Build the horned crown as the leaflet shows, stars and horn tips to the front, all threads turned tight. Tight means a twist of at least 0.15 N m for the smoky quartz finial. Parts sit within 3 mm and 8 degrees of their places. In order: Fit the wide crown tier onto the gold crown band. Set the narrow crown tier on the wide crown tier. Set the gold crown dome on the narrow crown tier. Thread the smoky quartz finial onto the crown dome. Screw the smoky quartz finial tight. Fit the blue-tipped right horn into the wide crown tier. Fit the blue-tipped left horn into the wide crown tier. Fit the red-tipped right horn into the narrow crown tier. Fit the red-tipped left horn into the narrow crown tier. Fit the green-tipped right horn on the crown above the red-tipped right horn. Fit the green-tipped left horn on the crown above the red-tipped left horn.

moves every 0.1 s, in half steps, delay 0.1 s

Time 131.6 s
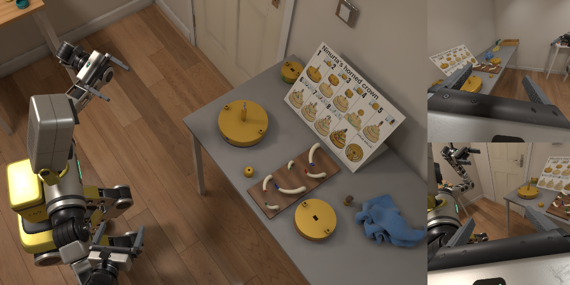C561 R428804348515529594599488488110e412859287 L416787462584513447446532422110e378845521

hold
R500496500 L500496500
R500488500e500488500 L500488500e500488500
R500476500e500476500 L500476500e500476500
R500466500e500466500 L500466500e500466500
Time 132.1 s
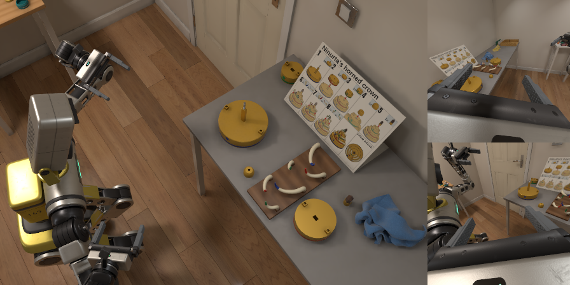C561 R428802348515529595599488488110e412858287 L416785462584513447446532422110e379843522

R500456500e499456498 L500456500e500456500
R500448500e499446496 L500446500e501446502
R500452500e501452497 L500452500e501452502
R500462500e500462500 L500464500e500464500
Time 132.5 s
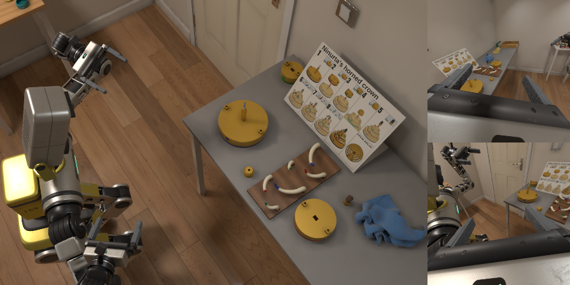C561 R428792348515529594599488488110e412848287 L416774462584512447446532422110e379834522

R500464500e500464500 L500464500e500464500
R500464500e500464500 L500464500e500464500
R500464500e500464500 L500464500e500464500
R500464500e500466500 L500464500e500464500
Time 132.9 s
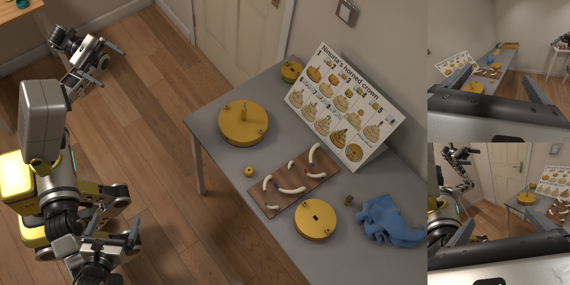C561 R428783348515529594599488488110e412840286 L416766462584513447446532422110e379825522

R500466500e500466500 L500464500e500464500
R500468500e499468503 L500468500e500468500
R500462500e501462502 L500462500e500462500
R500462500e501462502 L500462500e500462500
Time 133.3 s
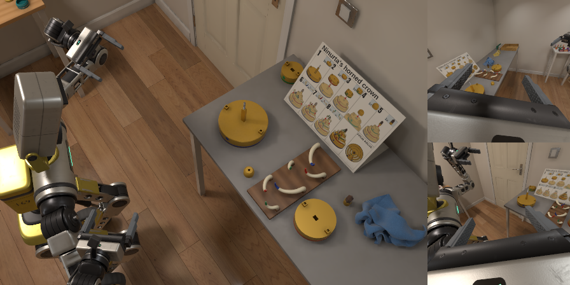C561 R428776348515529594599488488110e412832286 L416759462584513447446532422110e379818522

R500464500e500464500 L500464500e500464500
R500464500e500464500 L500464500e500464500
R500462500e500462500 L500462500e500462500
R500460500e500460500 L500462500e500462500
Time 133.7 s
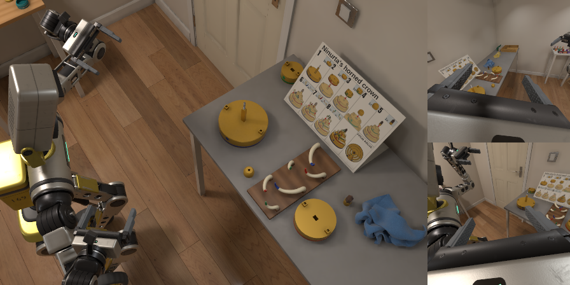C561 R428767348515529594599488488110e412824287 L416750462584513447446532422110e379809522

R500462500e500462500 L500462500e500462500
R500466500e499466503 L500466500e500466500
R500474500e500474507 L500474500e497474499
R500484500e501486504 L500484500
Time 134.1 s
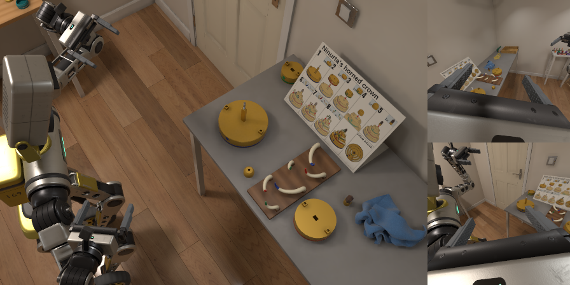C561 R428760348515529594599488488110e412815287 L416742462584513447446532422110e379801522

L500494500
hold
hold
hold
R500500500
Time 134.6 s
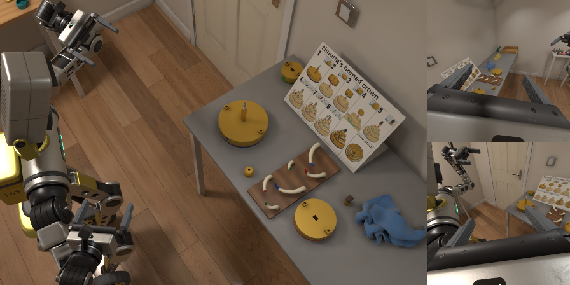C561 R428758348515529594599488488110e412814287 L416741462584513447446532422110e378799521

B502500495
B507500486
B512500475
B517499464
L502500499 B521499454
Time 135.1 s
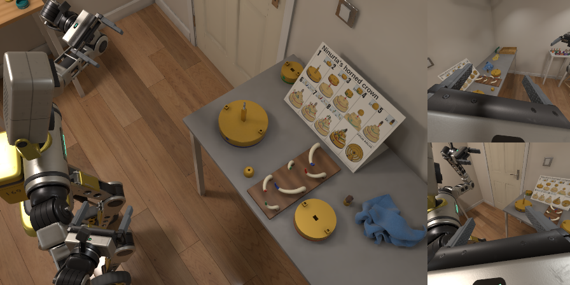C561 R429758346519529594598488484110e410814286 L421741460581512443443532425110e386799521

R501500497 B525499445
L502500499 B529499438
L502500499 B532498432
B534497427
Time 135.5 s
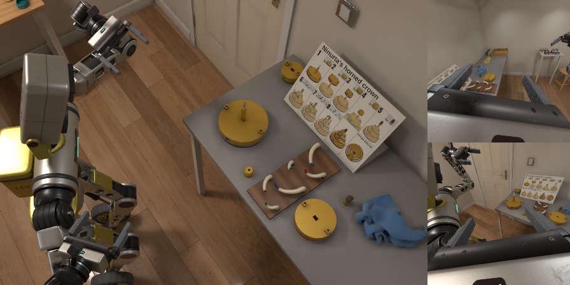C561 R429758336534529589594488468110e401814280 L440741451571512431431532435110e416799516

R499500498 B535497423
B536497421
B536498422
B535498423
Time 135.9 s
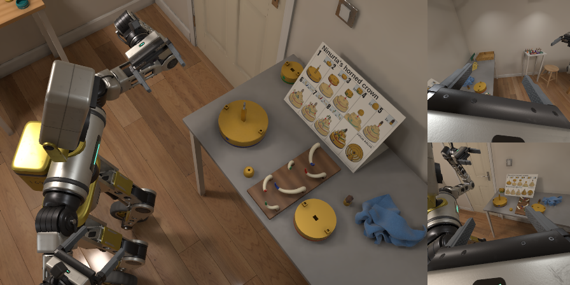C561 R428758323554529579584488447110e388814275 L465741431553513416418532453110e456799501

B534498426
B532498431
B529498437
B526498444
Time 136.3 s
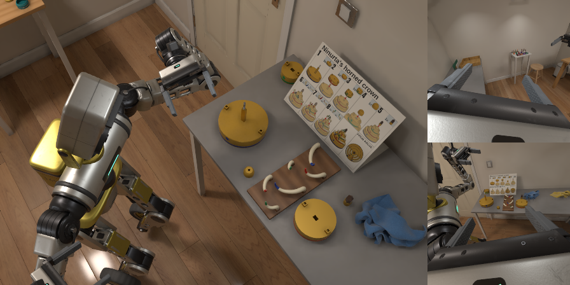C561 R424758311570529565570488430110e374814273 L484741408533513407409532472110e491799478

B522499453
B517499462
R501500502 B512500472
B508500483
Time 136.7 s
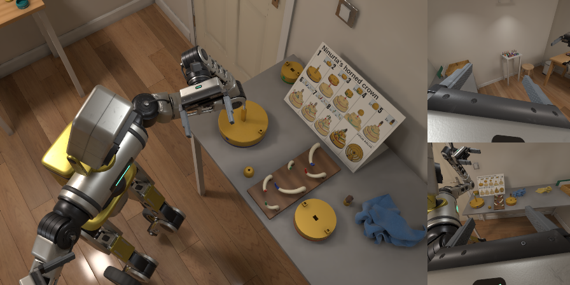C561 R419758303579529554559488420110e364814273 L494741390519513403406532486110e511799459

R501500502 L499500503 B504500495
B505500507
L499500503 B510500521
B518501534
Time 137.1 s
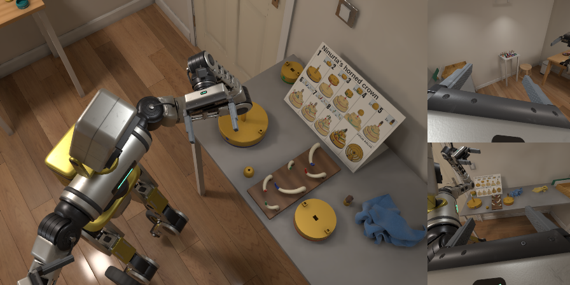C561 R420758301580529552557488419110e364814273 L496741387517512402406532488110e514799455

R506500498 B526501546
L503500501 B532502556
B536502564
L501500502 B539502570
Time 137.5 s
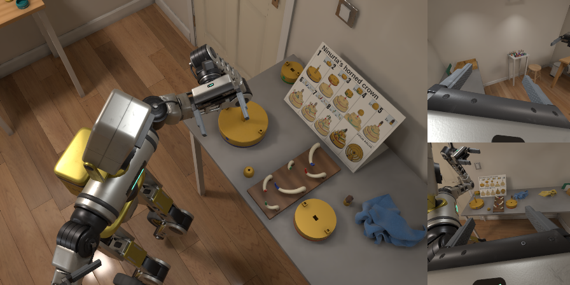C561 R441758300572529563568488427110e390814264 L505741395530513405408532475110e514799465

R501500502 B541502573
B541503574
B540503572
B537503568
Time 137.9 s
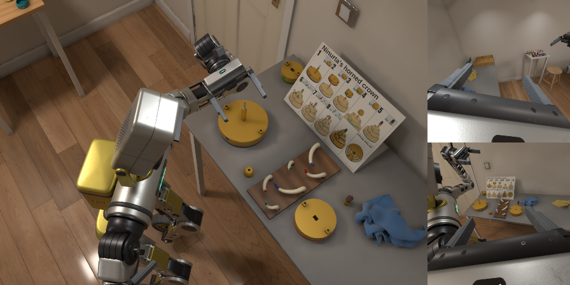C561 R477759303557529577582488444110e434814256 L519741410550513414416532456110e512799480

B533502561
B528501552
B523501541
B516501529
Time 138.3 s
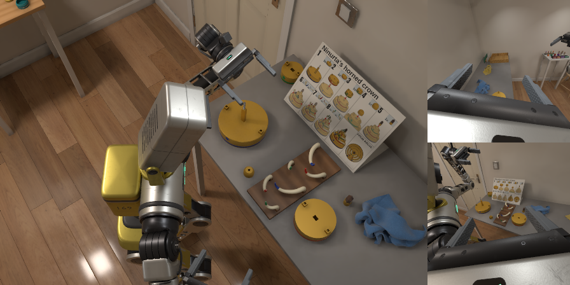C561 R506759312541529586591488460110e473814258 L527741425565513425426532441110e508799492

B508500515
R496498498 L498500497
hold
hold
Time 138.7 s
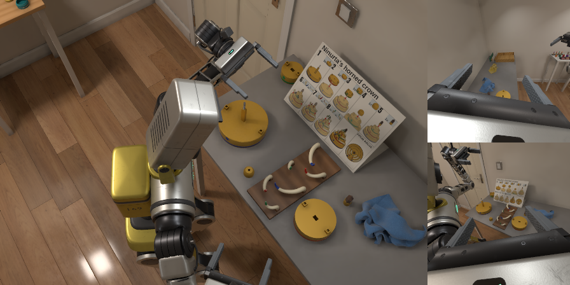C561 R515758316536529588593488466110e484814260 L529741430569513429429532437110e506799496

hold
L501500502
hold
hold
L491494487498498508500
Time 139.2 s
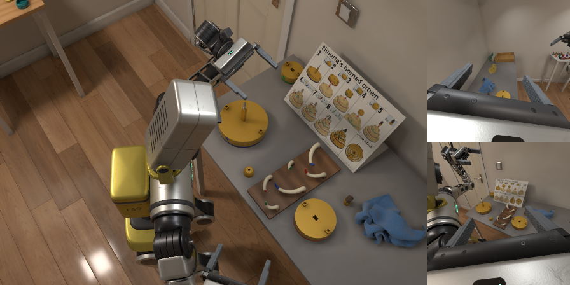C561 R514758315537529588593488465110e484813260 L529741429569513429429532437110e506799496

L484492470496496519497
L489510452494494533500
L501536441494492548483
L519568436498490560500
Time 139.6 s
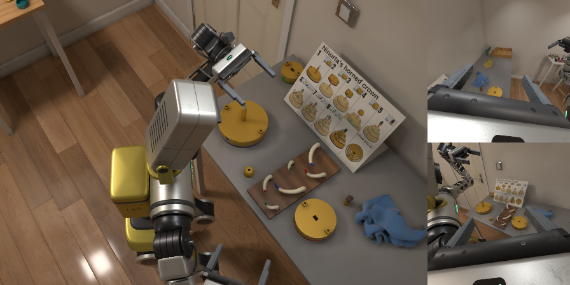C561 R514758315537529588593488465110e484813260 L527743421568523430427516434093e507791496

L532594437501488565488
L539610441506486564500e537510462
L544614448512484560490
L546616454515484553500
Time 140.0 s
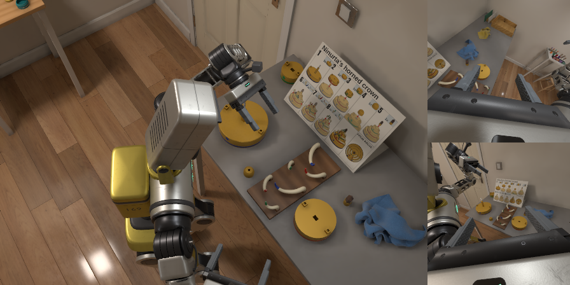C561 R514758315537529588593488465110e484813260 L534763408556555437434483427068e514788489

L545614459517482549491
L545616464519478545500e522504468
L547616465521474541490e522500465
L547614470522470538500
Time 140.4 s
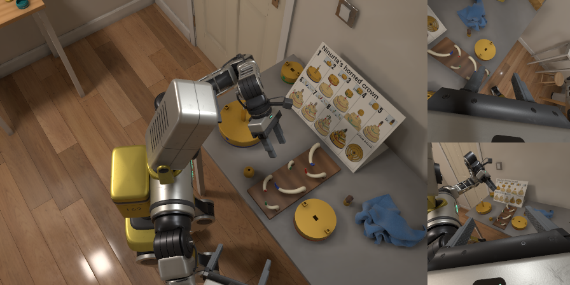C561 R514758315537529588593488465110e484813260 L544789399539580454455473415049e520791481

L547614470522466536492
L548614471522462531500e525500449
L551614475522458528500e522504451
L551612479520452522500e522516441
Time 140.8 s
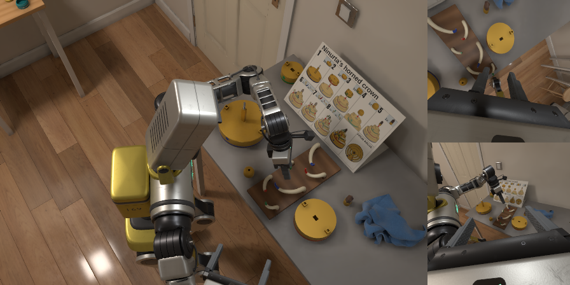C561 R514758315537529588593488465110e484813260 L555814393525594477486480403041e526792471

L548614479518448519500
L548612481516444513500
L549610486515442507500
L543596492513446501500
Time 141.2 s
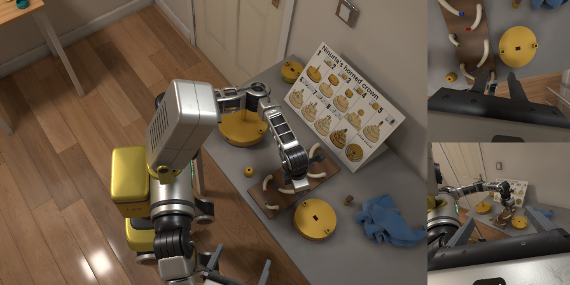C561 R514758315537529588593488465110e484813260 L565839389516599499527495404041e530798457

L537580497510454498500
L526558499507466495500
L517536503502478496500
L509518503501490497500
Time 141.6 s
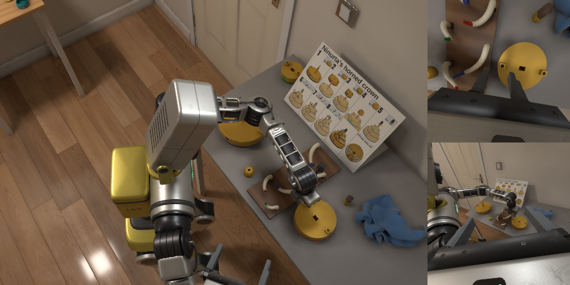C561 R514758315537529588593488465110e484813260 L572855388515598511555501417041e531804447

hold
hold
hold
L504514492
L507530485497502499500
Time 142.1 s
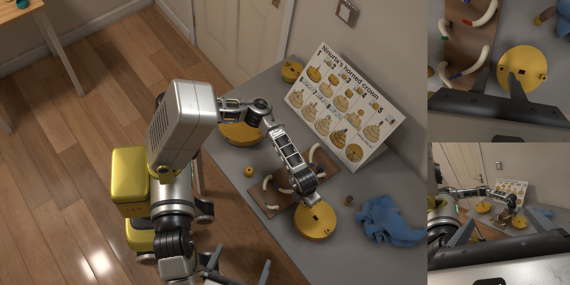C561 R514758315537529588593488465110e484813260 L573856388516598511557500418041e531805446

L506542491
L507544500
L507534503
L504524502
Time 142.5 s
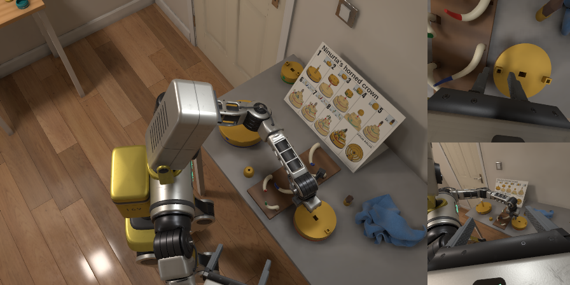C561 R514758315537529588593488465110e484813260 L575864387516598510557499418041e530809444

L501512502
hold
hold
L500500500500500500460
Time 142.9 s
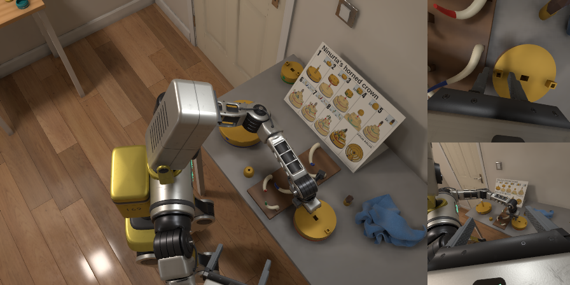C561 R514758315537529588593488465110e484813260 L575867387516598510557499418041e530810444

hold
hold
hold
hold
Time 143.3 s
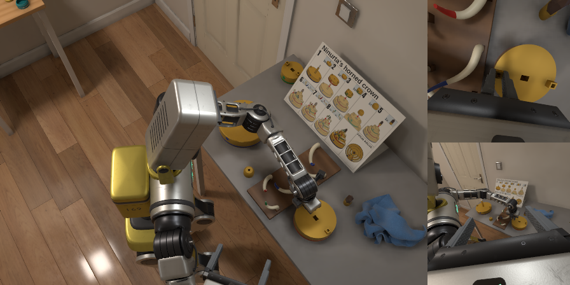C561 R514758315537529588593488465110e484813260 L575867387516598510557499418015e530810444

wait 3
L502486499502502499500
L504470495503506498500
L510456493503520493500
L514450495506536488500
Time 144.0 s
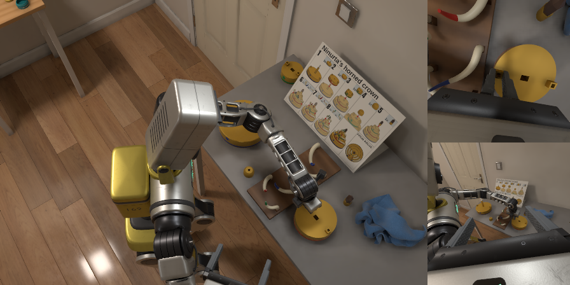C561 R514758315537529588593488465110e484813260 L575864387517598511555500417015e530808443

L512444511510550486500
L504440527513560486500
L498438543515564487500
L494438551516566489500
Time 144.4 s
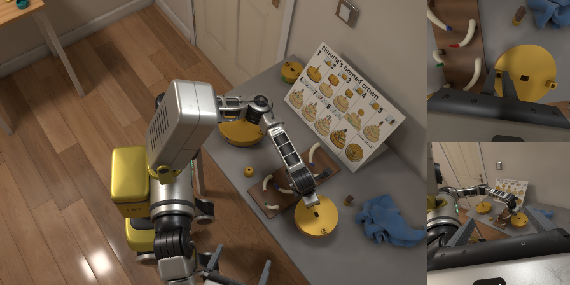C561 R514758315537529588593488465110e484814260 L577853389529595510522503403015e531801450

L488440557519566492500
L483444563518566495500
L479446568519566499500
L476446570520566501500
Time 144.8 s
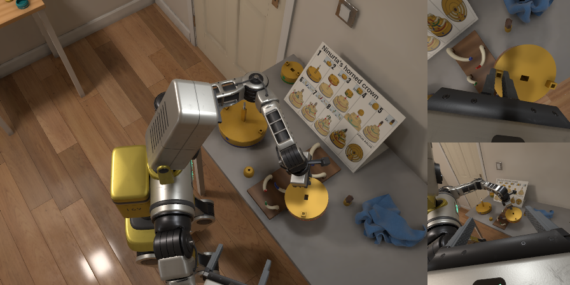C561 R514758315537529588593488465110e484814260 L575840401540592505473517405015e528792467

L472450573519566504500
L470452577519566506500
L467454579518566509500
L463458579517566510500
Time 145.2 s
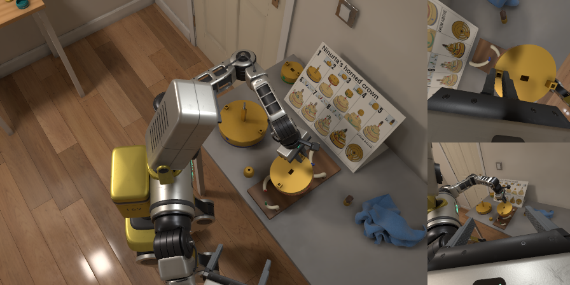C561 R514758315537529588593488465110e484814260 L569829417539592499431528434015e518786484

L459460582515566514500
L456464584513566515500
L453468583510566518500
L449472584509566520500
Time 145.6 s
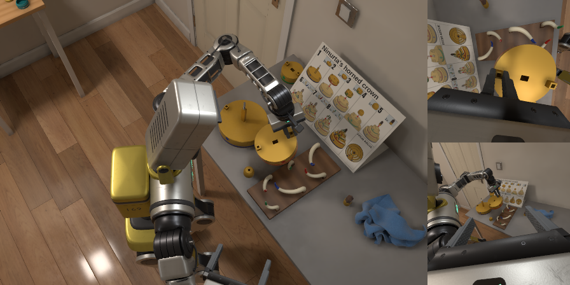C561 R514758315537529588593488465110e484814260 L560820435528596493406527480015e505783498

L446476584506566523500
L442482581503566522500
L440492578500562524500
L440502571497558524500
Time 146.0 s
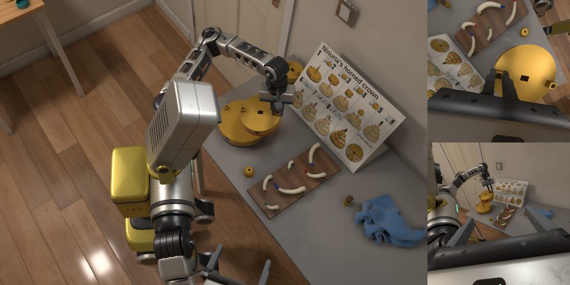C561 R514758315537529588593488465110e484814260 L548815453509599489405512530015e492783506

L444514556495550521500
L451524539494538516500
L469526522498522511500
L486524507499508506500
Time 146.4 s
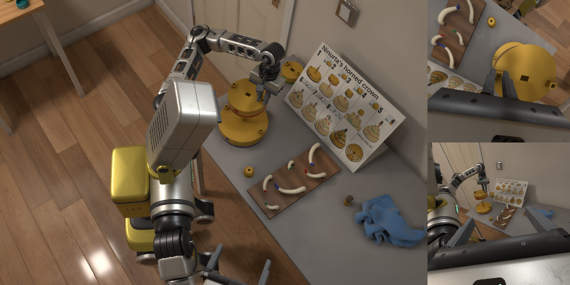C561 R514758315537529588593488465110e484814260 L536818465491598485422502562015e482785510

L497514502
L498504501501500502500
L500500500
hold
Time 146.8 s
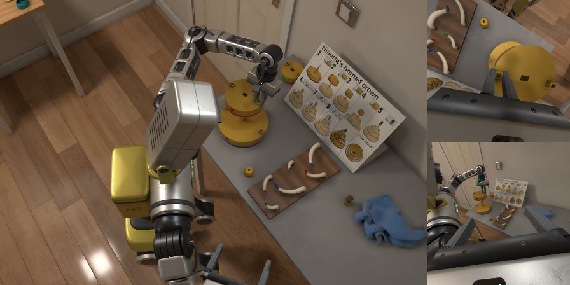C561 R514758315537529588593488465110e484813260 L534821466488598485424500565015e481787510

L500502500
L501514502
L501528502503502501500e496500501
L500540500
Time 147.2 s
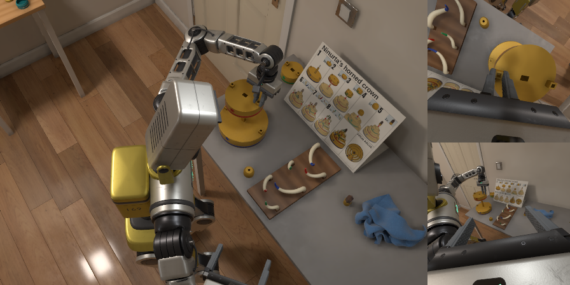C561 R514758315537529588593488465110e484813260 L534823466488598486424500565015e481787510

L500544500
L500538500
L500528500
L500522500
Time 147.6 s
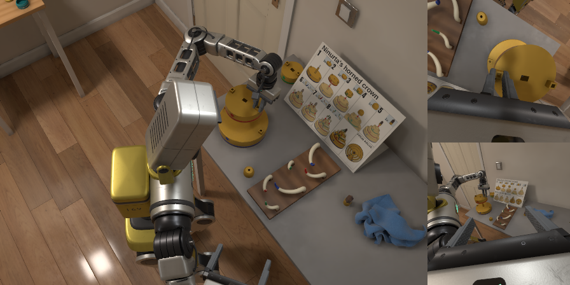C561 R514758315537529588593488465110e484813260 L534832466487598487425499566015e480788511

L500522500
L500528500
L500536500
L498546501
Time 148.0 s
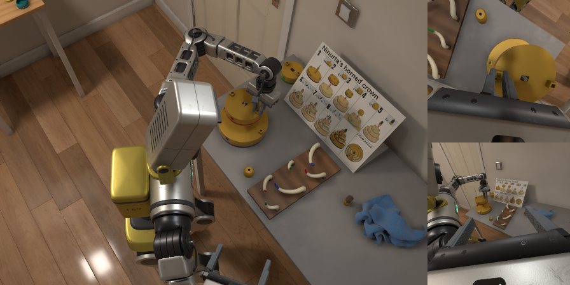C561 R514758315537529588593488465110e484813260 L534837466487598487425499566015e479790511

L500552500
L500552500
L500546500
L500532500
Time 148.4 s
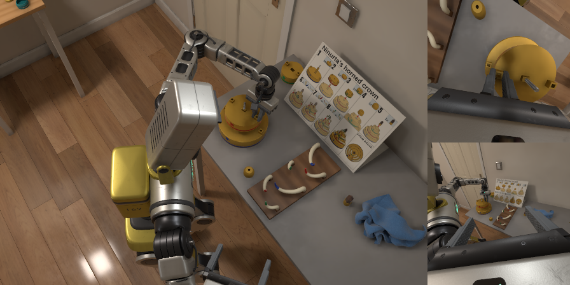C561 R514758315537529588593488465110e484813260 L534848466487598487425499566015e479792511

L500520500
L498516501
L500514500
L500508500
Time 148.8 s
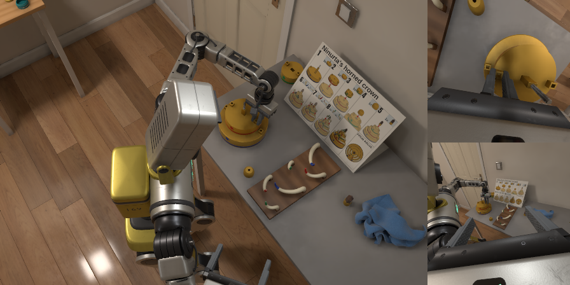C561 R514758315537529588593488465110e484813260 L534854466487598487425500566015e479794511

hold
hold
L500500500
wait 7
L500500500500500500519
hold
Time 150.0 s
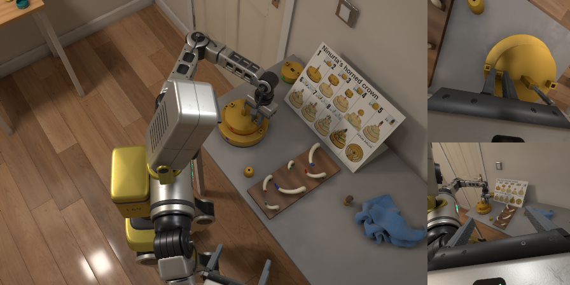C561 R514758315537529588593488465110e484813260 L534855466487598487425499566015e479794511

hold
hold
L500496500
L502480503
L507464510500496500500
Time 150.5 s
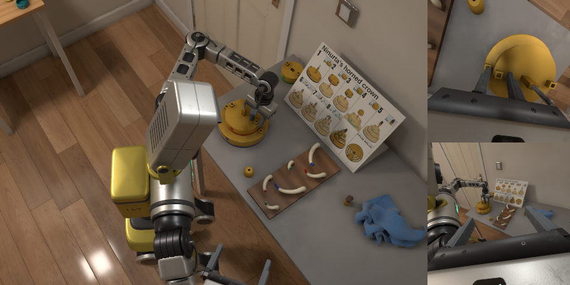C561 R514758315537529588593488465110e484813260 L534855466487598487425499566034e479794511

L514458524498476501500
L523458537497454502512
L528466554495440503500
L530476564495432503524
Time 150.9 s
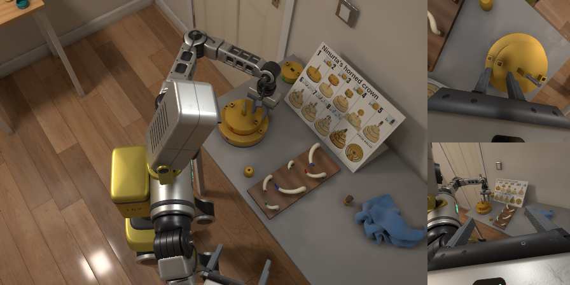C561 R514758315537529588593488465110e484813260 L537846471489598483414499552036e478792511

L532486570495426503500
L532492570496426501512
L531498573496428498500
L531504576496428498512
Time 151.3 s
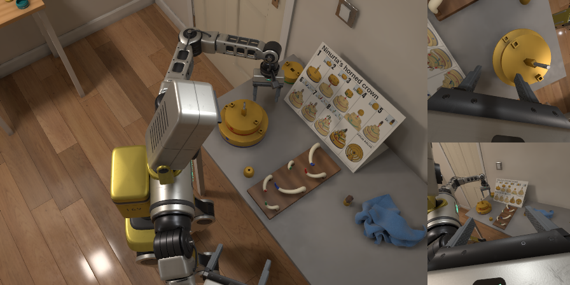C561 R514758315537529588593488465110e484813260 L544842486499597476400499500072e473791512

L532508575496426498500
L532510575495426496511
L532512575497428495500
L533514577497428495511
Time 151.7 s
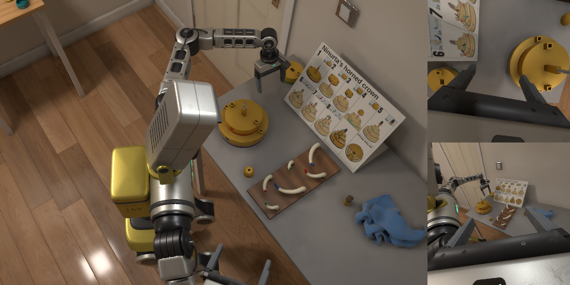C561 R514758315537529588593488465110e484813260 L551844502514596475415499447095e471791513

L535518575498428494500
L536522573497426492504
L534526571497426492500
L536528570500428493500e520500498
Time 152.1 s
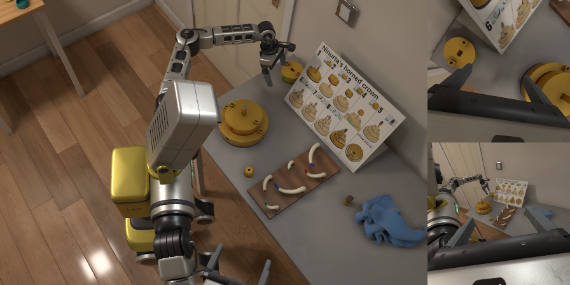C561 R514758315537529588593488465110e484813260 L558848519529594485456500410110e471792513

L539532568501428494500
L540534562502430492500
L539538549503440493500
L536536534502452496500
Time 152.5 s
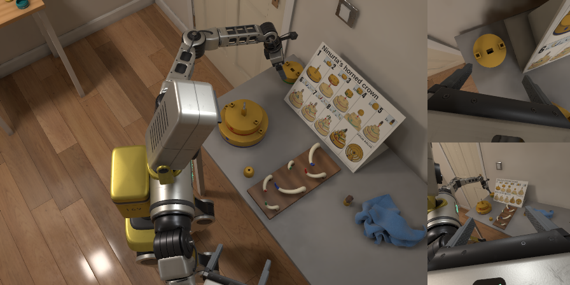C561 R514758315537529588593488465110e484813260 L566854534538593503509500400110e477794511

L531530517502466496500
L523522506501478497500
L513510501502490499500
hold
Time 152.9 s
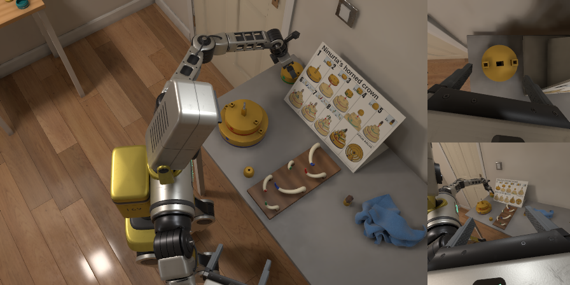C561 R514758315537529588593488465110e484813260 L573861539538592514536499407110e485797509

hold
L500500500500500500500
L502504499
L506514501
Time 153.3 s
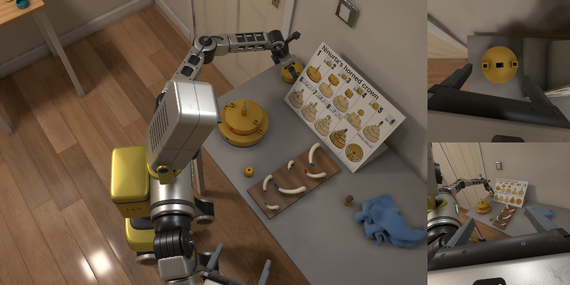C561 R514758315537529588593488465110e484813260 L573861539538591515537500407110e485797508

L511526502
L515536504
L516542506
L516534506
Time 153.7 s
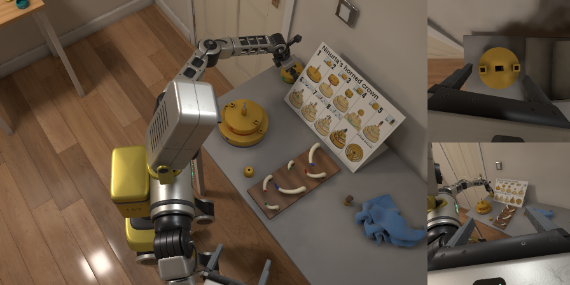C561 R514758315537529588593488465110e484813260 L576868540538591515537500407110e489799507

L511526505
L508518504
L507514503
L503508501
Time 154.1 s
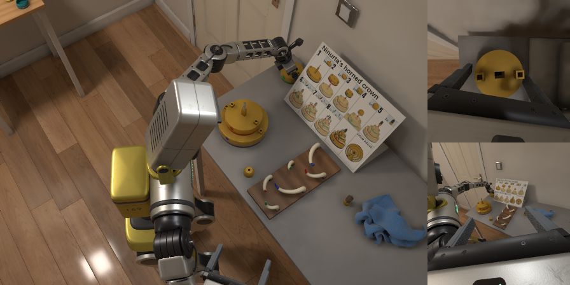C561 R514758315537529588593488465110e484813260 L578873541538591515537500407110e494803503

hold
L500500500
L500500500500500500466
hold
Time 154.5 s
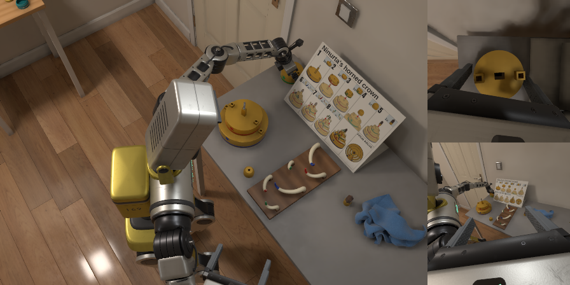C561 R514758315537529588593488465110e484813260 L578874541538591515537500407109e495803503

hold
hold
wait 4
L497484499
L492466498499500498500
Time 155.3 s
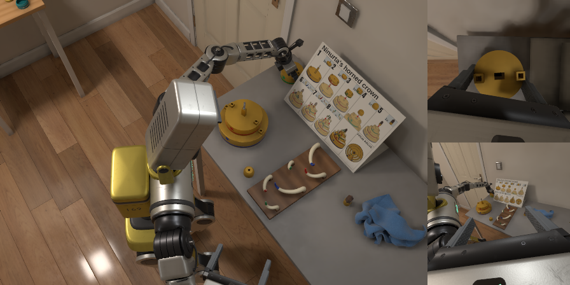C561 R514758315537529588593488465110e484813260 L578874541537592515537500407093e495803503

L474452494498500497500
L454446483497498495500
L437438466494500495500
L430432448494502495500
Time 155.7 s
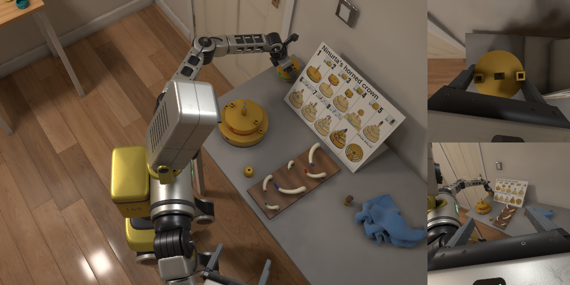C561 R514758316537529588593488465110e484813260 L571863538540591514538497407093e484798509

L438428428495504496500
L453432411496506498500
L480444397498510501500
L504456390502514503500
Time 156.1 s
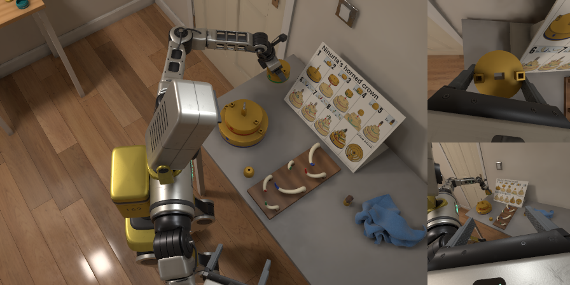C561 R514758315537529588593488465110e484813260 L559848521543590510534494406093e465791513

L524474398503516505500
L534490416505514507500
L528504442505510507500
L518508463502508503500
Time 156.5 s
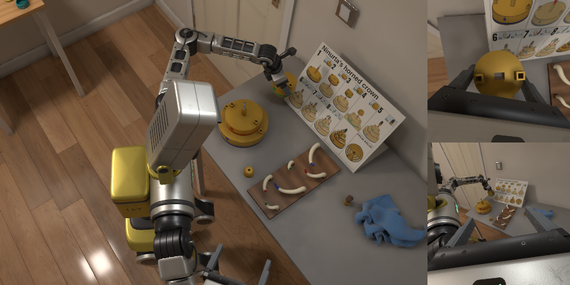C561 R514758315537529588593488465110e484813260 L564843501540591509525498403093e470791513

L507506483501504502500
hold
L500502500
hold
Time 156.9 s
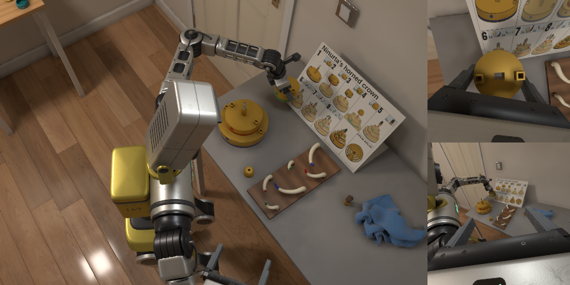C561 R514758315537529588593488465110e484813260 L566845498539591509522500402093e474792512

hold
hold
B500500502
B500500509
B500500520
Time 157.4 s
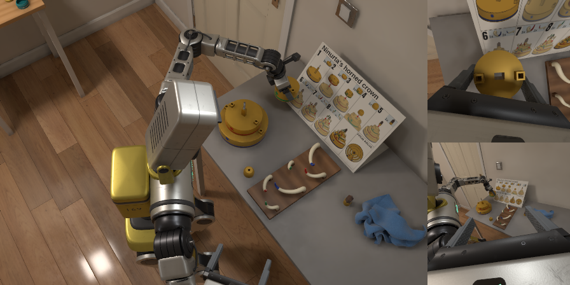C561 R515758316536529589593488466110e484813260 L565845499539591509523500403093e474792512

L498498501 B500500532
R501500502 B500500543
L498500501 B500500552
L498500501 B500500560
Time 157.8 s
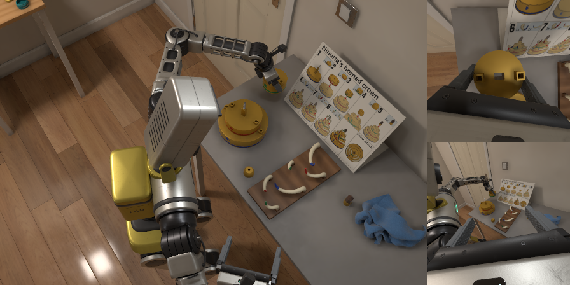C561 R522758323527529592596488476110e495813264 L552845510538591513533500406093e462792514

B500500567
B500500572
B500500575
L498500501 B500500577
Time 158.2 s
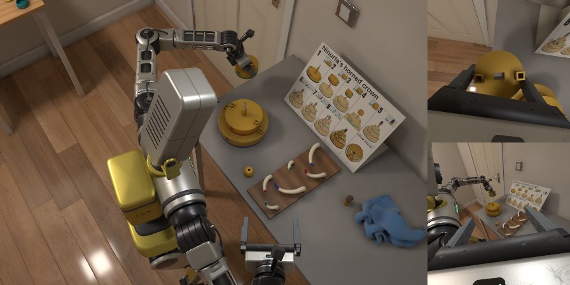C561 R532758339507529595599488496110e518813275 L523845529535591521552500414093e436792513

R500500500 B500500578
L500500500 B500500576
B500500573
R500500500 B500500568
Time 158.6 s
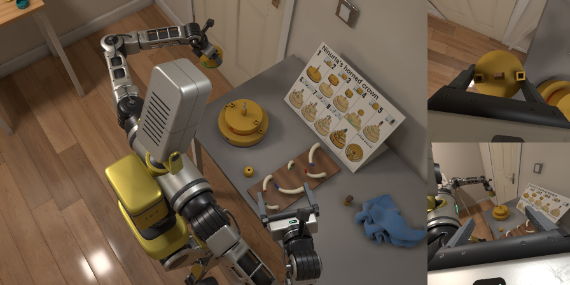C561 R540758359485529594597488520110e541813294 L487845542529591528570500429093e405792506

B500500561
B500500553
B500500544
L502500499 B500500534
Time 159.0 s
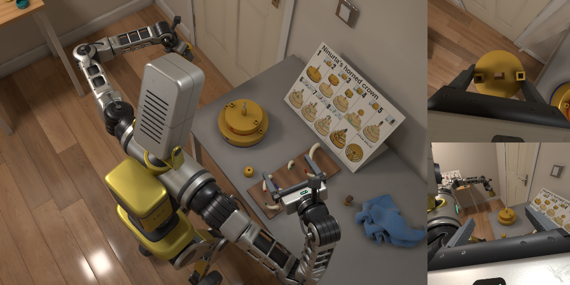C561 R543758376468529590592488537110e557813312 L458845546524591533582500443093e383792495

R501500497 L503500501 B500500523
B500500511
R501500497 L503498501
hold
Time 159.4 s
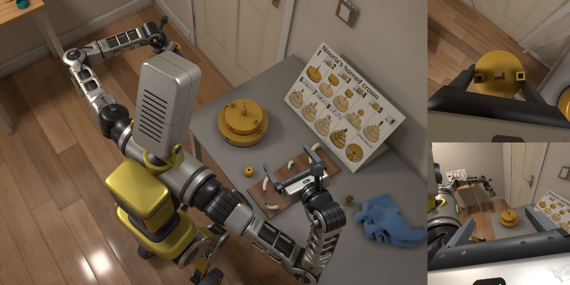C561 R543758381463529588590488542110e562813320 L449845546522591534585500447093e375792490

hold
L500500500
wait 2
L511490488500504500500
L525480476500506500500
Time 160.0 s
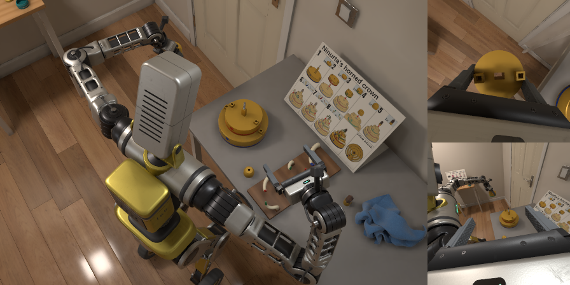C561 R543758381463529588590488542110e561814320 L450845546522591534585500447093e375792490

L542472459500508500500
L558470443500512500500
L574468427500514500500
L582466419501512502500
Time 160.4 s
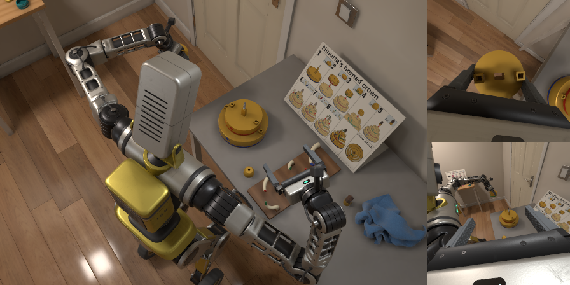C561 R543758381463529588590488542110e561814320 L458839537524591533581500442093e378792492

L586466416501512502500
L587466415500514500500e568492528
L587468415499514498500e579488526
L589470414500514500500e588486525
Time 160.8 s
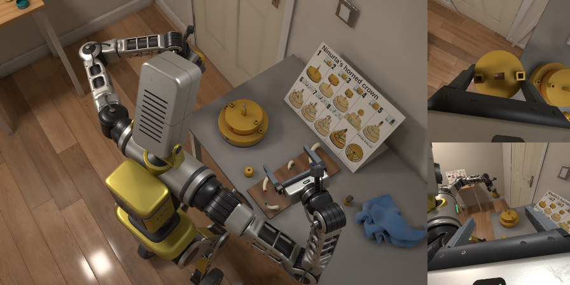C561 R543758381463529588590488542110e561814320 L477832519526591531575501434093e391792498

L589472414500514500500e596488519
L589472414500514500500
L589474414499514498500
L590480416497514499500
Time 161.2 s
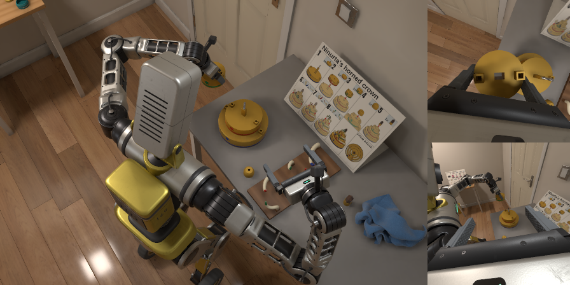C561 R543758381463529588590488542110e561813320 L496826501529591528568501427093e411789502

L590484419500514500500
L586490424500514500500
L570504439499514498500
L553516456499512498500
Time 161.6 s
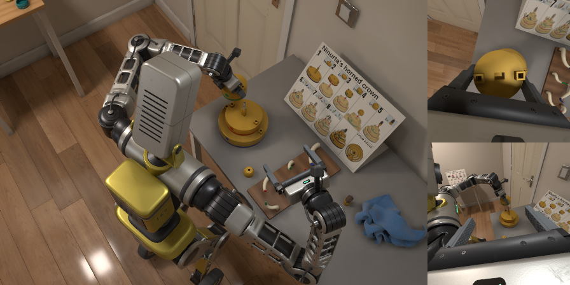C561 R543758381463529588590488542110e561814320 L516822483532592525560501420093e435787500

L528524478
L512524492
L503516501499502498500
hold
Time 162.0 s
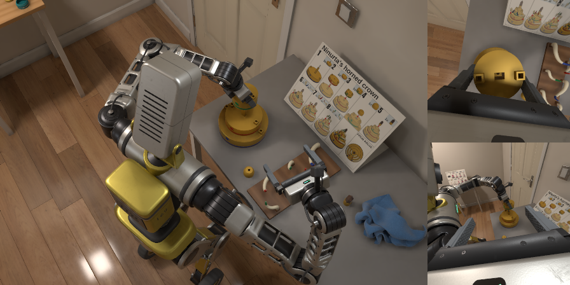C561 R543758381463529588590488542110e561814320 L523827477533592522556500417093e442789498

hold
hold
L498514497500504500500
L499532496500508500500
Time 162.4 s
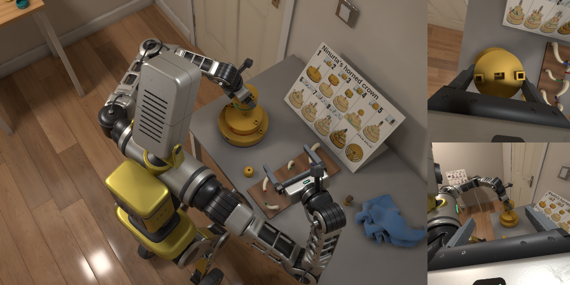C561 R543758381463529588590488542110e561814320 L523827477534592522555499417093e442790498

L501544497
L500546500500502500500
L498540501
L498528501
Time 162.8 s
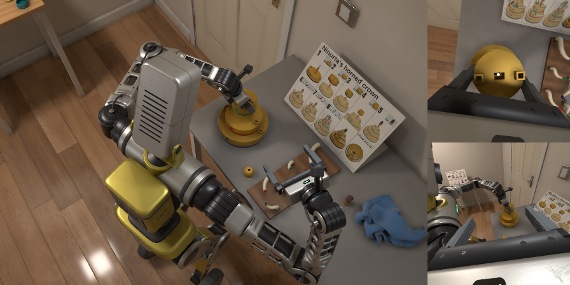C561 R543758381463529588590488542110e561814320 L523836476535592520552499415093e441794498

L500522500
L499524498e502502499
L500530500e502504499
L500536500e499516498
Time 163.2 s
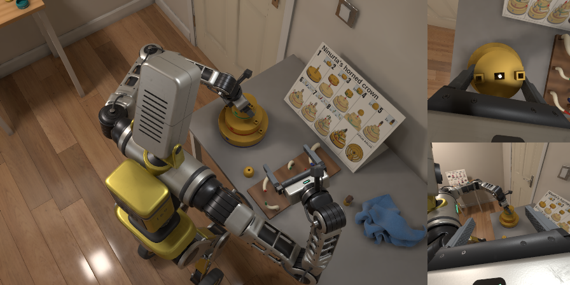C561 R543758381463529588590488542110e561814320 L523842476535592521552499415093e440796498

L500532500
L500524500
L500520500
L500516500
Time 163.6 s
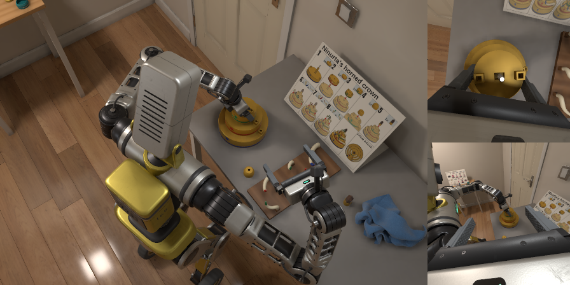C561 R543758381463529588590488542110e562814320 L523848476535592520552499415093e440799498

L500508500
hold
hold
L500502500500500500517
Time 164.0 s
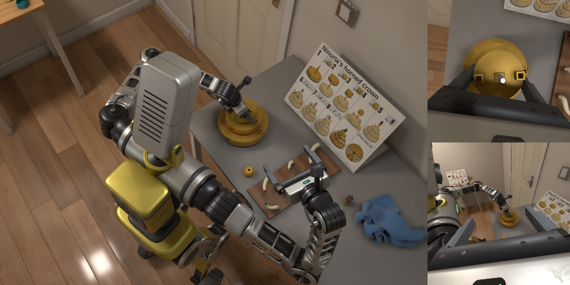C561 R543758381463529588590488542110e561814320 L523850476535591521552500415093e440800498

hold
hold
hold
R506508498501504497500 L496492498
R518522495503512493500 L489476495
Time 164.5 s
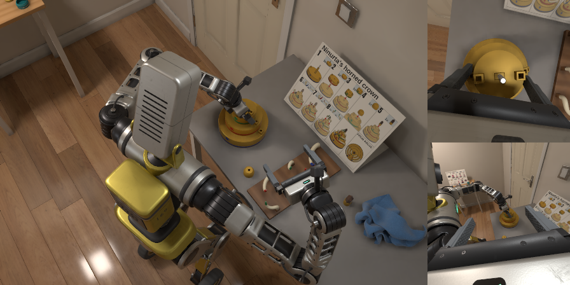C561 R543758381463529588590488542110e561814320 L523851476535591521552500415110e440801498

R538536495505522489500 L486458490500502500500
R564544497509536484500 L486446483500504500500
R590550503509548484500 L489452459500512500485
R612552510506560488500e464560511 L492466425500520500500
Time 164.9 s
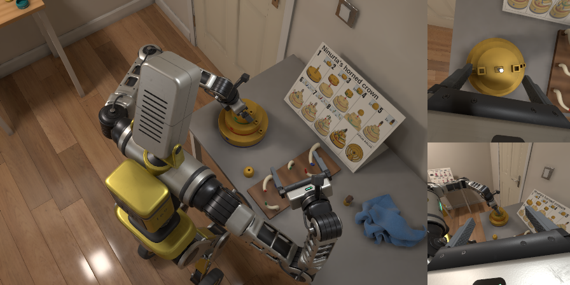C561 R552765380481527594594479525110e559822324 L521843474535591520550499414110e438797499

R622554518503566498500e453552489 L493486398500528500478
R623556520497568507500 L494506382502530499500
R620560522494566516500 L497528380502530499487
R614564524488564525500 L500544384500528500500
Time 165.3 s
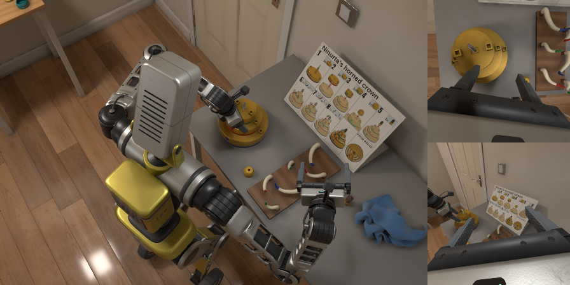C561 R577777384526526593595477480110e551834324 L519839454539591514533500406079e446796496

R603570526484560533500 L501560392500526500500
R589572526480556538500 L506574406500526500500
R574576526476552543500 L512580429499520498500
R564580526471548547500 L513578455499514498500e519538475
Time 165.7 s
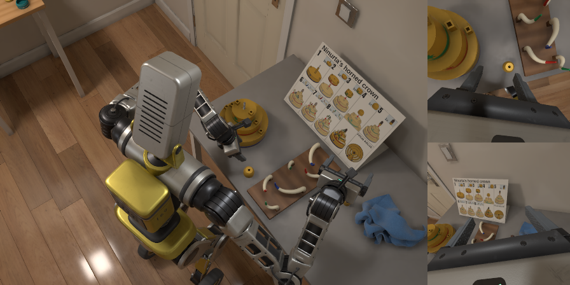C561 R599792389555545570581493441110e551829319 L520852430541591506514501401066e458803488

R547572519474540540500 L510560476499510498500
R527554511481528528500 L508534490
R515540507486520522500 L503518498
R509536506486516519500 L503512501
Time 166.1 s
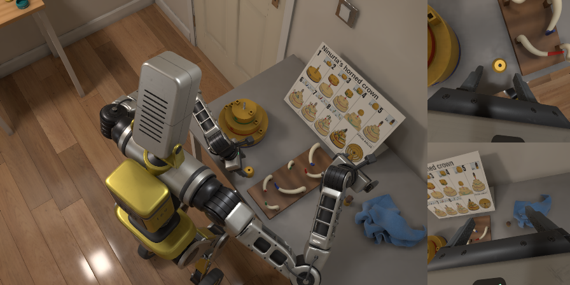C561 R610807393555572543561500421110e559810315 L522864424542591503506500400066e461810484

R509536506485516517500 L503512501
R508538502486516519500e499332491 L502508499
R505542497485518520500e492324510 L500504500500502500500
R500548500485516520500e500372539
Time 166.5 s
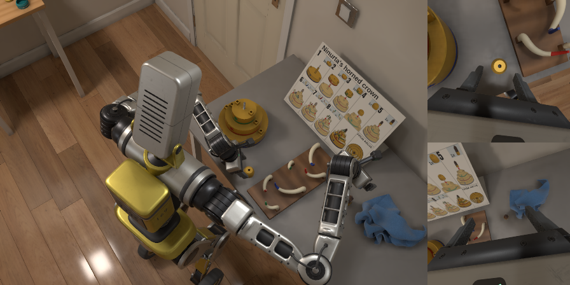C561 R612815394548583528551499414110e561784313 L523867423542591503506500400066e461811483

R495546503487514516500e508430543
R493538500489510512500
R493524497493506507500
hold
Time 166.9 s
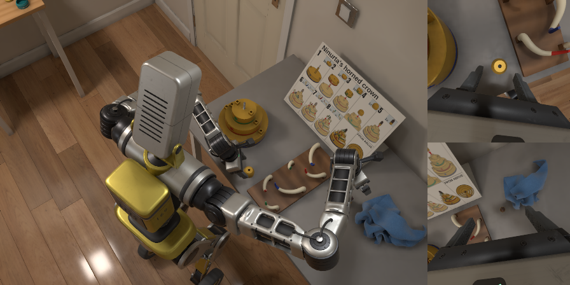C561 R611825394540591513541495409110e562765321 L523867424542591502505500400066e461811483

hold
L502502499
L509514499
L516528499
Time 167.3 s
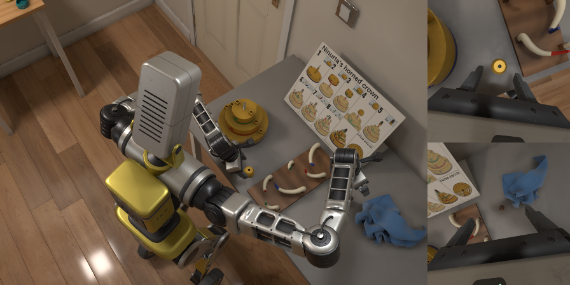C561 R611826394539591512541495409110e562764321 L523867423543590502505500400066e461811483

L518536502501498502500
L516534501
L513526501
L510520500
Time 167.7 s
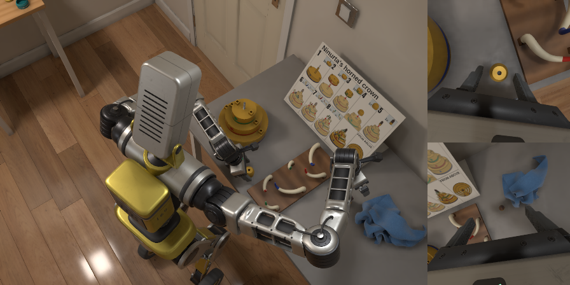C561 R611826394539591512541495409110e562764321 L527875424542591503506500400066e462815481

L504510499
hold
hold
L500500500500500500460
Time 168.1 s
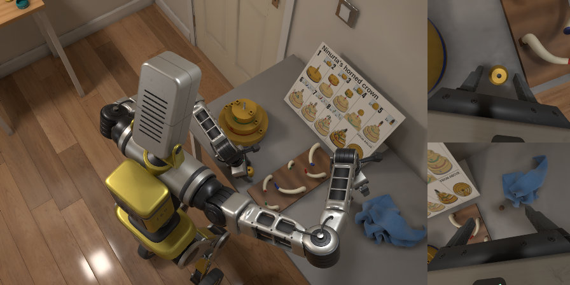C561 R611826394539591512541495409110e562764321 L528876424542591503506500400066e462816480

L500500500500500500460
L500500500500500500476
hold
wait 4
L500486500
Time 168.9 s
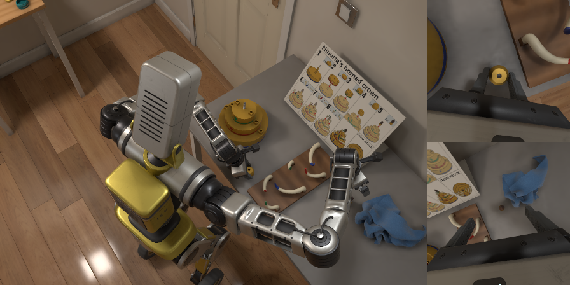C561 R611826394539591512541495409110e562764321 L528876424542591503506500400040e462816480

L499468503
L497450509
L494438516
L493424536e484450533
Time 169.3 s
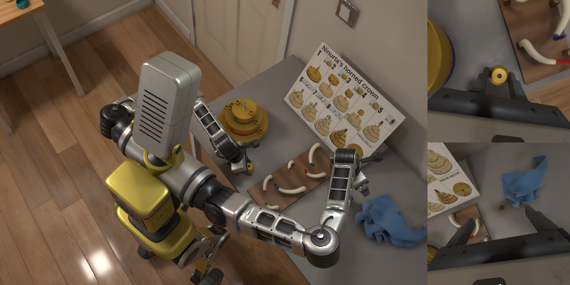C561 R611826394539591512541495409110e562764321 L527868425542591503506500400040e462813481

L493414553e472442541
L493410568e460442545
L494414575e454446542
L495418581
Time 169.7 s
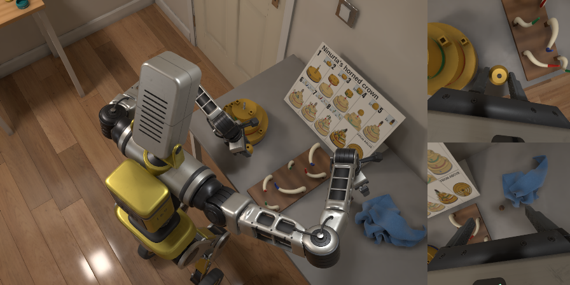C561 R611826394539591512541495409110e562764321 L525850437542591503506500400040e457801489

L497422587500498500500
L496428593
L496434595
L497444594
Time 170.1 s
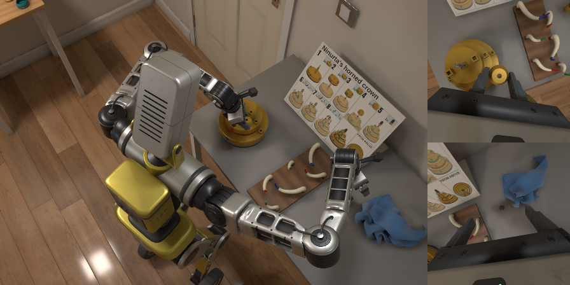C561 R611826394539591512541495409110e562764321 L524833457542591503507500400040e445792497

L497456590
L497484573
L499510552500498500500
L500526529
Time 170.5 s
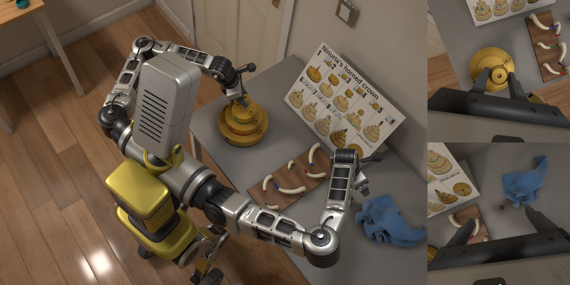C561 R611826394539591512541495409110e562764321 L523827474542591503507500400040e435788500

L500526510
L500516500
hold
hold
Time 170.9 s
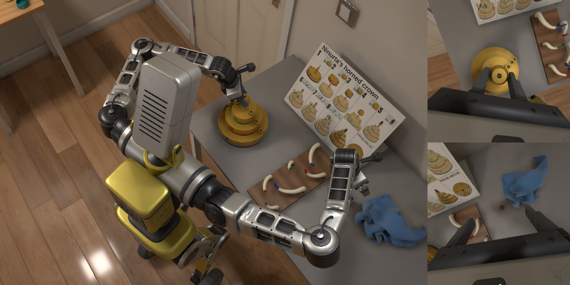C561 R611826394539591512541495409110e562764321 L523831476542591503507500400040e434791501

hold
L500508500
L500516500498502501500
L498520501
L498522501
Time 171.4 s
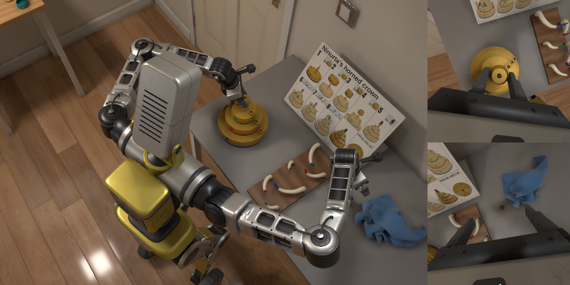C561 R611826394539591512541495409110e562764321 L523832476541591503507500400040e434792501

L500530500
L500536500
L500532500
L500526500
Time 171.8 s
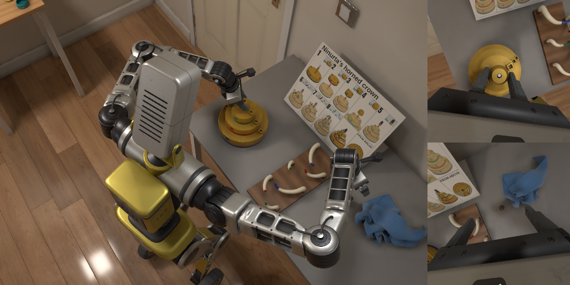C561 R611826394539591512541495409110e562764321 L523839476541591502507500400040e433795500

L500520500
L500516500
L500508500
L498506501500500500500
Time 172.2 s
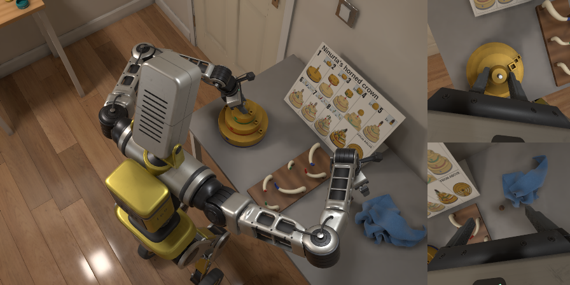C561 R611826394539591512541495409110e562764321 L523843476542591502507500400040e433797500

hold
hold
L500500500500500500500
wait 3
L500500500500500500515
hold
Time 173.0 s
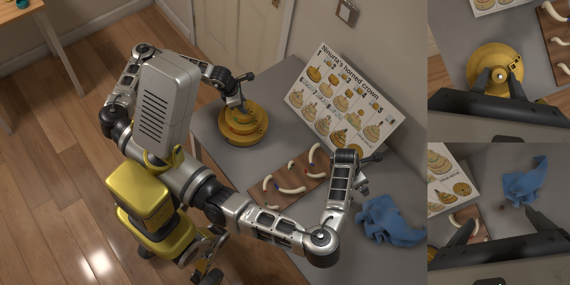C561 R611826394539591512541495409110e562764321 L523843476542591503507500400040e433797500

hold
hold
R500504500500496500500 L497494499
R502512499504486499500 L490482500
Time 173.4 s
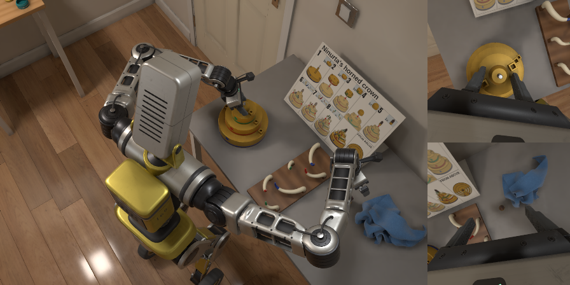C561 R611826394539591512541495409110e562764321 L523843476542591503506500400055e433797500

R503518501508474497493 L481470504496496501500
R504522502509462496500 L472466509486486500500
R505526507507452495485 L460474520474474498500
R502528510503442493500 L447490536465462492500
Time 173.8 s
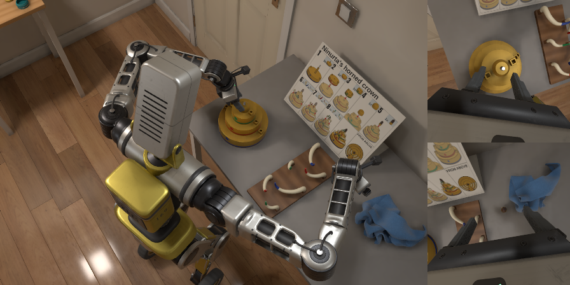C561 R611830394536590526561498420090e562774315 L518837478542591499514493401055e429795501

R499528513499436491489 L435504547459456490500
R496528512494434492500e501596504 L430516553456454486500e381522493
R498528508487432492489e505590518 L431524555459454482500
R499532506482432491500e509558528 L444530549465458481500
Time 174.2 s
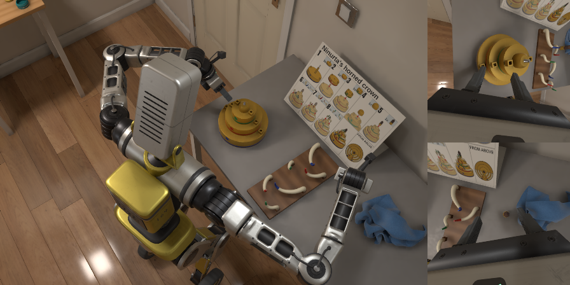C561 R611836397525589539590493457067e562795313 L504838488553584488542462418055e407800501

R497530509479432490490 L456540538471466483500
R497530507475434493500 L473536524482478488500
R499530506471434493496 L488528511490486492500
R501532502469434494500
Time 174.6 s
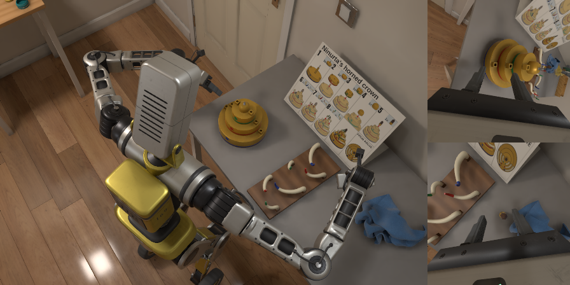C561 R611843398512594533598484509052e564806321 L496846495565575486553443437055e389802496

R503532498469436497500 L499504503
R507536493469436497500
R509540489470440499500
R515544483476448500500
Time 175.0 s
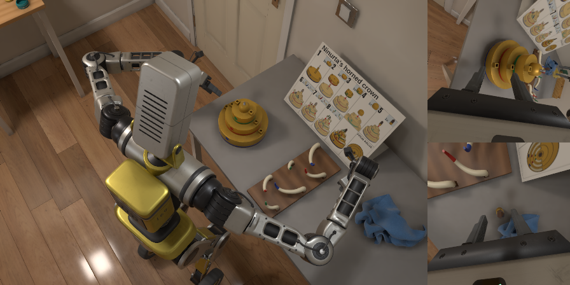C561 R612851398503599513581490557052e568811332 L496847496566574487554442439055e388803496

R518542477481458501500
R518534477487472502500
R516524481492484503500
R509512489496492501500
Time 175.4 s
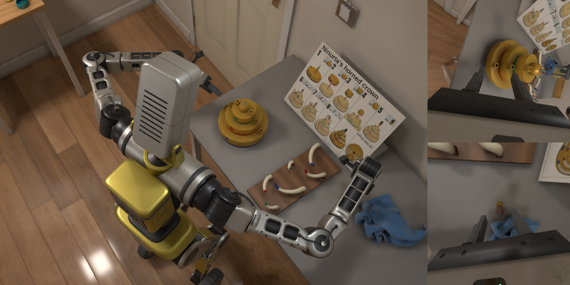C561 R616859393500600501563500578052e569813338 L496847496565574487554442439055e388803496

hold
hold
R501516504
R502536506
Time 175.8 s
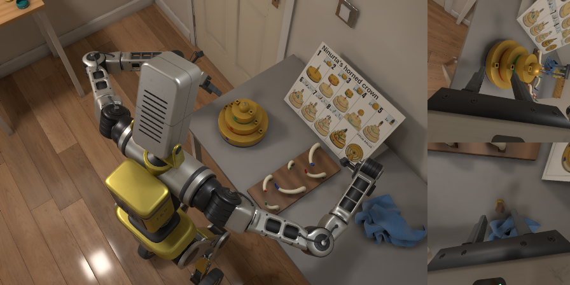C561 R616860392500600500561500579052e569813338 L496847496566574487554442439055e388803496

R502552506
R499556503
R498550501
R500540500502500499500
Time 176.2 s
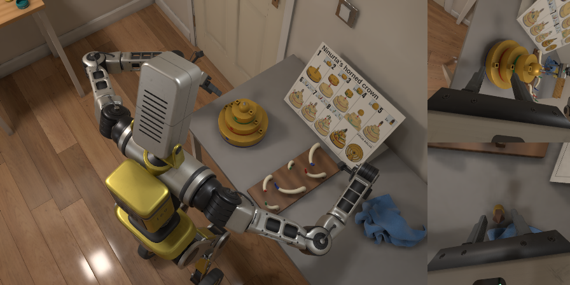C561 R616871393500600500561501579052e569816340 L496847496565574487554442439055e388803496

R500530500
R500522500
R500512500
hold
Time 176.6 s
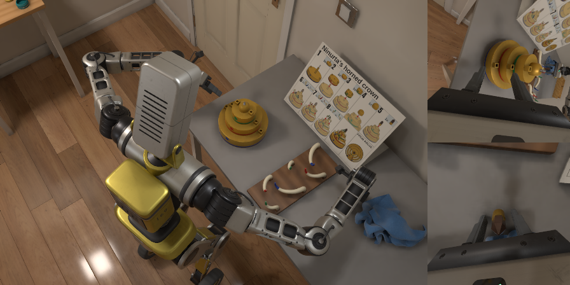C561 R616877393500600500561500579052e568818340 L496847496565574487554442439055e388803496

hold
R500500500500500500460
R500500500500500500460
R500500500500500500466
hold
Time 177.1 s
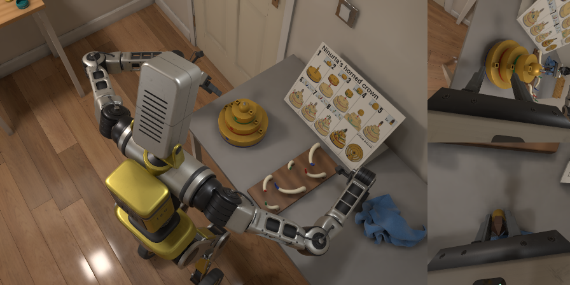C561 R617877393500600500561500579026e568819340 L496847496565574487554442439055e388803496

hold
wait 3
R498484501
R492464503503496501500
R476446507507488503500
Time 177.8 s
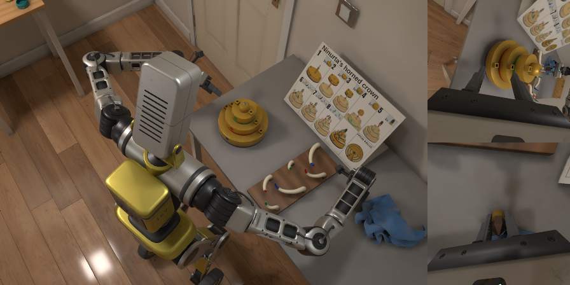C561 R616875394500600501561499580026e568818340 L496847496565574487554442439055e388803496

R459436514512478506500
R439428528517468507500e497484471
R422422542520460508500
R412422551521456505500
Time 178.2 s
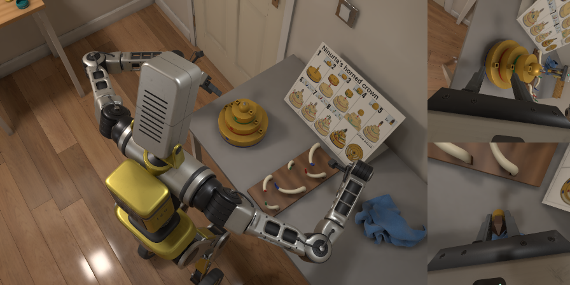C561 R605860398495599510545493589026e568814334 L496847496565574487554442439055e388803496

R408424556521454502500
R407430562520452501500
R407434566520452498500
R406440572519450496500
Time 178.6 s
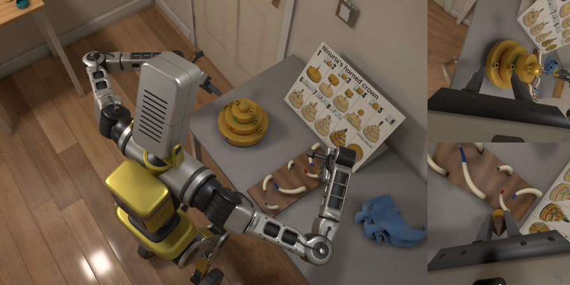C561 R586845411489597522512479597026e568812333 L496847496565574487554442439055e388803496

R406444575517450493500
R406450579513450491500e515506575
R410454581512450489500e516494583
R412458583510450486500e515482592
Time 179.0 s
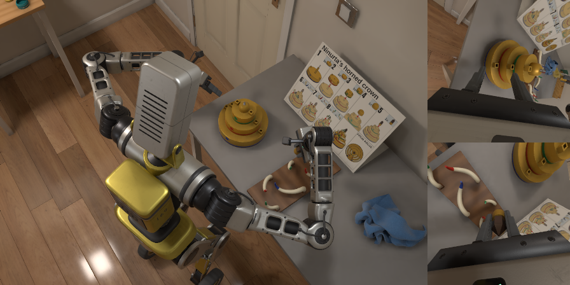C561 R565833427485595528474469591026e570814345 L496847496565574487554442439055e388803496

R413464585507448485500e512468601
R415470588503448483500e506458608
R419474590499448481500e496452614
R421480593495446479500e484442621 L500500500
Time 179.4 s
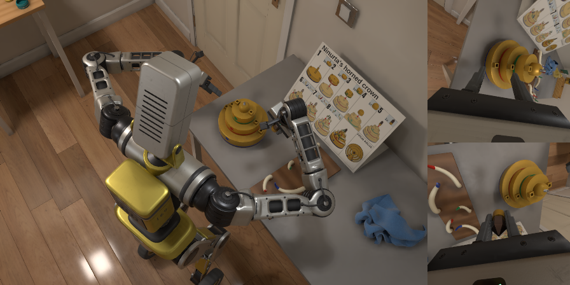C561 R546826446486596526437471572026e573808367 L496847496565574487554442439055e388803496

R424488594491444480500e467440625
R428500593486446480500e450438625
R436508590482448481500e434446619
R449518574481454484500e433452597
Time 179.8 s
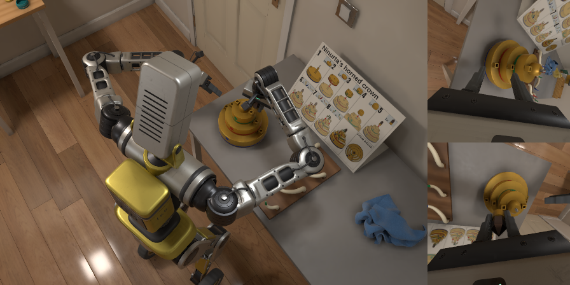C561 R530824466493599512410489542026e565794394 L496847496565574487554442439055e388803496

R464526557484462487500e438466572 Le500502500
R481530532490478492500
R493526515496492498500
R499518503500498500500
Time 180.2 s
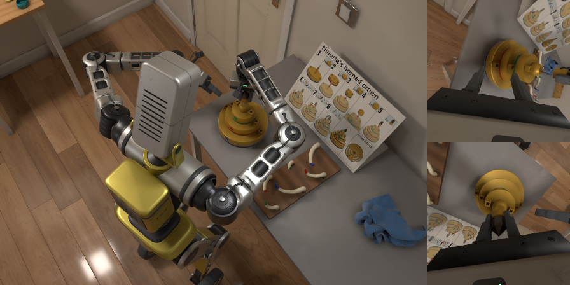C561 R523829476500600500402500520026e552787411 L496847496565574487554442439055e388803496

hold
hold
hold
R499506503498500501500
R499512506
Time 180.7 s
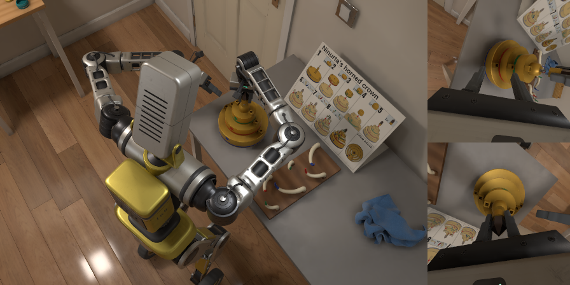C561 R523831476500600501402500519026e552788411 L496847496565574487554442439055e388803496

R498514504
R500514500
R500516500
R500516500
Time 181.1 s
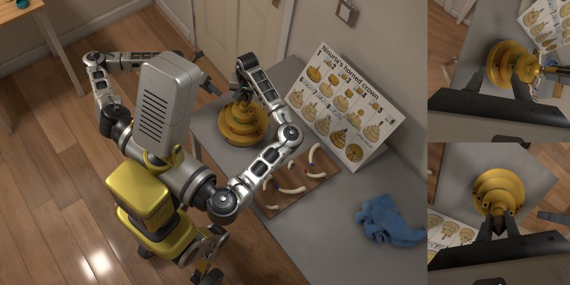C561 R522834477500600500402500519026e552790412 L496847496565574487554442439055e388803496

hold
hold
R501502502500542500500
R501502502500586500500
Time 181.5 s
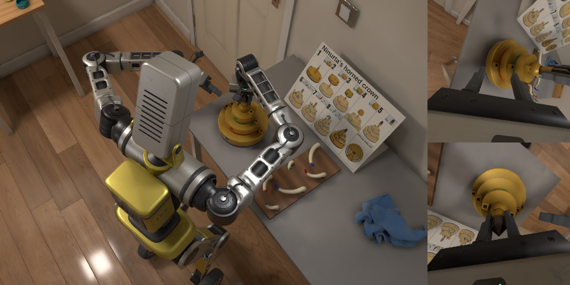C561 R522835477500600500402500519026e552791412 L496847496565574487554442439055e388803496

R501502502500604500500
R501502502501608502500
R501502502500608500500
R500502500500606500500
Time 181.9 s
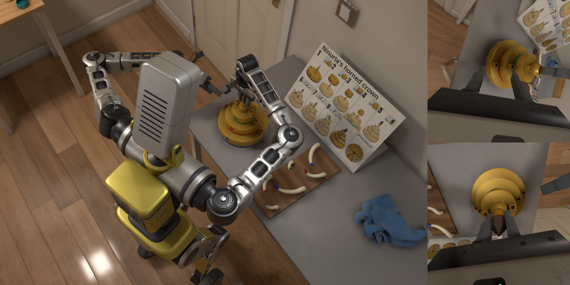C561 R522835477499600500438500578026e552791412 L496847495565574487554442439055e388803496

R500502500500606500500
R500502500500606500500
R500502500500606500500
R500502500500606500500
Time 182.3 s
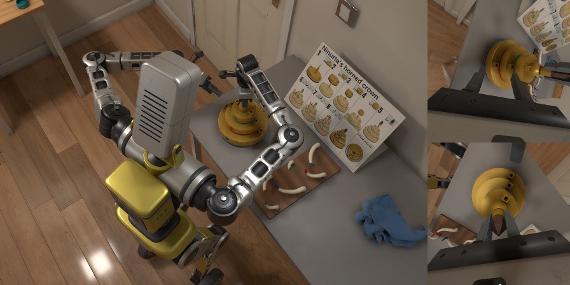C561 R522836477500600500513500599026e552792412 L496847496565574487554442439055e388803496

R500502500500606500500e498510501
R500502500500604500500
R500502500500604500500
R500502500500606500500
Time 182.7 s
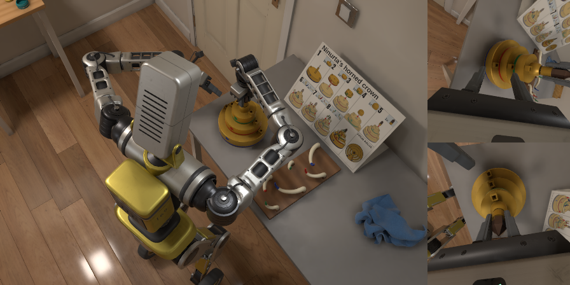C561 R522836477500600501580500560026e551793412 L496847496565574487554442439055e388803496

R500502500500606500500
R500502500500606500500
R500502500500606500500e502492499
R500502500500604500500
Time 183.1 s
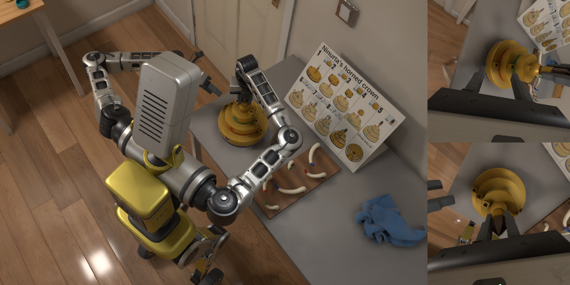C561 R522836477500600500599500485026e551794412 L496847496565574487554442439055e388803496

R500502500500604500500
R500502500500606500500
R500502500500606500500
R500502500500606500500
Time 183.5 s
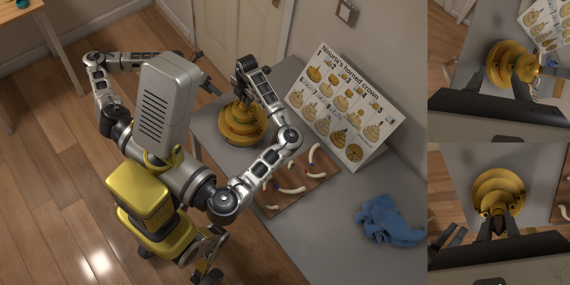C561 R522836477500600500559500419026e551793412 L496847496565574487554442439055e388803496

R500502500500606500500
R500502500500604500500e499494503
R500502500500604500500
R500502500500598500500
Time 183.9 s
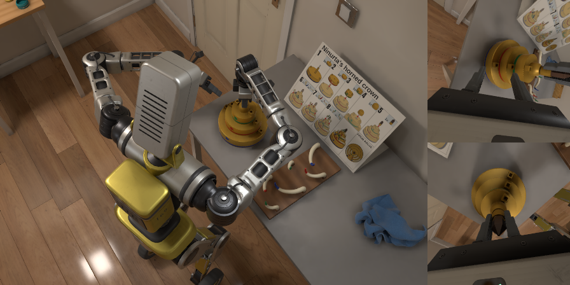C561 R522836477500600500484500401026e551794412 L496847495565574487554442439055e388803496

R500502500500562500500
R500502500500522500500
hold
hold
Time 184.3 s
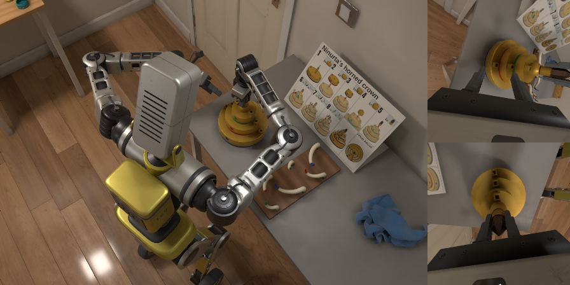C561 R522836477500600500441500420026e551794412 L496847496566574487554442439055e388803496

R500502500500500500510
hold
hold
hold
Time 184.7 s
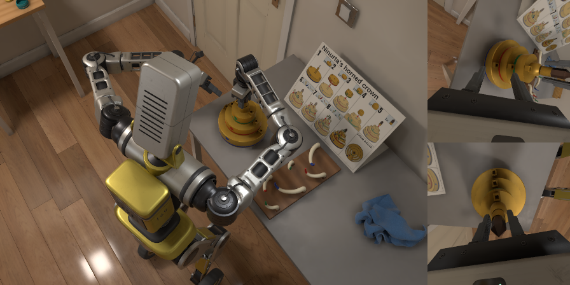C561 R522836477500600499440500420036e551794412 L496847496565574487554442439055e388803496

R500500500500474500500
R500500500500430500500
R500500500500402500500
R500500500500392500500
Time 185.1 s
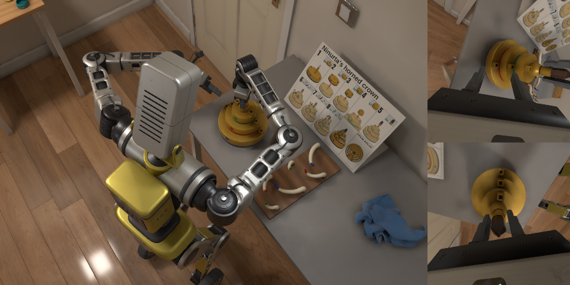C561 R522836477500600500470500404036e551794412 L496847496565574487554442439055e388803496

R500500500500390500500
R500500500500390500500
R500500500500390500500
R500500500500390500500
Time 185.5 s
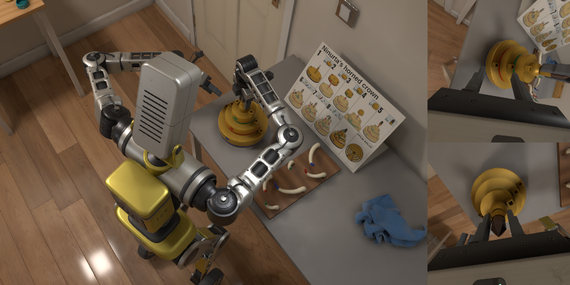C561 R522836477501600500550500413036e551792412 L496847496565574487554442439055e388803496

R500500500500392500500
R500500500500392500500
R500498500500390500500
R500498500500390500500
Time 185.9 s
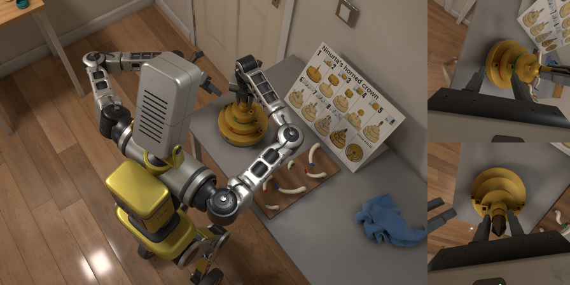C561 R522836477501600500597500478036e552791412 L496847496565574487554442439055e388803496

R500500500500390500500
R500502500500390500500
R500500500500390500500
R500500500500392500500
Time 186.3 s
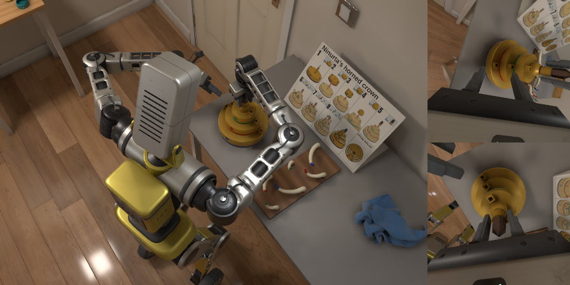C561 R522836477500600501582499557036e552790411 L496847496565574487554442439055e388803496

R500500500500392500500
R500500500500390500500
R500500500500390500500
R500500500500390500500
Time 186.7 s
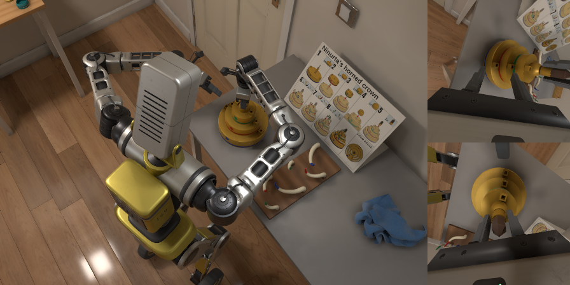C561 R522836477500600501514499599036e552790411 L496847496565574487554442439055e388803496

R501500502500390500500
R501500502500390500500
R498500501500390500500
R500500500500392500500
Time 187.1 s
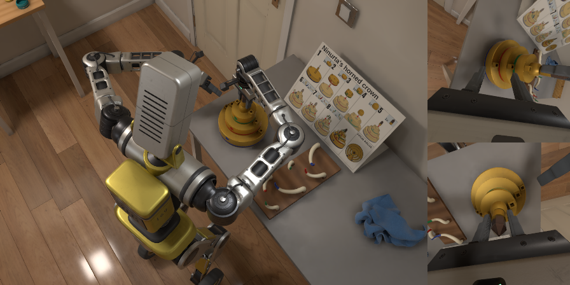C561 R522836477499600501437499577036e552789411 L496847496565574487554442439055e388803496

R500500500500392500500
R500500500500390500500
R500500500500414500500
R500500500500458500500
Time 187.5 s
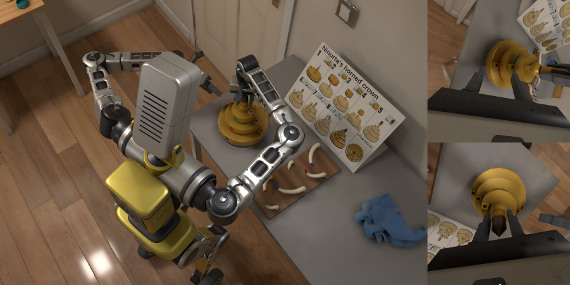C561 R522836477499600500400499508036e552789411 L496847496565574487554442439055e388803496

hold
hold
R500500500499502498479
hold
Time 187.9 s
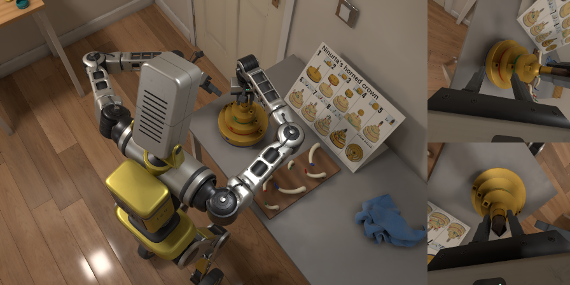C561 R522836477499600500400499498036e552789411 L496847496565574487554442439055e388803496

R500500500500500500500
hold
R500500500500508500500
R500500500500546500500
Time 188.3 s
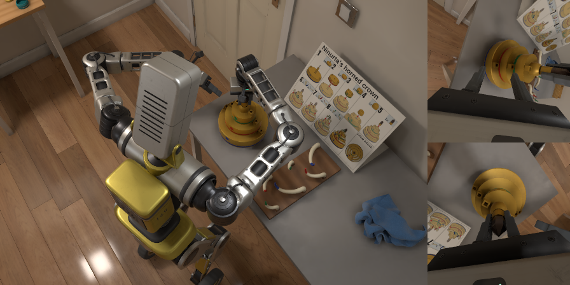C561 R522836477500600500400500499026e552788412 L496847496565574487554442439055e388803496

R500500500500588500500
R500500500500606500500
R500500500500608500500
R500500500500610500500
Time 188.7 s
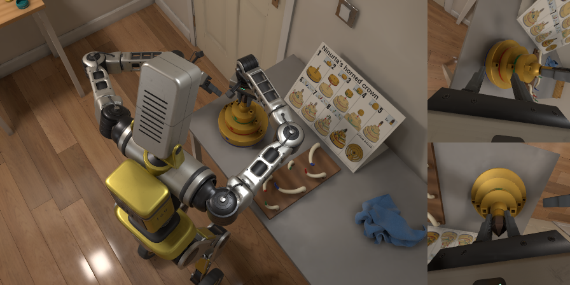C561 R522836477500600500419500559026e552788411 L496847496565574487554442439055e388803496

R500500500500610500500
R500500500500610500500
R500500500500610500500
R500500500500610500500
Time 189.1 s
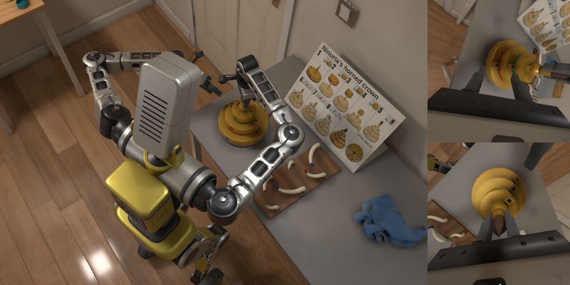C561 R522836477499600500489500599026e552789411 L496847496565574487554442439055e388803496

R500500500500610500500
R500500500500610500500e500508500 Le500498500
R500500500500610500500
R500500500500610500500
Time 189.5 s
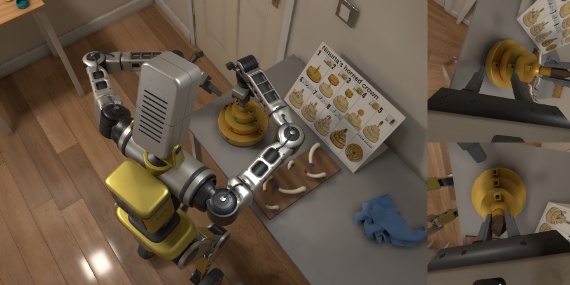C561 R522836477500600501565500576026e552789411 L496847495565574487554442439055e388803496

R500500500500610500500
R500500500500610500500
R500500500500610500500
R500500500499610498500
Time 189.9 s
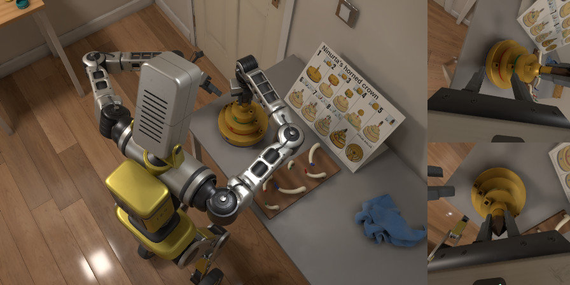C561 R522836477500600501600500503026e552790411 L496847496565574487554442439055e388803496

R500500500500610500500
R500500500500610500500
R500500500500610500500
R500500500500610500500
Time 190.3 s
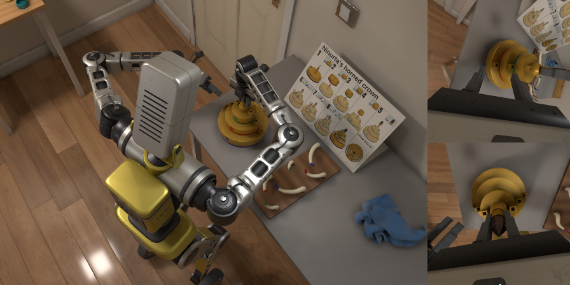C561 R522836477500600500570500428026e552791412 L496847496565574487554442439055e388803496

R500500500500610500500
R500500500500610500500
R500500500500608500500e497514502
R500500500500610500500
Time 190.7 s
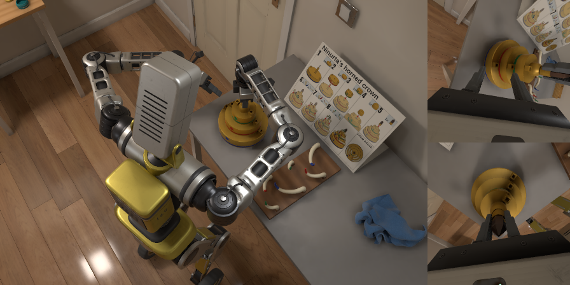C561 R522836477500600500495500400026e552791412 L496847496565574487554442439055e388803496

R500500500500602500500
R500500500500564500500
hold
R500500500500504500500
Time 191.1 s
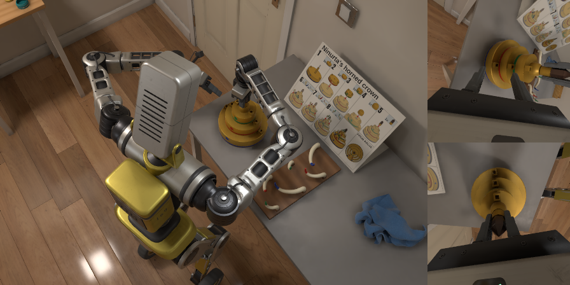C561 R522836477500600500440500420026e551793412 L496847496565574487554442439055e388802496

hold
hold
R500500500500500500510
hold
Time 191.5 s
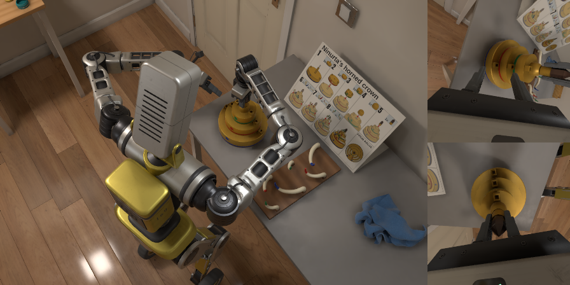C561 R522836477500600500439500420030e551793412 L496847496565574487554442439055e388802496

R500500500500492500500
R500500500500454500500
R500500500500412500500
R500500500500394500500
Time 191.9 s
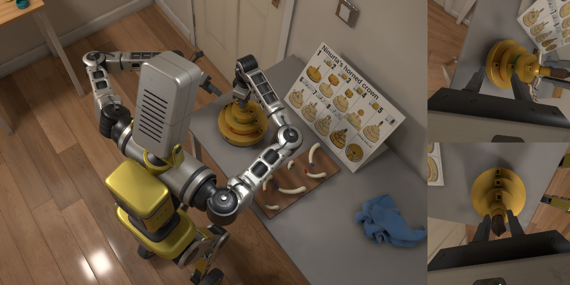C561 R522836477500600500460500408036e551793412 L496847496565574487554442439055e388802496

R500500500500390500500
R500500500500390500500
R500500500500390500500
R500500500500390500500
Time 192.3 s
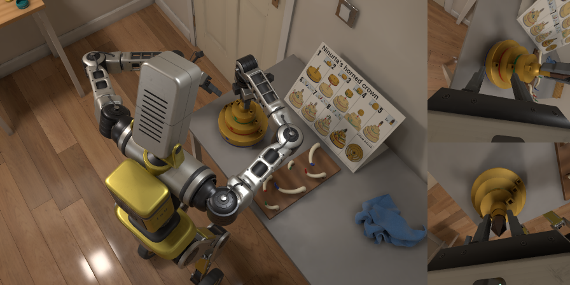C561 R522836477500600500540500408036e551792412 L496847496565574487554442439055e388802496

R500500500500390500500
R500500500500390500500
R500500500500390500500
R500500500500392500500
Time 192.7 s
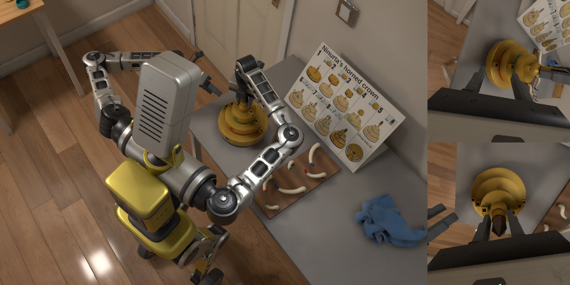C561 R522836477501600500595500468036e552791412 L496847496565574487554442439055e388802496

R500500500500392500500
R500500500500390500500
R500500500500390500500
R500500500500390500500
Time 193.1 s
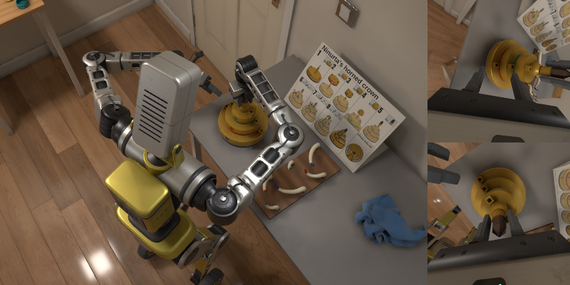C561 R522836477501600500588499547036e552790411 L496847496565574487554442439055e388802496

R500500500500390500500
R500500500500390500500
R500500500500390500500
R500500500500390500500
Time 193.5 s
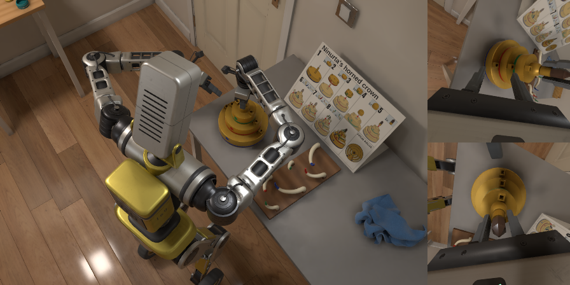C561 R522836477500600501525499597036e552789411 L496847496565574487554442439055e388802496

R500500500500390500500
R500500500500390500500
R500500500500390500500
R500498500498390501500
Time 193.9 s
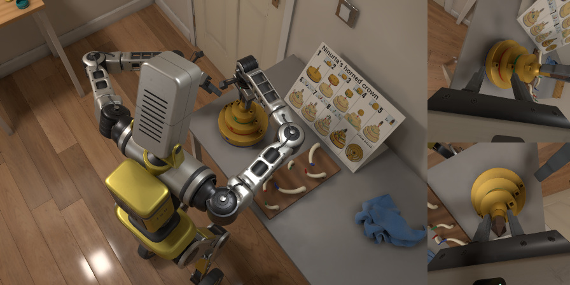C561 R522836477500600501445499584036e552789411 L496847496565574487554442439055e388802496

R500498500498390501500
R500500500500390500500
R500502500502398499500
R501500502500436500500
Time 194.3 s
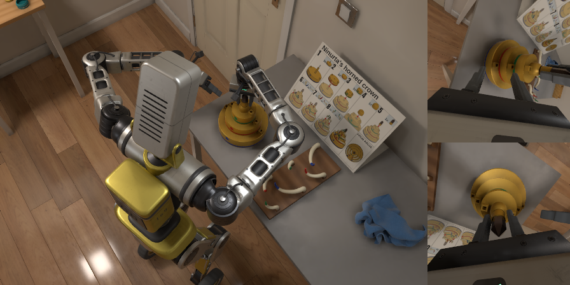C561 R522836477499600500401499517036e552788411 L496847496565574487554442439055e388802496

hold
R500500500
hold
R500500500500500500479
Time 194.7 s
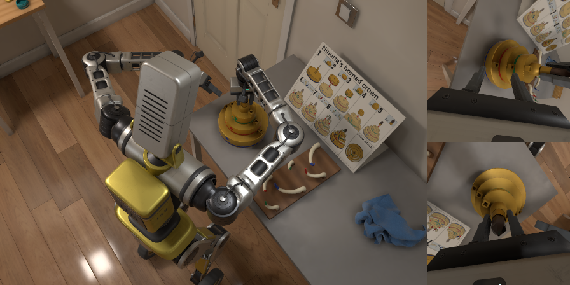C561 R522836477499600499400499498036e552788412 L496847496565574487554442439055e388802496

hold
hold
hold
R500500500500526500500
R500500500500568500500
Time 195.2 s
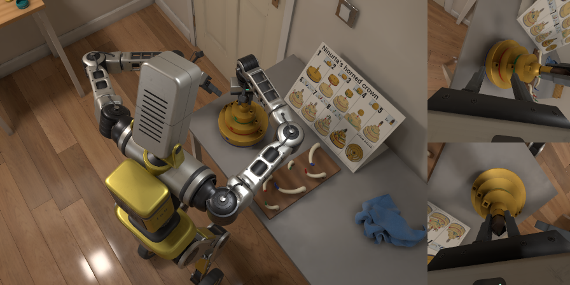C561 R522836477499600499400499498026e552788412 L496847496565574487554442439055e388802496

R500500500500598500500
R500500500500608500500
R500500500500610500500
R500500500500610500500e501506502
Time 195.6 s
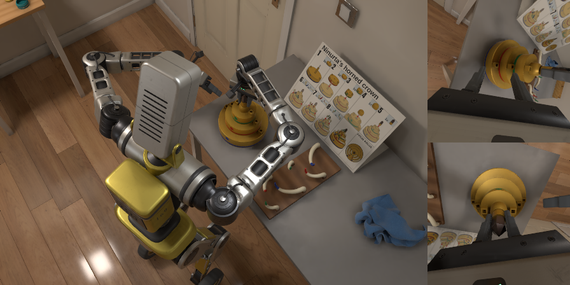C561 R522836477499600500419499558026e552788411 L496847496565574487554442439055e388802496

R500500500500610500500
R500500500500610500500
R500500500500610500500
R500500500500610500500
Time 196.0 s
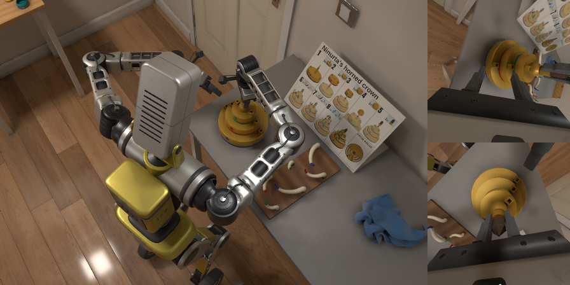C561 R522836477499600501488499599026e552789411 L496847496565574487554442439055e388803496

R500500500500610500500
R500500500500610500500
R500500500500610500500
R500500500500610500500
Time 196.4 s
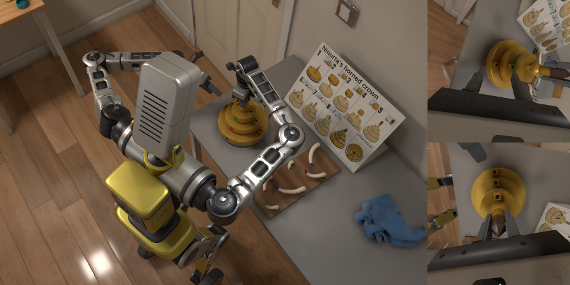C561 R522836477500600501565499576026e552789411 L496847496565574487554442439055e388803496

R500500500500610500500e497508502 Le500498500
R500500500500610500500
R500500500500610500500
R500500500500610500500
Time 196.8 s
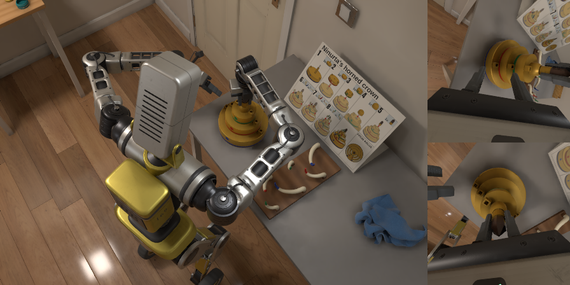C561 R522836477501600501600499503026e552790411 L496847496565574487554442439055e388803496

R500500500500610500500
R500500500500610500500
R500500500500610500500
R500500500500610500500
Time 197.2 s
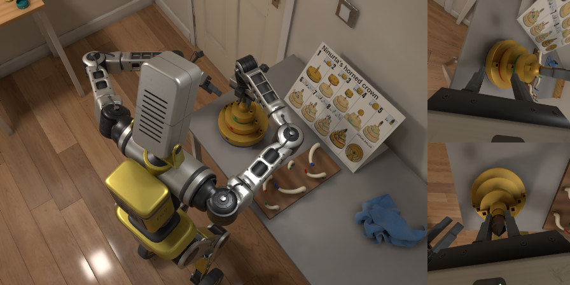C561 R522836477501600500570499429026e552791412 L496847496565574487554442439055e388803496

R500500500500610500500
R500500500500610500500
R500500500500610500500
R500500500500610500500
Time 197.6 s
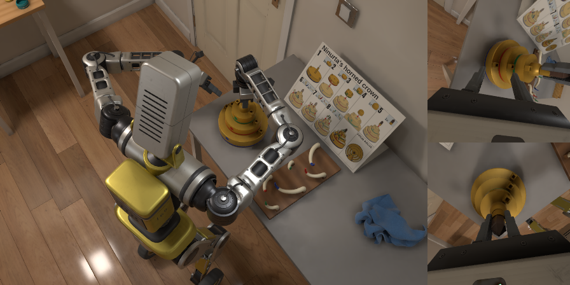C561 R522837477501600499495499400026e551792412 L496847496565574487554442439055e388803496

R500500500500584500500
R500500500500540500500
hold
R500500500500502500500
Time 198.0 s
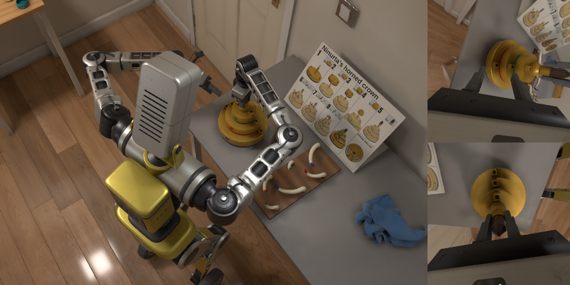C561 R522837477500600499440499420026e551792412 L496847496565574487554442439055e388803496

hold
hold
R500500500500500500510
hold
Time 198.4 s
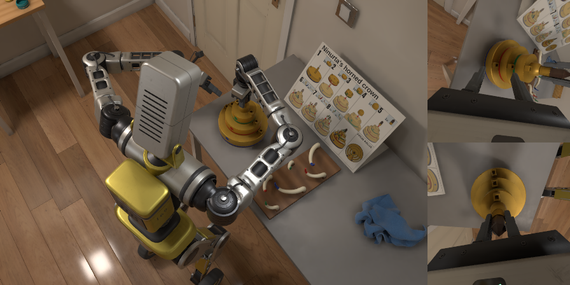C561 R522837477500600499440499420026e551792412 L496847496565574487554442439055e388803496

hold
hold
R500500500500474500500
R500500500500432500500
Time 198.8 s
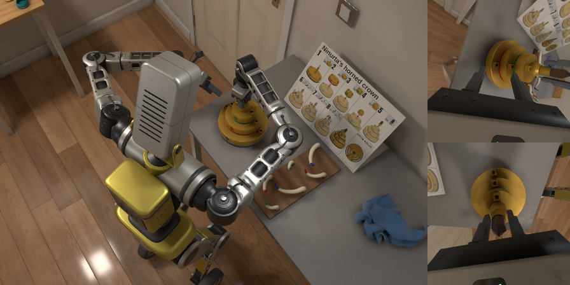C561 R522837477500600499440499420036e551792412 L496847496565574487554442439055e388803496

R500500500500404500500
R500500500500394500500
R500500500500392500500
R500500500500392500500
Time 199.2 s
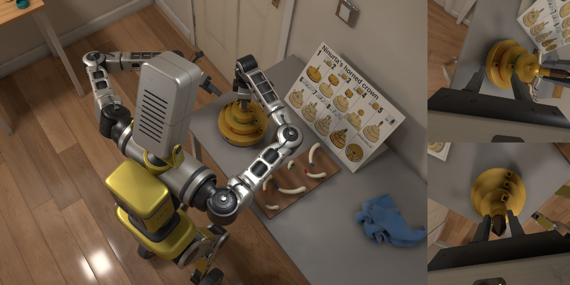C561 R522837477501600499499499400036e551791412 L496847496565574487554442439055e388803496

R500500500500394500500
R500500500500394500500
R502500499500392500500
R502500499500392500500
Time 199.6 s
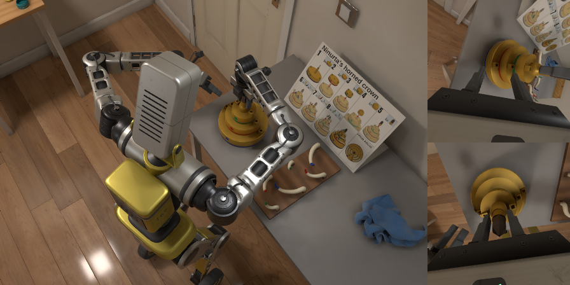C561 R522837477501600500571499430036e552790412 L496847496565574487554442439055e388803496

R500500500500394500500
R498500501500394500500
R500500500498392501500
R500500500498392501500
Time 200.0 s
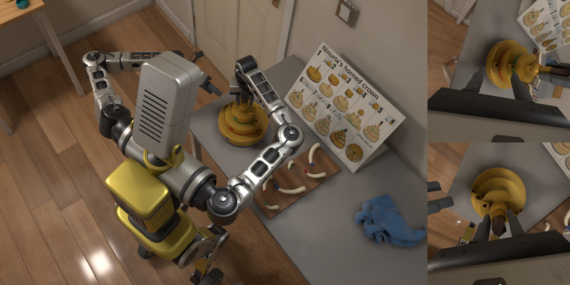C561 R522837477501600501600499503036e552790411 L496847496565574487554442439055e388803496

R500500500500392500500
R500500500500392500500
R500500500500394500500
R500500500501394502500
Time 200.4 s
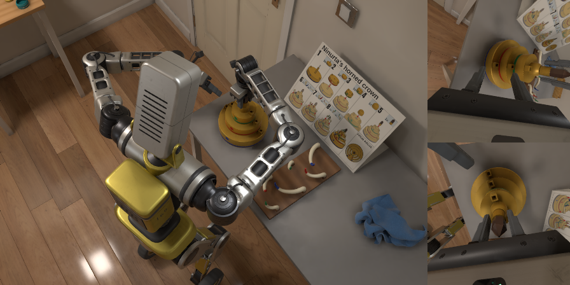C561 R522837477500600500566500575036e552789411 L496847496565574487554442439055e388803496

R500500500501392502500
R500500500500392500500
R500500500500394500500
R500498500500394500500
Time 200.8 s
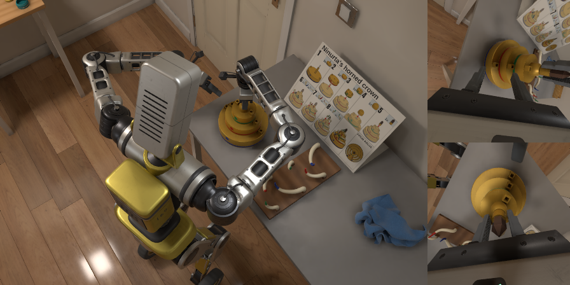C561 R522837477499600501492499600036e552789411 L496847496565574487554442439055e388803496

R500498500500392500500
R500500500500392500500
R500502500500392500500
R500500500500394500500
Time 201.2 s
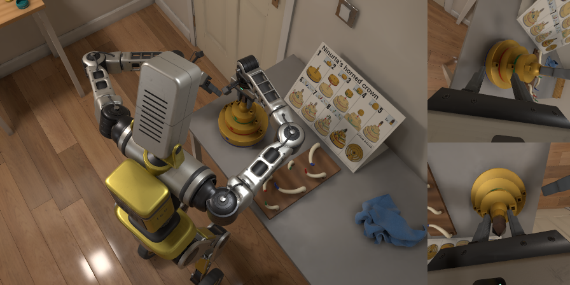C561 R522837477499600500422499563036e552788411 L496847496565574487554442439055e388803496

R500500500500418500500
R500500500499460498500
hold
hold
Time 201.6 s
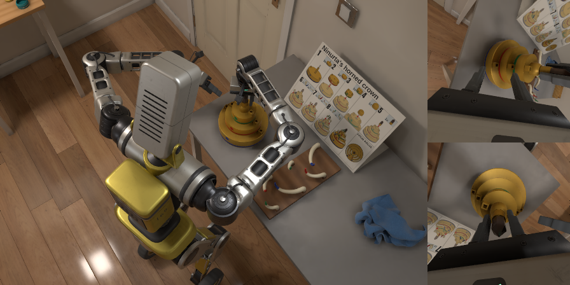C561 R522837477499600500401499511036e552788411 L496847496565574487554442439055e388803496

R500500500500500500500
R500500500501500502479
hold
R500500500500500500500
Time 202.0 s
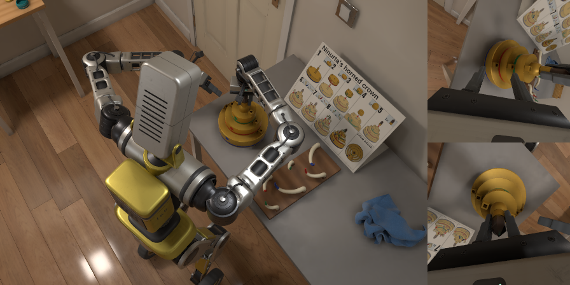C561 R522836477499600500401499510026e552788411 L496847496565574487554442439055e388803496

hold
R500500500500524500500
R500500500500568500500
R500500500500598500500
R500500500500606500500
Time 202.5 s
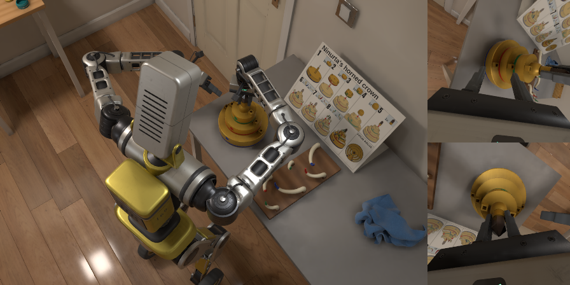C561 R522837477499600500406499533026e552788411 L496847496565574487554442439055e388803496

R500500500500606500500e501508502
R500500500500606500500
R500500500500608500500
R500500500500608500500
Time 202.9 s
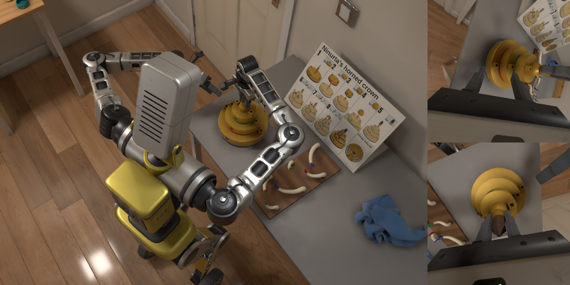C561 R522837477499600501458499591026e552789411 L496847496565574487554442439055e388803496

R500500500500608500500
R500500500500608500500
R500500500500608500500
R500500500500606500500
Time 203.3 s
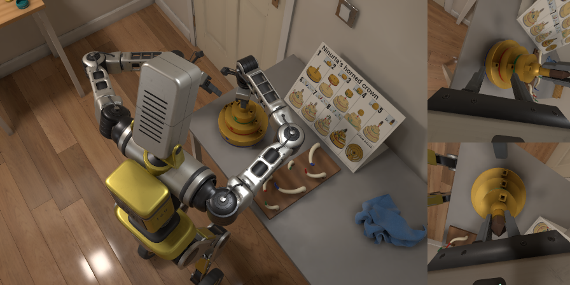C561 R522837477500600501537499593026e552789411 L496847496565574487554442439055e388803496

R500500500500606500500
R500500500500608500500
R500500500500608500500
R500500500500608500500
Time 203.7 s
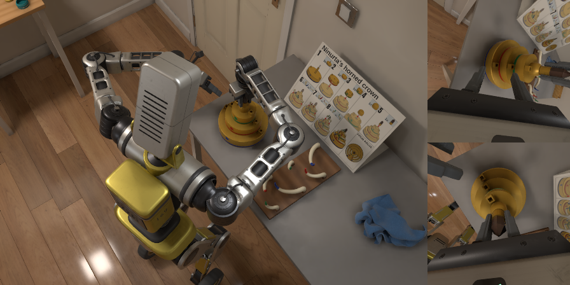C561 R522837477500600501593499538026e552790411 L496847496565574487554442439055e388803496

R500500500500608500500
R500500500500608500500e497512502
R500500500500608500500
R500500500500606500500
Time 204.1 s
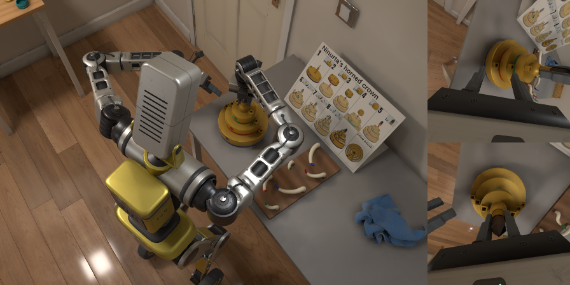C561 R522837477501600500591499459026e552791412 L496847496565574487554442439055e388803496

R500500500500606500500
R500500500500608500500
R500500500500608500500
R500500500500608500500
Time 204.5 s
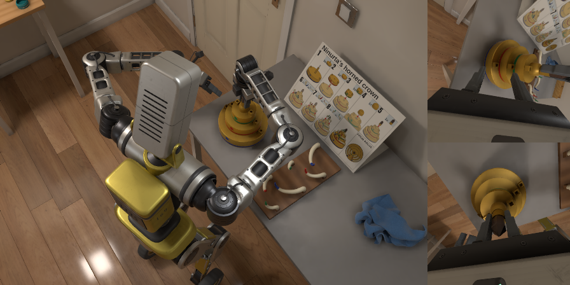C561 R522837477501600500533499406026e551792412 L496847496565574487554442439055e388802496

R500500500500608500500
R500500500500608500500
R500500500500582500500
R500500500500540500500
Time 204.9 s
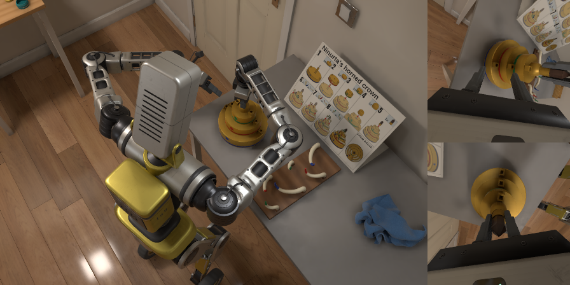C561 R522837477500600499455499411026e551793412 L496847496565574487554442439055e388802496

hold
hold
R500500500500500500510
hold
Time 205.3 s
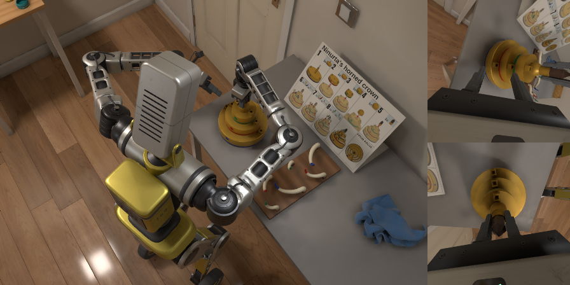C561 R522837477500600499439499420026e551793412 L496847496565574487554442439055e388802496

hold
hold
R500500500500492500500
R500500500500456500500
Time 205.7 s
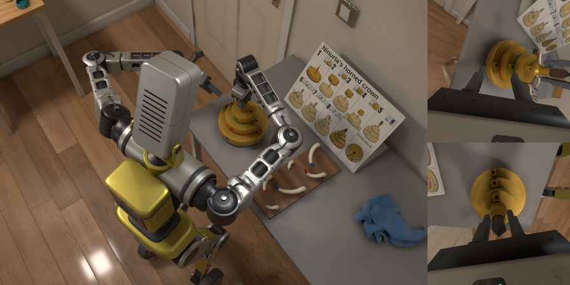C561 R522837477500600499440499420036e551793412 L496847496565574487554442439055e388802496

R500500500500418500500
R500500500500398500500
R500500500500396500500
R500500500500396500500
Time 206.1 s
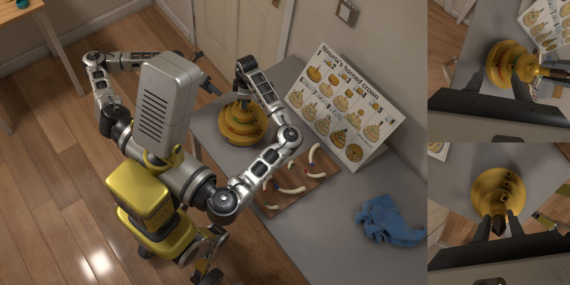C561 R522837477500600499497499400036e551792412 L496847496565574487554442439055e388802496

R500500500500396500500
R500500500500394500500
R500500500500394500500
R500500500500396500500
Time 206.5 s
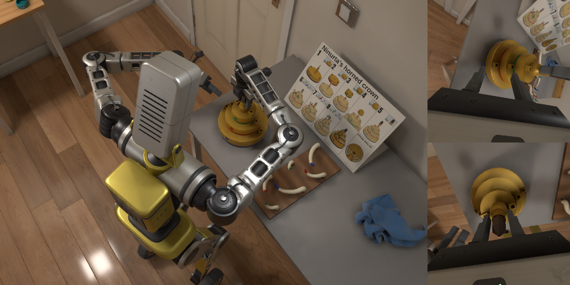C561 R522837477501600500569499427036e551791412 L496847496565574487554442439055e388802496

R500500500500396500500
R502500499500396500500
R502500499500396500500
R500500500500396500500
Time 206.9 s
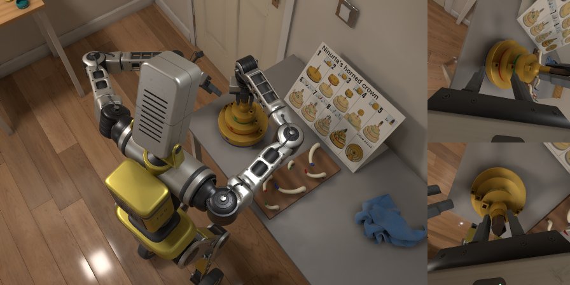C561 R522837477501600500600499497036e552790412 L496847496565574487554442439055e388802496

R498500501500396500500
R500500500500396500500
R500500500498394501500
R500500500498394501500
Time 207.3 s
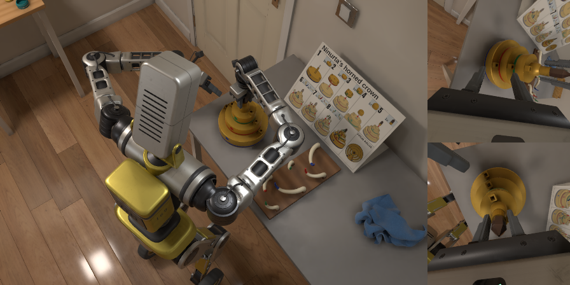C561 R522837477501600501573499569036e552790411 L496847496565574487554442439055e388802496

R500500500500396500500
R500500500501396502500
R500500500500396500500
R501500502500396500500
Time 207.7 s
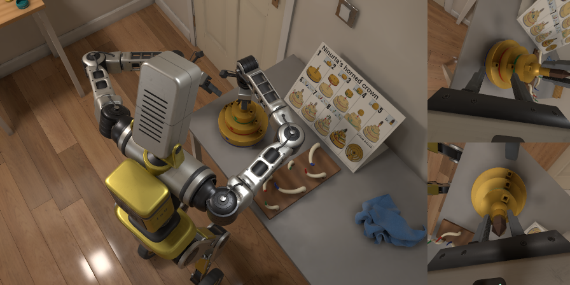C561 R522837477499600501502499600036e552789411 L496847496565574487554442439055e388802496

R498500501500396500500
R500500500500396500500
R500500500500402500500
R500500500500438500500
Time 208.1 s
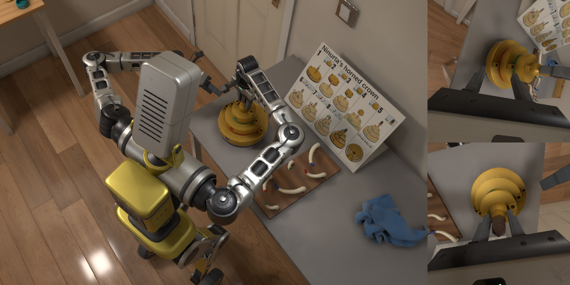C561 R522837477499600500431499573036e552789411 L496847496565574487554442439055e388802496

R500500500500478500500
hold
hold
R500500500500500500479
hold
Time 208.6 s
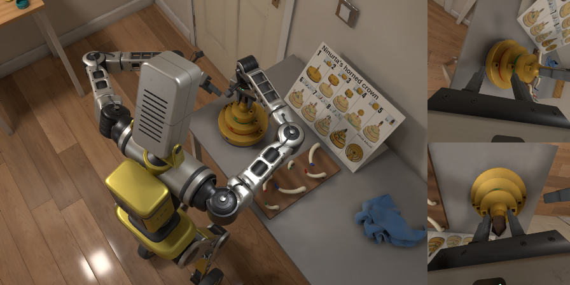C561 R522837477499600500419499559036e552788411 L496847496565574487554442439055e388802496

hold
hold
R500500500500508500500
R500500500500544500500
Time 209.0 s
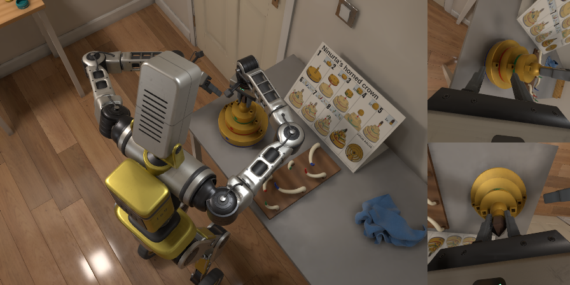C561 R522837477499600500419499559026e552788411 L496847496565574487554442439055e388802496

R500500500500582500500
R500500500500598500500
R500500500500600500500
R500500500500602500500
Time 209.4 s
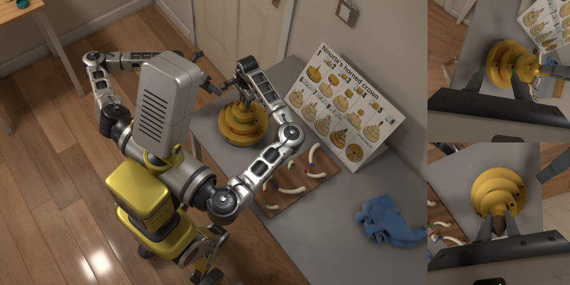C561 R522837477500600501458499591026e552789411 L496847496565574487554442439055e388802496

R500500500500602500500e498510501
R500500500500602500500
R500500500500602500500
R500500500500602500500
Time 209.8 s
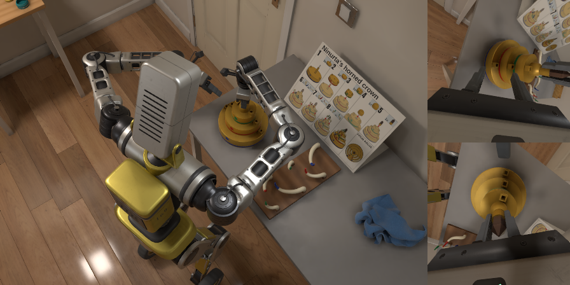C561 R522837477500600501532499595026e552790411 L496847496565574487554442439055e388803496

R500500500500602500500
R500500500500602500500
R500502500500602500500
R500502500500602500500
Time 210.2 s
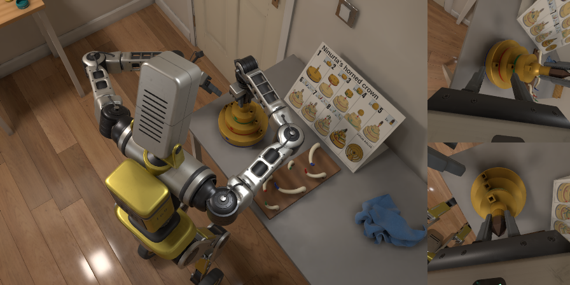C561 R522837477500600501589499545026e552790411 L496847496565574487554442439055e388802496

R500504500500602500500
R500504500500602500500
R500506500500602500500
R500506500500602500500
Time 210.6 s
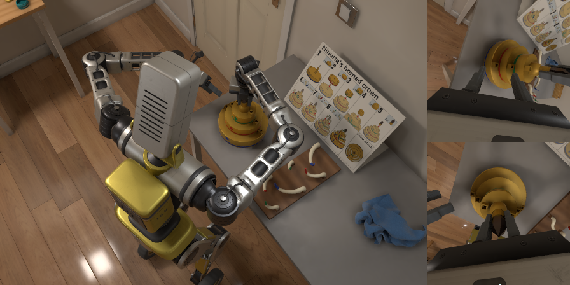C561 R522837477501600500596499471026e552791412 L496847496565574487554442439055e388802496

R500508500500602500500
R500508500500602500500
R500508500500600500500
R500508500500592500500
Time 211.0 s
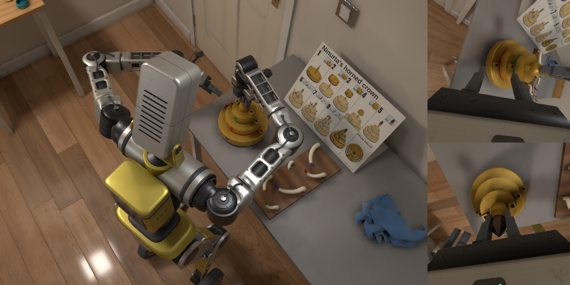C561 R522837477501600500549500413026e552792412 L496847495566574487554442439055e388802496

R500508500500580500500
R500508500500564500500
R500508500500550500500
R500506500498534501500
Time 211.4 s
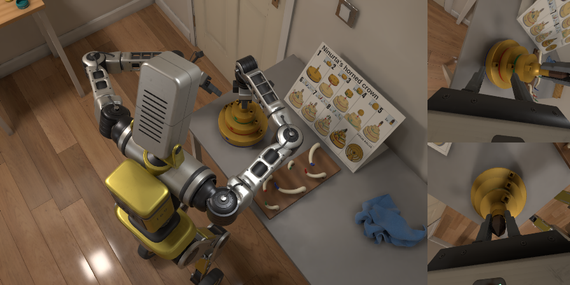C561 R522837477500600500491500400026e551792412 L496847495565574487554442439055e388803496

R502506499498522501500
R502506499498512501500
hold
hold
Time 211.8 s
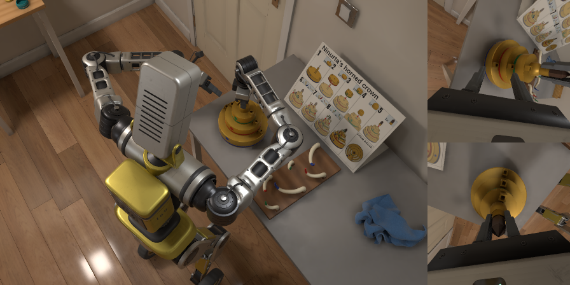C561 R522837477500600500473500404026e551792412 L496847495565574487554442439055e388803496

R500500500500500500500
hold
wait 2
R500500500500500500516
hold
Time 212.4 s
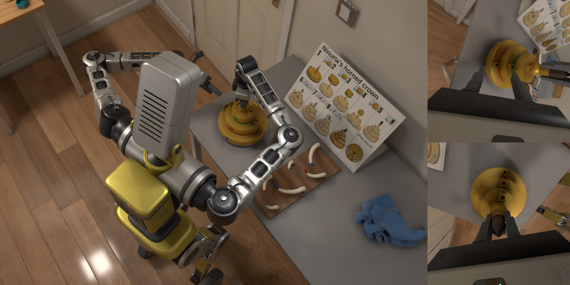C561 R522837477500600500473500404026e551792412 L496847496565574487554442439055e388803496

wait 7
R500498500
R500486500500502500500
R500470500
R500452500501498502500
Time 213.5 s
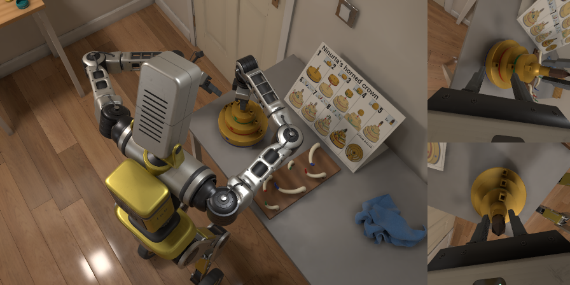C561 R522836477500600500473500404042e551792412 L496847496565574487554442439055e388803496

R502440496506494505500
R513436484519484514500
R525438466533474523500
R541452443544468528500
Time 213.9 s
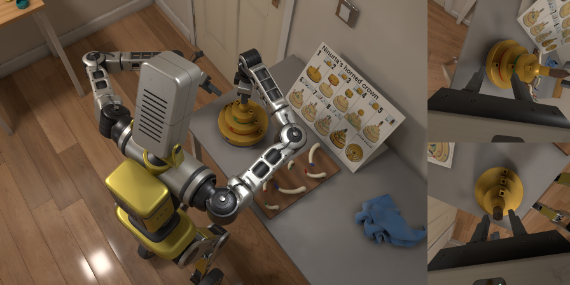C561 R523824476495600506478505403042e555787408 L496847496566574487554442439055e388803496

R551472426548468530497
R556492415549470529500
R559506410545474527500
R558518409540478523500
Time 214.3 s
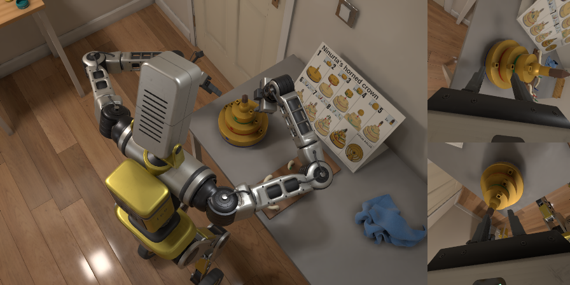C561 R534817461470588536496537407039e572797378 L496847496566574487554442439055e388803496

R558526409537480518500
R557534410535484515500
R557538410534486513497
R557544410530488511497
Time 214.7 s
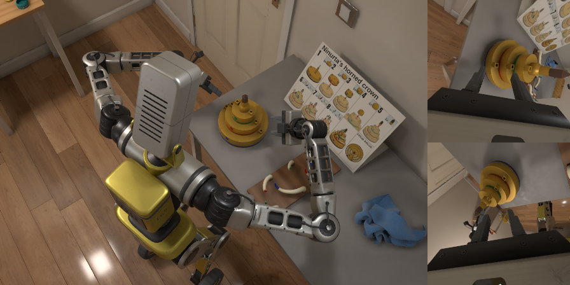C561 R547822441451569553501562421039e572806343 L496847496566574487554442439055e388803496

R555548411526490506500
R552554413523492506500
R550558414522492504500
R548564415520492501500
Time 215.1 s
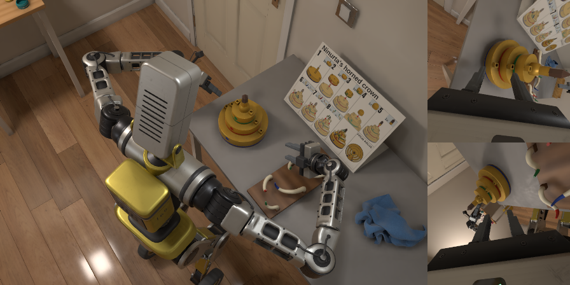C561 R559832421443554562502577436036e565800320 L496847495566574487554442439055e388803496

R547568417518494497500
R542572420517496496500
R535576427514496495500
R526572443510496493500
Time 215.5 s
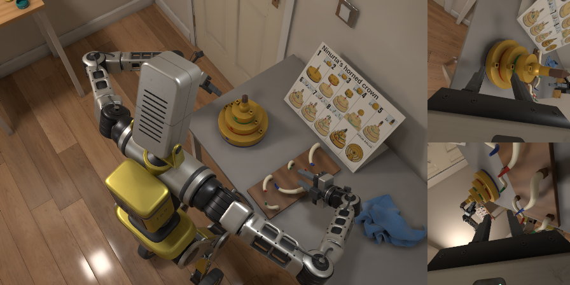C561 R569847403441545567504585447036e562794314 L496847496566574487554442439055e388803496

R516564457507496493500
R508550473
R503534486502500499500
R501518494502500499500
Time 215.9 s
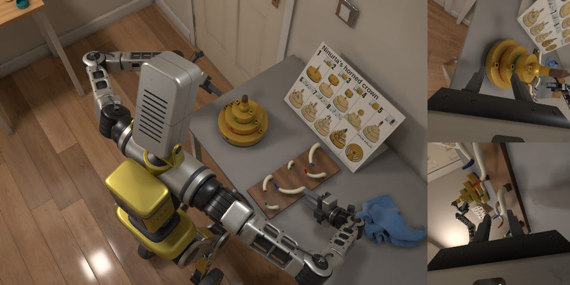C561 R574861393441543568509588453036e562798314 L496847496565574487554442439055e388803496

hold
hold
hold
R491506516497500499500
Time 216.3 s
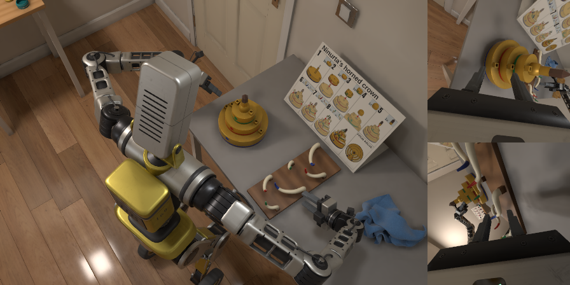C561 R574863393441543569509588453036e562800314 L496847496565574487554442439055e388803496

R482514530
R477518533499498498500
R478518528
R480514521
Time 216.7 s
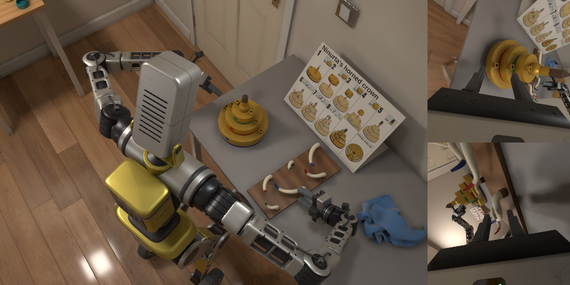C561 R570866398441544568510587452036e562802315 L496847496565574487554442439055e388803496

R486510515
R491506508
R498502504
hold
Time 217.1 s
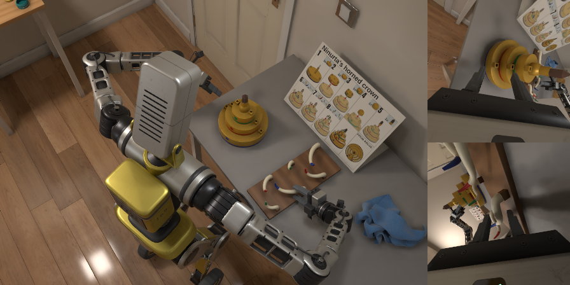C561 R567868401441544568511587452036e562805316 L496847496565574487554442439055e388803496

R500500500500500500464
hold
hold
hold
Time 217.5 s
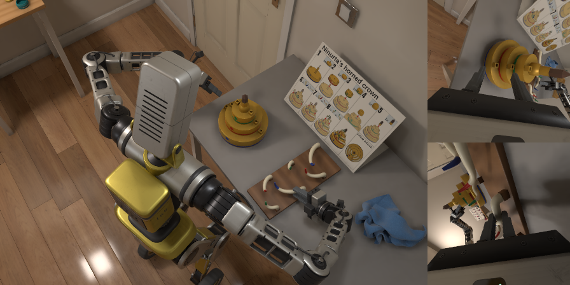C561 R567868401441544568511587452015e562805316 L496847496565574487554442439055e388803496

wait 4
R500486500
R499470498
R502454496
R502446496498498501500
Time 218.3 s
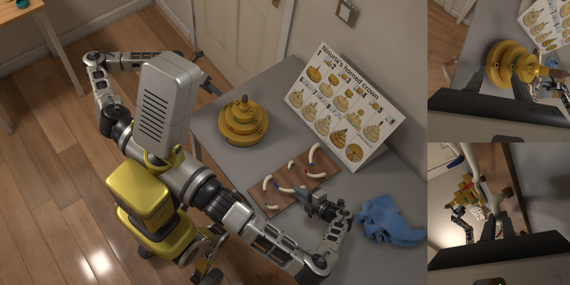C561 R567865401441544568510587452015e562802315 L496847496565574487554442439055e388803496

R498430508499496503500
R489418527501494502500
R472424554501490502500
R454438578499488503500
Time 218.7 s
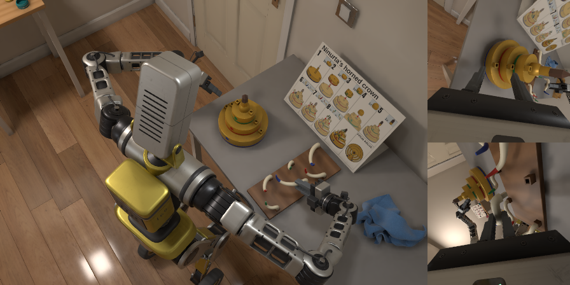C561 R566850403439544566511587452015e562795314 L496847496565574487554442439055e388803496

R444456592501490504500
R441472597501490504500
R439486598499490503500e521562573
R437496599499490503500
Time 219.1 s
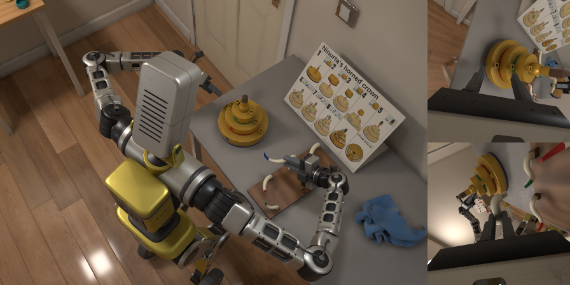C561 R555840422432542560513587453015e565807322 L496847495565574487554442439055e388803496

R437506599499490503500
R438516596499492503500
R441524590499492503500
R448534580499492503500
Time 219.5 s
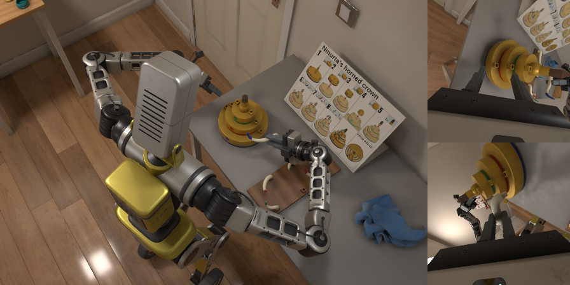C561 R541841443427541554515587454015e568819342 L496847496565574487554442439055e388802496

R461540559501494502500
R473542538500496500500
R486538519500498500500
R495530506
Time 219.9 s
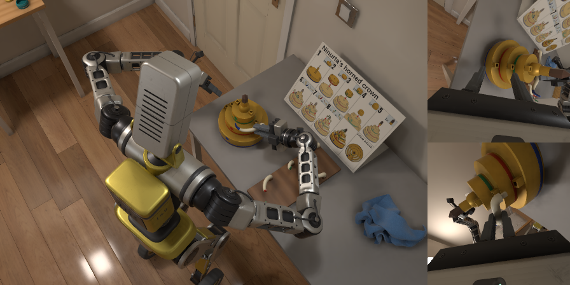C561 R532849457423540550516587454015e566826357 L496847496565574487554442439055e388802496

R499518498
hold
R502500499
hold
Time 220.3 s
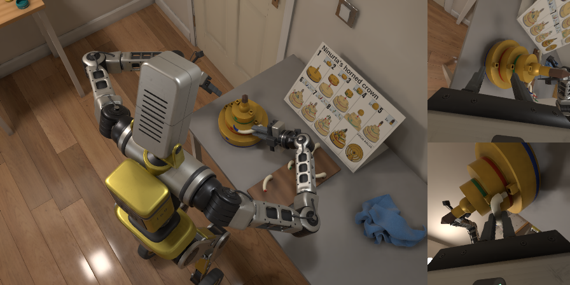C561 R531853457423540550516587454015e565828358 L496847496565574487554442439055e388802496

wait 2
R500500500502502499500
R503502501505504497500
R503504501505504497500
R500506500
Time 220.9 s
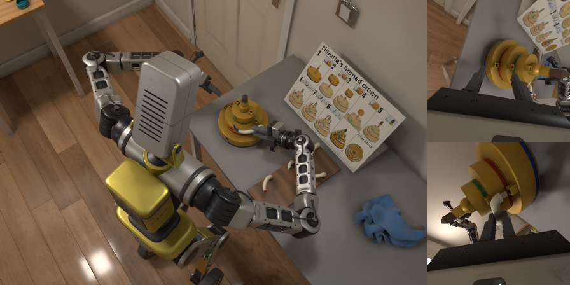C561 R531853457425540552517588456015e565828357 L496847496565574487554442439055e388802496

R500508500
R500508500
R500506500
R500506500
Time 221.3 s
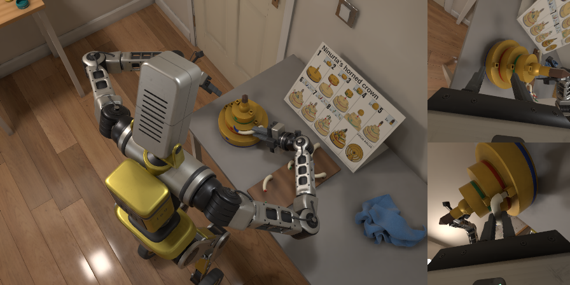C561 R531855457425540553517588456015e564828357 L496847496565574487554442439055e388802496

R500506500
R500510500
R500514500
R500518500
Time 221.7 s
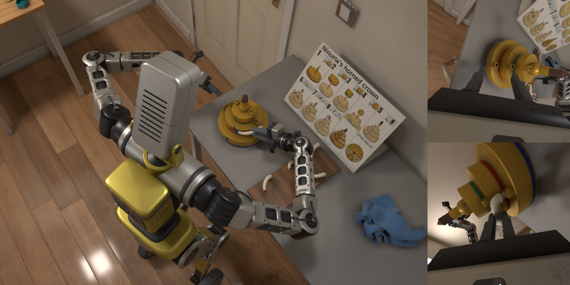C561 R531856457425540553517589457015e564829357 L496847495566574487554442439055e388802496

R501512502
R500506500
hold
hold
R502502499500500500511
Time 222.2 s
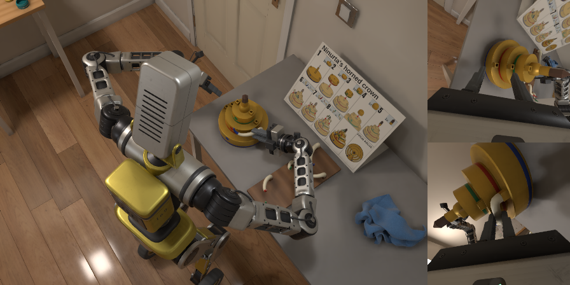C561 R531858457425540553517588457015e563830357 L496847495565574487554442439055e388802496

hold
hold
hold
R505496497 L498494497
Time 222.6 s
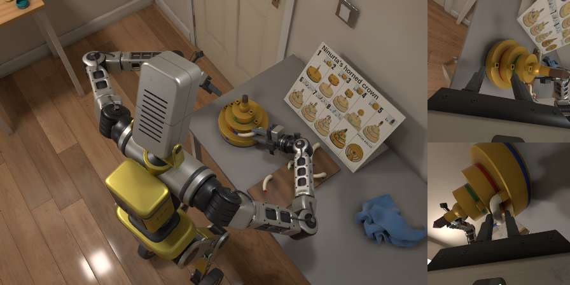C561 R531859457425540553517588456026e563830357 L496847496565574487554442439055e388802496

R516490489 L492482491500498500500
R528478481500502500500 L491466480499496498500
R529462475501504502500 L500454461499494498500
R532446468504512502500 L513446442498490497495
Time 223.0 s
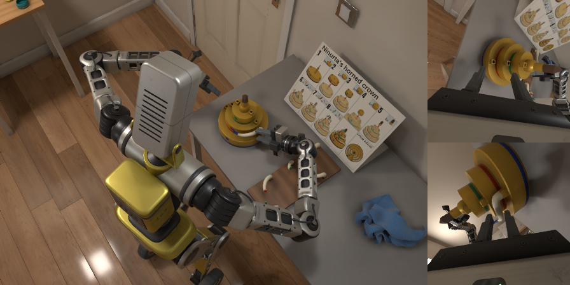C561 R535855454426540554516588456026e564828355 L495842492566574488554441440055e386801495

R539432454507524503500 L531446422497490495500
R552432438508536504500 L549452413497490495496
R565452421508542504500 L567462410495488496500
R575476412507542503500 L576472413494488495497
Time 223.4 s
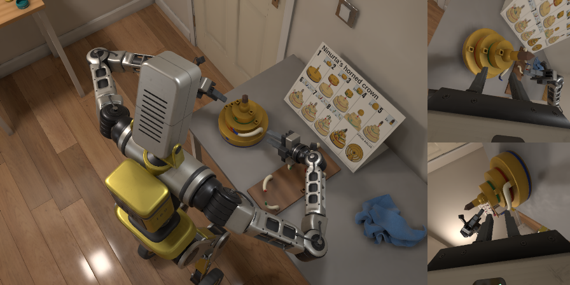C561 R545841443438535570505591458026e566820337 L503831475569571491557438446046e393800498

R581496410504540499500 L585484419495488493500e626516513
R584510410501536497500 L592494426495490493496e628520502
R584524410495532493500 L597502433493490493500e625524487
R585536412493530490500 L602512439492492491497e615530474
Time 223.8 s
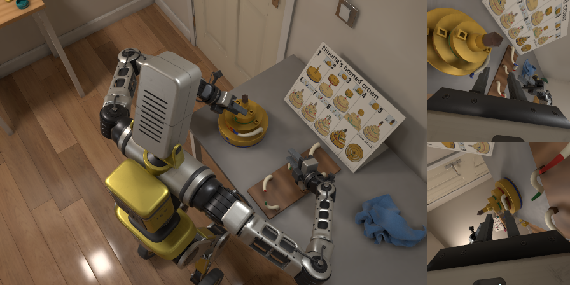C561 R563841423461535585494591460026e562799314 L522828458573568494558433453039e419804501

R584544418491526487500 L605524447494492492500e607532465
R578550427490520485500 L606532456494492492500e595534458
R565552443489514484500 L606540463494494492500e582536453
R549550461487510485500 L603550473493494493500e570538449
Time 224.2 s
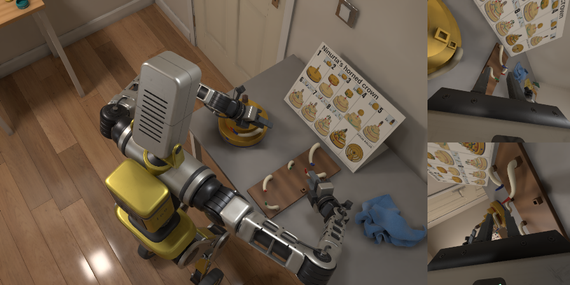C561 R581851406481544588496589454026e561781312 L545833447577563496556428460036e443811494

R529542482489506488500 L600558479493496493500e560538446
R512528496494502492500 L595566486494496492500e552538445
R504512502 L588574493494496492500e545536445
R500504500499502498500 L575576499495496493500e537532448
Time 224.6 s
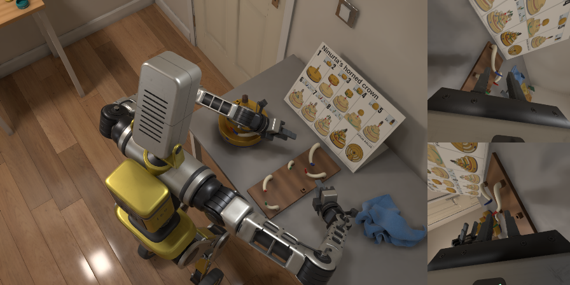C561 R586859403488551585501586449026e561783312 L567845442581559495554423465036e458818482

L558572503497498495500
L541560506
L525546507499500498500
L512530506
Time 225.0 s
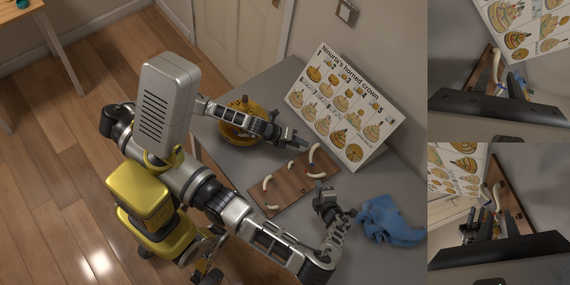C561 R586859403489551585501586449026e561783312 L579859442583556495552421468036e465824472

L505514507499498498500
L501504502
L500502500500500500500
hold
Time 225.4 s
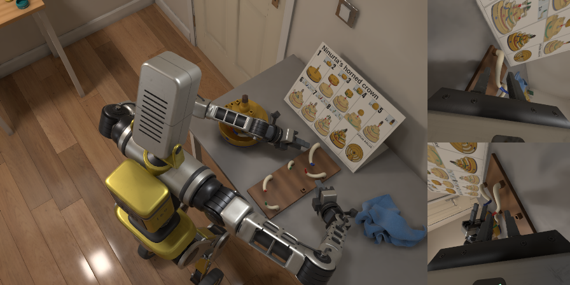C561 R586859403489551585501586449026e561783312 L580861443583555495551420469036e466825470

hold
L514510500
L529520500500498500500
L535522498
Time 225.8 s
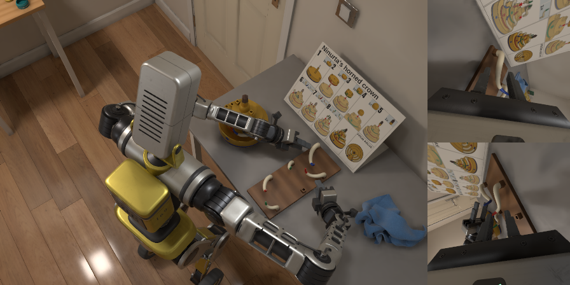C561 R586859403489551585501586449026e561783312 L582863443583556495551420468036e467825469

L533520499
L526516499
L517512500
L510506500
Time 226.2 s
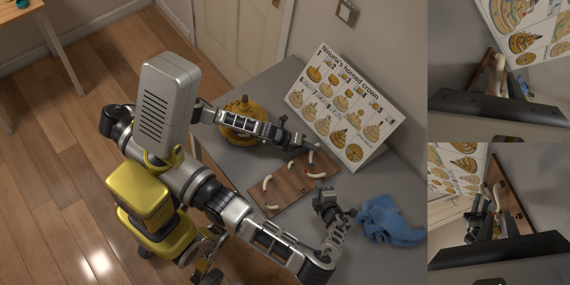C561 R586859403489551585501586449026e561783312 L588867443583556495552420469036e473824461

hold
L500500500
L498500501503500501463
hold
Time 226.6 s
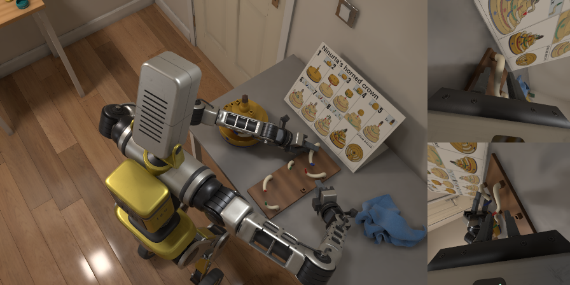C561 R586859403489551585501586449026e561783312 L589868443583556495552420469036e474823460

L500500500500500500500
L500500500
hold
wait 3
L499486498
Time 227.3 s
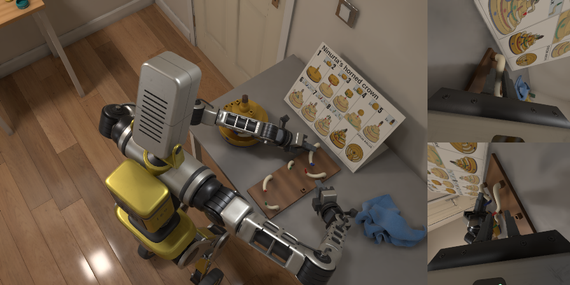C561 R586859403489551585501586449026e561783312 L589868443583556496552421468015e474823460

L497470499e497486517
L487452502e490484531
L474446508500498500500e479488544
L458432517500496500500
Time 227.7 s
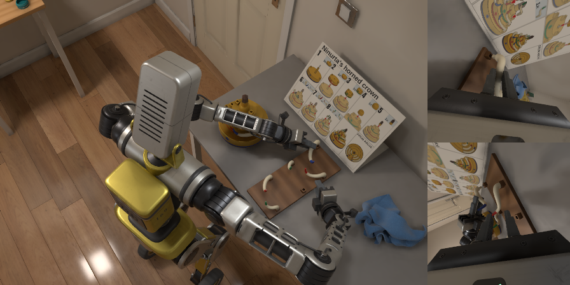C561 R586859403489551585501586449026e561783312 L587860443583556496552421468015e473821463

L447416522502496499500
L437408529502494499500
L432404532502494499500e454472563
L427406536500492500500e453464562
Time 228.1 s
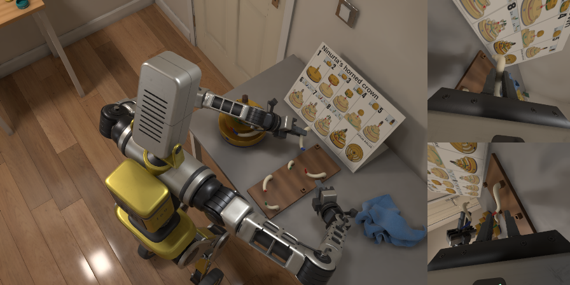C561 R586859403489551585501586449026e561783312 L575842448584555500552420470015e464819476

L425410540500492500500e449464557
L423414546500492500500e444464553
L419418551500490500500e439466549
L414428555500490500500e433466547
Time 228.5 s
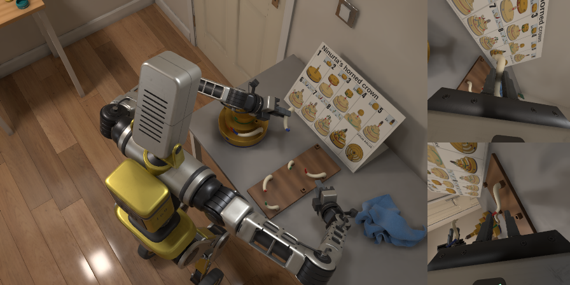C561 R586859403489551585501586449026e561783312 L558823457584554505553420473015e453811489

L412436559500490500500e421470545
L408448564497490499500e412474539
L403462567496490501500e399480533
L399486568495492503500e388490524
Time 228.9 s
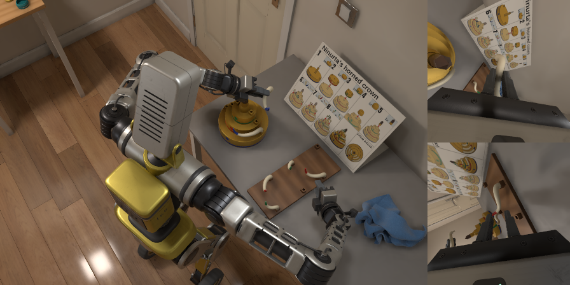C561 R586859403489551585501586449026e561783312 L538810470584554511555420477015e436805498

L399510568495494503500e379498511
L404544559494494502500e374510497
L414572548494494502500
L428594530495496503500
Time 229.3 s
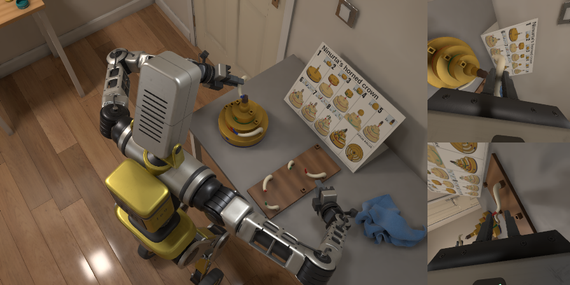C561 R586859403489551585501586449026e561783312 L516815483582555514557420483015e410804501

L443606515495498503500
L457610501
L468608493497500502500e457526476
L479592488e476524483
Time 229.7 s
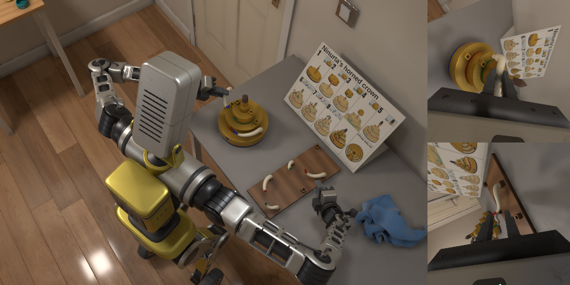C561 R586859403489551585501586449026e561783312 L505838486581557513559420487015e391811495

L485572489
L492552491
L498534497
L499518498
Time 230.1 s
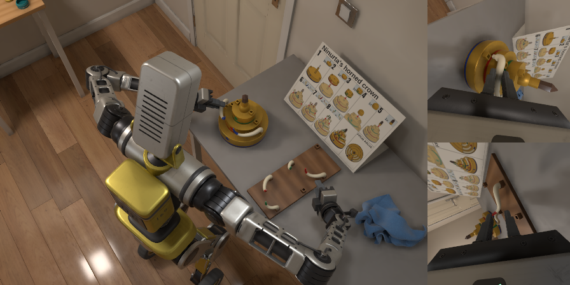C561 R586859403489551585501586449026e561783312 L502852484581558512559420487015e387816491

hold
hold
hold
L502500499498500501500
L502502499497498502500
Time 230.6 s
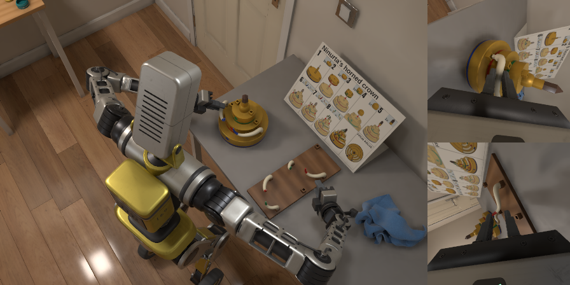C561 R586859403489551585501586449026e561783312 L502853483581558512559420487015e387817491

L502506499
L502506499
L500506500
L500506500
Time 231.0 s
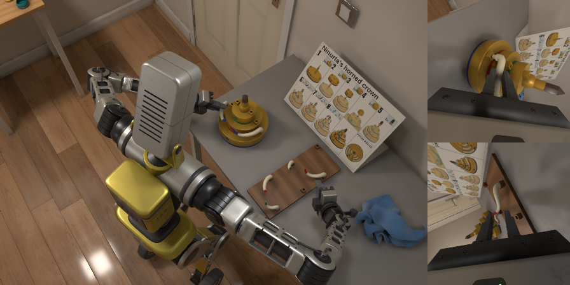C561 R586859403489551585501586449026e561783312 L502854483580559512560421489015e388818491

L500508500
L500508500
L500510500
L500512500
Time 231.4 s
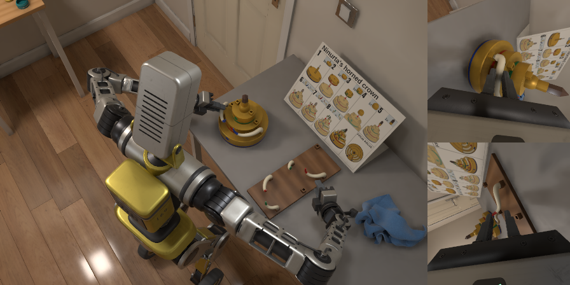C561 R586859403489551585501586449026e561783312 L502856483580559512560421489015e388818490

L500512500
L500508500
hold
hold
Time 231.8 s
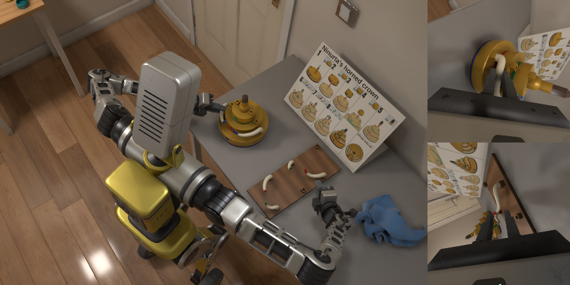C561 R586859403489551585501586449026e561783312 L502858483580558512560421489015e388819490

L500504500498500501511
hold
hold
hold
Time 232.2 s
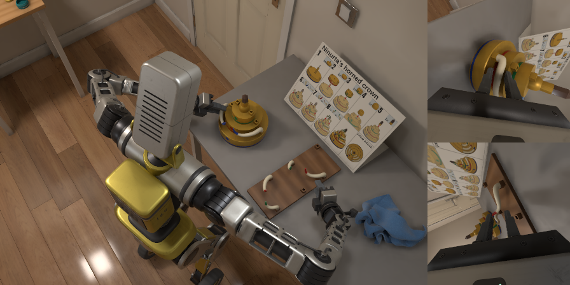C561 R586859403489551585501586449026e561783312 L502858483580559512560421489026e388819490

R502498503498496501504 L494494499
R509494506497492502500 L482486498
R517496510492488503506 L469478494498504501500
R523502516490486502500 L460476484496510501500
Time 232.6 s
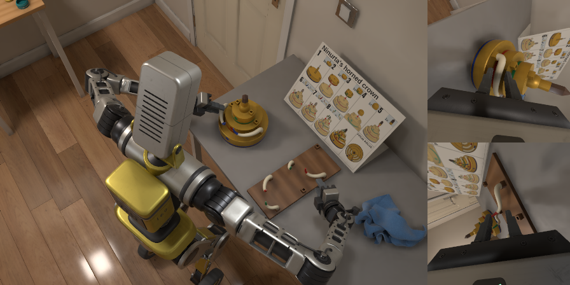C561 R588858404485552584503585447036e561785312 L500856483580559512560421489026e386818490

R527510515488486504500e500582507 L458482471494520502500
R522512511490490502500e502566513 L457500452489534505500
R513510508491492501500e502544513 L457514442485542506500e477446502
R504508502 L460520442485542506500e488460504
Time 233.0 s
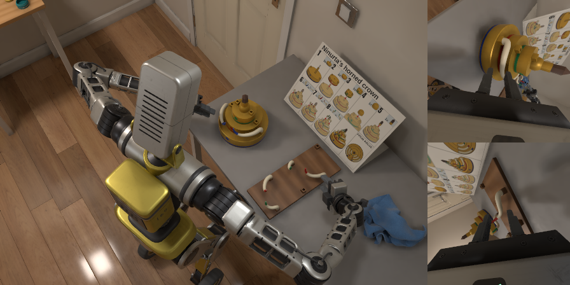C561 R592860407476558578506581441036e561799314 L491854475579561492559422483026e378808489

R501502502 L465520446486540505500
L473518458489532505500
L483512473493522505500
L494506485497512502500
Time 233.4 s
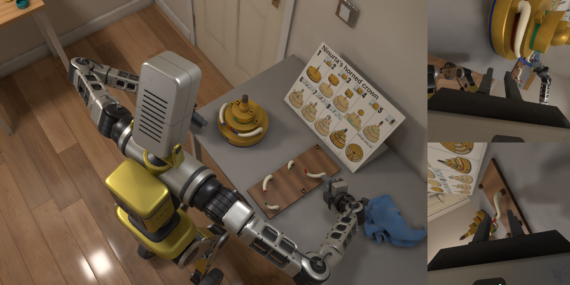C561 R593861407475559577507580440036e561802315 L484858465571562468557422475026e376802489

L499502496
hold
hold
R496512515
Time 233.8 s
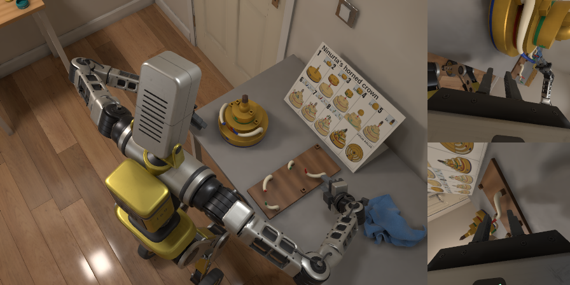C561 R593861407475559577507580440036e561802315 L483859463570562465556422473026e376803489

R493522529
R492526535
R492524530
R493518525
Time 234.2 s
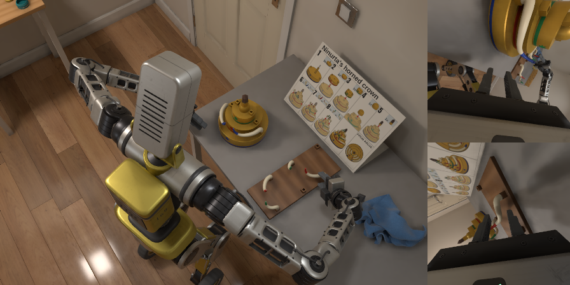C561 R591865413475559577507580440036e562808317 L483859464570562465556422473026e376803489

R493514517
R497506509
R499502503
hold
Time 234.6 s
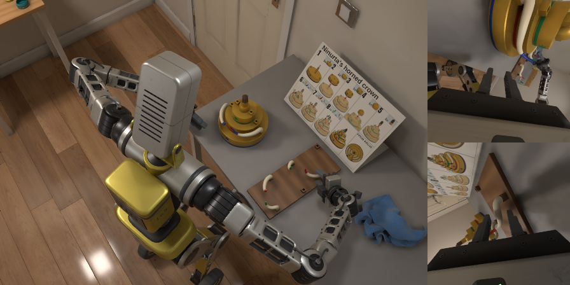C561 R590867416475559577507580440036e562812320 L483859464570562465556422473026e376803489

R500500500500500500464
hold
hold
hold
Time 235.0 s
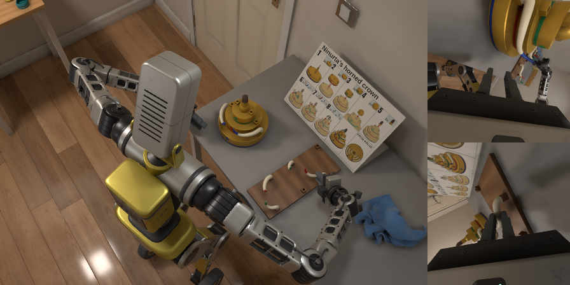C561 R590867416475559577507580440013e562812320 L483859464570562465556422473026e376803489

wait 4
R499484498
R496468501
R487454506500498500500
R475446517499494503500
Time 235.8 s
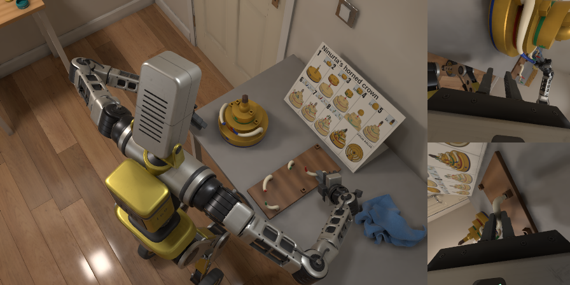C561 R589863416475559577507580440013e562810319 L483859464570562465556422473026e376803489

R455442536499492503500
R431442555499492503500
R413448568499490503500
R405454573499490503500
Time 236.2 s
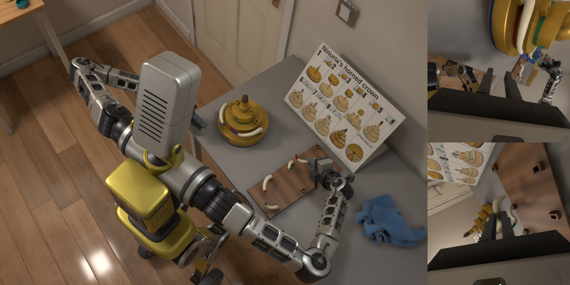C561 R577851425470559575509580440013e563806319 L483859464570562465556422473026e376803489

R403462577499490503500
R401466578501490504500
R398472578501490504500
R398476578499490503500
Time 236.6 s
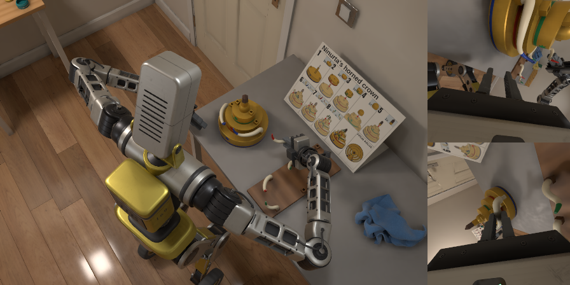C561 R556843442463559572512580441013e566813329 L483859464570562465557422473026e376803489

R403480577499490503500
R408486574499490503500
R420494560499490503500
R438502548499492503500
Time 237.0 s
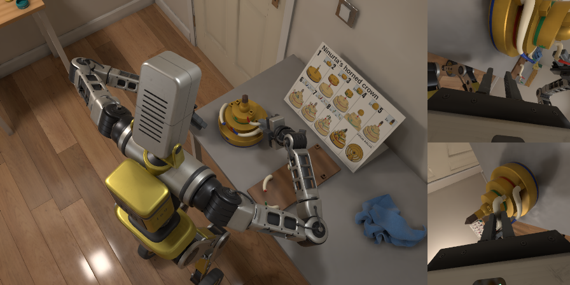C561 R534839458456558568515580441013e568821348 L483859464570562465557422473026e376803489

R465516527
R487522509
R497516499
R500506500
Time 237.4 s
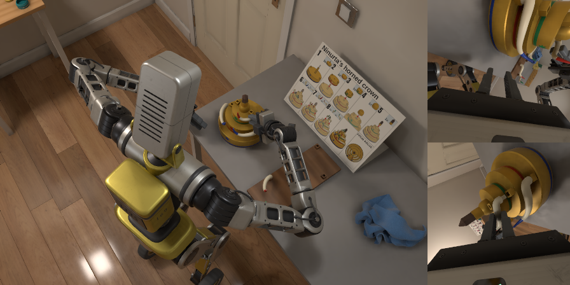C561 R528842463454558567516580441013e566825357 L483859464570562465556422473026e376803489

hold
hold
hold
R500504500
R501508502501500502500
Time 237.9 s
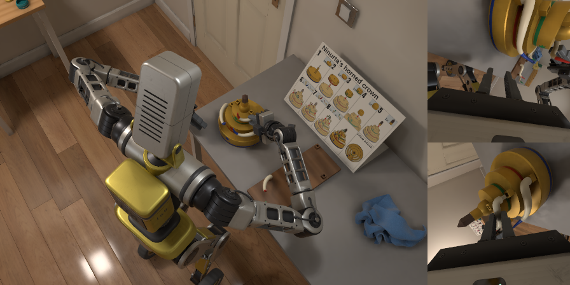C561 R528842463454558567516580442013e566825357 L483859464570562465556422473026e376803489

R501508502
R500506500
R500506500
R500506500
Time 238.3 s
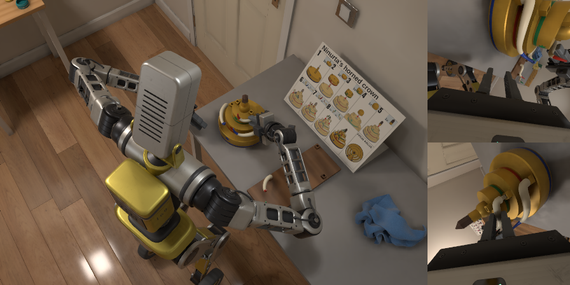C561 R528844463453558567515580442013e566826356 L483859464570562465556422473026e376803489

R500508500
R500512500
R500518500
R503520501
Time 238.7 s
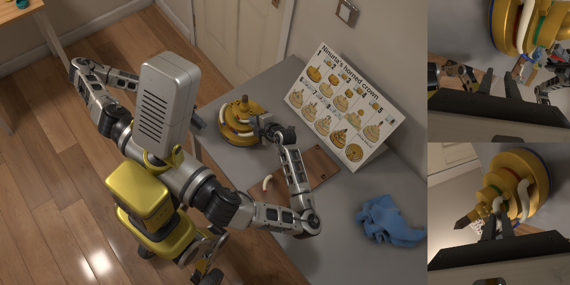C561 R528846463453558567515580442013e565826356 L483859463570562465556422473026e376803489

R500510500
hold
hold
R500504500497500499513
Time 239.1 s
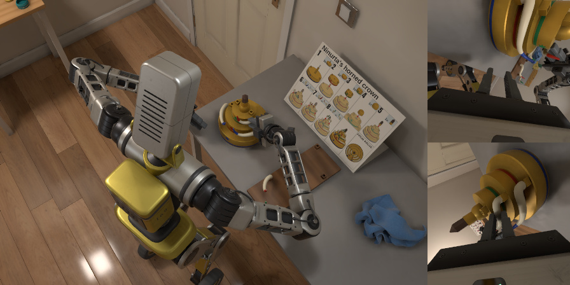C561 R528847463453557567515580442013e565827356 L483859463570562465556422473026e376803489

hold
hold
hold
R502498499
R508490490 L511498495501502497500
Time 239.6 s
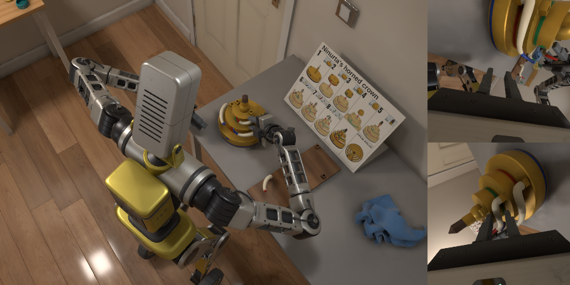C561 R528848463453558567515580441026e565827356 L483859464570562465556422473026e376803489

R515480480 L526496485
R522478465505500504500 L543488470501504494500
R528480456508502509500 L554480455502504492504
R537492438510502510500 L566474440503504493500
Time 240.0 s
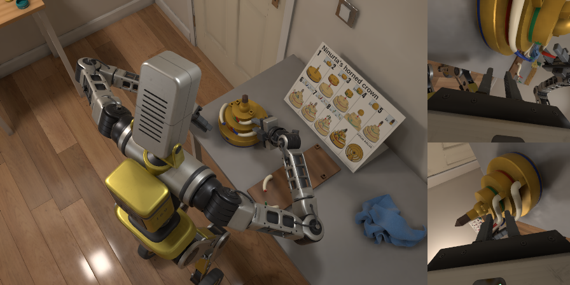C561 R532844457453556568513581443026e566825351 L490857459571560463553420472026e381806491

R545506418509502513500 L572470428503504493500e585538521
R552514403509502513500 L575466422501504494500
R555516396507500510500 L575466419499504496504
R555518394501500509500 L577466418501502497500
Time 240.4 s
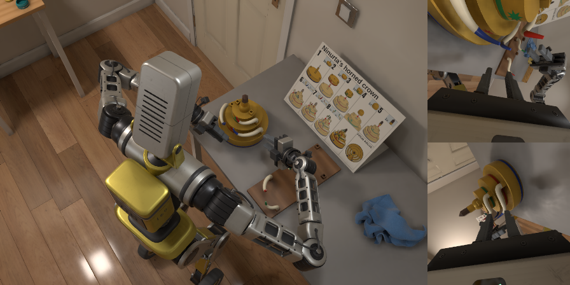C561 R542845439450547573505586448026e564819330 L506850443572557462548418469034e398814496

R556518391497500507500 L578470419e623544485
R552518389495498503500 L578476419e627534476
R547518392492496503500 L578484419499498503500e626530464
R541516404491498501500 L572512428497496507500e607530455
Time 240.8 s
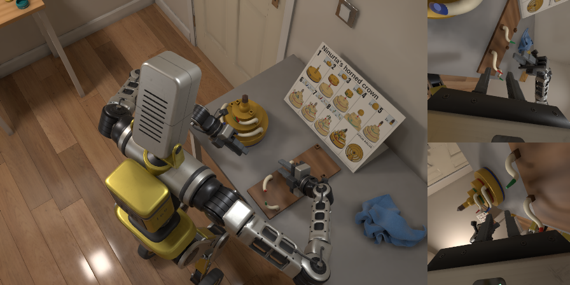C561 R554849415448546571502584446026e561800313 L523844425572557461548418469034e425824493

R535514417490498500500 L562542442497496509503
R524514440489498498500 L540562467497496509500
R514514461491498497500 L519568489
R505510479494498499500 L505558504499498503500
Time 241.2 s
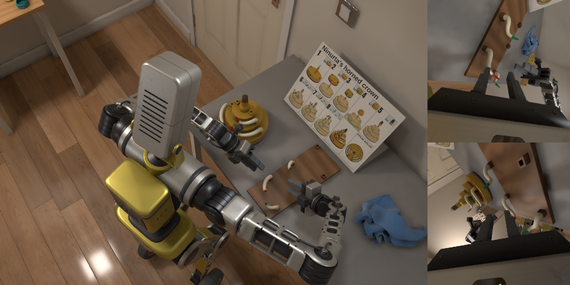C561 R561852400447552567503580440026e561780313 L535853415570561462554421472037e443831483

L499540506
L499522503
hold
hold
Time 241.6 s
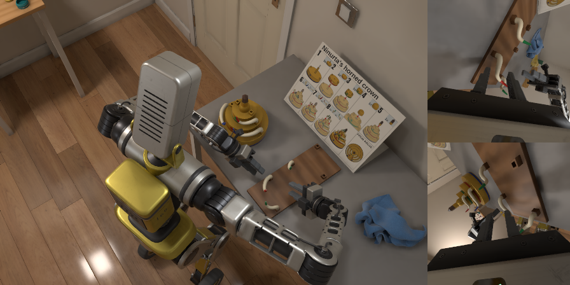C561 R561853398447553566504579439026e561779314 L536861416570561463555421472037e441835481

hold
L511510495e512498496
L525520487
L530524484
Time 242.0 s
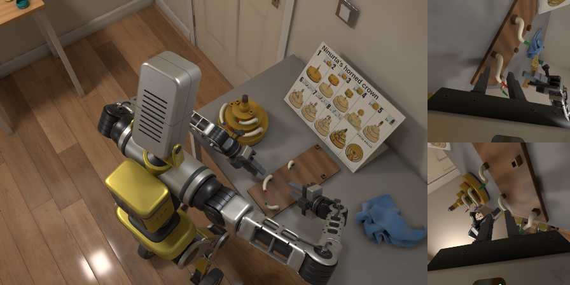C561 R561853398447553566504579439026e561779314 L537862415570561463555421472037e442835481

L526524485
L521518488
L514512493
L508508497
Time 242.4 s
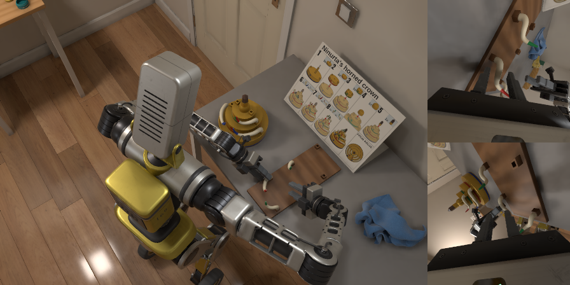C561 R561853398447553566504579439026e561779314 L543867412569561463555421472037e447837477

hold
hold
L500500500501500502463
hold
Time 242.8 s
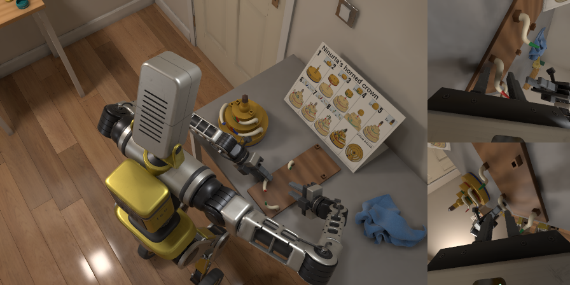C561 R561853398447553566504579439026e561779314 L543867412569562463555421472037e447837476

L500500500500500500500
hold
hold
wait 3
L500484500
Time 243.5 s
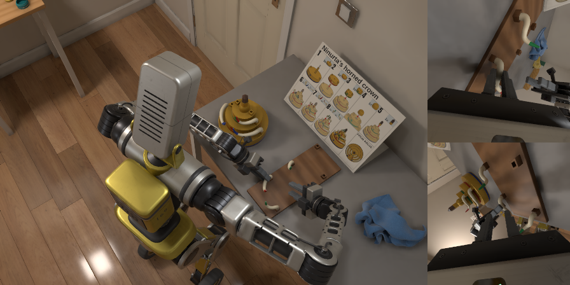C561 R561853398447553566504579439026e561779314 L543867412569562463555421472013e447837476

L497466499
L489448505e503478518
L479442515500498500500e494474526
L468426527498498501500e485468537
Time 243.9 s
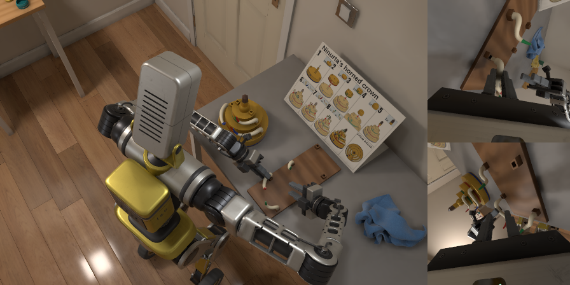C561 R561853398447553566504579439026e561779314 L542861412569562463555421472013e448835478

L458412541498496501500e474460547
L451408559498496501500e462452553
L447410571498494501500e448446555
L445418579498494501500e434444553
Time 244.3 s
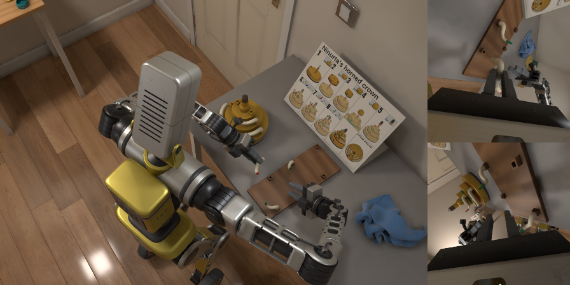C561 R561853398447553566504579439026e561779314 L533843421570562464556421474013e442826487

L445426586498492501500e422446549
L445436596498492501500e409448541
L445446604497492502500e400452531
L447456610496490501500e393462518
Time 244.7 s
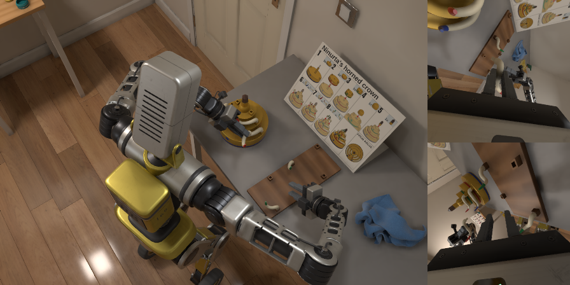C561 R561853398447553566504579439026e561779314 L521827440572562468558422478013e425815497

L450472615496490501500e395468507
L455492618496488501500
L463514618497488499500
L478548602498488501500
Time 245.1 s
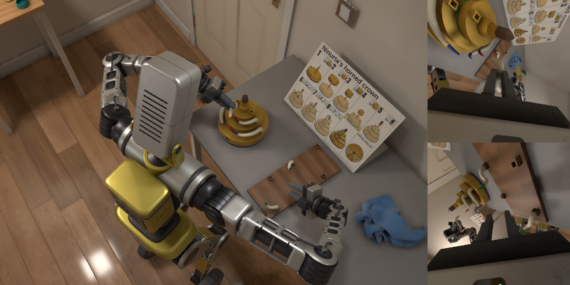C561 R561853398447553566504579439026e561779314 L510821464574562472560422485013e403807499

L494574579498490501500
L507580546498492501500
L514572520
L512554504
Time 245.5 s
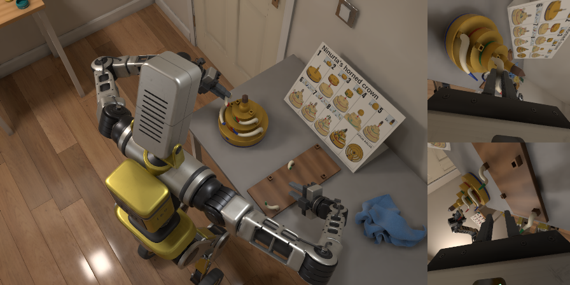C561 R561853398447553566504579439026e561779314 L507834481575561476561422491013e395811496

L506536501
L502518499
hold
hold
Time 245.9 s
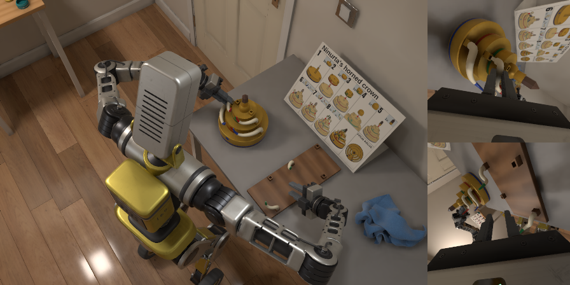C561 R561853398447553566504579439026e561779314 L509843482575562476562422492013e396814495

hold
L500502500500498500500
L499504498498496501500
L499506498
L500508500
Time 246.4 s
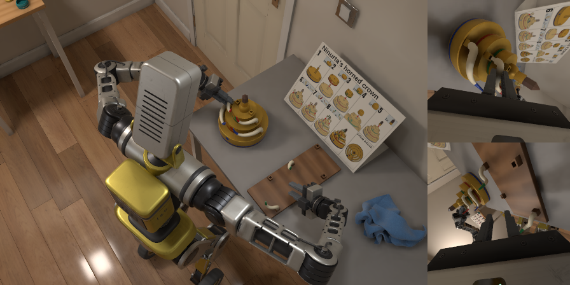C561 R561853398447553566504579439026e561779314 L509843482575562477562422493013e396814495

L500508500
L500506500
L500506500
L500510500
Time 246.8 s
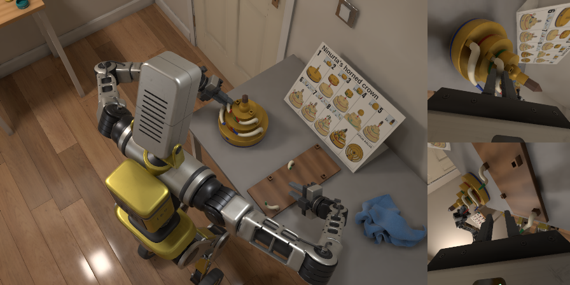C561 R561853398447553566504579439026e561779314 L509845482575562477562422493013e396815495

L500512500
L500512500
L500510500
L500508500
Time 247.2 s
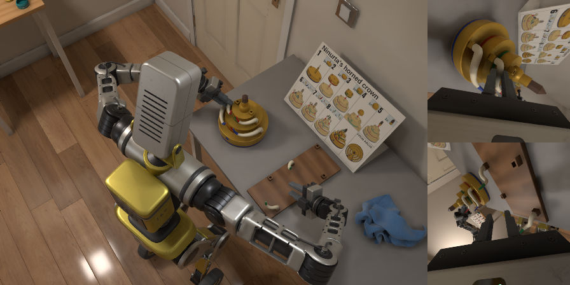C561 R561853398447553566504579439026e561779314 L509847482575562477562422493013e396816494

hold
hold
L500500500500500500500
hold
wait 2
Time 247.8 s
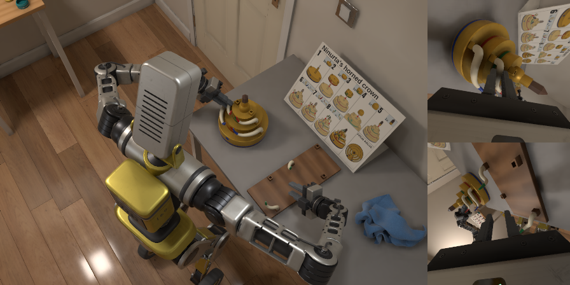C561 R561853398447553566504579439026e561779314 L509847482576561478562422493013e395816494

L500500500500500500513
hold
hold
hold
R499500496500500500503 L498498501
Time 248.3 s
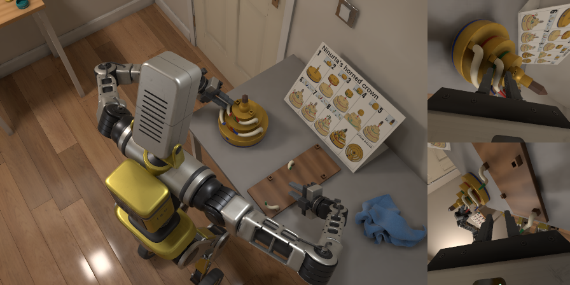C561 R561853398447553566504579439026e561779314 L509847482576561478562422493026e395816494

R493500483498502504500 L485490506498500501500
R486502466497502507505 L471478508
R476508444498502511500 L469458504
R469516431499502513500 L474442498
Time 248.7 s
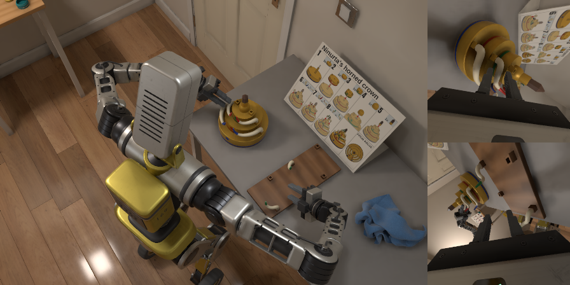C561 R560853394446553566501578438034e561775314 L506845483575562477562422494026e392814494

R471526433498502511500 L481430494
R475532442498500511500 L488430489
R484532463498500508500 L493444490
R490526482498500504503 L495464493
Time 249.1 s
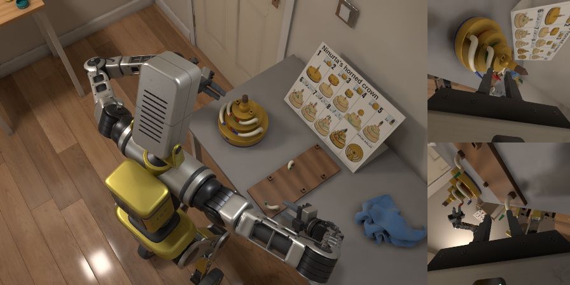C561 R554858380443549566493577437034e559772313 L501831482575562477562422493026e389808495

R497514495 L498482497
hold
R500502500
hold
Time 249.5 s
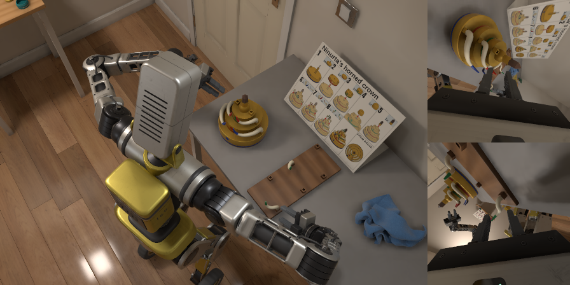C561 R553862378442548566492577436037e560774313 L501826481575562477562422493026e388806495

hold
hold
R492508513
R481518525
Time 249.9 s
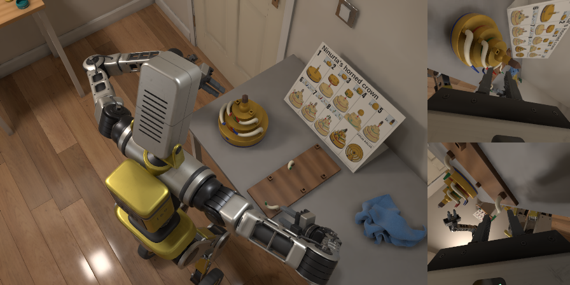C561 R553862378442548565492577436037e560774313 L501826481575562477562422493026e389806495

R476520529
R478520528
R482516523
R486510515
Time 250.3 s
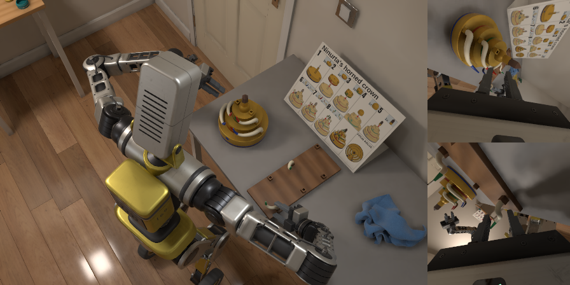C561 R548867384442548565492577436037e561780312 L501826481575562477562422493026e389806495

R493504507
hold
hold
R500500500500500500463
hold
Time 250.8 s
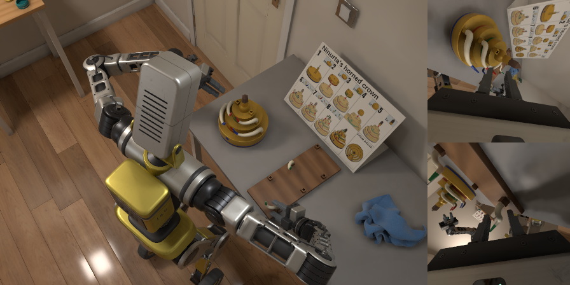C561 R546868385442548565492577436037e561782312 L501826481575562477562422493026e389806495

hold
hold
hold
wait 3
R500486500
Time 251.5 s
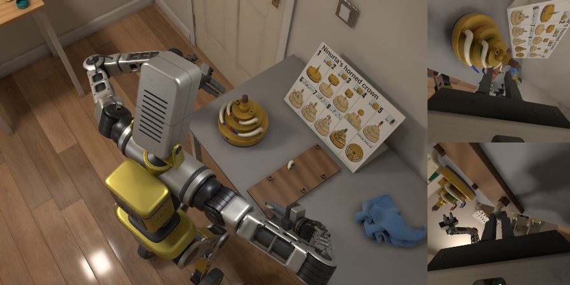C561 R546867385442548565492577436012e561782312 L501826481575562477562422493026e389806495

R498470504
R494466519500498500500
R491466543501494502500
R486462568499494503500
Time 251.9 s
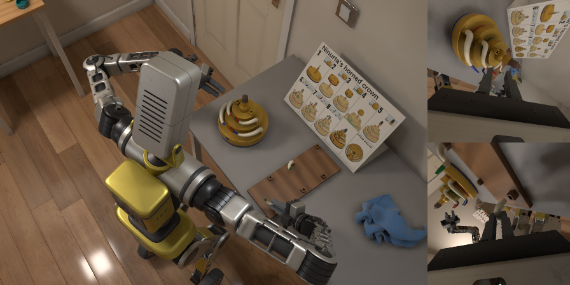C561 R545862388441548565493577436012e560778313 L501826481575562477562422493026e389806495

R481458589499494503500
R476452602501492504500
R477450608501494504500
R481450610499496503500
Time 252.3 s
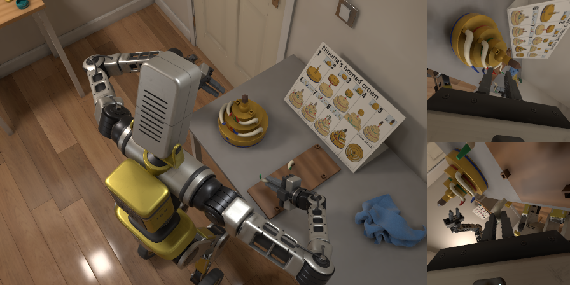C561 R541852408436546561495577436012e561789312 L501826481575562477562422493026e389806495

R480452611498494501500
R476452614498494501500
R475452612499494503500
R475452612499494503500
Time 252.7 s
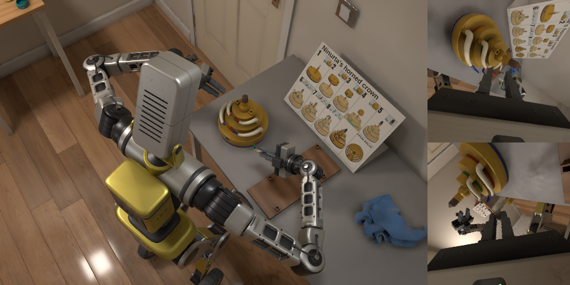C561 R536841433432546557497576435012e563818326 L501826481575562477562422493026e389806495

R474456613499494503500
R473458609499494503500
R471464603499494503500
R474474589498496501500
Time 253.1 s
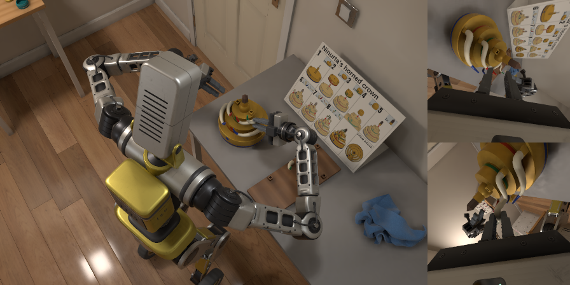C561 R529832457428545553499576434012e566826355 L501826481575562477562422493026e389806495

R477488569498496501500
R486506539
R493518515
R498514501
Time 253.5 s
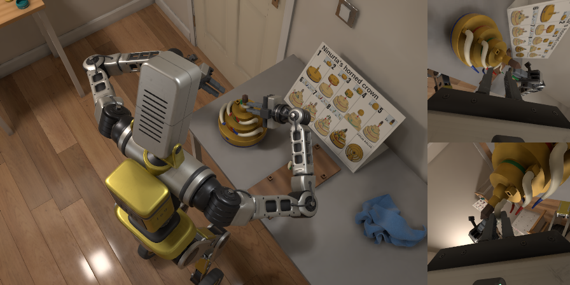C561 R525831469426545550500575434012e564826372 L501826481575562477562422493026e389806495

hold
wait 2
R502502499502500499500
R502508499505500497500
R501510502
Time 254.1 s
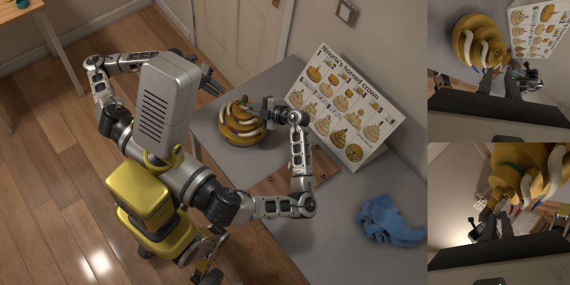C561 R525832469427545551500575434012e564827371 L501826481575562477562422493026e389806495

R501508502
R500506500
R500506500
R500508500
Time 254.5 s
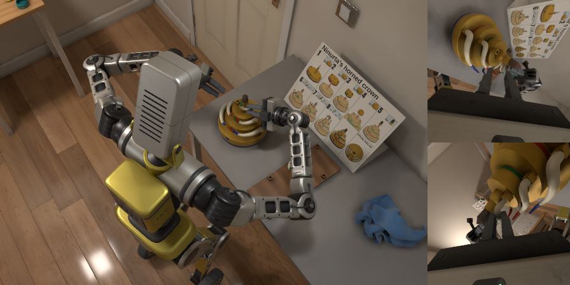C561 R525834469427545552501576435012e563828371 L501826481575562477562422493026e389806495

R500510500
R502514499500500500500
R502512499
R500510500
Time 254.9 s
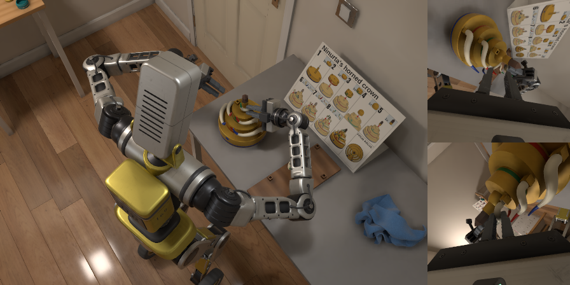C561 R525836469427544552501577436012e563829370 L501826481575562477562422493026e389806495

R500508500
hold
hold
R502504499500500500514
hold
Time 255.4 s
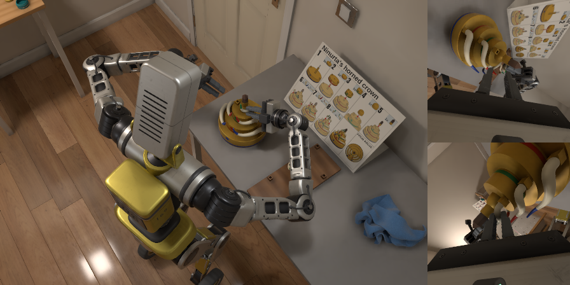C561 R525837469427544552501577436012e562829370 L501826481575562477562422493026e389806495

hold
hold
hold
hold
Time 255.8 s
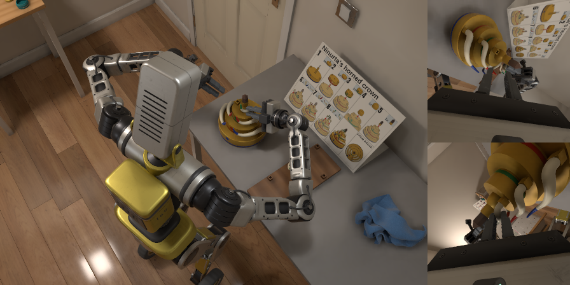C561 R525837469427543552501577437012e562829370 L501826481575562477562422493026e389806495

hold
hold
R505496497 L498496497
R516488489 L496482488
R528480478499500496500 L501470473503502501500
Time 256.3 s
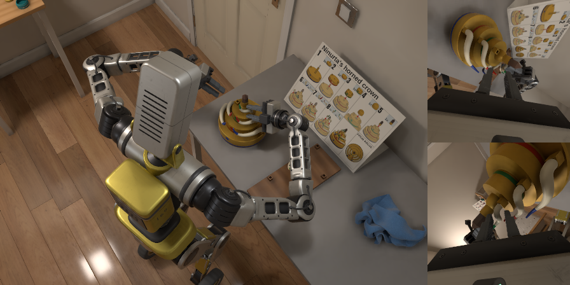C561 R526837469427544552501577436026e563829370 L501826480575562477562422493026e388806495

R539476468495498486500 L513464452504504502500
R548472457493496476500 L532466434506506501504
R562464442492494460500 L555478421507506503500
R575458429489492449500 L571494417506506505505e621504521
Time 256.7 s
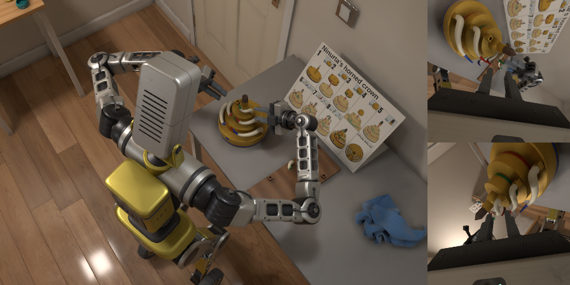C561 R534832462431553550509575434026e567823365 L504819471574563477562423490028e395806498

R584452420487490446500 L582508419506506505500
R587450418490490446500 L586520424506506505500
R588448417491490445500 L588528430503506505500
R591450417491490445500 L588538434503504505503
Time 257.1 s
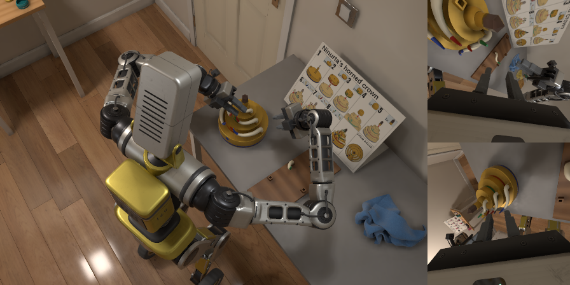C561 R551822446455579542540560431026e573808357 L521820453570567477565426483033e423807500

R591450420491492445500 L588550441503504505500
R586454424492492447500 L585560446502504506500e589514460
R575462433493492451500 L579570453502502506500
R561472451493492459500 L575580460501502504500
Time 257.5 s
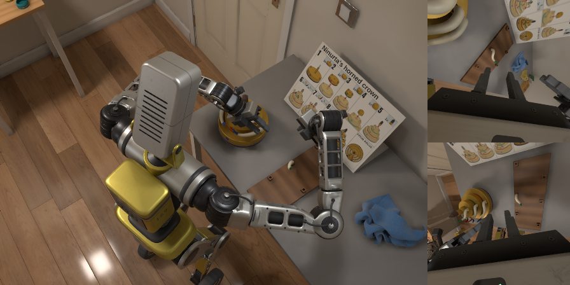C561 R571811428488593535564534431026e575797347 L540830440566571475568429479036e446811493

R539486473496494469500 L565590467501502504500
R521498488499498481500 L553590475
R508502494 L539580483499500503500
R502500499501500497500 L528566491
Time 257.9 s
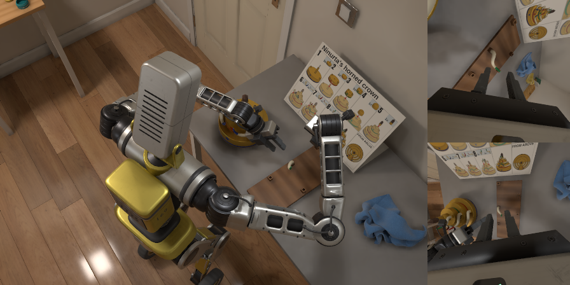C561 R580807421510594533573516434026e574794342 L555848432563573475570432478036e458818482

L517548496
L506532498
L503516501
hold
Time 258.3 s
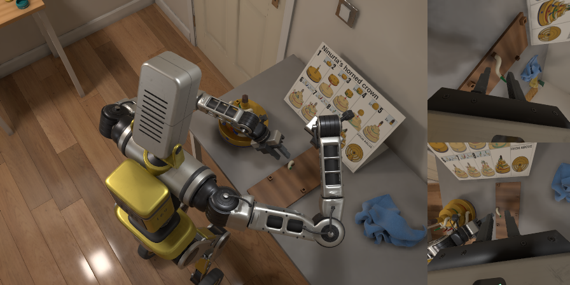C561 R581807421511594533573515434026e574794341 L559859430563574475570433478036e460822478

hold
hold
L511512495
L522524490
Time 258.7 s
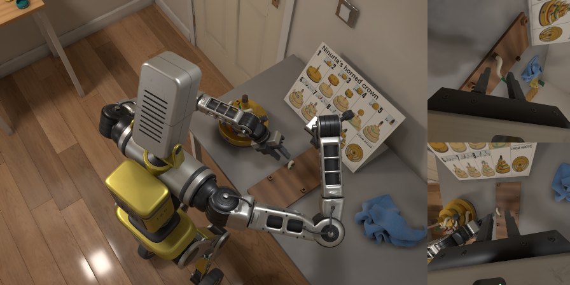C561 R581807421511594533573515434026e574794342 L559860430563574475570432478036e461823478

L525530487
L523528491
L518524495
L514516495
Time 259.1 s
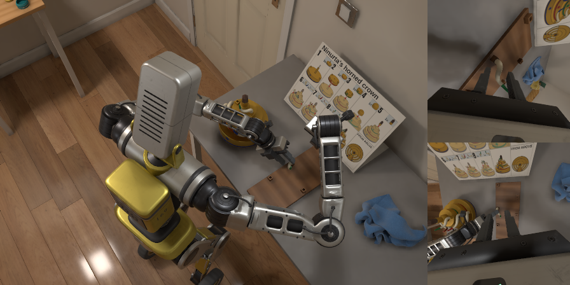C561 R581807421511594533573515434026e574794342 L565866428563574475570433478036e464824473

L507508495
hold
hold
L501500502500500500464
hold
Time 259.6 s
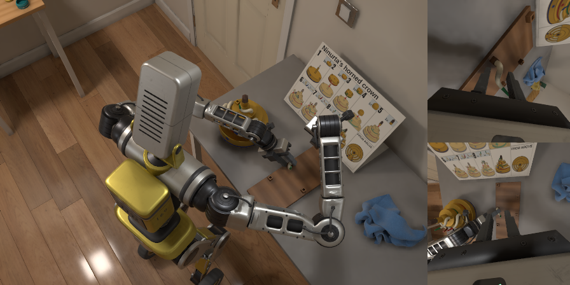C561 R581807421511594533573515434026e574794342 L566867427563574475570432478036e465825471

L500500500
hold
hold
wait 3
L499486498
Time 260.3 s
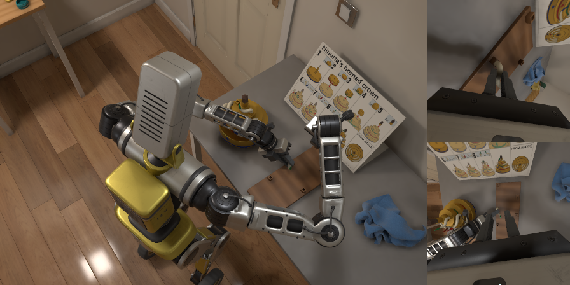C561 R581807421511594533573515434026e574794342 L566868427563574475570432478011e465825471

L496470498e501482512
L481458494498500501500
L462456490
L444446493499500503500
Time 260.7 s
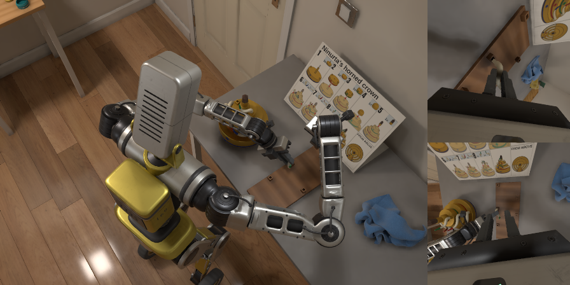C561 R581807421511594533573515434026e574794341 L564862427563574475571433478011e465822473

L430432500498498504500
L422422510499498506500
L418418518499498506500
L418416530497498507500e456458552
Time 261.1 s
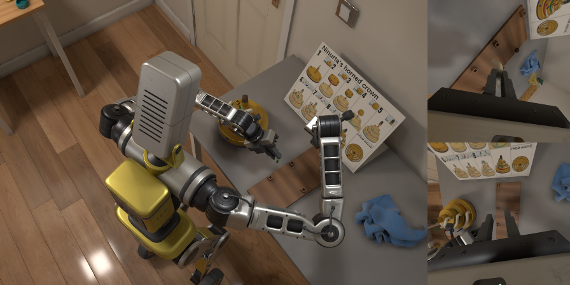C561 R581807421511594533573515434026e574794341 L550848427561575475572434480011e458819482

L420416539497496507500e450454551
R500500500 L424418548499496506500e445454548
L427420556498496504500
L428424564497494502500
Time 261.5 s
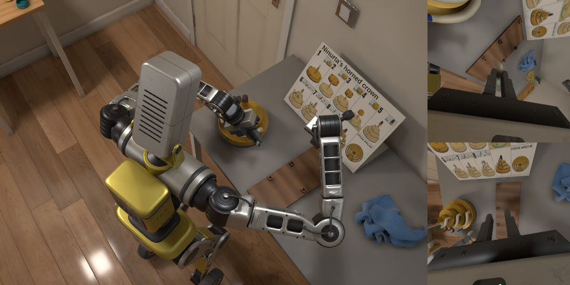C561 R581807421511594533573515434026e574794341 L532830435559577476575436483011e447810493

L431430572498494501500
L436440583498492501500
L444452595497490499500
L456478606498488497500
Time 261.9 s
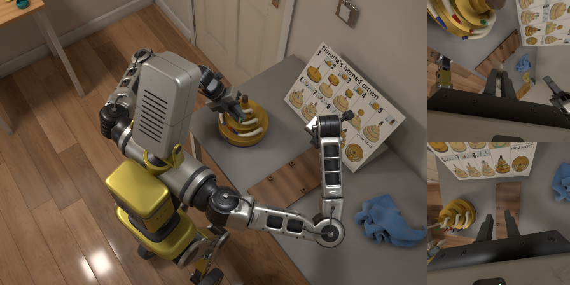C561 R581808421511594533573515434026e574794341 L517815450560577478577437488011e430803500

L473510609499488496500
L497546594499490496500
L514570573499492496500
L521574548
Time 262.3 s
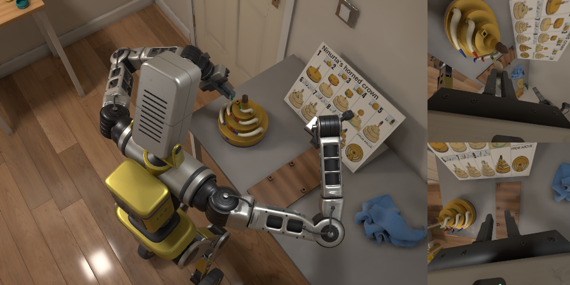C561 R581807421511594533573515434026e574794341 L511817472564575482575435494011e413805501

L522562528
L516546513500498500500
L506532505
L500516500
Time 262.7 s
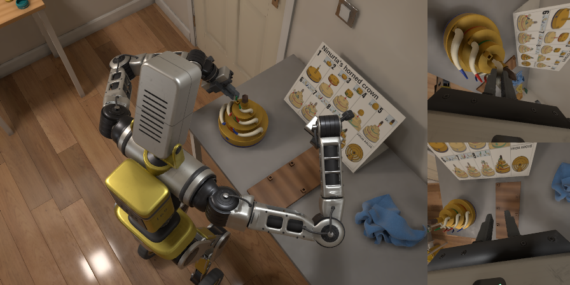C561 R581808421511594533573515434026e574794341 L515830479565574483575434496011e411811499

L500504500
hold
hold
L500502500
L499504498502500499500
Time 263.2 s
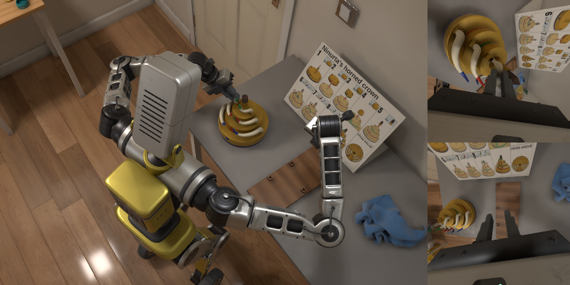C561 R581808421511594533573515434026e574794341 L515832479565574483575434497011e411812499

L499508498
L500508500
L500506500
L500506500
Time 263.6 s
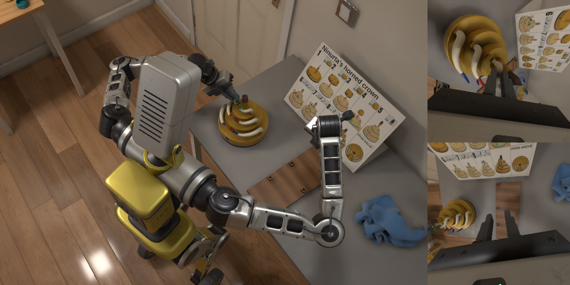C561 R581808421511594533573515434026e574794341 L515834479565574484574433496011e410813498

L500508500
L500510500
L500514500
L501514502
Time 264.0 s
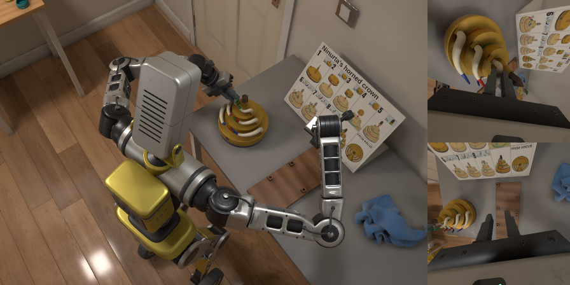C561 R581807421511594533573515434026e574794341 L515835479565574484575433496011e410813498

L500510500
L500506500
L500504500
hold
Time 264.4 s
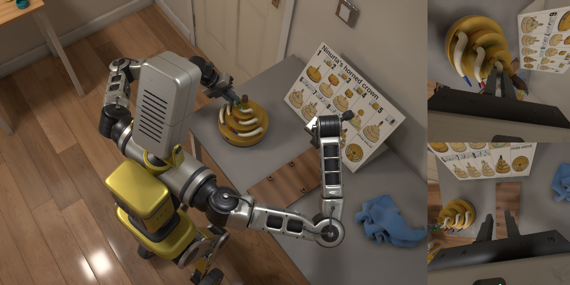C561 R581807421511594533573515434026e574794341 L515837479565574484574433496011e410814498

hold
L500504500498500501515
hold
hold
hold
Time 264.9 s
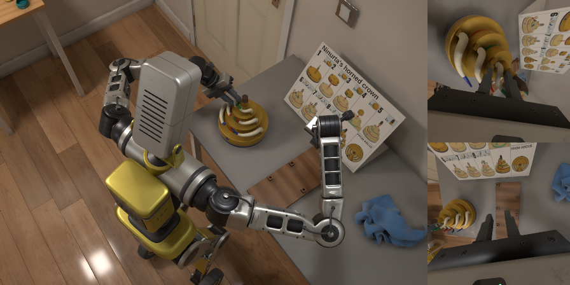C561 R581808421511594533573515434026e574794341 L515838479565574483575434497026e410815498

L496494501
L488484504
L477474506503500501500
L471464510505502504500
L461460517511506509500e480462509
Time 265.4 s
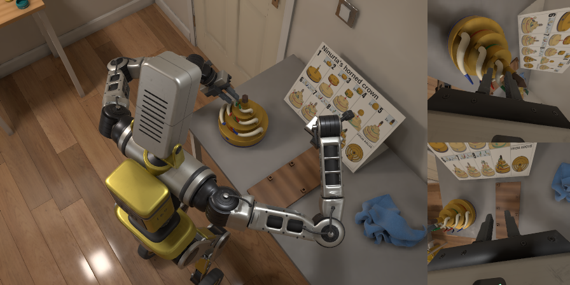C561 R581808421511594533573515434026e574794341 L512835480565574484575434496026e408813498

L444464531521514517500
L429470544530520526500
L418476554535522529500
L419482556535522527500
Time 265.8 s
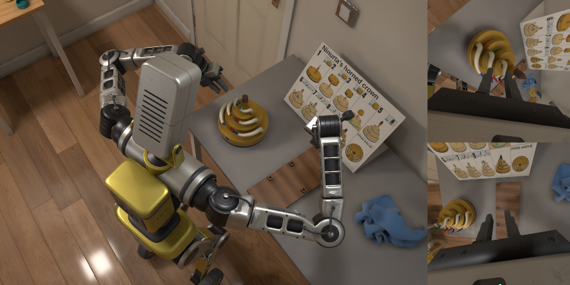C561 R581808421511594533573515434026e574794341 L501827486554583490581445480026e403804500

L431492548533520523500
L449500538529516517500
L468506524521510512500
L483508514513506508500
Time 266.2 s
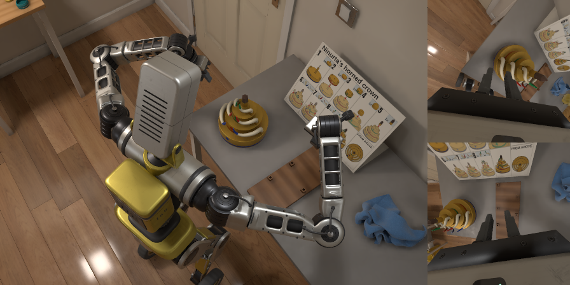C561 R581808421511594533573515434026e574794341 L486825496539592505584467457026e396798499

hold
hold
hold
hold
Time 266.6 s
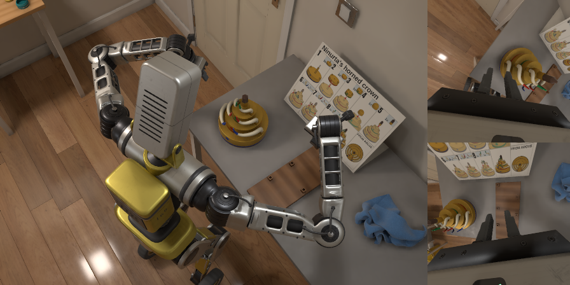C561 R581808421511594533573515434026e574794341 L483826498536593509584472453026e396798499

hold
hold
hold
hold
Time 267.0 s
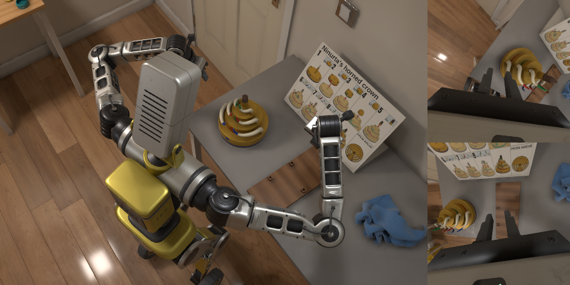C561 R581808421511594533573515434026e574794341 L484826498536593509584472453026e396798499

hold
hold
hold
hold
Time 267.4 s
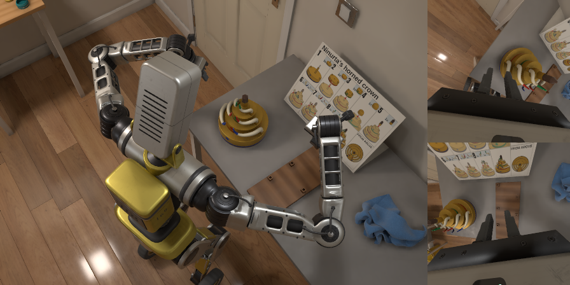C561 R581808421511594533573515434026e574794341 L484826498536593509584472453026e396798499

done
